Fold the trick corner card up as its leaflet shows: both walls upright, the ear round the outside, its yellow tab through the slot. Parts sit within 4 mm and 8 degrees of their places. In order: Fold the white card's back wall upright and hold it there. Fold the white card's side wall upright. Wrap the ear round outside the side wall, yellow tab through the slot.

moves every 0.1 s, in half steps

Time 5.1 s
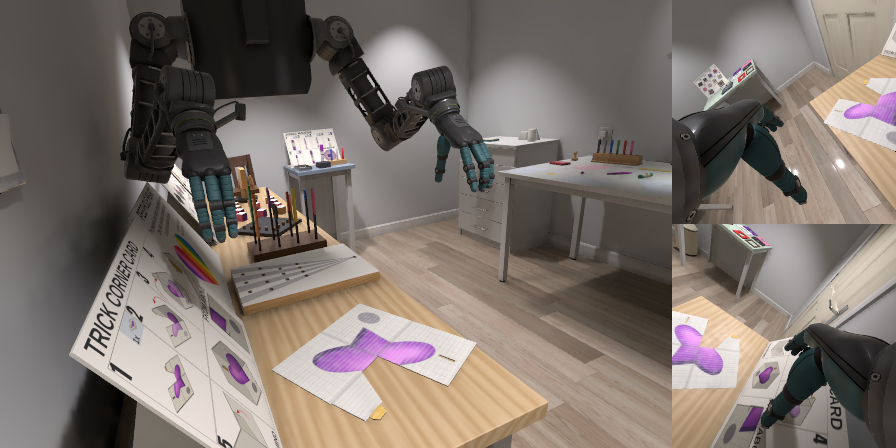C517 R453538386500600500540500408096t515488623i521606624m504606625r487607622e385522469 L559541439500600501461499592096t515512623i521394624m504394625r487393622e541520547

hold
R500496500 L500496500
R500484500e500484500 L500484500e500484500
R500470500e500468500 L500470500e500468500
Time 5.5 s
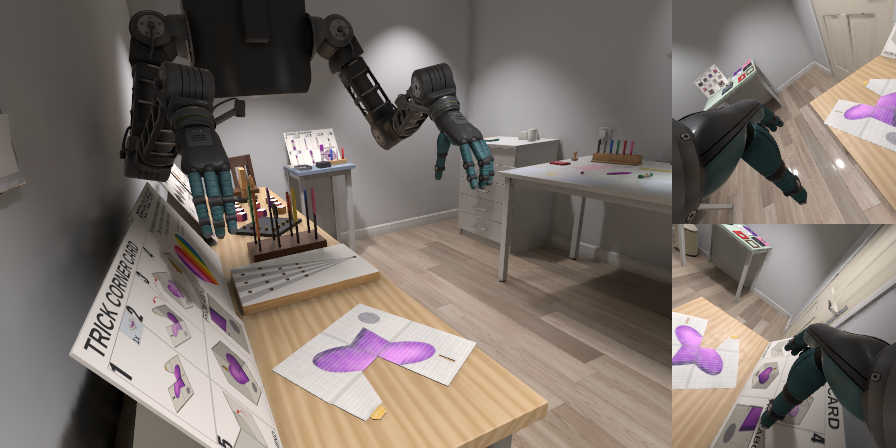C517 R453536386500600500540500408096t515488623i521606624m504606625r487607622e385521469 L559539439500600501461499592096t515512623i521394624m504394625r487393622e541519547

R502456499e500458500 L502456499e500458500
R500450500e501456497 L500450500e501456497
R500448500e501456497 L500448500e501456497
R500456500e500458500 L500454500e502458499
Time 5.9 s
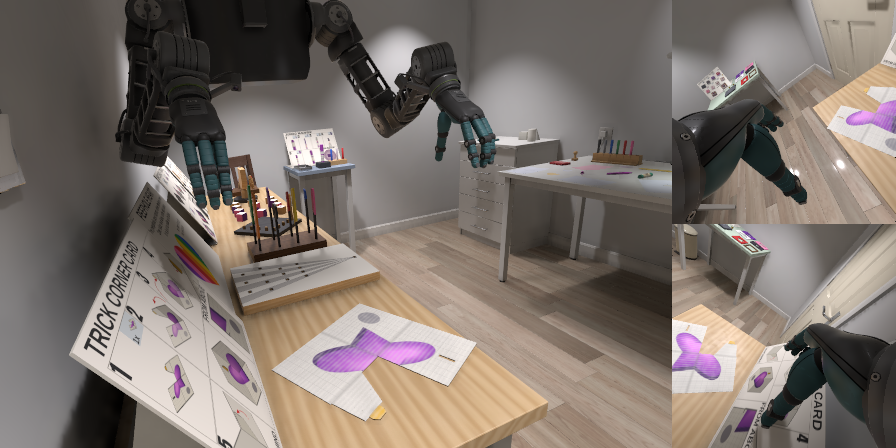C517 R453526386500600500540500408096t515488623i521606624m504606625r487607622e385511468 L559530439500600501461499592096t515512623i521394624m504394625r487393622e541510547

R500460500e500460500 L500460500e500458500
R500460500e500458500 L500458500e500458500
R500458500e500458500 L500458500e500458500
R500460500e500458500 L500460500e500458500
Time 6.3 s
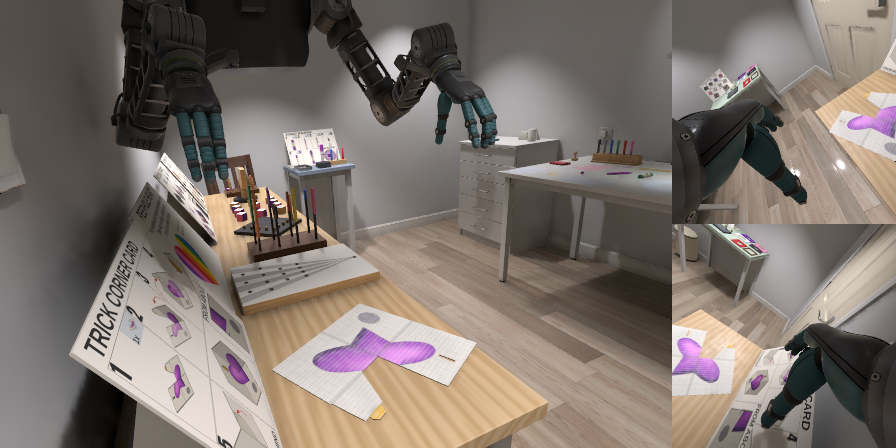C517 R453517386500600500540500408096t515488623i521606624m504606625r487607622e385502468 L559520439500600501461499592096t515512623i521394624m504394625r487393622e541501547

R500458500e500458500 L500460500e500458500
R500460500e498458501 L500462500e498458501
R500470500e498460505 L500470500e497460504
R498486501e498476505 L500484500e497474504
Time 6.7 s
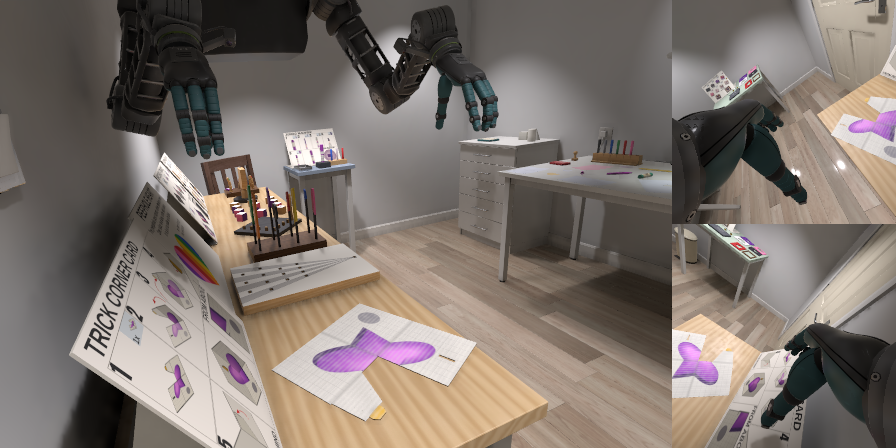C517 R453509386500600500540500408096t515488623i521606624m504606625r487607622e385493469 L559512439500600501461499592096t515512623i521394624m504394625r487393622e541492547

hold
R500500500
hold
hold
hold
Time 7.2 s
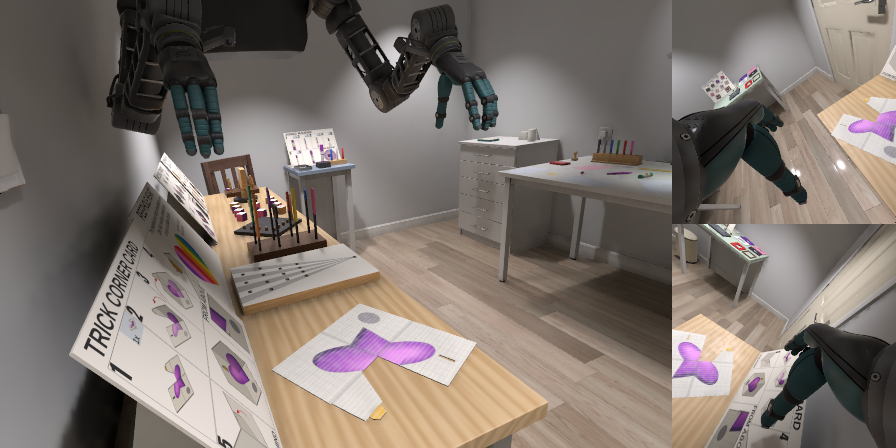C517 R453509386500600500540500408096t515488623i521606624m504606625r487607622e385492469 L559512439500600501461499592096t515512623i521394624m504394625r487393622e541491547

Rm500497500 L500500500
Ri498500500m500480498r500487501
Ri496500500m501453483r500460494
Ri495500500m502445459r502440468
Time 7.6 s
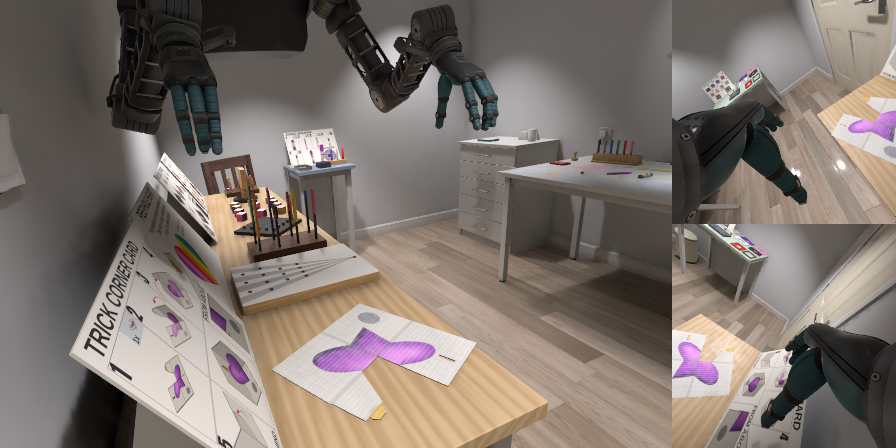C517 R453509386500600500540500408084t515488623i518605624m505569615r487576619e385492469 L559512439500600501461499592096t515512623i521394624m504394625r487393622e541491547

Rm502462455r503451451
Ri498500500m501486469r503477454
hold
Rm500500496
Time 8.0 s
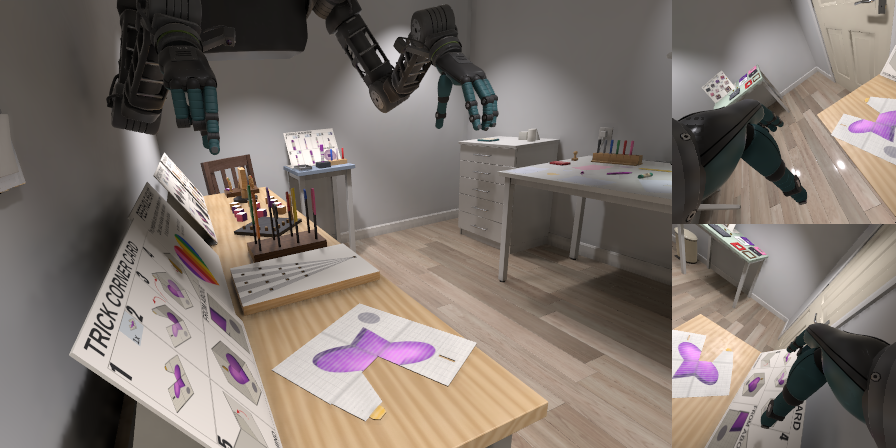C517 R453509386500600500540500408072t515488623i515605624m506544576r490540567e385492469 L559512439500600501461499592096t515512623i521394624m504394625r487393622e541491547

hold
Lt500502500i500497499m500499500
Lt500508496i500490495m500494497r500497499
Lt500516491i500484490m500490493r500492495
Lt503519487i500480486m500482487r500482488
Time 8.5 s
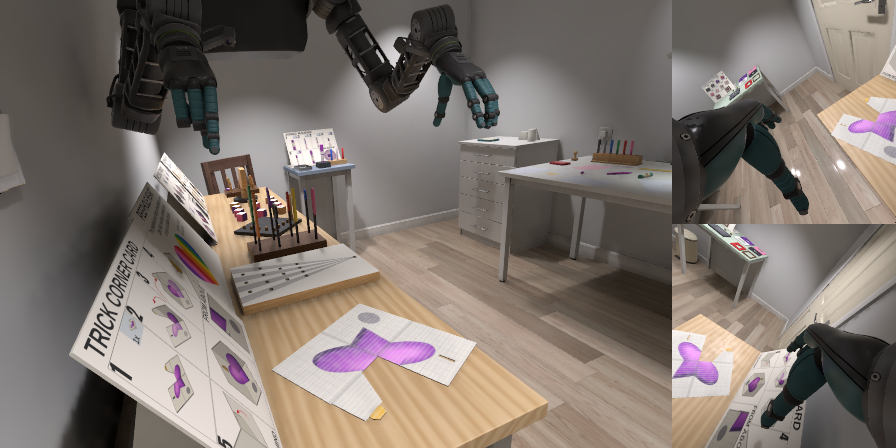C517 R453509386500600500540500408072t515488623i515606624m506544575r490540567e385492469 L559512439500600501461499592096t515521619i521386620m504388622r487390620e541491547

Lt500516488m500482487r500481486
Lt500509492i500491492
Lt498504496i500497496m500494495r500493494
Lt497501498r500497497
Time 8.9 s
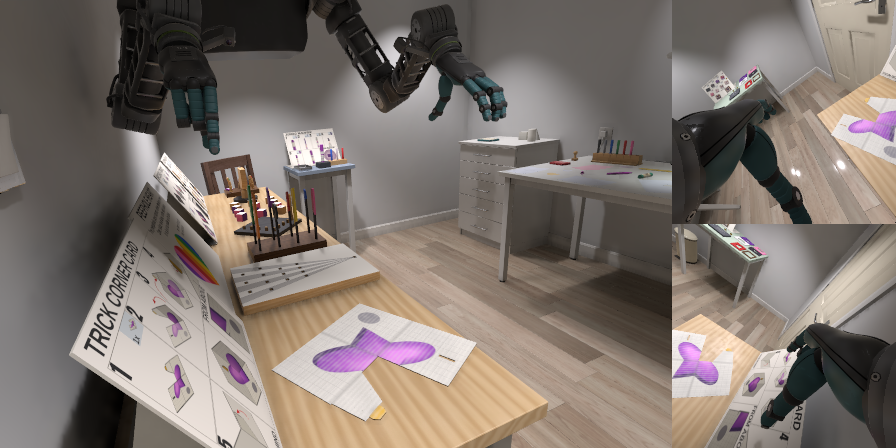C517 R453509386500600500540500408072t515488623i515606624m506544575r490540567e385492469 L559512439500600501461499592096t515536607i521371608m504370609r487370606e541491547

Rt500502501i500498501 Lt500500499
R511508530498492501500t500512501i500489501 L489512519498500501500
R524520573496482505500i500488501 L478528545496500505500
R531530601494476505500t500513501i500488498 L469540563495498507500
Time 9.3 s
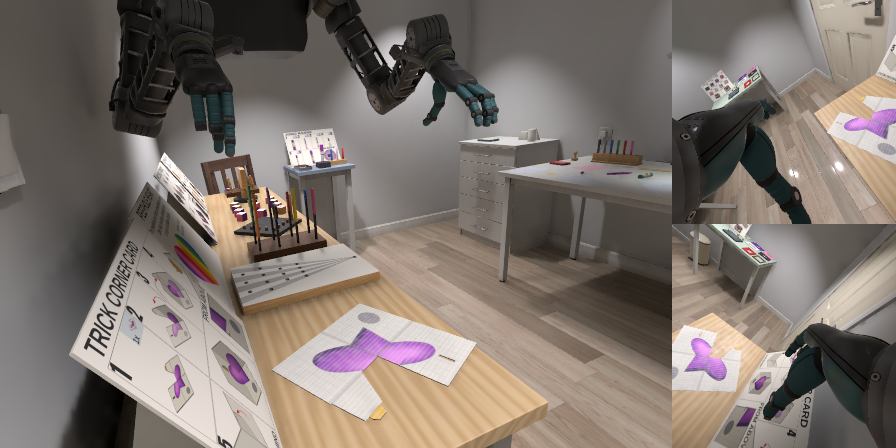C517 R457512396498600498547499412055t515499626i515594625m506544575r490540567e383494473 L556516445498600498461500592096t515536606i521371607m504370608r487369604e539492553

R535530603492474506500i500488488 L467540564495498507500
R534528602492472506500t500503498i500486483 L468540561494498505500
R535528603494472505500t500506493i500492488 L469542563496500505500
R535528603494474505500t500510485i500497494 L469542563496500506500
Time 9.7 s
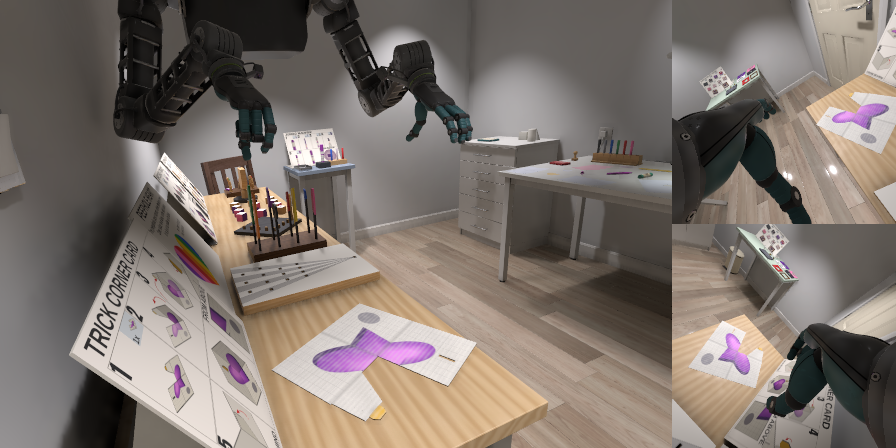C517 R463517415496600492562496422041t515506623i516578610m506544575r490540567e378498484 L550524457494600495460502592096t515536606i521371607m504370608r487369604e533494570

R537528603494474505500t501510485i500500499 L468540561495500507500
R535530603494474505500t501510497i501494497m500500498r500501498 L469540563494498505500
R534530602494474505500t499497503i500500499m500499500r500500499 L469540563494498505500
R534528602494474505500t499500496 L469540563495498507500
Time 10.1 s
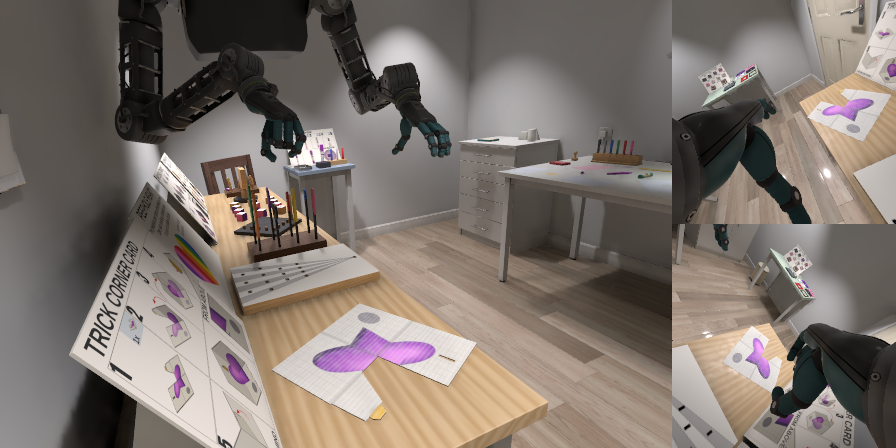C517 R470523438494599486576496436028t516517614i516575607m506544574r490540565e375500492 L543532470490599490459505591096t515536606i521371607m504370608r487369604e526492587

R535528603494472505500t500499494m500500501r500500501 L468542561495500507500
R535528603494472505500 L468542561495500507500
R535528603494474505500t500500498 L468540561495500507500
R535530603494474505500 L468540561494498505500
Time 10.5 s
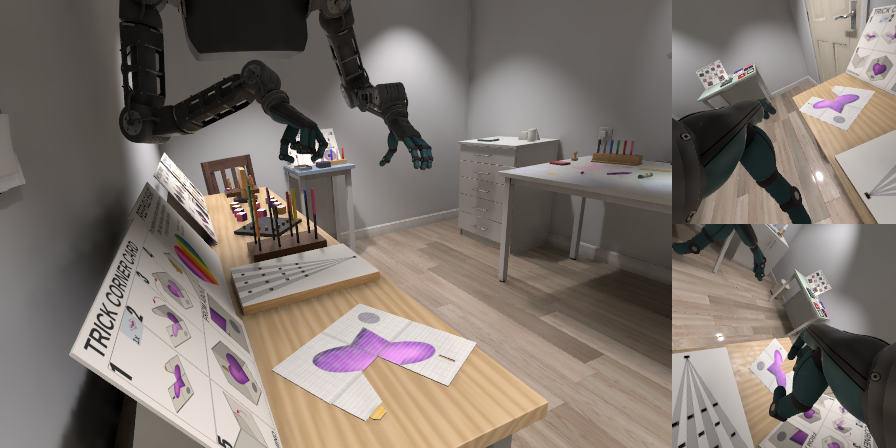C517 R479529462493598479589496454030t516516607i516578608m506544575r490540566e374501499 L535542485484598486458507591096t515536606i521371607m504370608r487369604e519487601

R535530603494474505500 L469540563494498505500
R532528603494474505500 L467542564495500507500
R535526603494472505500e514504518 L469540563495500507500
R534530602492472506500e520504517 L468542561494498505500
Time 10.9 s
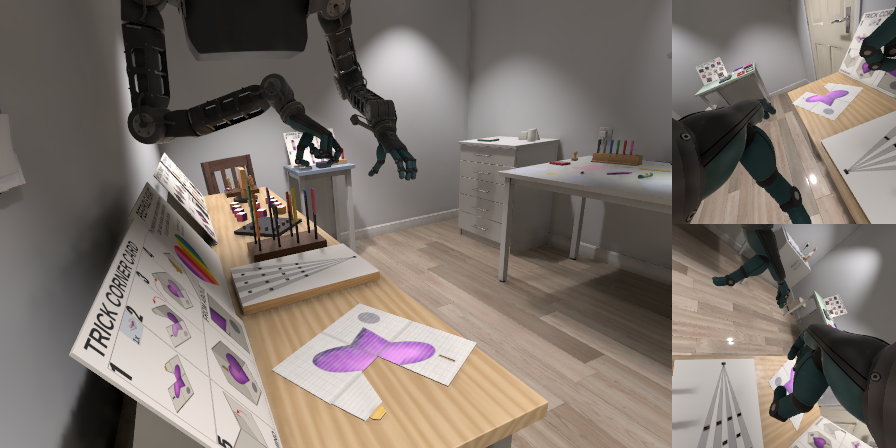C517 R486535484494596473596498473030t516516607i516578608m506544575r490540566e376502505 L528550498480596481457509590096t515536606i521371607m504370608r487369604e513479613

R533528600492474506500e523502519 L468542561494498505500
R524520573496482505500 L478528545
R512508532 L492512520499500503500
hold
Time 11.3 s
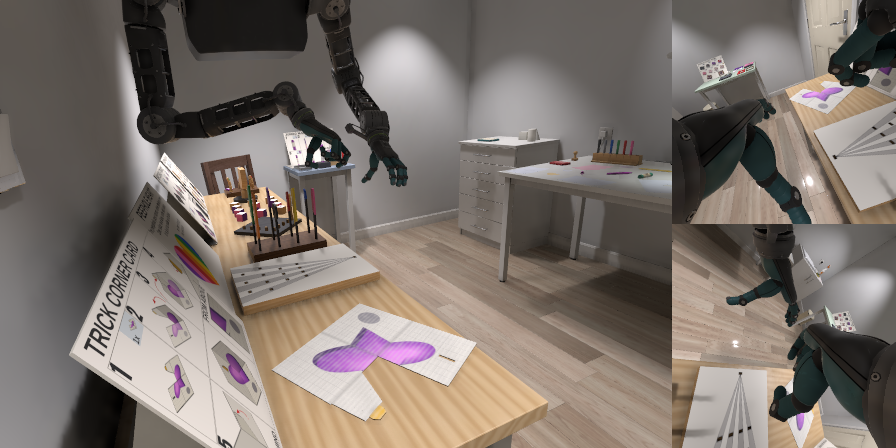C517 R490539497495595469599500483030t516516607i516578608m506544575r490540566e379502508 L524555506478595478456510589096t515536606i521371607m504370608r487369604e510473618

L499500498
hold
B503500496
B511500487
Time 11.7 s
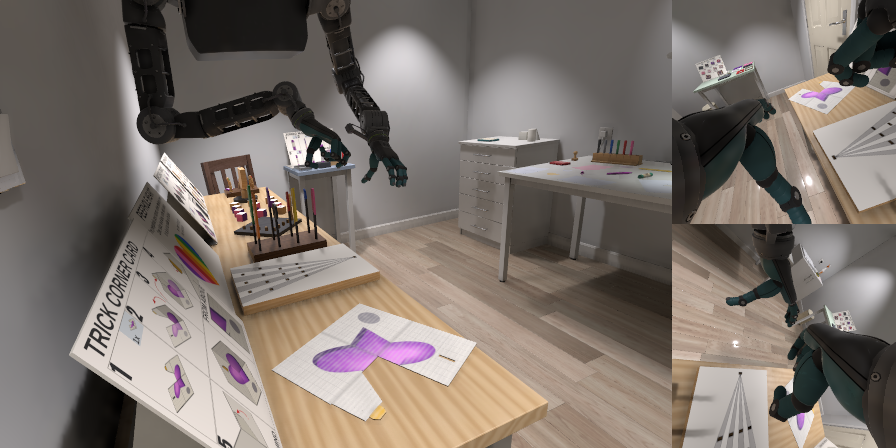C517 R490539496494595469598500483030t516516607i516578608m506544575r490540566e379502508 L524555504477595479457510590096t515536606i521371607m504370608r487369604e511473617

B522500476
B532500465
B542502454
B550504445
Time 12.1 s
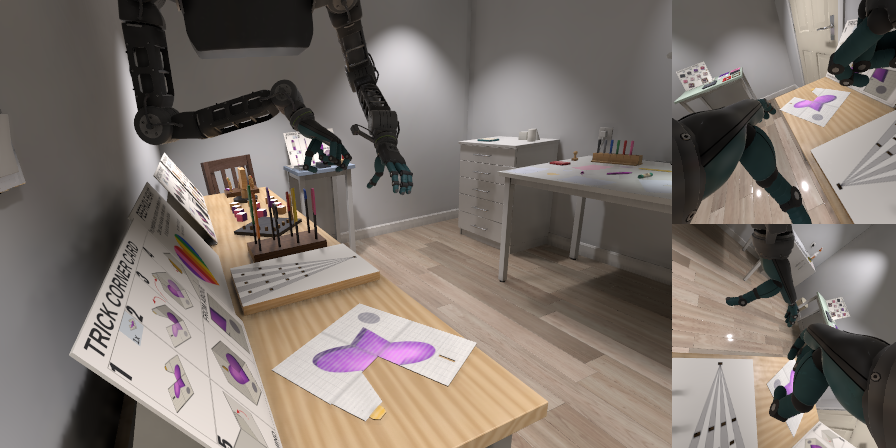C517 R490539480492595470596500473030t516516607i516578608m506544575r490540566e381502502 L525556486475595481466510593096t515536606i521371607m504370608r487369604e523473598

B557505438
B562508433
B565513429
B566517427
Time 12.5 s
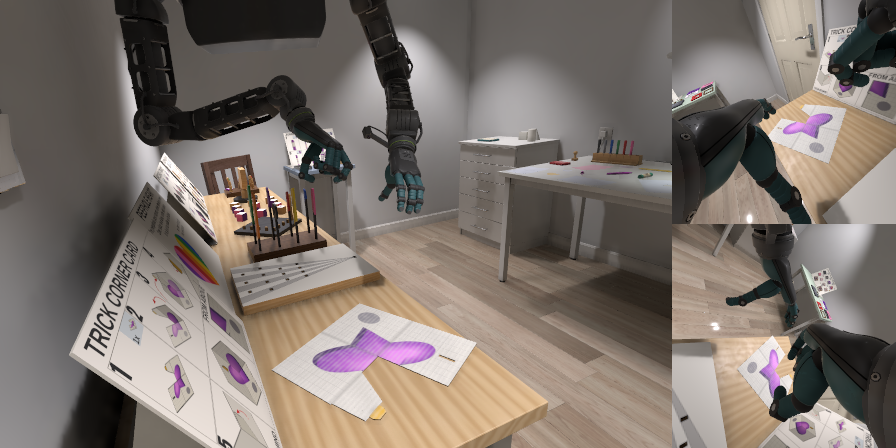C517 R490539443485595473588500453030t516516607i516578608m506544575r490540566e387502491 L525555441472595487487510599096t515536606i521371607m504370608r487369604e545474557

B564520428
B561523430
B556524434
B550524439
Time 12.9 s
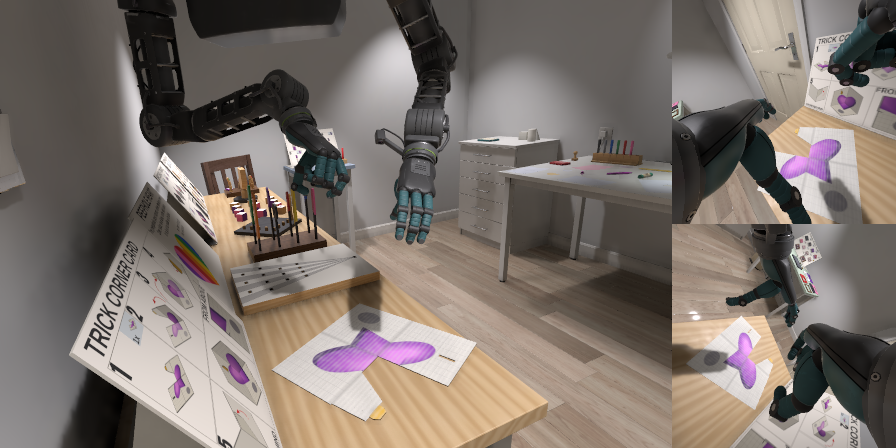C517 R488539415481595476578500437030t516516607i516578608m506544575r490540566e397502479 L522555406470595492506510599096t515536606i521371607m504370608r487369604e565474511

L498500501 B542524447
B534521456
B525516466
B516512477
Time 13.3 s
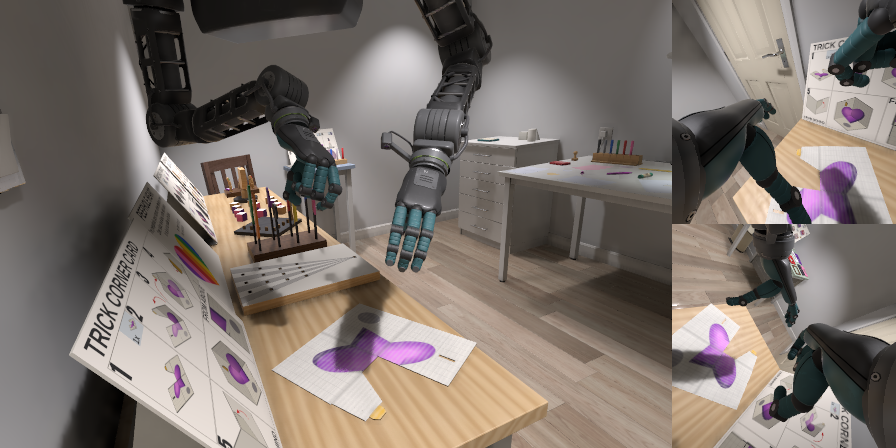C517 R485538396477595479569500427030t516516607i516578608m506544575r490540566e404502472 L518555382469595497519510598096t515536606i521371607m504370608r487369604e575474481

B507506489
hold
hold
hold
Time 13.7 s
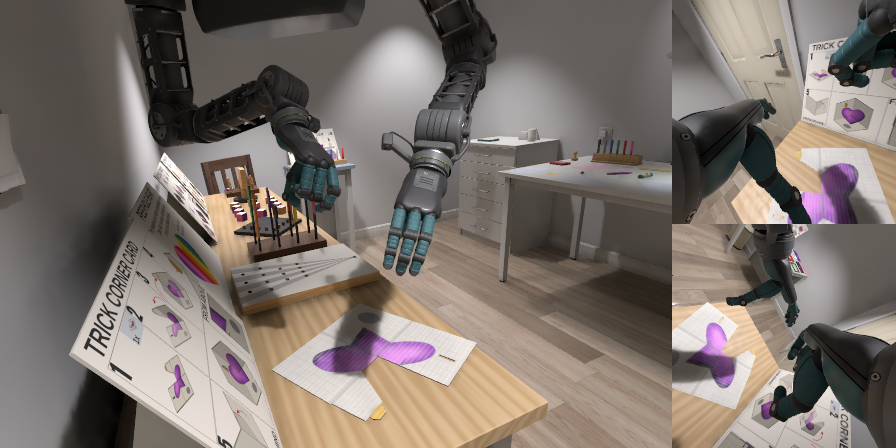C517 R485539394477595479567500426030t516516607i516578608m506544575r490540566e406502472 L518555380469595497521510597096t515536606i521371607m504370608r487369604e577473477

hold
hold
L491540513
L485580528
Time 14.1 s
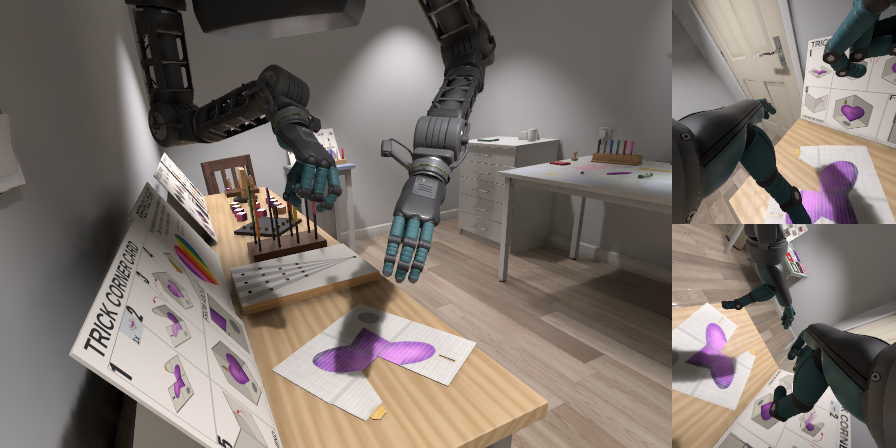C517 R486539394477595479567500426030t516516607i516578608m506544575r490540566e406502472 L518558381469595497521510597096t515536606i521371607m504370608r487369604e576474477

L478598536500502500500
L481596534
L481596532
L480596535500502500500
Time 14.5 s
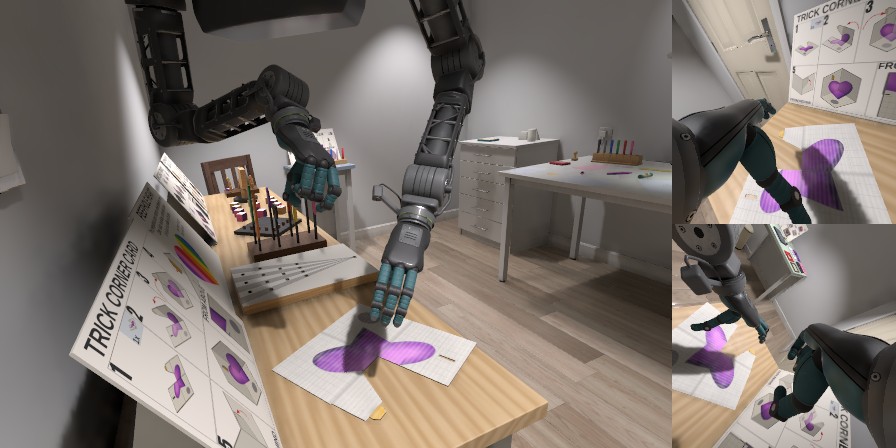C517 R485539394477595479567500426030t516516607i516578608m506544575r490540566e406502472 L513579388469595497522510597096t515536606i521371607m504370608r487369604e570481474

L481594534
L484592531
L487582522
L492568511
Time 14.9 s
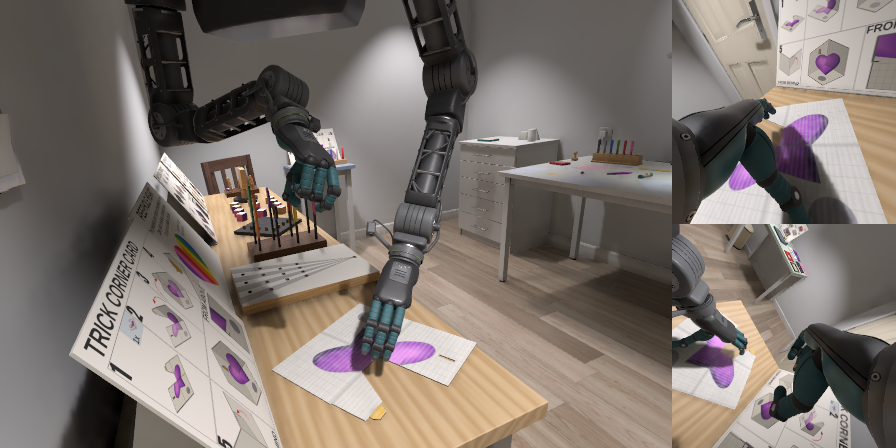C517 R485539394477595479567500426030t516516607i516578608m506544575r490540566e406502472 L509600395469595497523510597096t515536606i521371607m504370608r487369604e564488468

L499548503
L500528500
L501512502
Lt498499501
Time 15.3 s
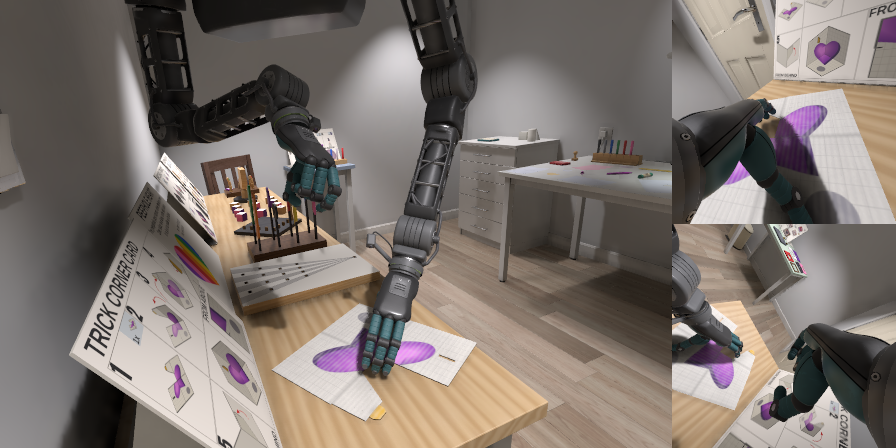C517 R485539394477595479567500426030t516516607i516578608m506544575r490540566e406502472 L509605395469595498523509597096t517537605i521371607m504370608r487369604e562491463

Lt498499502
Lt498498502
Lt497498502
L497510504504502498500
L495514503510506497500
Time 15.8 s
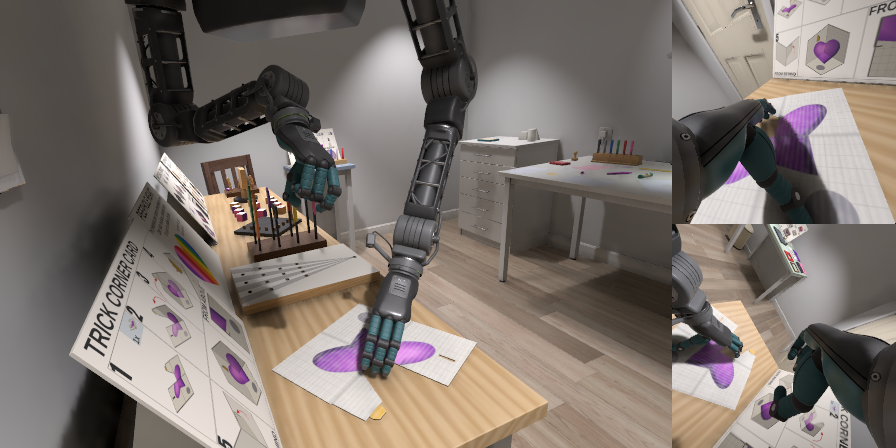C517 R485539394477595479567500426030t516516607i516578608m506544575r490540566e406502472 L509605395470595500523508597096t516537605i521371607m504370608r487369604e562491462

L491512505506512499500t497498502
L489508505500518500500t497498502
L489506505498526501500
L489506505498534501500t496498502m501502502
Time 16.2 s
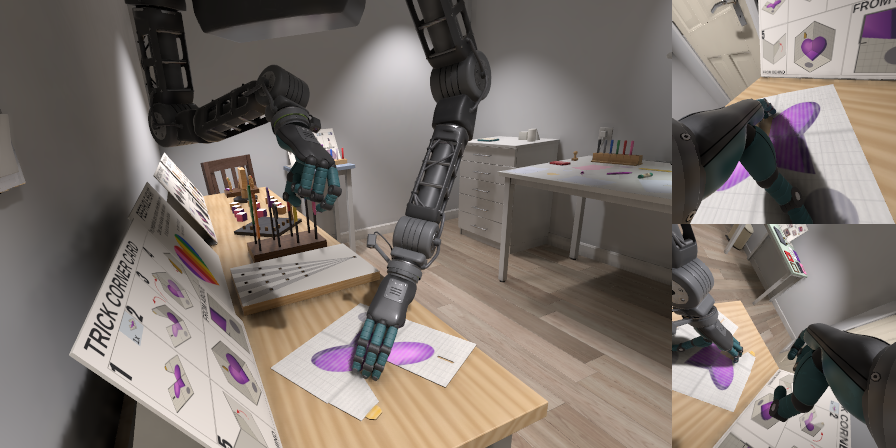C517 R485539394477595479567500426030t516516607i516578608m506544575r490540566e406502472 L507606396472596508535503594096t517537606i521371607m503368607r487369604e567491455

L494506505498538501500
L494506505500540500500t494497502m501503502
L495506507500540500500m501503502
L497506508500540500500
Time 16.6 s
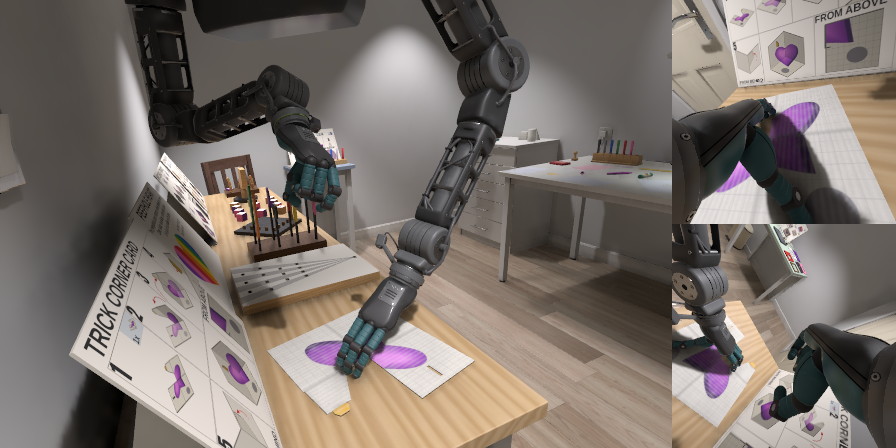C517 R485539394477595479567500426030t516516607i516578608m506544575r490540566e406502472 L505606396475596514559503581096t517537606i521371607m503368607r487369604e576489437

L499506512500542500500t493497503m502504503
L497508513501542502500
L496508513501540502500t493497503
R499506503 L494506514500538500500t492497502
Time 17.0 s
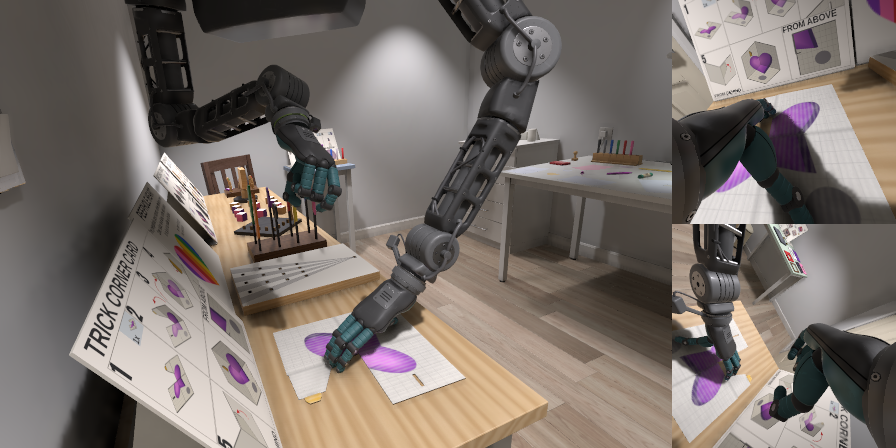C517 R485539394477595479567500426030t516516607i516578608m506544575r490540566e406502472 L505606398479596521578503562096t518537606i521371607m504368607r487369604e578485418

R499542507500492500500 L499502512496524506500t491497502m502505503
R499580512500486500500 L503498505493506513500t491497502
R499598516500484500500 L511498499494488510500m500501501
R501598515502482499500 L518502491496476506500m499498499
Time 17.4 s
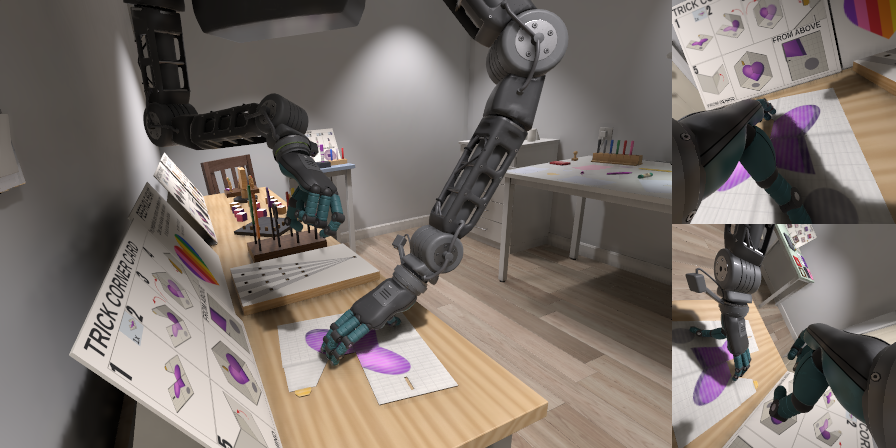C517 R486552396478595477573500432030t516516607i516578608m506544575r490540566e403502472 L505605398477595519581508558096t515537606i521371607m505373610r487369604e579484416

R499598516502482499500 L521506489497470504500t492497502m499497498
R497598513499484498500 L524506490496468502500t492497502
R489594510496484497500 L525506492496468502500
R475588499494484496500 L527506491497468504500
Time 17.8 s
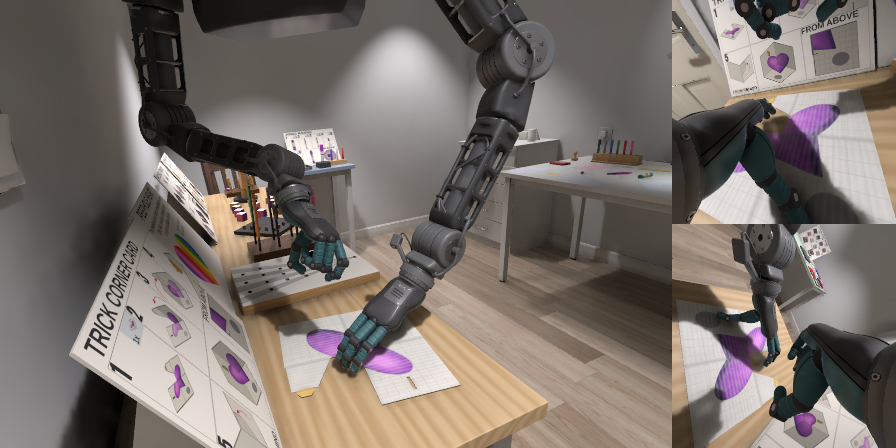C517 R485573399482595474581499441030t516516607i516578608m506544575r490540566e400501470 L509605395473595513565508575096t514536606i521371607m504370608r487369604e580486429

R458584488490486494500 L522506491497468504500
R446580483488486490500 L524506490496468502500
R438578480487486491500 L522506491495468503500t494497502
R443576480487488491500 L522506491494468501500
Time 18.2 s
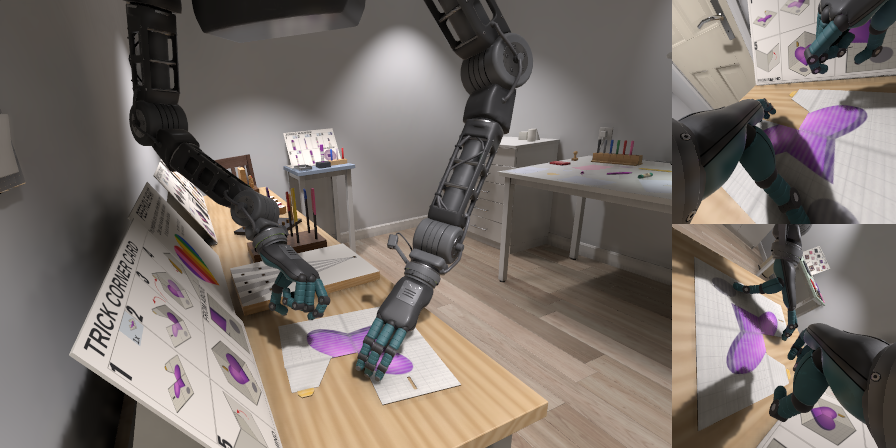C517 R474591395490593464586490450030t516516607i516578608m506544575r490540566e397501468 L513605392470595507545508589096t514536606i521371607m504370608r487369604e577488442

R465572489492492493500 L522506491496468500500
R486562498 L521506492496470502500
R498542501499498498500 L515508495494480501500t495497503
R501526502 L507512496494492501500
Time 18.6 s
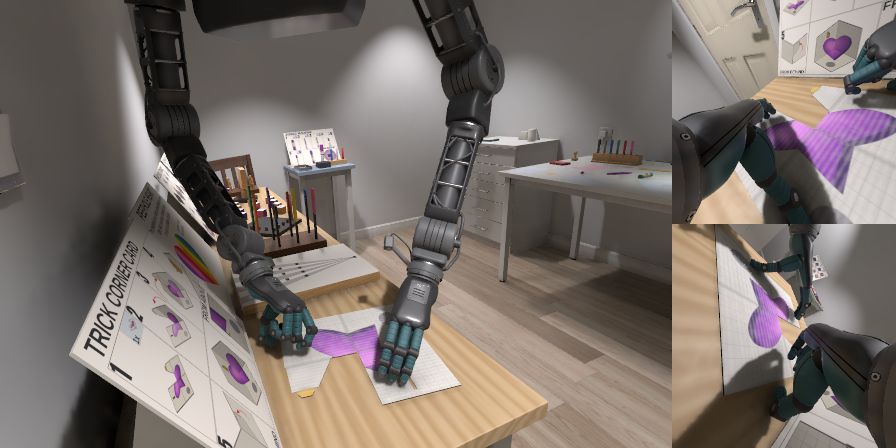C517 R470603393494592461588485454030t516516607i516578608m506544575r490540566e405502469 L516605390470595502527507596096t514537606i521371607m504370608r487369604e570489454

R497512499 L500512500
Lt494496504
R497506499t502500500
hold
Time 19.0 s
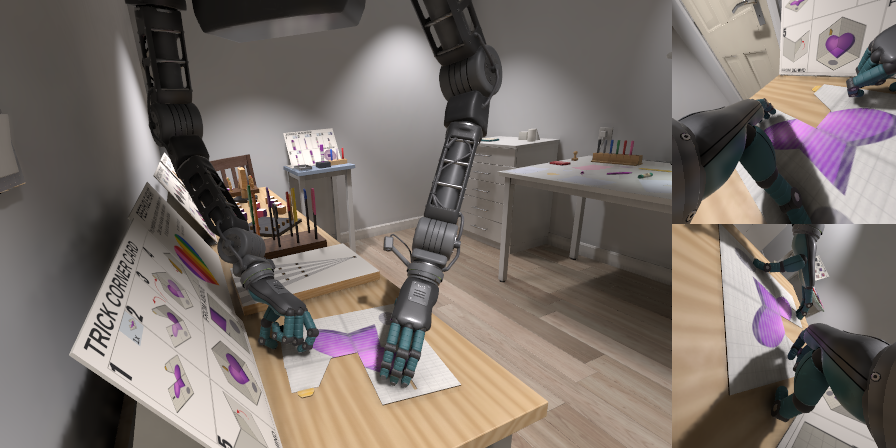C517 R470605394494592461588486454030t514516607i516578608m506544575r490540566e406502469 L517606389470595502526506596096t515537605i521371607m504370608r487369604e570490454

R500506500t503499500 Lt494495504
R509504513 L499510503
R520502526t504499501 L501512502
R520500526 L499512503
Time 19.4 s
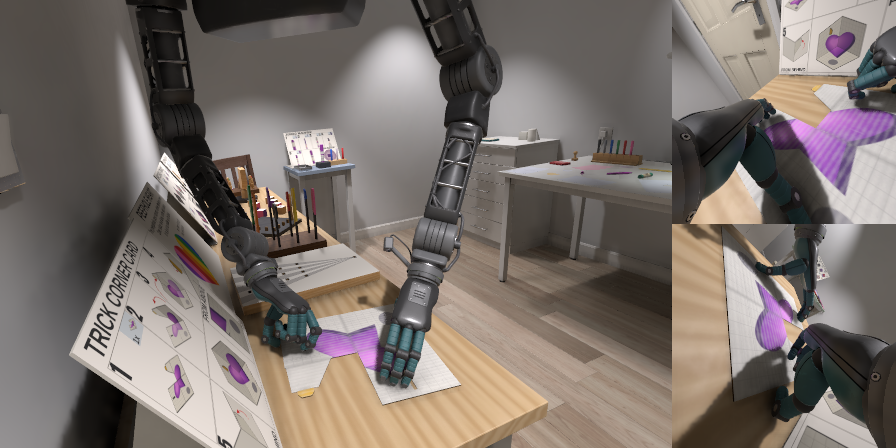C517 R472605396494592460588486454030t513516607i516578608m506544575r490540566e408502471 L517606389470595502526506596096t516538604i521371607m504370608r487369604e570490454

R514496513t506499500 Lt493494505
R513478509t507499500
R515454508t508500500 Lt493494505m499500500
R521432505497502499500t507501499
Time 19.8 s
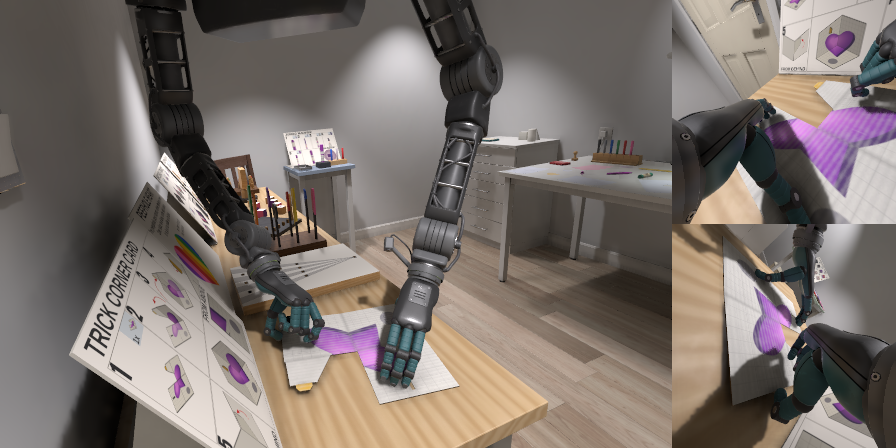C517 R473602397494592460588486455032t514514608i516578608m506544575r490540566e404502472 L517606389470596503526505596096t515538604i521371607m505369608r487369604e570490453

R532424510496502500500t507502498
R547422517494500501500t506503498e480496517
R554426517492498502500t506504497
R531450513487494505500 Lt495494506
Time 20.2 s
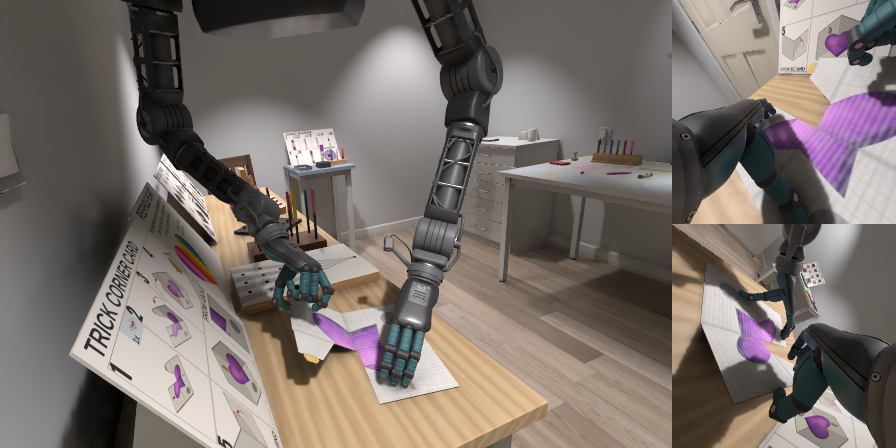C517 R479585399492590456589486456031t516515607i516578608m506544575r490540566e397501475 L517606389471596503527505596096t514537604i521371607m504369608r487369604e570490453

R498482505480488506500t505503498
R470526499479486506500
R459562494479484508500t501500499
R468578498484484508500
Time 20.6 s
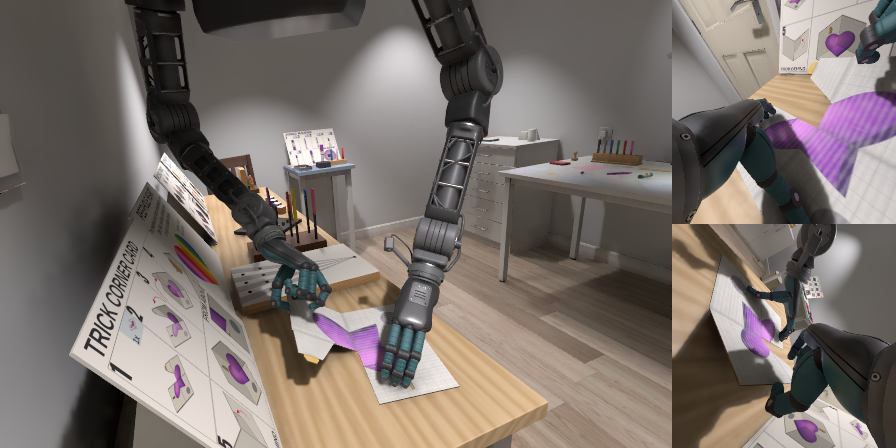C517 R475589397493582443593485467028t521518606i516578608m506544575r490540566e402501481 L517606389471596503526505596096t515538605i521371607m504369608r487369604e570490453

R479580506488486506500t499499500e626496528
R498566514488488506500t498498500e606494502
R523532515487488505500t498498500e568496492
R537494515485488505500t498501499i500495500e523496506
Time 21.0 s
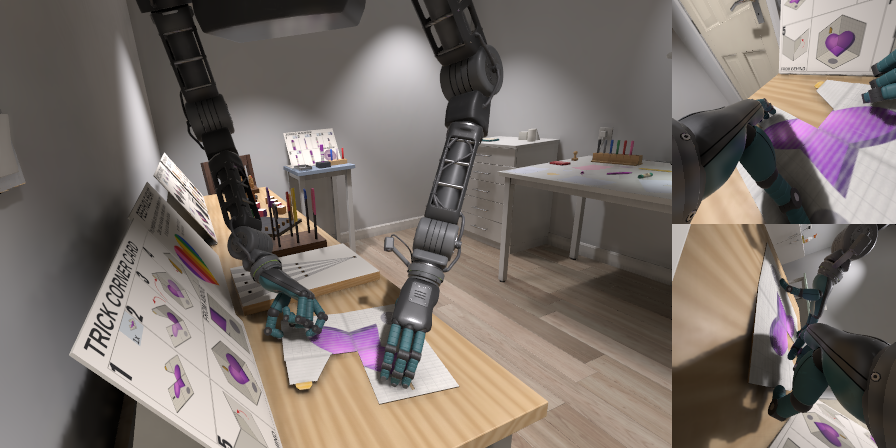C517 R473602398495575434597487478032t516514608i516578608m506544575r490540566e423500484 L517606389471596503526505596096t514538605i521371607m504369608r487369604e570490453

R539450514482486509500t500501499i501495500e483494533 Lt495493506
R541422515481486512500t501502499i501495500
R549414518482486509500i501495500 Lt499493506
R559422519484486508500t502503499i500495500 Lt500493506
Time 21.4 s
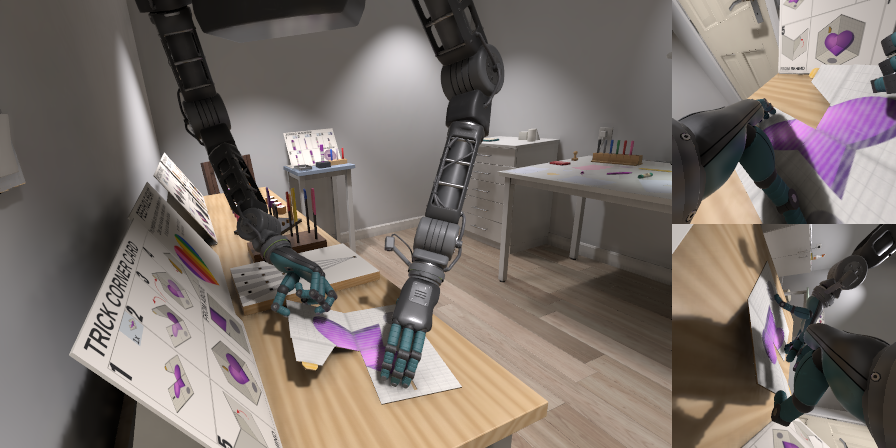C517 R480589401497566425599493490032t513511609i517572608m506544575r490540566e417498491 L517606389471596504527504596096t511537605i521371607m504369608r487369604e571489453

R565436523485484505500t503503499i500495500 Lt501493506
R570450523486482503500i501495500 Lm501500500
R567466522487480502500t505502500i501495500 Lt502493506
R556480521490478503500t506502500i500495500
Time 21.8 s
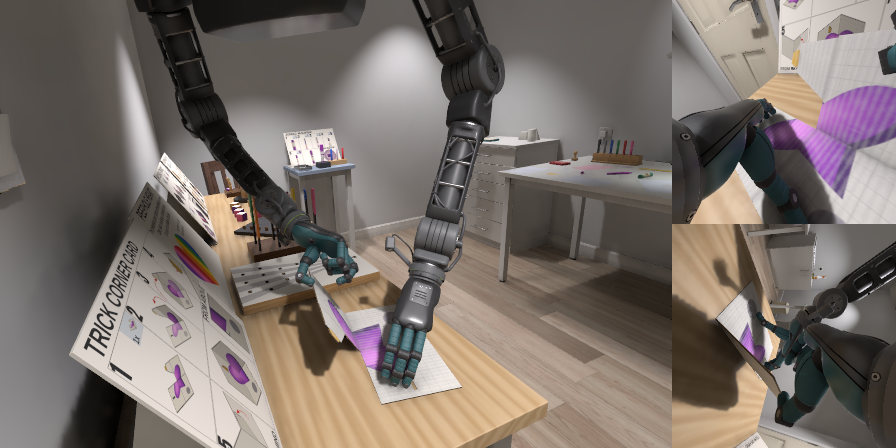C517 R493577405504558419600497503027t508512608i518565608m506544575r490540566e414498494 L518606389471596504527505596096t512537604i521371607m504369608r487369604e571489453

R533494517492474502500i500495500 Lt502493506
R513502512495474503500i501495500
R502498504496478502500i500495500 Lt501493506
R499500503498482501500i500495500
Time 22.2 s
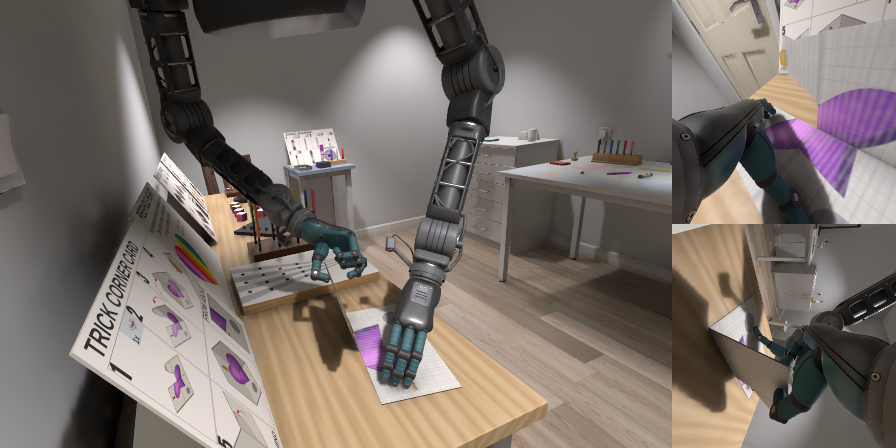C517 R499576408516555418598500519024t515514609i518560608m506544574r490540566e405500484 L518606389471596503527505596096t514537604i521371607m505369608r487369604e571490453

R498500501i500495500
Ri501495500
Ri501495499
Rt500502500i500499499
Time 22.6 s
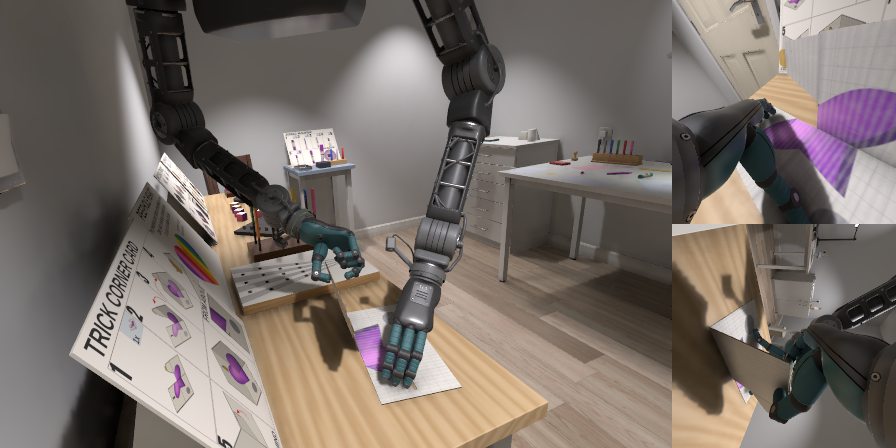C517 R499576408521555419597500524021t515514609i519555608m506544574r490540566e402501481 L518606389471596503527505596096t514537604i521371607m505369608r487369604e571490453

R496504502t500508500i501495497m500500498r500500498 Lt501493507
R498506501t501515498i502491493m500500497r500500497
R498506501t502519495i503486490m500500497r500500497 Lt501493507
Ri502490493m500500497r500500497 L491504505
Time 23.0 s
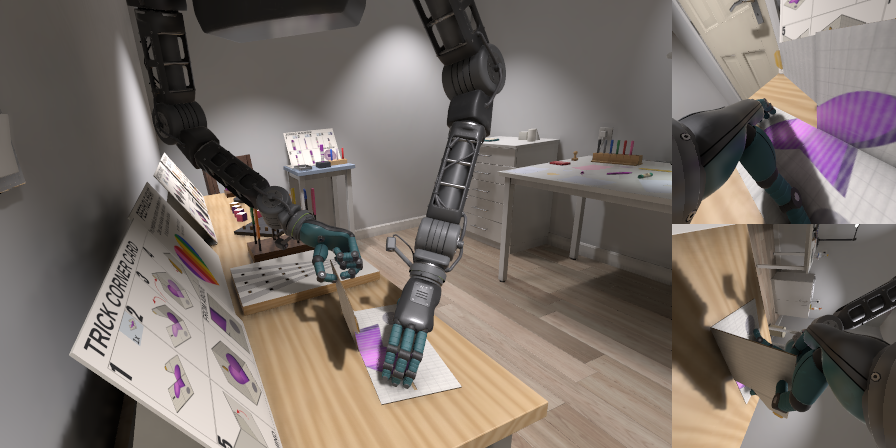C517 R499577408521555419597499525006t516524608i520547603m506543572r490540564e403501481 L518606389471596503527505596096t515538605i521371607m505369608r487369604e571490453

Rt502516492i502489495m500500497r500500497 L491484505
Rt503517491m500500497r500500497 L493460495
Rt503517490i503488494m500500497r500500497 L502434474
Rt502515489i503487492m500500497r500501497 L510432463t500503497
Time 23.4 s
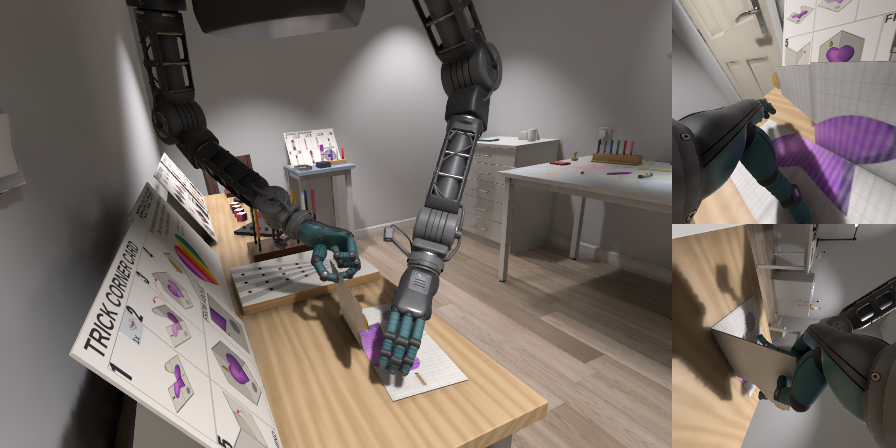C517 R499577408521555419597499524000t517532609i521545603m506544568r490540560e403501481 L517598387470595500526508596096t515531611i521371607m505369608r487369604e573487458

Rm500500497r500501497 L508460476t500505495m499500500
R497504499498500501500i503487491m500500497
hold
Rm500501498r500501499
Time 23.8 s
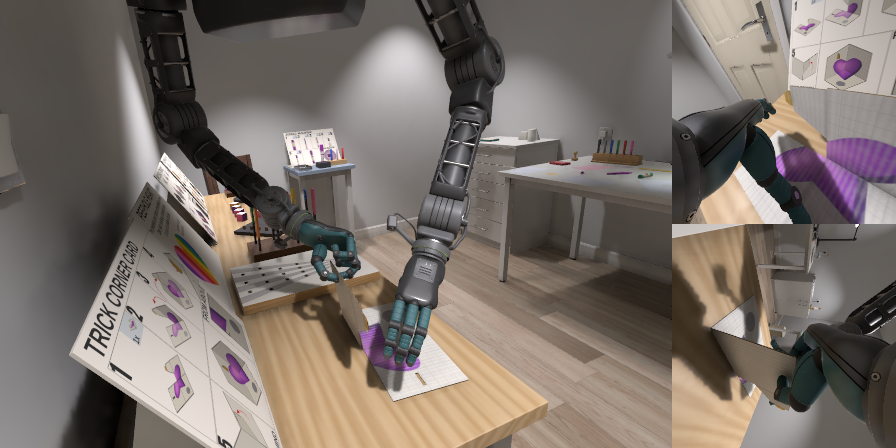C517 R499577408521554419597500524000t517532609i521545604m506544564r490541557e404501482 L518593384469595499526509596096t515535607i521371607m504369608r487369604e574485460

Lm500501500
Lt500497504i498504505m500514506r500505503
Lt500490509i496511510m500551505r499533511
Lt499482514i495518514m501576483r501576495
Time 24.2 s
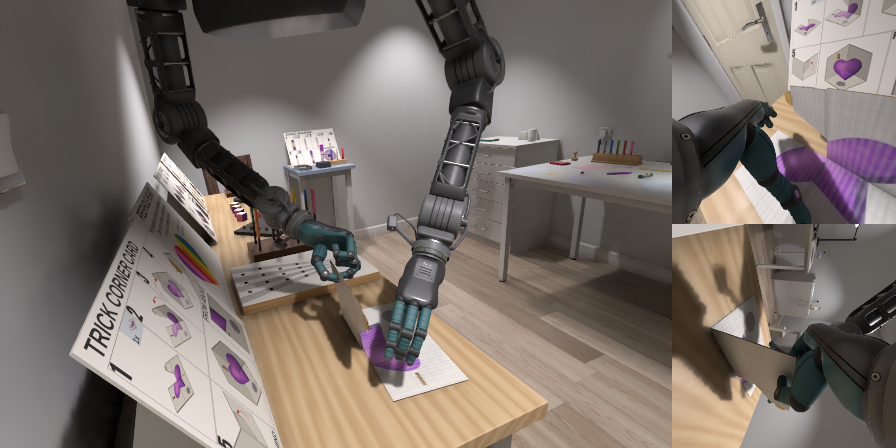C517 R499577408521554419597500524000t517532609i521545604m506545563r490542556e404501482 L518593384469595499526510596096t515532611i519374612m504390615r487380610e574485460

Lt499482512i496518511m503566462r502579466
Lt503487507i498513507m500533467r503550455
Lt500493503i498507503m501510481
Lt500497501
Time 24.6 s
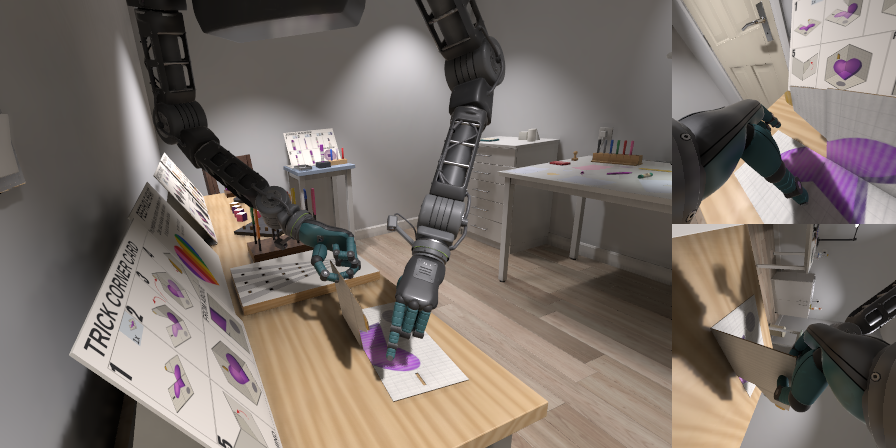C517 R499577408521554419597500524000t517532609i521545604m506545563r490542556e404501482 L518593384469595499526510596073t516513623i515394624m506456577r490459571e574485460

Lm500501496r500501494
R503504501 L500500496504500498500t500490502i500509502r500500496
R513506504 L498498483513496491500t500486502i500512502m500500499
R518506504 L499496471522494486500t500486501i500513501
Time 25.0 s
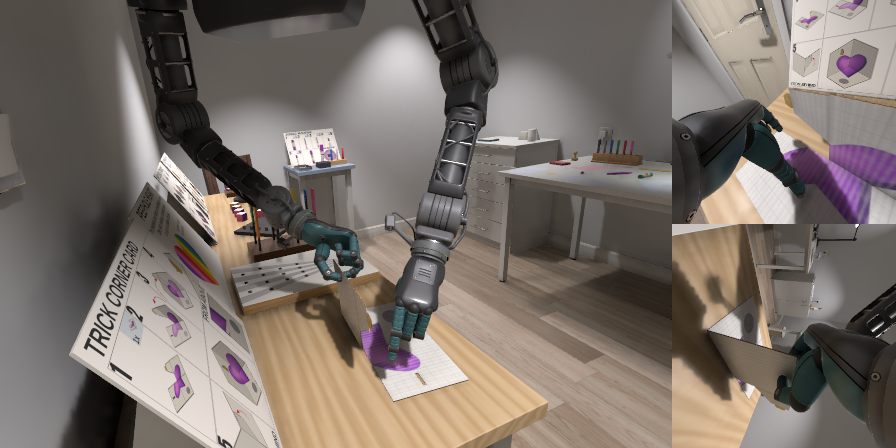C517 R501577409521554419597499525000t517532609i521545603m506545563r490542556e405501482 L518593382473596504524502597057t515503624i515405626m506456574r490460566e571487461

L499494471526492485500i500511500
R503508501i503487490r499501499 L502494468526492485500i500511500e440528501
L500496469526492485500i500511500e446528487
L502496468526492485500t500498498i500504500e456528475
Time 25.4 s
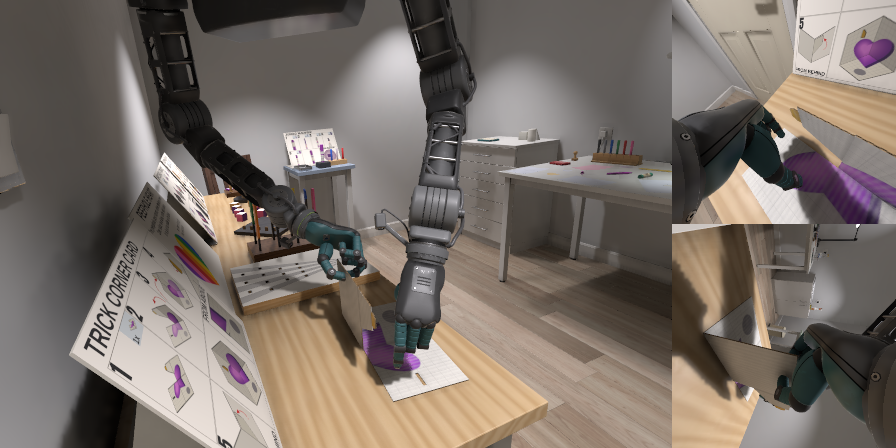C517 R502577409521554419597500525000t517532609i521545603m506545563r489543555e407501483 L518592376483596522518481597043t515496625i515419626m506456574r490460566e560492461

L500496469526492485500t500491500i500504500e462526465
L498496470526494485500t500493500i500501500e467524456
L500496469526494485500t500494500i500509499m500500499r500500499e475520447
L498496470526492485500t499500500i500502500m500501500r500501500e491516437
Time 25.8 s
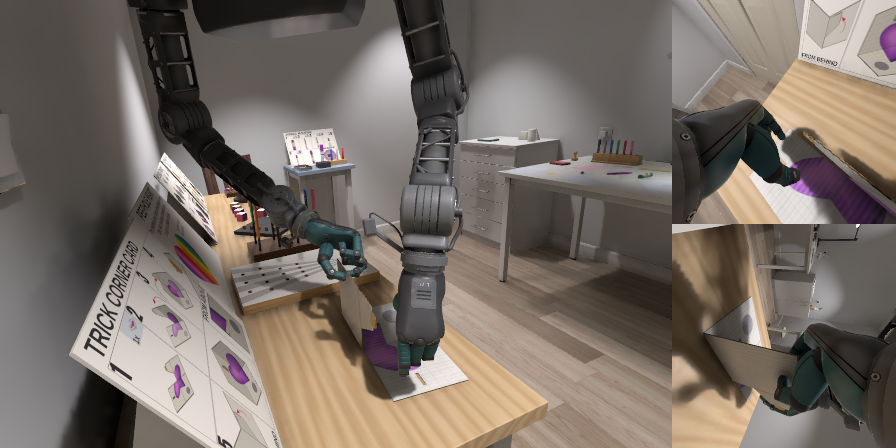C517 R502577409521554419597500524000t517532609i521545603m506545563r489543555e406501483 L518591370492592539510462592033t515488625i515424625m506456574r490460566e553497452

L500496469524492486500t500497500m500500501r500500501e498512429
Rt501514490i503486490 L502498470524494486500t500494499i500504499m501500500r500499500
L501502470524494486500t501483498i501516497m500500497r500500497
L497512477521494489500t500499500i500498500m500499500r500500499
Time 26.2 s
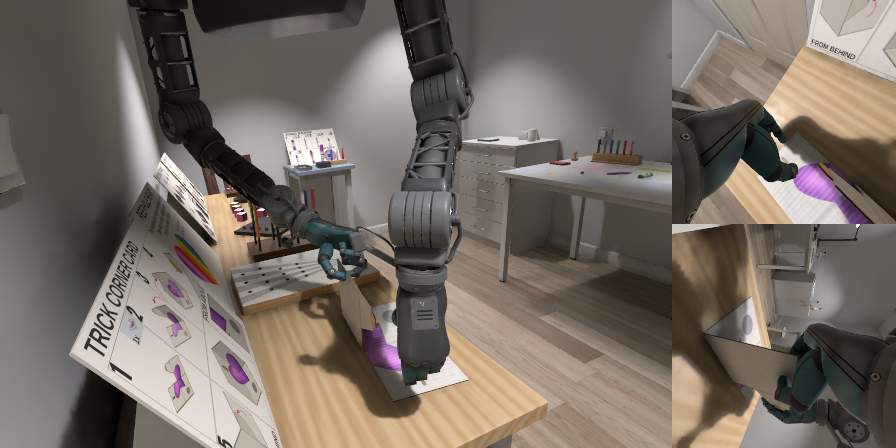C517 R502577409521554419597500525000t516532609i521545603m506545563r489543555e407501483 L518591364498584555500445584018t516478624i516433624m506457572r490460564e550500437

L500532487m500500501r500500501
L501542497504500498500m500500502r500500502
L499534503
L498520501
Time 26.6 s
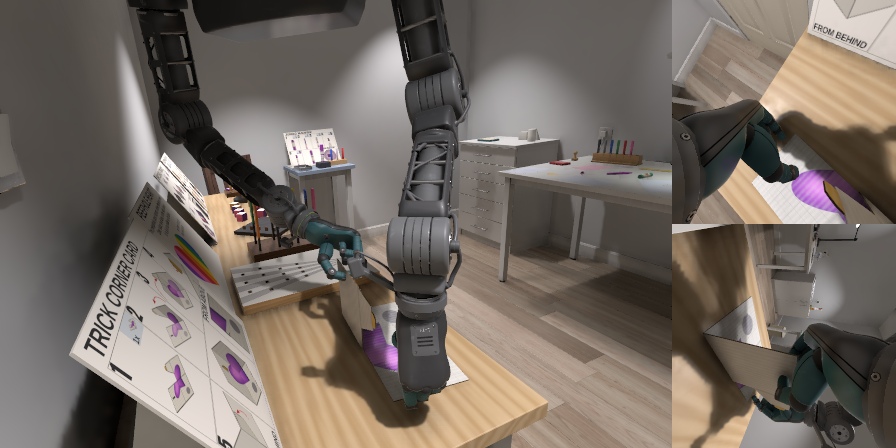C517 R502577409521554419597500524000t516532609i521545603m506545563r489543555e407501483 L518598363499582558499442582030t515485624i515422625m506456574r490460566e546501431

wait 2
L501502502i499497500
hold
L501502506
R496506500 L498500519i500496501
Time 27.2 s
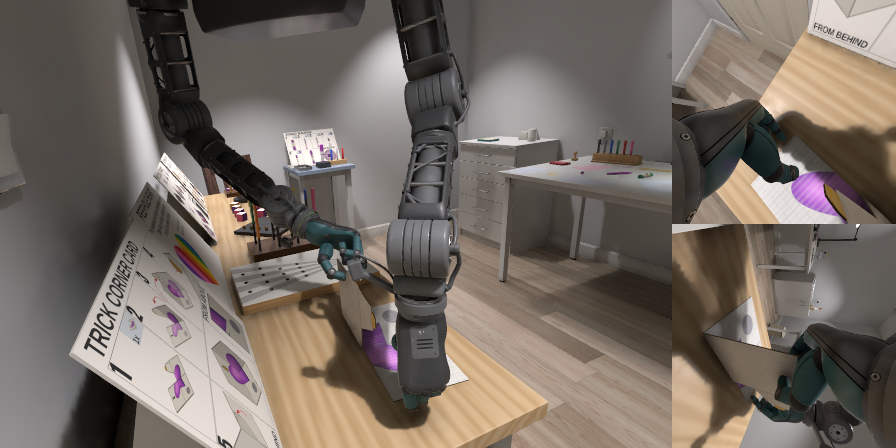C517 R502577409521554419597500525000t516532609i521545603m506545563r489543555e407501483 L518598363499582557499443582029t515485624i515424625m506456574r490460566e546501430

L498500526i500496501
Ri503486489 L497502524
L497494517
L497474513
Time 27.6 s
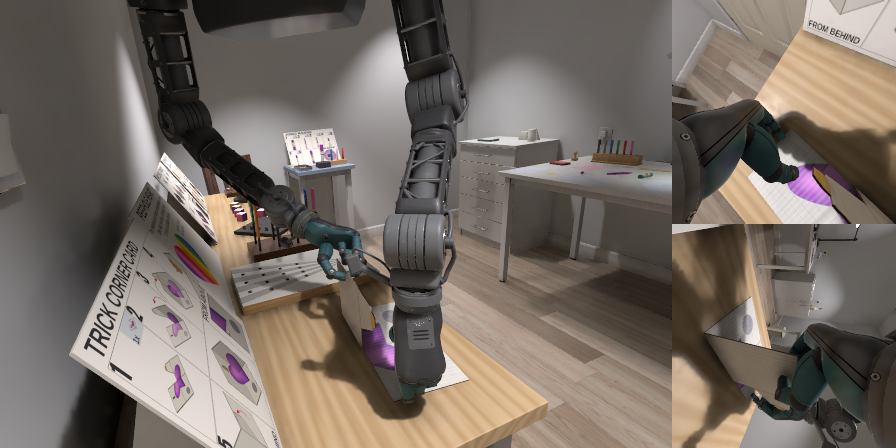C517 R502577409521554419597500525000t516532609i521545603m506545563r489543555e406501483 L518597367499582557499443582032t515485624i515419626m506456574r490460566e547501434

L497452513
L495434516i501504500
L491426527i501505500
L489426539i501507499
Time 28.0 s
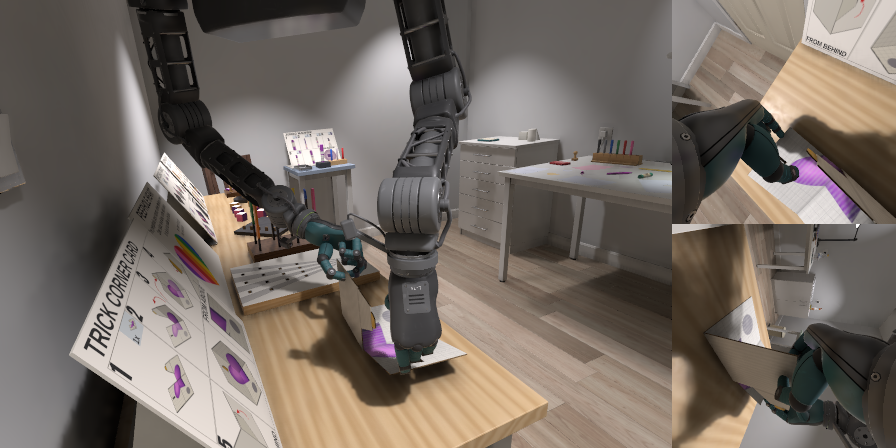C517 R502577409521554419597500525000t516532609i521545603m506545563r489543555e406501483 L517586369499582557499443582033t515485624i514416626m506456574r490460566e551499442

L490438539i501508499
L497464513i501508499
L506500481
L511546456i500501500
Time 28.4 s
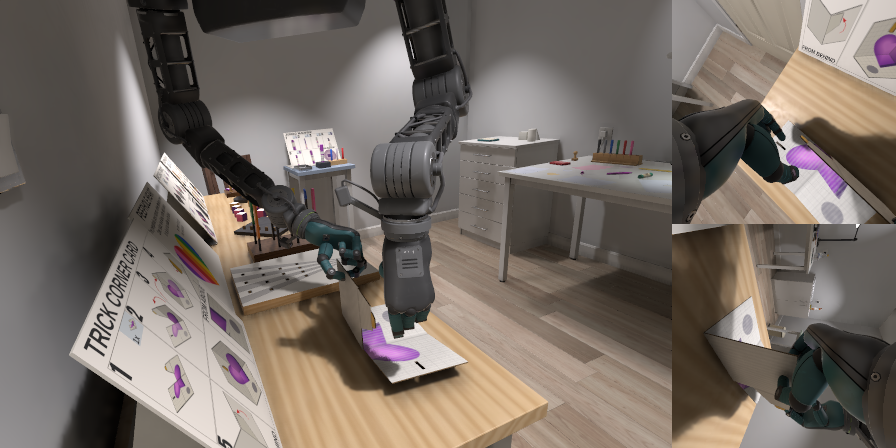C517 R502577409521554419597500525000t516532609i521545603m506545563r489543555e406501483 L516576374499582557499443582030t515485624i515424625m506456574r490460566e553499445

L514580452i500498501
L510592463i500497501
Rt501513490i503485488 L503578485
L496542513
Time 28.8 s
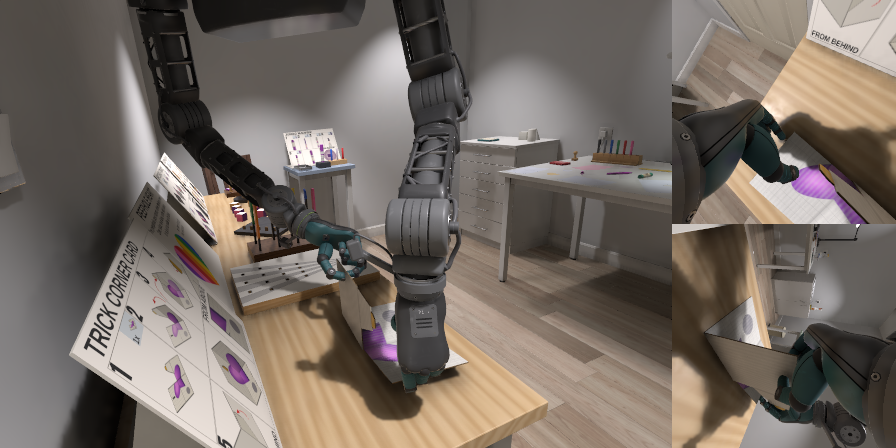C517 R502577409521554419597500524000t516532609i521545603m506545563r489543555e406501483 L519593365499581558499442581030t515485624i515422626m506456574r490460566e548500434

L490496534
L490448539
L490420541
L487414549
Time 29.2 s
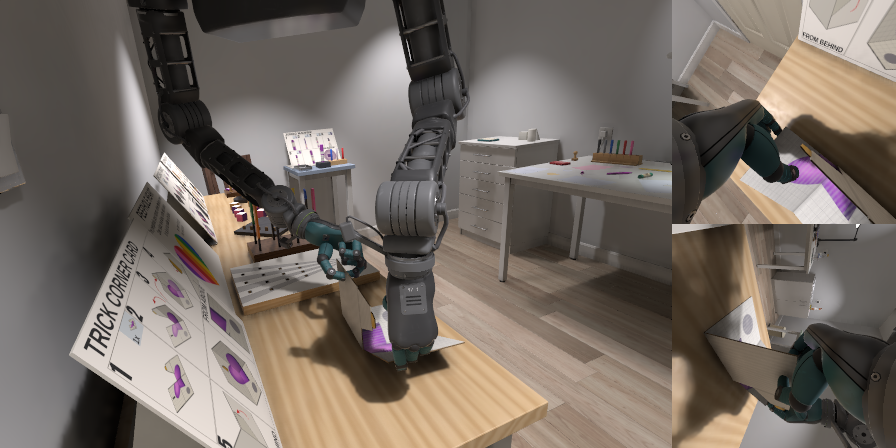C517 R502577409521554419597500525000t516532609i521545603m506545563r489543555e406501483 L517588372499582557499443582031t515485624i515422626m506456574r490460566e551499443

L483424563
L479438574
L479456582500502500500
L484476587500506500500
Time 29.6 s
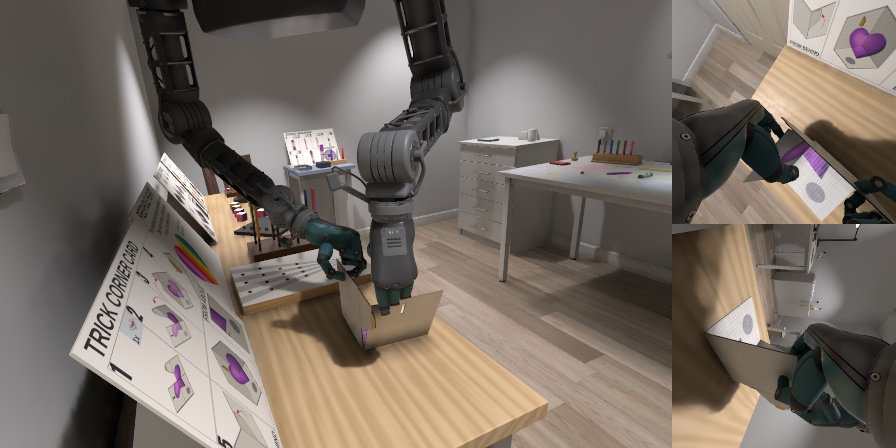C517 R502577409521554419597500525000t516532609i521545603m506545563r489543555e406501483 L512572388500583556500444583031t515485624i515421626m506456574r490460566e554495458

L488490573497508499500i500501499
L494496541
hold
Li499501500
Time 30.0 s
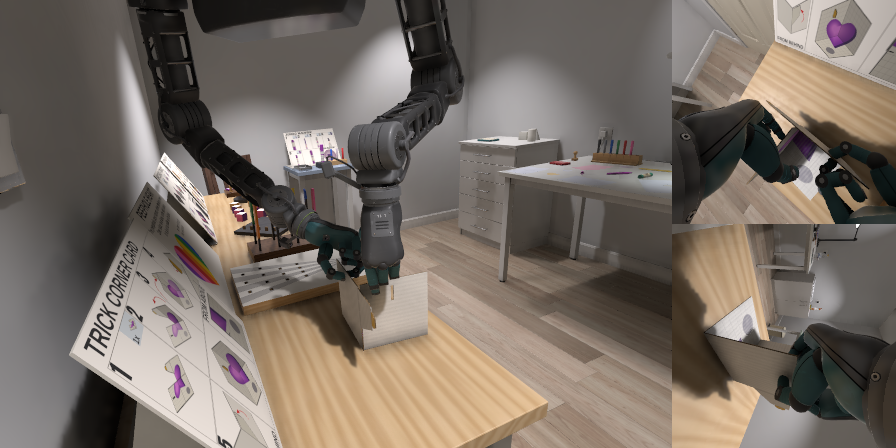C517 R502577409521554419597500525000t516532609i521545603m506545563r489543555e406501483 L511570398502583555502445583031t515485624i515421625m506456574r490460566e556491466

hold
L509502509498504501500
L530504532487512500500
L542506552479518502500
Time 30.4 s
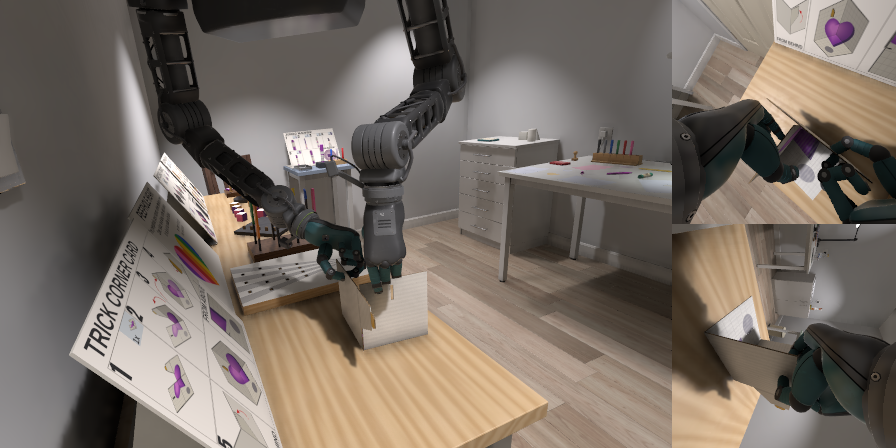C517 R502577409521554419597500525000t516532609i521545603m506545563r489543555e406501483 L514571400504586552506448585030t515485624i514422625m506456574r490460566e559489469

L538510557479518502500i501501501
L528512551481514503500
L523512549484512504500
Rt501513491i504485487 L525520554481512503500
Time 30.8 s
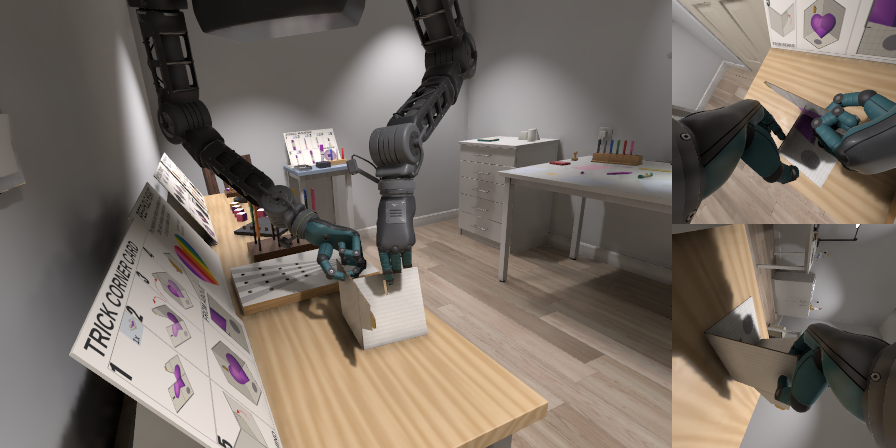C517 R502577409521554419597500525000t516532609i521545603m506545563r489543555e406501483 L521573411507592538517461591030t515485624i515422626m506456574r490460566e568477480

L524538573475512504500
L516556588472512507500
L505572585472512507500e460474549
L496578567479508506500i500500499e448502531
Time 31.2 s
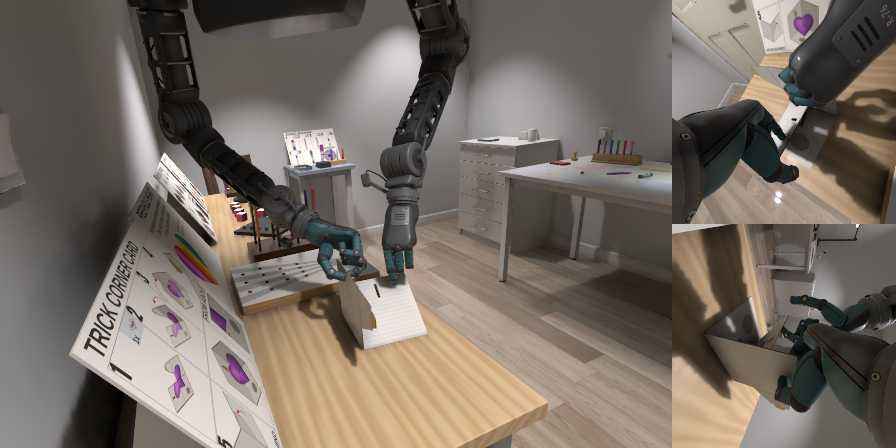C517 R502577409521554419597500525000t516532609i521545603m506545563r489543555e406501483 L524582424506597522525477594030t515485624i515422626m506456574r490460566e565468492

L491574547
L493556526498502501500
L496528509
L499508503
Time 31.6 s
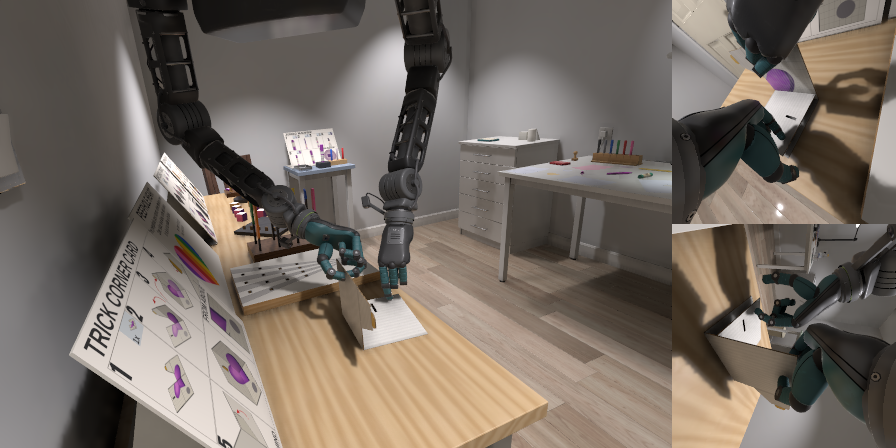C517 R502577409521554419597500524000t516532609i521545603m506545563r489543555e406501482 L523596432505599515528484595030t515485624i515422625m506456574r490460566e557472493

hold
hold
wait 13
Ri504485486 L502494499
L504474491
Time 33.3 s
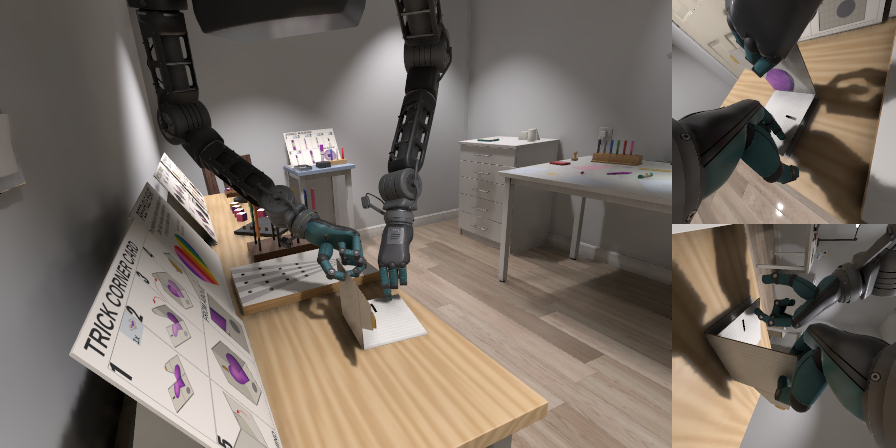C517 R502577409521554419597500525000t516532609i521545603m506545563r489543555e406501482 L523596432505599515528484595030t515485624i515422625m506456574r490460566e557472493

L506452481498500501500
L508436467
L509432453496500502500
L511436438492500502500
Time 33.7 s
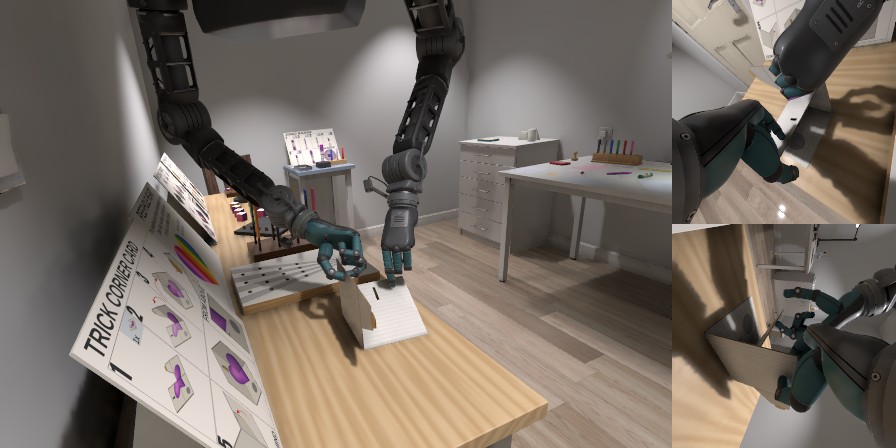C517 R502577409521554419597500525000t516532609i521545603m506545563r489543555e406501482 L524583425504599513528486595030t515485624i515422625m506456574r490460566e566467493

L510448427490500503500
L509462417488500504500
L503478413487500505500
L488498419487502505500
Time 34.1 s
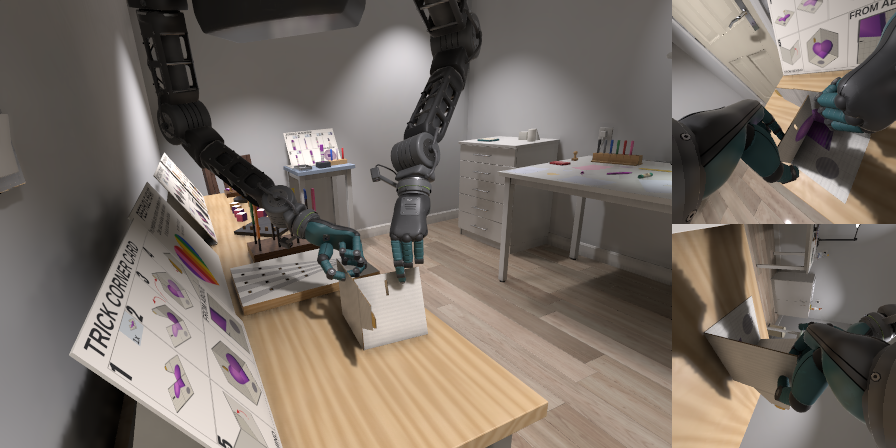C517 R502577409521554419597500524000t516532609i521545603m506545563r489543555e406501482 L526575408501600505528495596030t515485624i515422625m506456574r490460566e573468487

L481508427488504504500
L484502434e511532452
L495494446
L501492462
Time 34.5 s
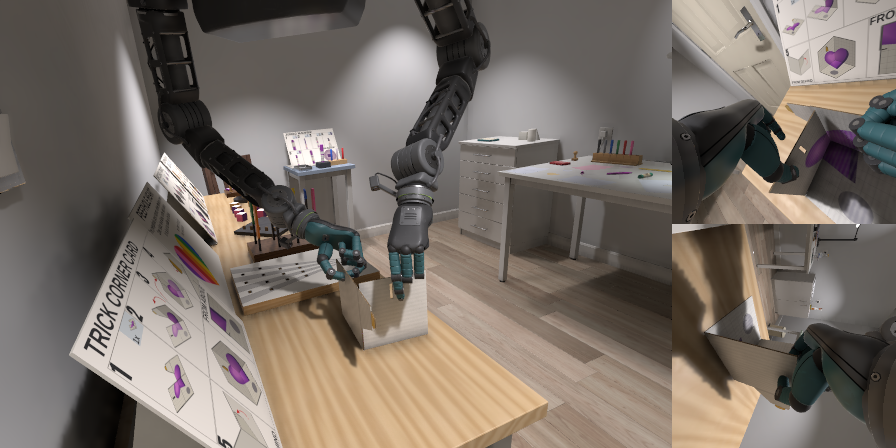C517 R502577409521554419597500525000t516532609i521545603m506545563r489543555e406501483 L523575393500600500530500595030t515485624i515422625m506456574r490460566e574475477

L499498480
L498500492
Rt500512492 L498492501
L498470505
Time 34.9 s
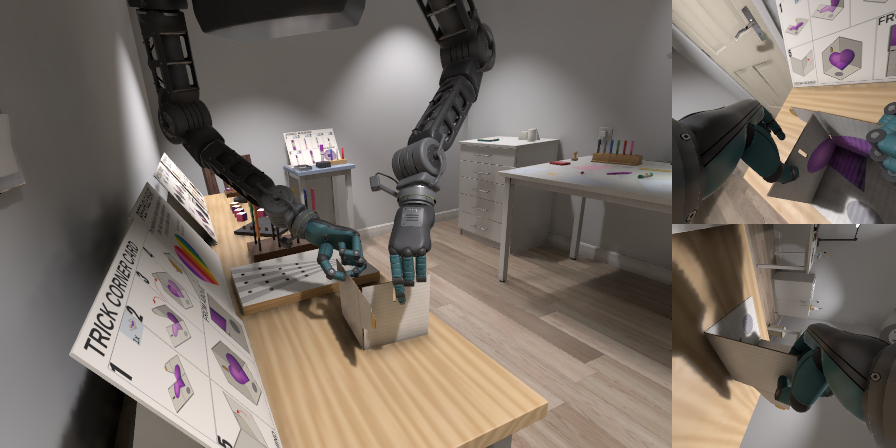C517 R502577409521554419597500524000t516532609i521545603m506545563r489543555e406501483 L523575390500600500530500595030t515485624i515422625m506456574r490460566e575476475

L492458502t500490500i500509501
L474470484500504500500t500488500i500511501
L461486473500506500500t500488500i500512500
L468494476t500490500
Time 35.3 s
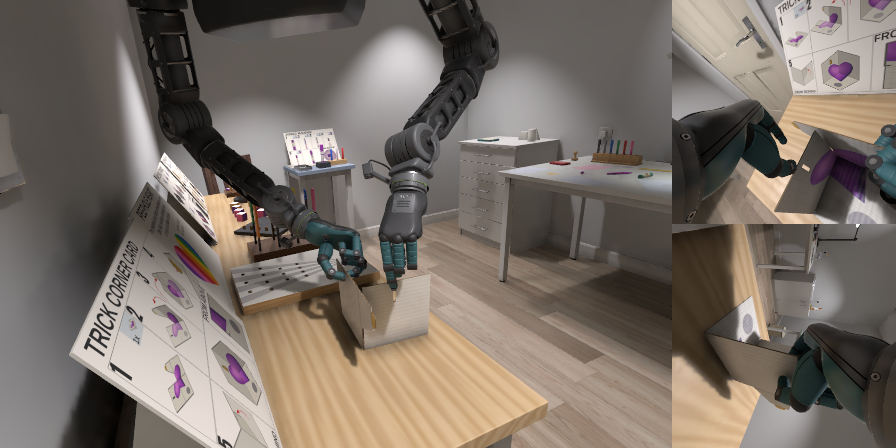C517 R502577409521554419597500524000t516532609i521545603m506545563r489543555e406501483 L519568389500600500532500595017t515476625i515431626m506456574r490460566e577476473

L483498489500502500500t500497500i500507500
L493500495t500496500
Ri504484485 Lt500495498i501506498r500500499
Lt500498500i500501500r500500499
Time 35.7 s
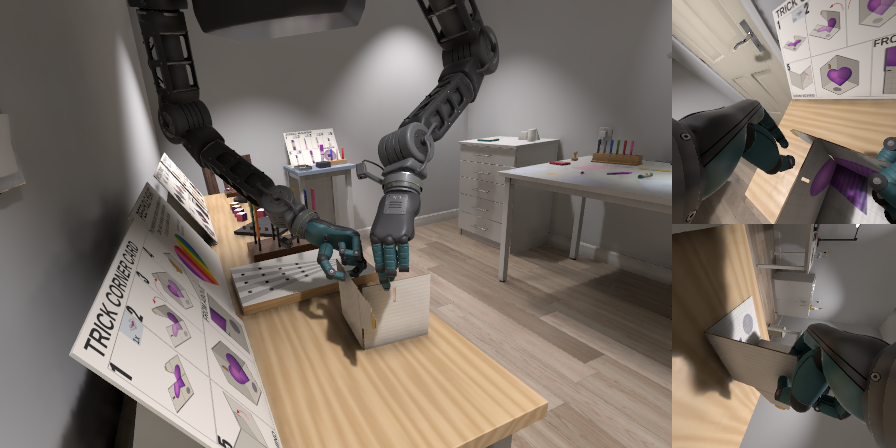C517 R502577409521554419597500524000t516532609i521545603m506545563r489543555e406501483 L516568386500600500533500594004t515468624i516440625m506456574r490460566e576478471

L501500502i500499500r500500501
Lr500500501
hold
L499500503
hold
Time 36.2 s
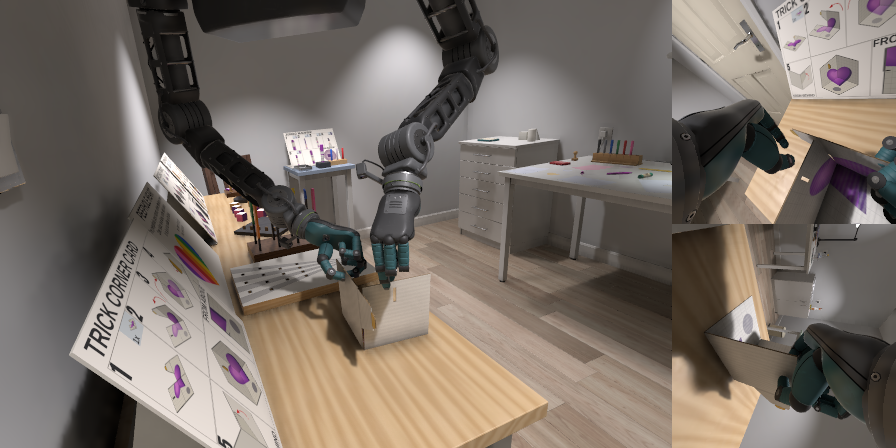C517 R502577409521554419597500524000t516532609i521545603m506545563r489543555e406501483 L516568386500600500533500594005t515468625i516439625m506456574r490460566e576478472

hold
hold
L500500518515500495500t500505500i499494500
L502502535527498491500
L501512529521498492500
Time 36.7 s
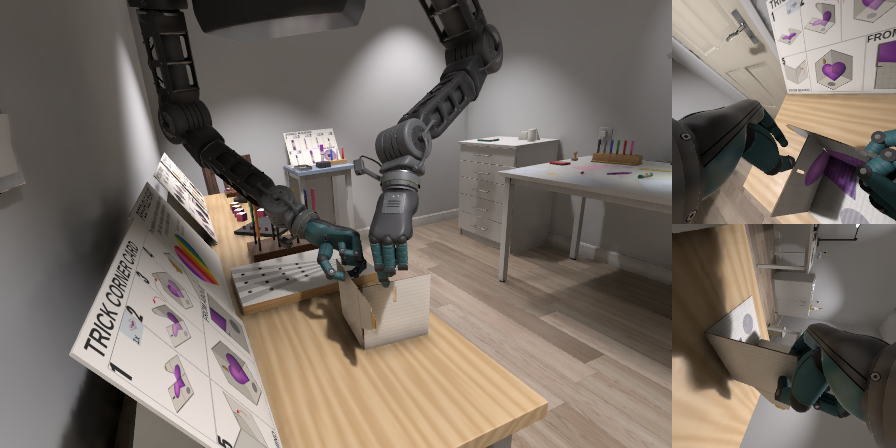C517 R502577409521554419597500524000t516532609i521545603m506545563r489543555e406501483 L516568390503600509533490594010t515471625i515435625m506456574r490460566e578478470

L498526519
L497528511
L497524508
L497514508
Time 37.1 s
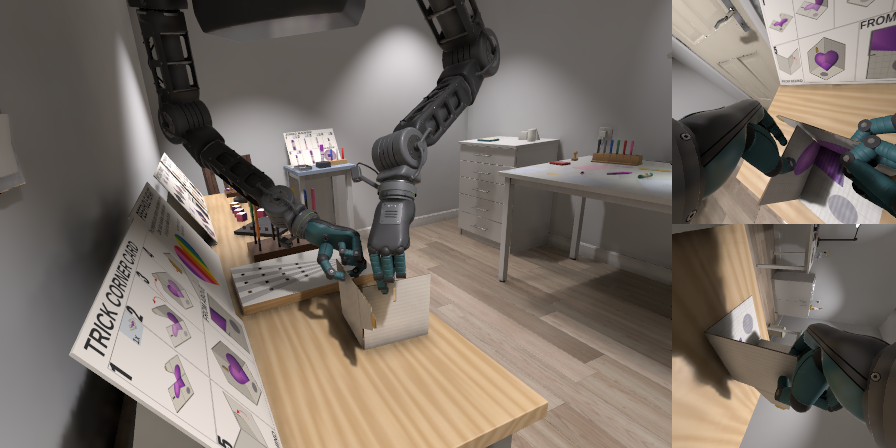C517 R502577409521554419597500524000t516532609i521545603m506545563r489543555e406501483 L516573393505599513532486594012t515472625i515434625m506456574r490460566e575479470

L497504511
L498500510
L499500507
hold
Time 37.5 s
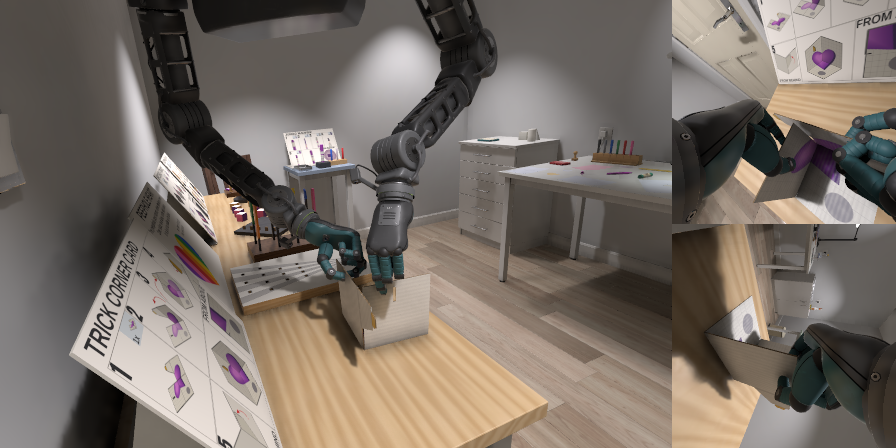C517 R502577409521554419597500524000t516532609i521545603m506545563r489543555e406501483 L515573395505599513532486594012t515473625i515434625m506456574r490460566e575479471

L499500503
hold
hold
L499500503
L498500505
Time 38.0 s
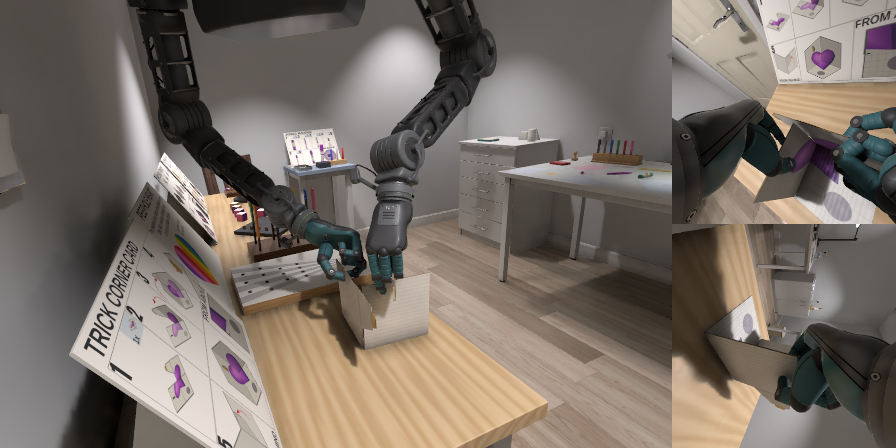C517 R502577409521554419597500524000t516532609i521545603m506545563r489543555e406501483 L515573395505599513532486594012t515473625i515434625m506456574r490460566e575479472

L498496505
L500488500
L503472496
L500458491500502500500t500495500i500505500
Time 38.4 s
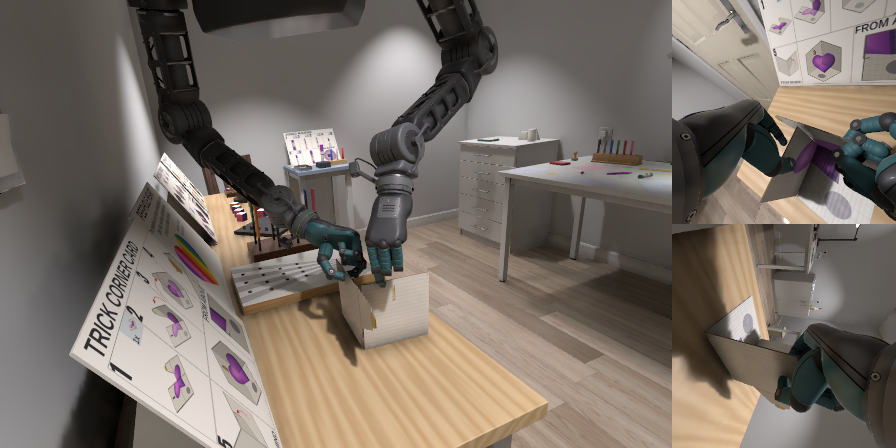C517 R502577409521554419597500524000t516532609i521545603m506545563r489543555e406501483 L515569395505599513532486594012t515472625i515434625m506456574r490460566e576478472

L490468471495512503500
L482490451491522505500t500498500i500503500
L476502440489526505500t500493498i501506498m500500499r500500499
L475502438490526507500t500499500i500501500m499500500
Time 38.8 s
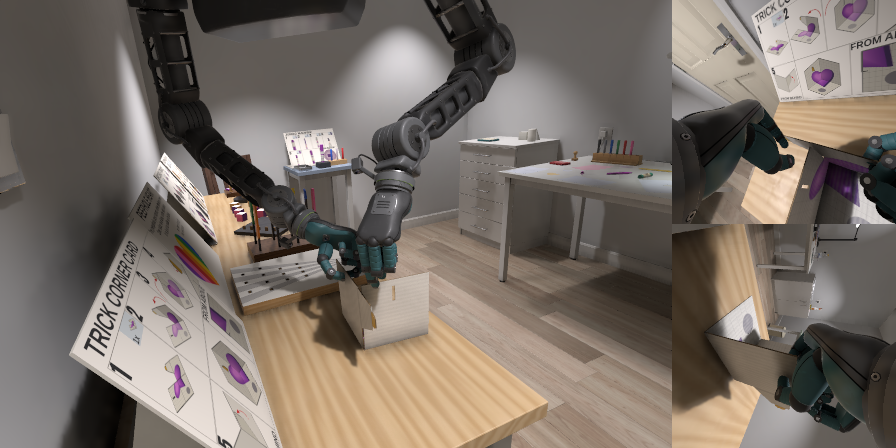C517 R502577409521554419597500524000t516532609i521545603m506545563r489543555e406501483 L512567386504600507544492589005t515468624i516439625m506456574r490460566e580479463

L476502440490526507500t501494499i501505499m500500499r500500499
L480504443489526505500t501491497i501508497m500500497r500500497
L487524466493516504500t500502500i500499500m500500501r500500501
L496542488i499495502r500500501
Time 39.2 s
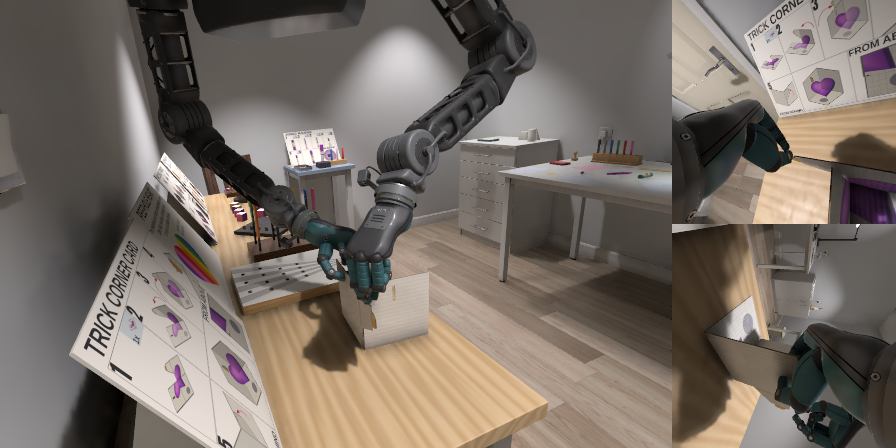C517 R502577409521554419597500524000t516532609i521545603m506545563r489543555e406501483 L508570375500600500559500581000t516463623i516443624m506457573r490460565e583482449

L499548503501486502500m500500502
L503540501500470500500
L500526504500462500500
L499510503500460500500e424524568
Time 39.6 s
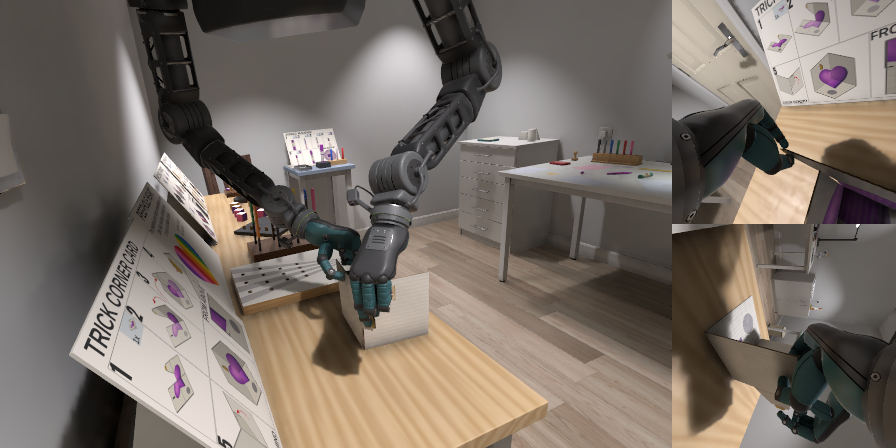C517 R502577409521554419597500524000t516532609i521545603m506545563r489543555e406501483 L508577375500600500541500591004t515467624i516439626m506456574r490460566e572487458

L501502502500460500500e422518562
L505500502499460498500e421512556
L506500504499460498500e436508542
L505500502500460500500e454506524
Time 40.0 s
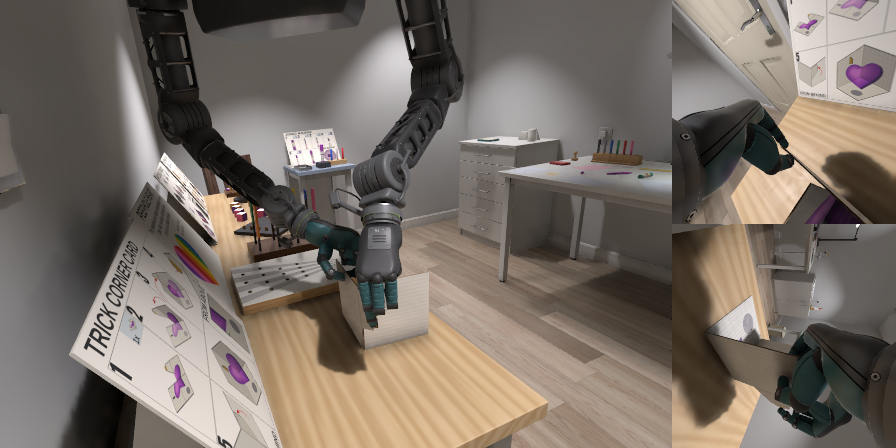C517 R502577409521554419597500524000t516532609i521545603m506545563r489543555e406501482 L508577376500600500512500599005t515468624i516439626m506456574r490460566e557490469

Ri504484484 L504500503500460500500t500500501e464504514
L505500504499460498500e471504508
L503500505499460498500e478504505
L502500508500462500500t502499500e484506499
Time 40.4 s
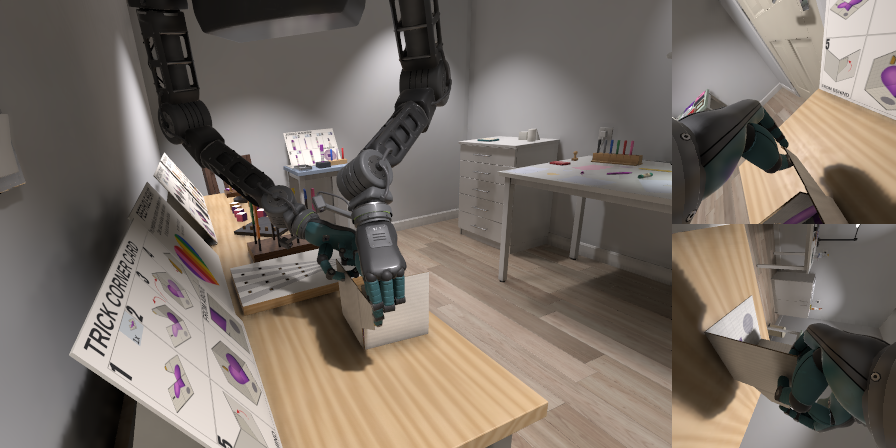C517 R502577409521554419597500524000t516532609i521545603m506545563r489543555e406501483 L509577376500600500482500598004t514467625i515439626m506456574r490460566e551491471

L499500512500466500500e488504499
R498504501 L498500514500472500500i500501499e493502499
L497500515e505500497
L496500513500498500500e516498496
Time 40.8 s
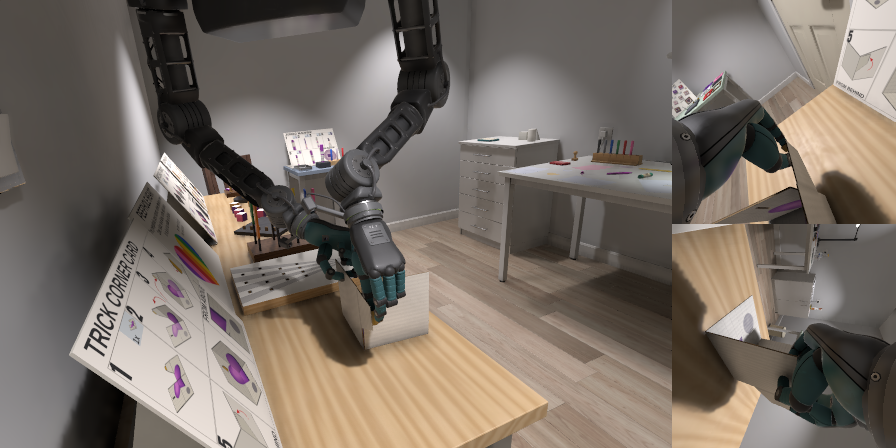C517 R502577409521554419597500524000t516532609i521545603m506545563r489543555e406501482 L509577379500600500467500594004t515466625i515438625m506456575r490460566e550492470

L497500511e513498498
hold
hold
Lt501501500i500502500
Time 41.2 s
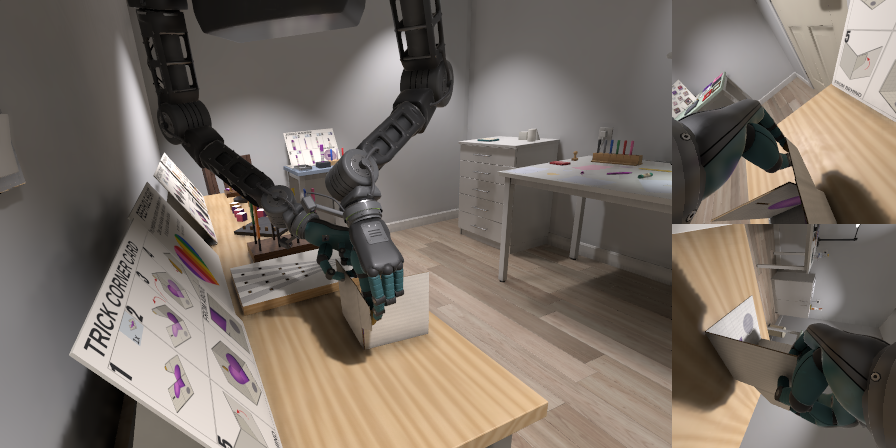C517 R502577409521554419597500524000t516532609i521545603m506545563r489543555e406501482 L509577380500600500468500595004t515467625i515438625m506456575r490460566e551491470

hold
hold
hold
L504488495500484500500e495504496
L508474489500468500500t501501499e494508488
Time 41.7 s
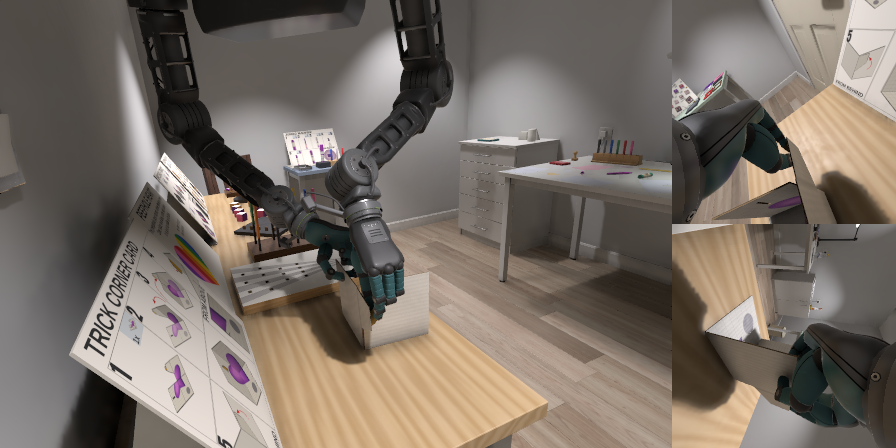C517 R502577409521554419597500524000t516532609i521545603m506545563r489543555e406501482 L509576380500600500464500593004t516467625i515439625m506456574r490460566e551492470

L503460480500462500500t500500499e495512478
L500456478500462500500t499500500e495514469
L493468477500462500500i500499500e493518459
L490484480500464500500e488520454
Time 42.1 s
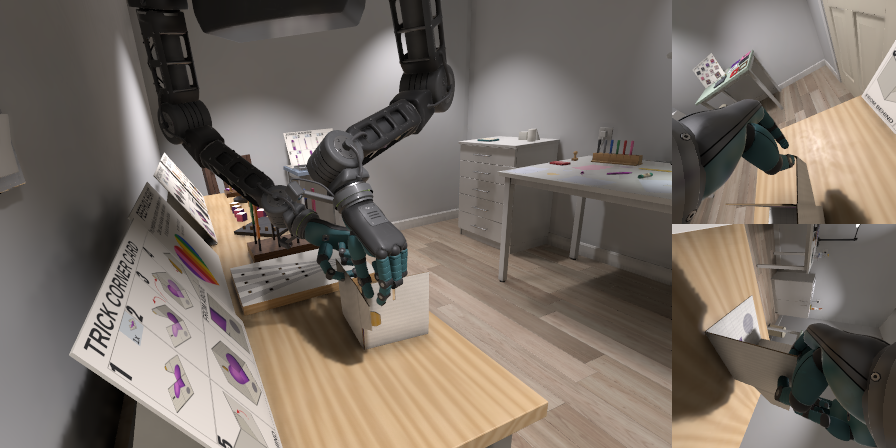C517 R502577409521554419597500524000t516532609i521545603m506545563r489543555e406501483 L509569376500600500442500581004t515467624i516440625m506456574r490460566e550494464

L491496487500470500500e487518462
L494500492502480499500e489512474
L496502497502490499500e493506486
hold
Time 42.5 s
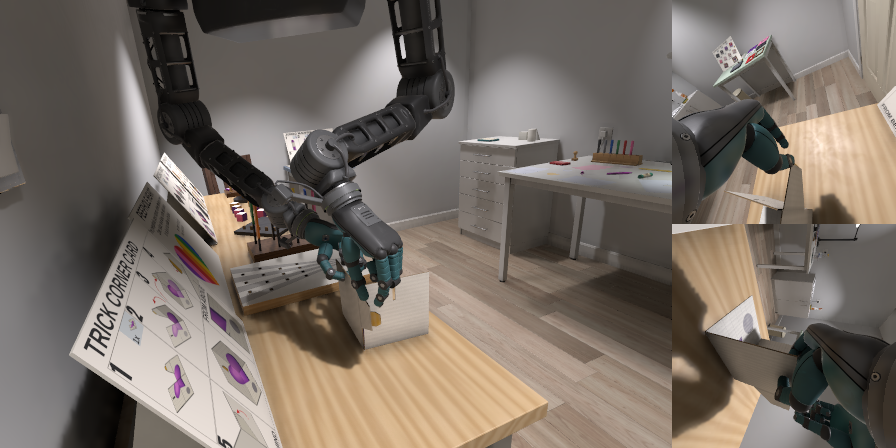C517 R502577409521554419597500524000t516532609i521545603m506545563r489543555e406501483 L508568373500600500427500568004t515467624i516439625m506456574r490460566e548497458

hold
hold
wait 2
L503520501500486500500e492506488
L506538504500470500500e486510473
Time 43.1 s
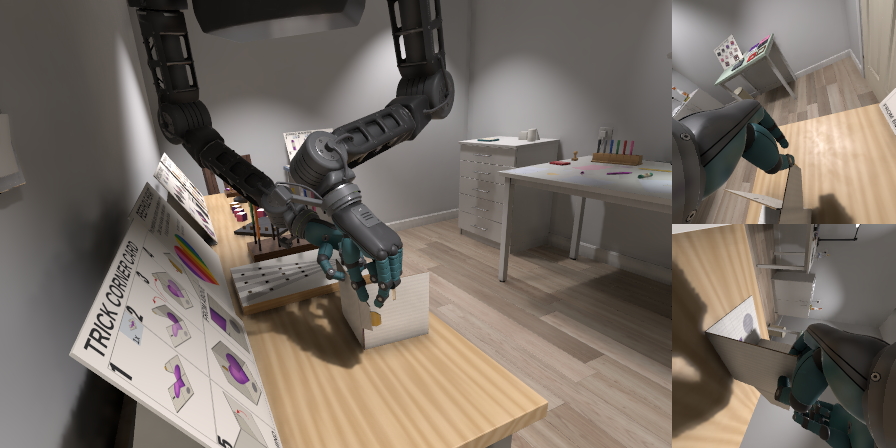C517 R502577409521554419597500524000t516532609i521545603m506545563r489543555e406501482 L508569373500600500424500565004t515467624i516439625m506456574r490460566e547498457

L509544504500472500500e494508470
L511538508500480500500e504504473
L507524514500484500500e505504484
L500510518500484500500e501502493
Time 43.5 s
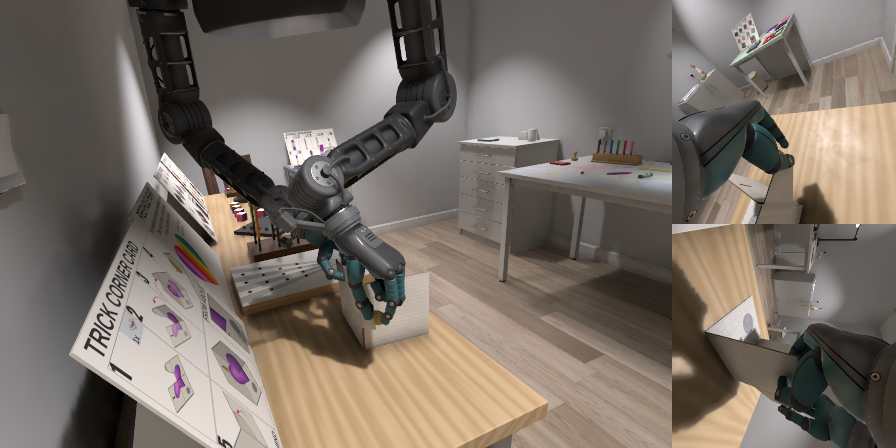C517 R502577409521554419597500524000t516532609i521545603m506545563r489543555e406501483 L510577375500600500414500551004t515467624i516439625m506456574r490460566e547499451

L496502522500480500500e499502494
Rt500511493i505484483 L496500522500474500500e496502488
L496502518500470500500e492504484
L495502512500468500500t500495500e479506490
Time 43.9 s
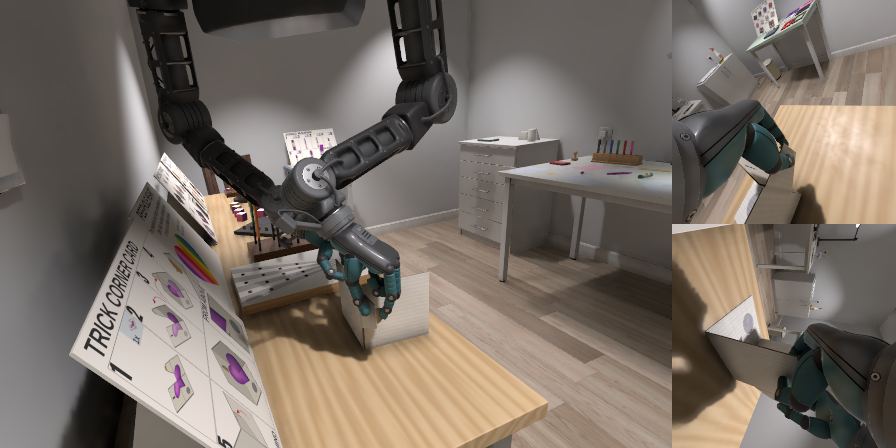C517 R502577409521554419597500524000t516532609i521545603m506545563r489543555e406501483 L509577379500600499406501535005t515467624i516439625m506456575r490460566e546499449

L496502509503468501500
L498500505503468501500t500495500
L499500503500468500500t500498499i501504499
L498500501500470500500t500495497i501509497m500500497r500500498
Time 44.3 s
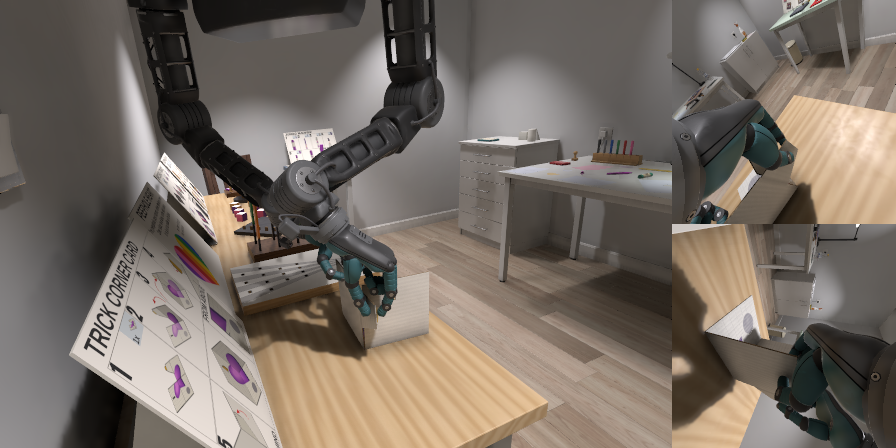C517 R502577409521554419597500524000t516532609i521545603m506545563r489543555e406501482 L508577380500600500401500511000t516463625i516439625m506456575r490460566e539501449

L498500501500480500500t500495498r500500497
Li501505499m500500497r500500497
Li500502500m500500497r500500497
Lt499496499m500500497r500500497
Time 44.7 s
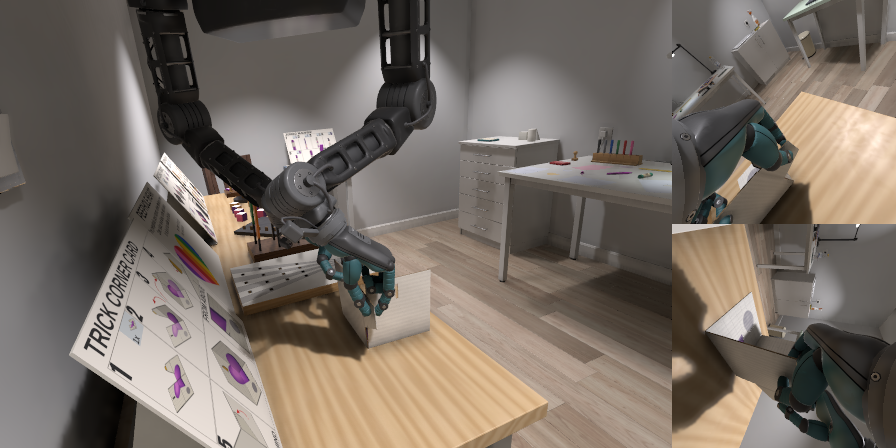C517 R502577409521554419597500524000t516532609i521545603m506545563r489543555e406501482 L508577380500600500400500502000t516461623i517444624m506456571r490460563e536501449

Lt500495499i501504499m500500497r500500497
Li501505498m500500497r500499497
Lt500494498m500500497r500499497
Li500506498m500500497
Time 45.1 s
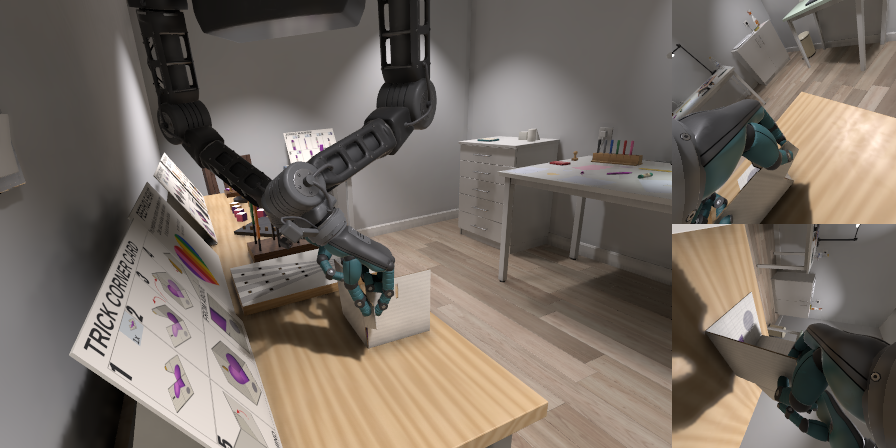C517 R502577409521554419597500524000t516532609i521545603m506545563r489543555e406501482 L508577380500600500400500503000t516460624i517444624m506456567r490459558e536501449

Lt500493498m500500497r500499498
Li501506498m500500497
Lm500499498r500499499
Lt500492497i501507498r500499499
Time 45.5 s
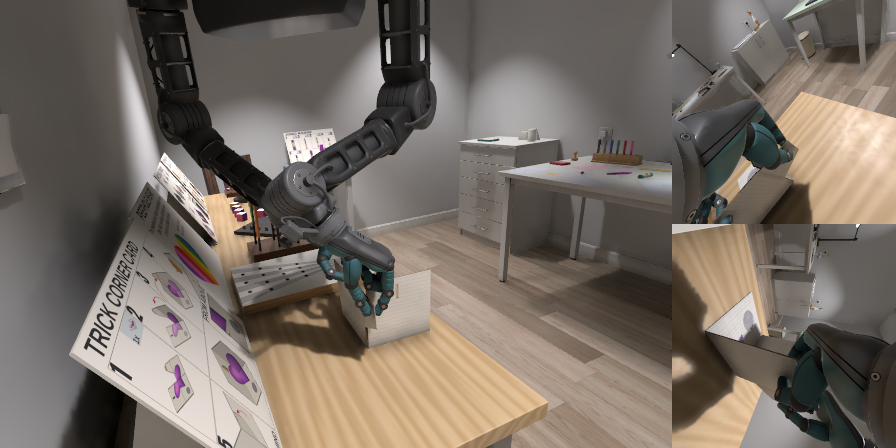C517 R502577409521554419597500524000t516532609i521545603m506545563r489543555e406501482 L508577380500600500400500503000t516460624i516445624m506455563r490457556e536501449

hold
Li501508497
L501500502500502500500t500493498i501506498
R501506502 L504500500500506500500t500498499i500502499
R506506504 L510498497500510500500t500501500i500499500
R507506505 L515498495500508500500t500503500i500497500
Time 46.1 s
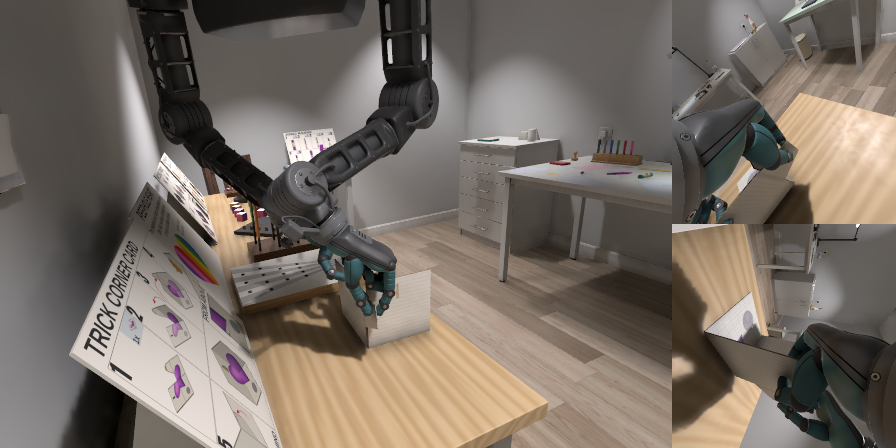C517 R502577409521554419597500524000t516532609i521545603m506545563r489543555e407501483 L508577380500600500400500506000t516461624i516444624m506455563r490457556e538501449

R506508504 L520496494500504500500t500504500i499495500
L526492498500508500500t500511500i499489500m500502503r500502505
L530490502500512500500m500501504r500501505
L530490510i500496501m500501508r500501506
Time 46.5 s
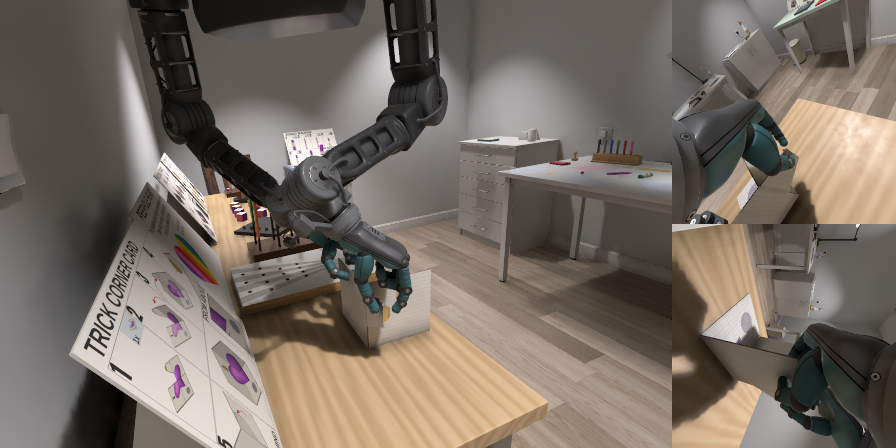C517 R504577409521554419597500524000t516532609i521545602m506545563r489543555e408501483 L513576379500600500401500512008t516469624i515436624m507456565r490458558e543500451

L525490514r500501505
L522492516t499500500m500500503r500501505e524492512
L519496520m500500502
L516498523i499500500m500500502
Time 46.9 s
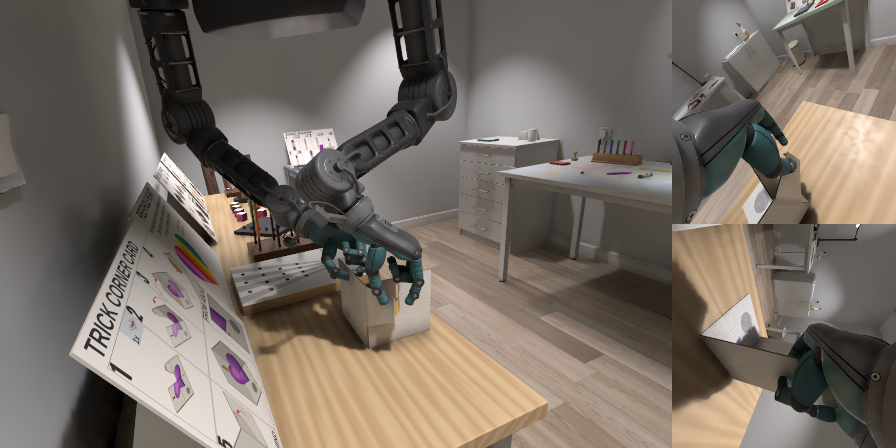C517 R504577409521554419597500524000t516532609i521545602m506545563r489543555e408501483 L519574383500600499401500513014t516474624i516434625m507457571r490459565e548498454

L513500525
L509500522t498499501m500500502
L506500520
R496506502 L504500516t498499500
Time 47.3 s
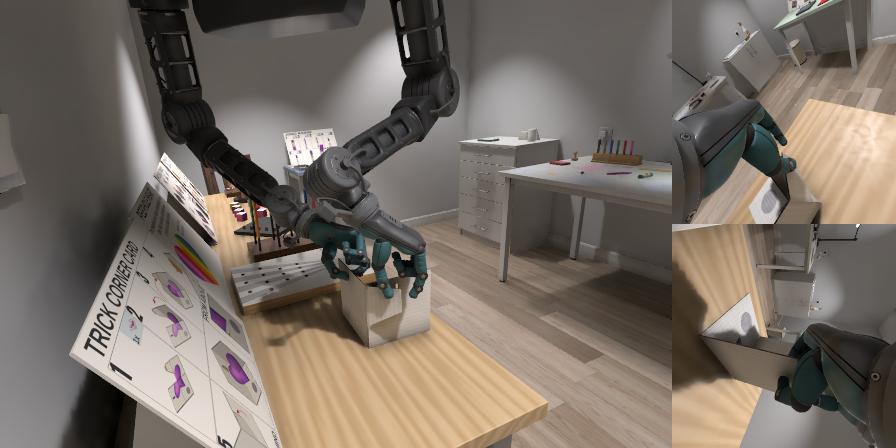C517 R504577409521554419597500524000t516532609i521545602m506545563r489543555e408501483 L521574387500600500401500513013t515473625i515434626m507457574r490459566e551496458

L502500513
R498508501 L501500511
R501508502 L501500511t498499500
L501500511
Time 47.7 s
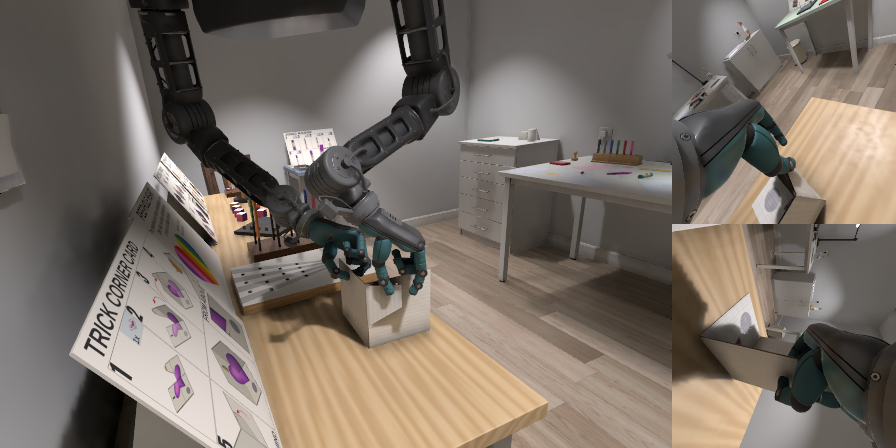C517 R504577410521554419597500524000t516532609i521545602m506545563r489543555e409501483 L521574390500600500401500513011t515472624i515434626m507457574r490459566e551496459

R499506503 L501500511
L501500511
L500500509
L498500505t499501500
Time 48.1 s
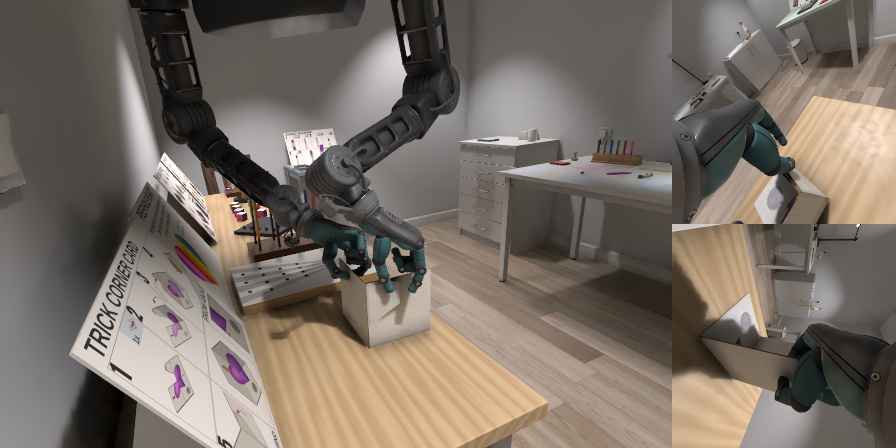C517 R504577410520554419597500524000t516532609i521545602m506545563r489543555e409501483 L521574391500600500401500513011t514472625i515434626m507457574r490459566e552495461

hold
Lt500501499
hold
L501500502t500502500
L503500505500494500500t500502500
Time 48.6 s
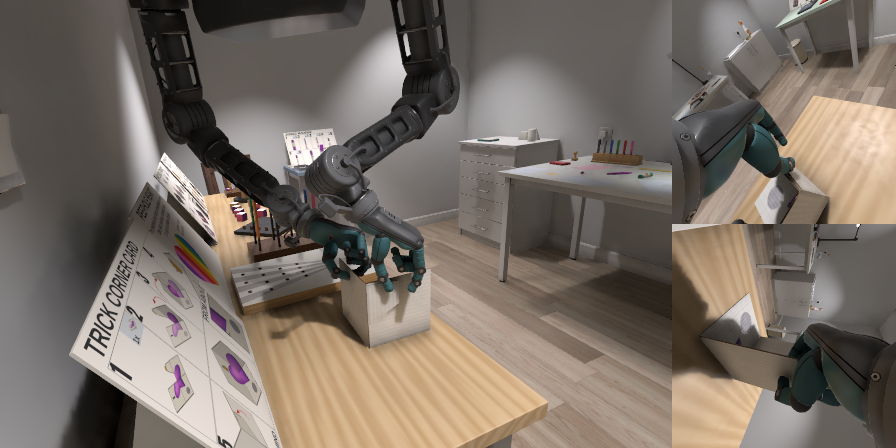C517 R504577410521554419597500524000t516532609i521545602m506545563r489543555e409501483 L521574392500600500401500513011t515472624i515434626m507457574r490459566e551495461

L505500509500488500500
L505500511500490500500
L507500510
L505500509
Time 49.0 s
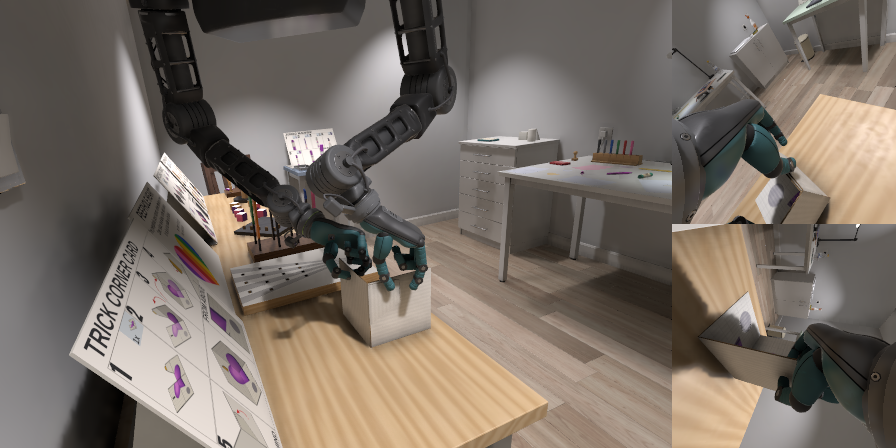C517 R504577410521554419597500524000t516532609i521545602m506545563r489543555e409501483 L523574393500600500400500507012t516473624i515434626m507457574r490459566e551495462

L502500508t498501501
hold
hold
Lt497502500
hold
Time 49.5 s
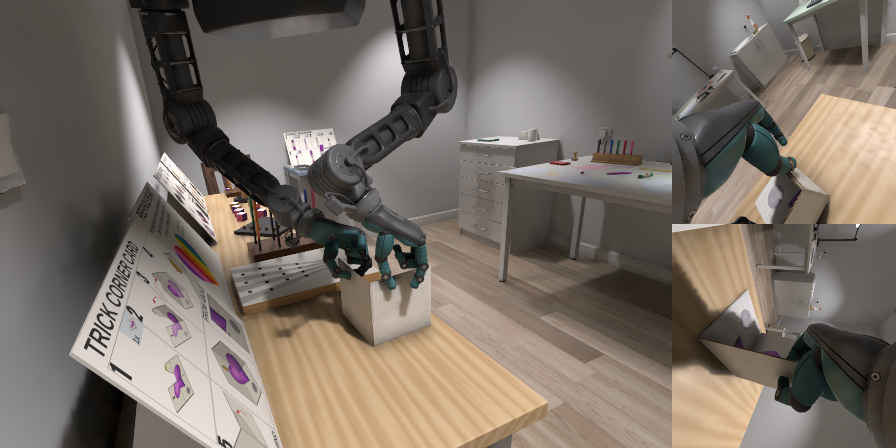C517 R505577410521554419597500524000t516532609i521545602m506545563r489543555e409501483 L523574394500600499400500507011t516472624i515434626m507457574r490459566e551495463

Rt500509497i503487489 Lt496508500i500495500
Rt500503498i501495496 L502498495t496518500i500487500
R495504498t500499500i500501501 L504494487t496520499
R495500498t500497499i499503501 L506486481t496518499e509502487
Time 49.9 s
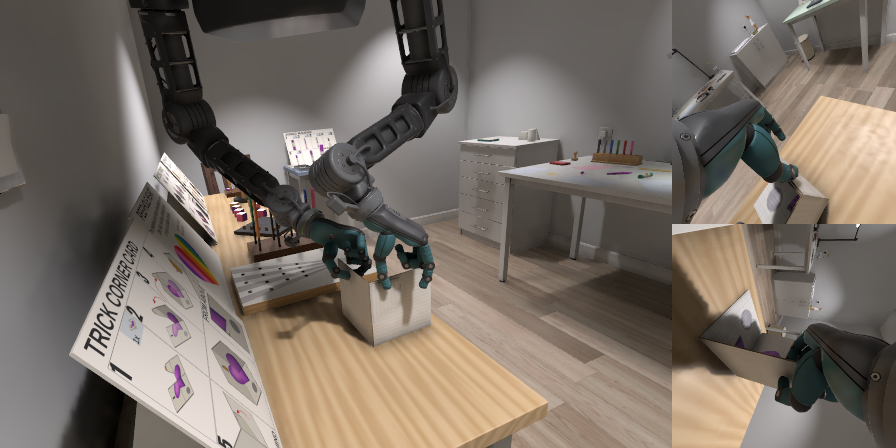C517 R504577410521554419597500524000t515531609i521545602m506545563r489543555e409501483 L524573393500600500400500507029t515484624i515423626m507457574r490459566e551495462

R497496499t500495499i499504501 L509476482t497512499
R501486502500502500500t500485499i497524503m500499505r500498504 L516460483t500502500
R501474506500504500500t499485502i496525503m500499507r501497506 L524446486t502494501
R501460511500510500500t500491499i497518502m500500505r501498508 L530436489t503492501
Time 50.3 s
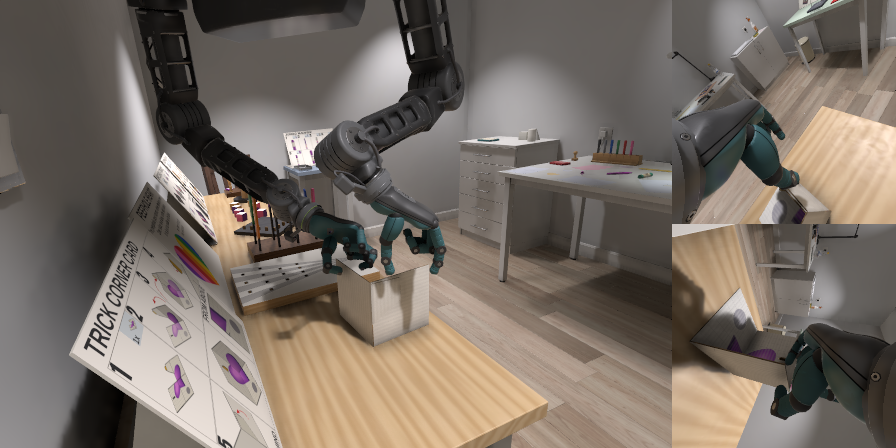C517 R504574411519555419597500523022t515518609i518565606m506544567r490541559e405501483 L527565389500600500400500507038t513492624i515421626m507457574r490459566e555494462

R502446517500516500500t500499498i498511501m500500506 L532434493e530488505
R505440522500520500500t501502497i499506501m500500505r500500504 L531436495t501497500e531488504
R506442521498522501500 L530442498e528486506
R507448519497520499500r500500502 L527454500
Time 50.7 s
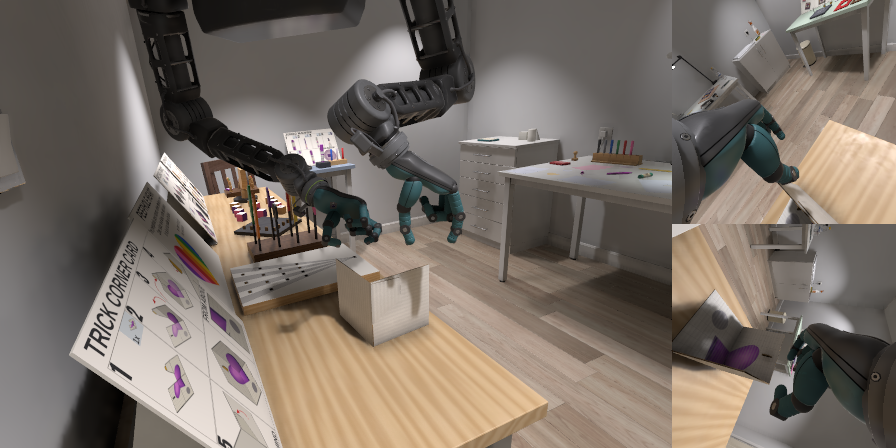C517 R504562414508555417600500510028t516517606i516576607m506544574r490540565e405499491 L533551388500600499400500507032t515486624i515421626m507457574r490459566e561491463

R507456514499516498500 L521466503
R502470508500512500500 L513478500
R503480505e504496512 L508488498
R502490504e499500503
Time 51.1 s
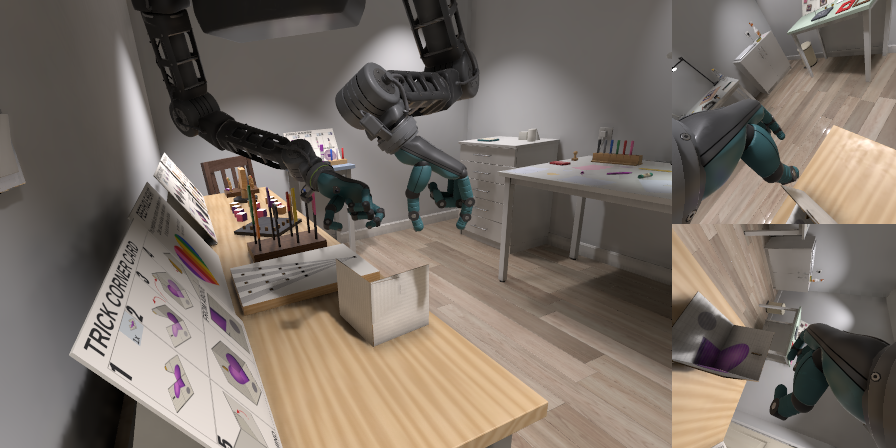C517 R505555417501555416600500501028t516517606i516576607m506544574r490541566e408496498 L537546388500600500400500507031t515486624i515421626m507457574r490459566e563489465

hold
L500500500
hold
R500500500500502500500
hold
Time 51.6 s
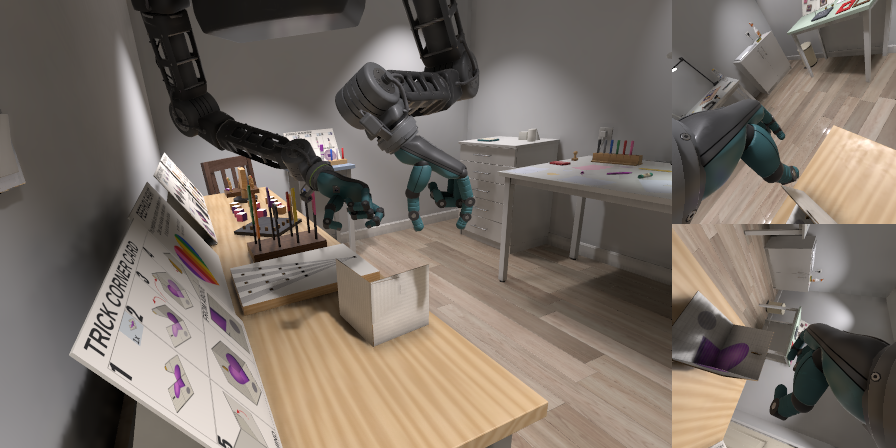C517 R505555417500555416600500500028t516517606i516576607m506544574r490541566e408496498 L537546388500600500400500507031t515486624i515421626m507457574r490459566e564489465

hold
hold
hold
hold
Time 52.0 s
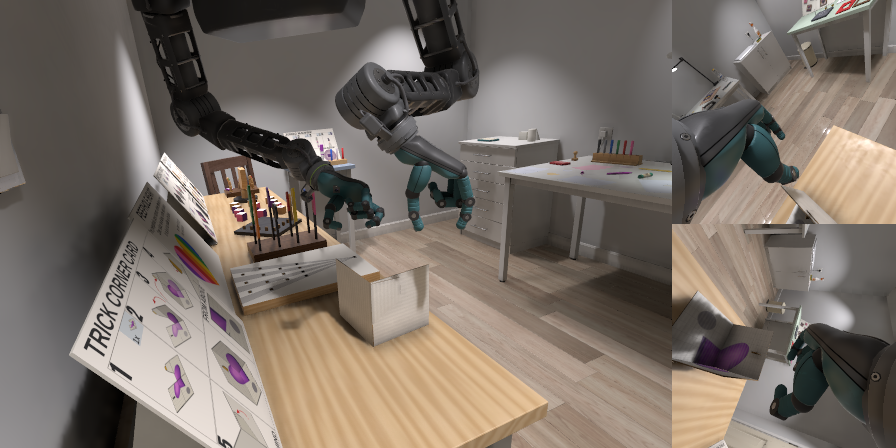C517 R505555417500555416600500500028t516517606i516576607m506544574r490541566e408496499 L537546388500600500400500507031t515486624i515421626m507457574r490459566e564489465

hold
hold
hold
hold
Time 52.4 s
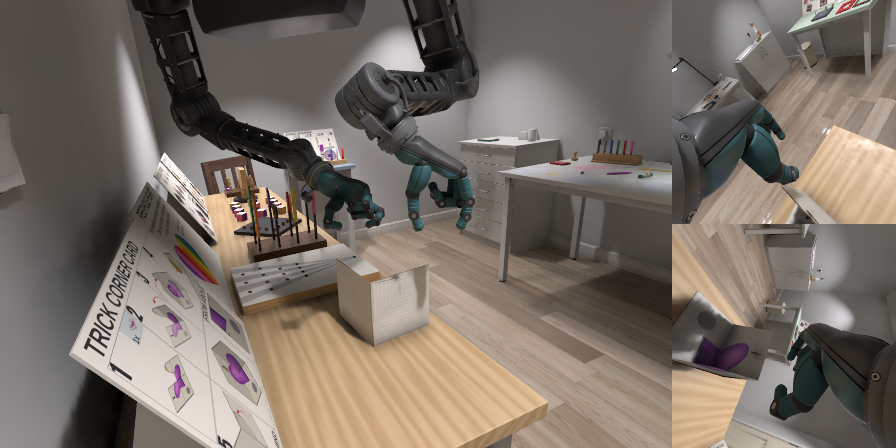C517 R505555417500555416600500500028t516517606i516576607m506544574r490541566e408496499 L537546388500600500400500507031t515486624i515421626m507457574r490459566e563489465

done
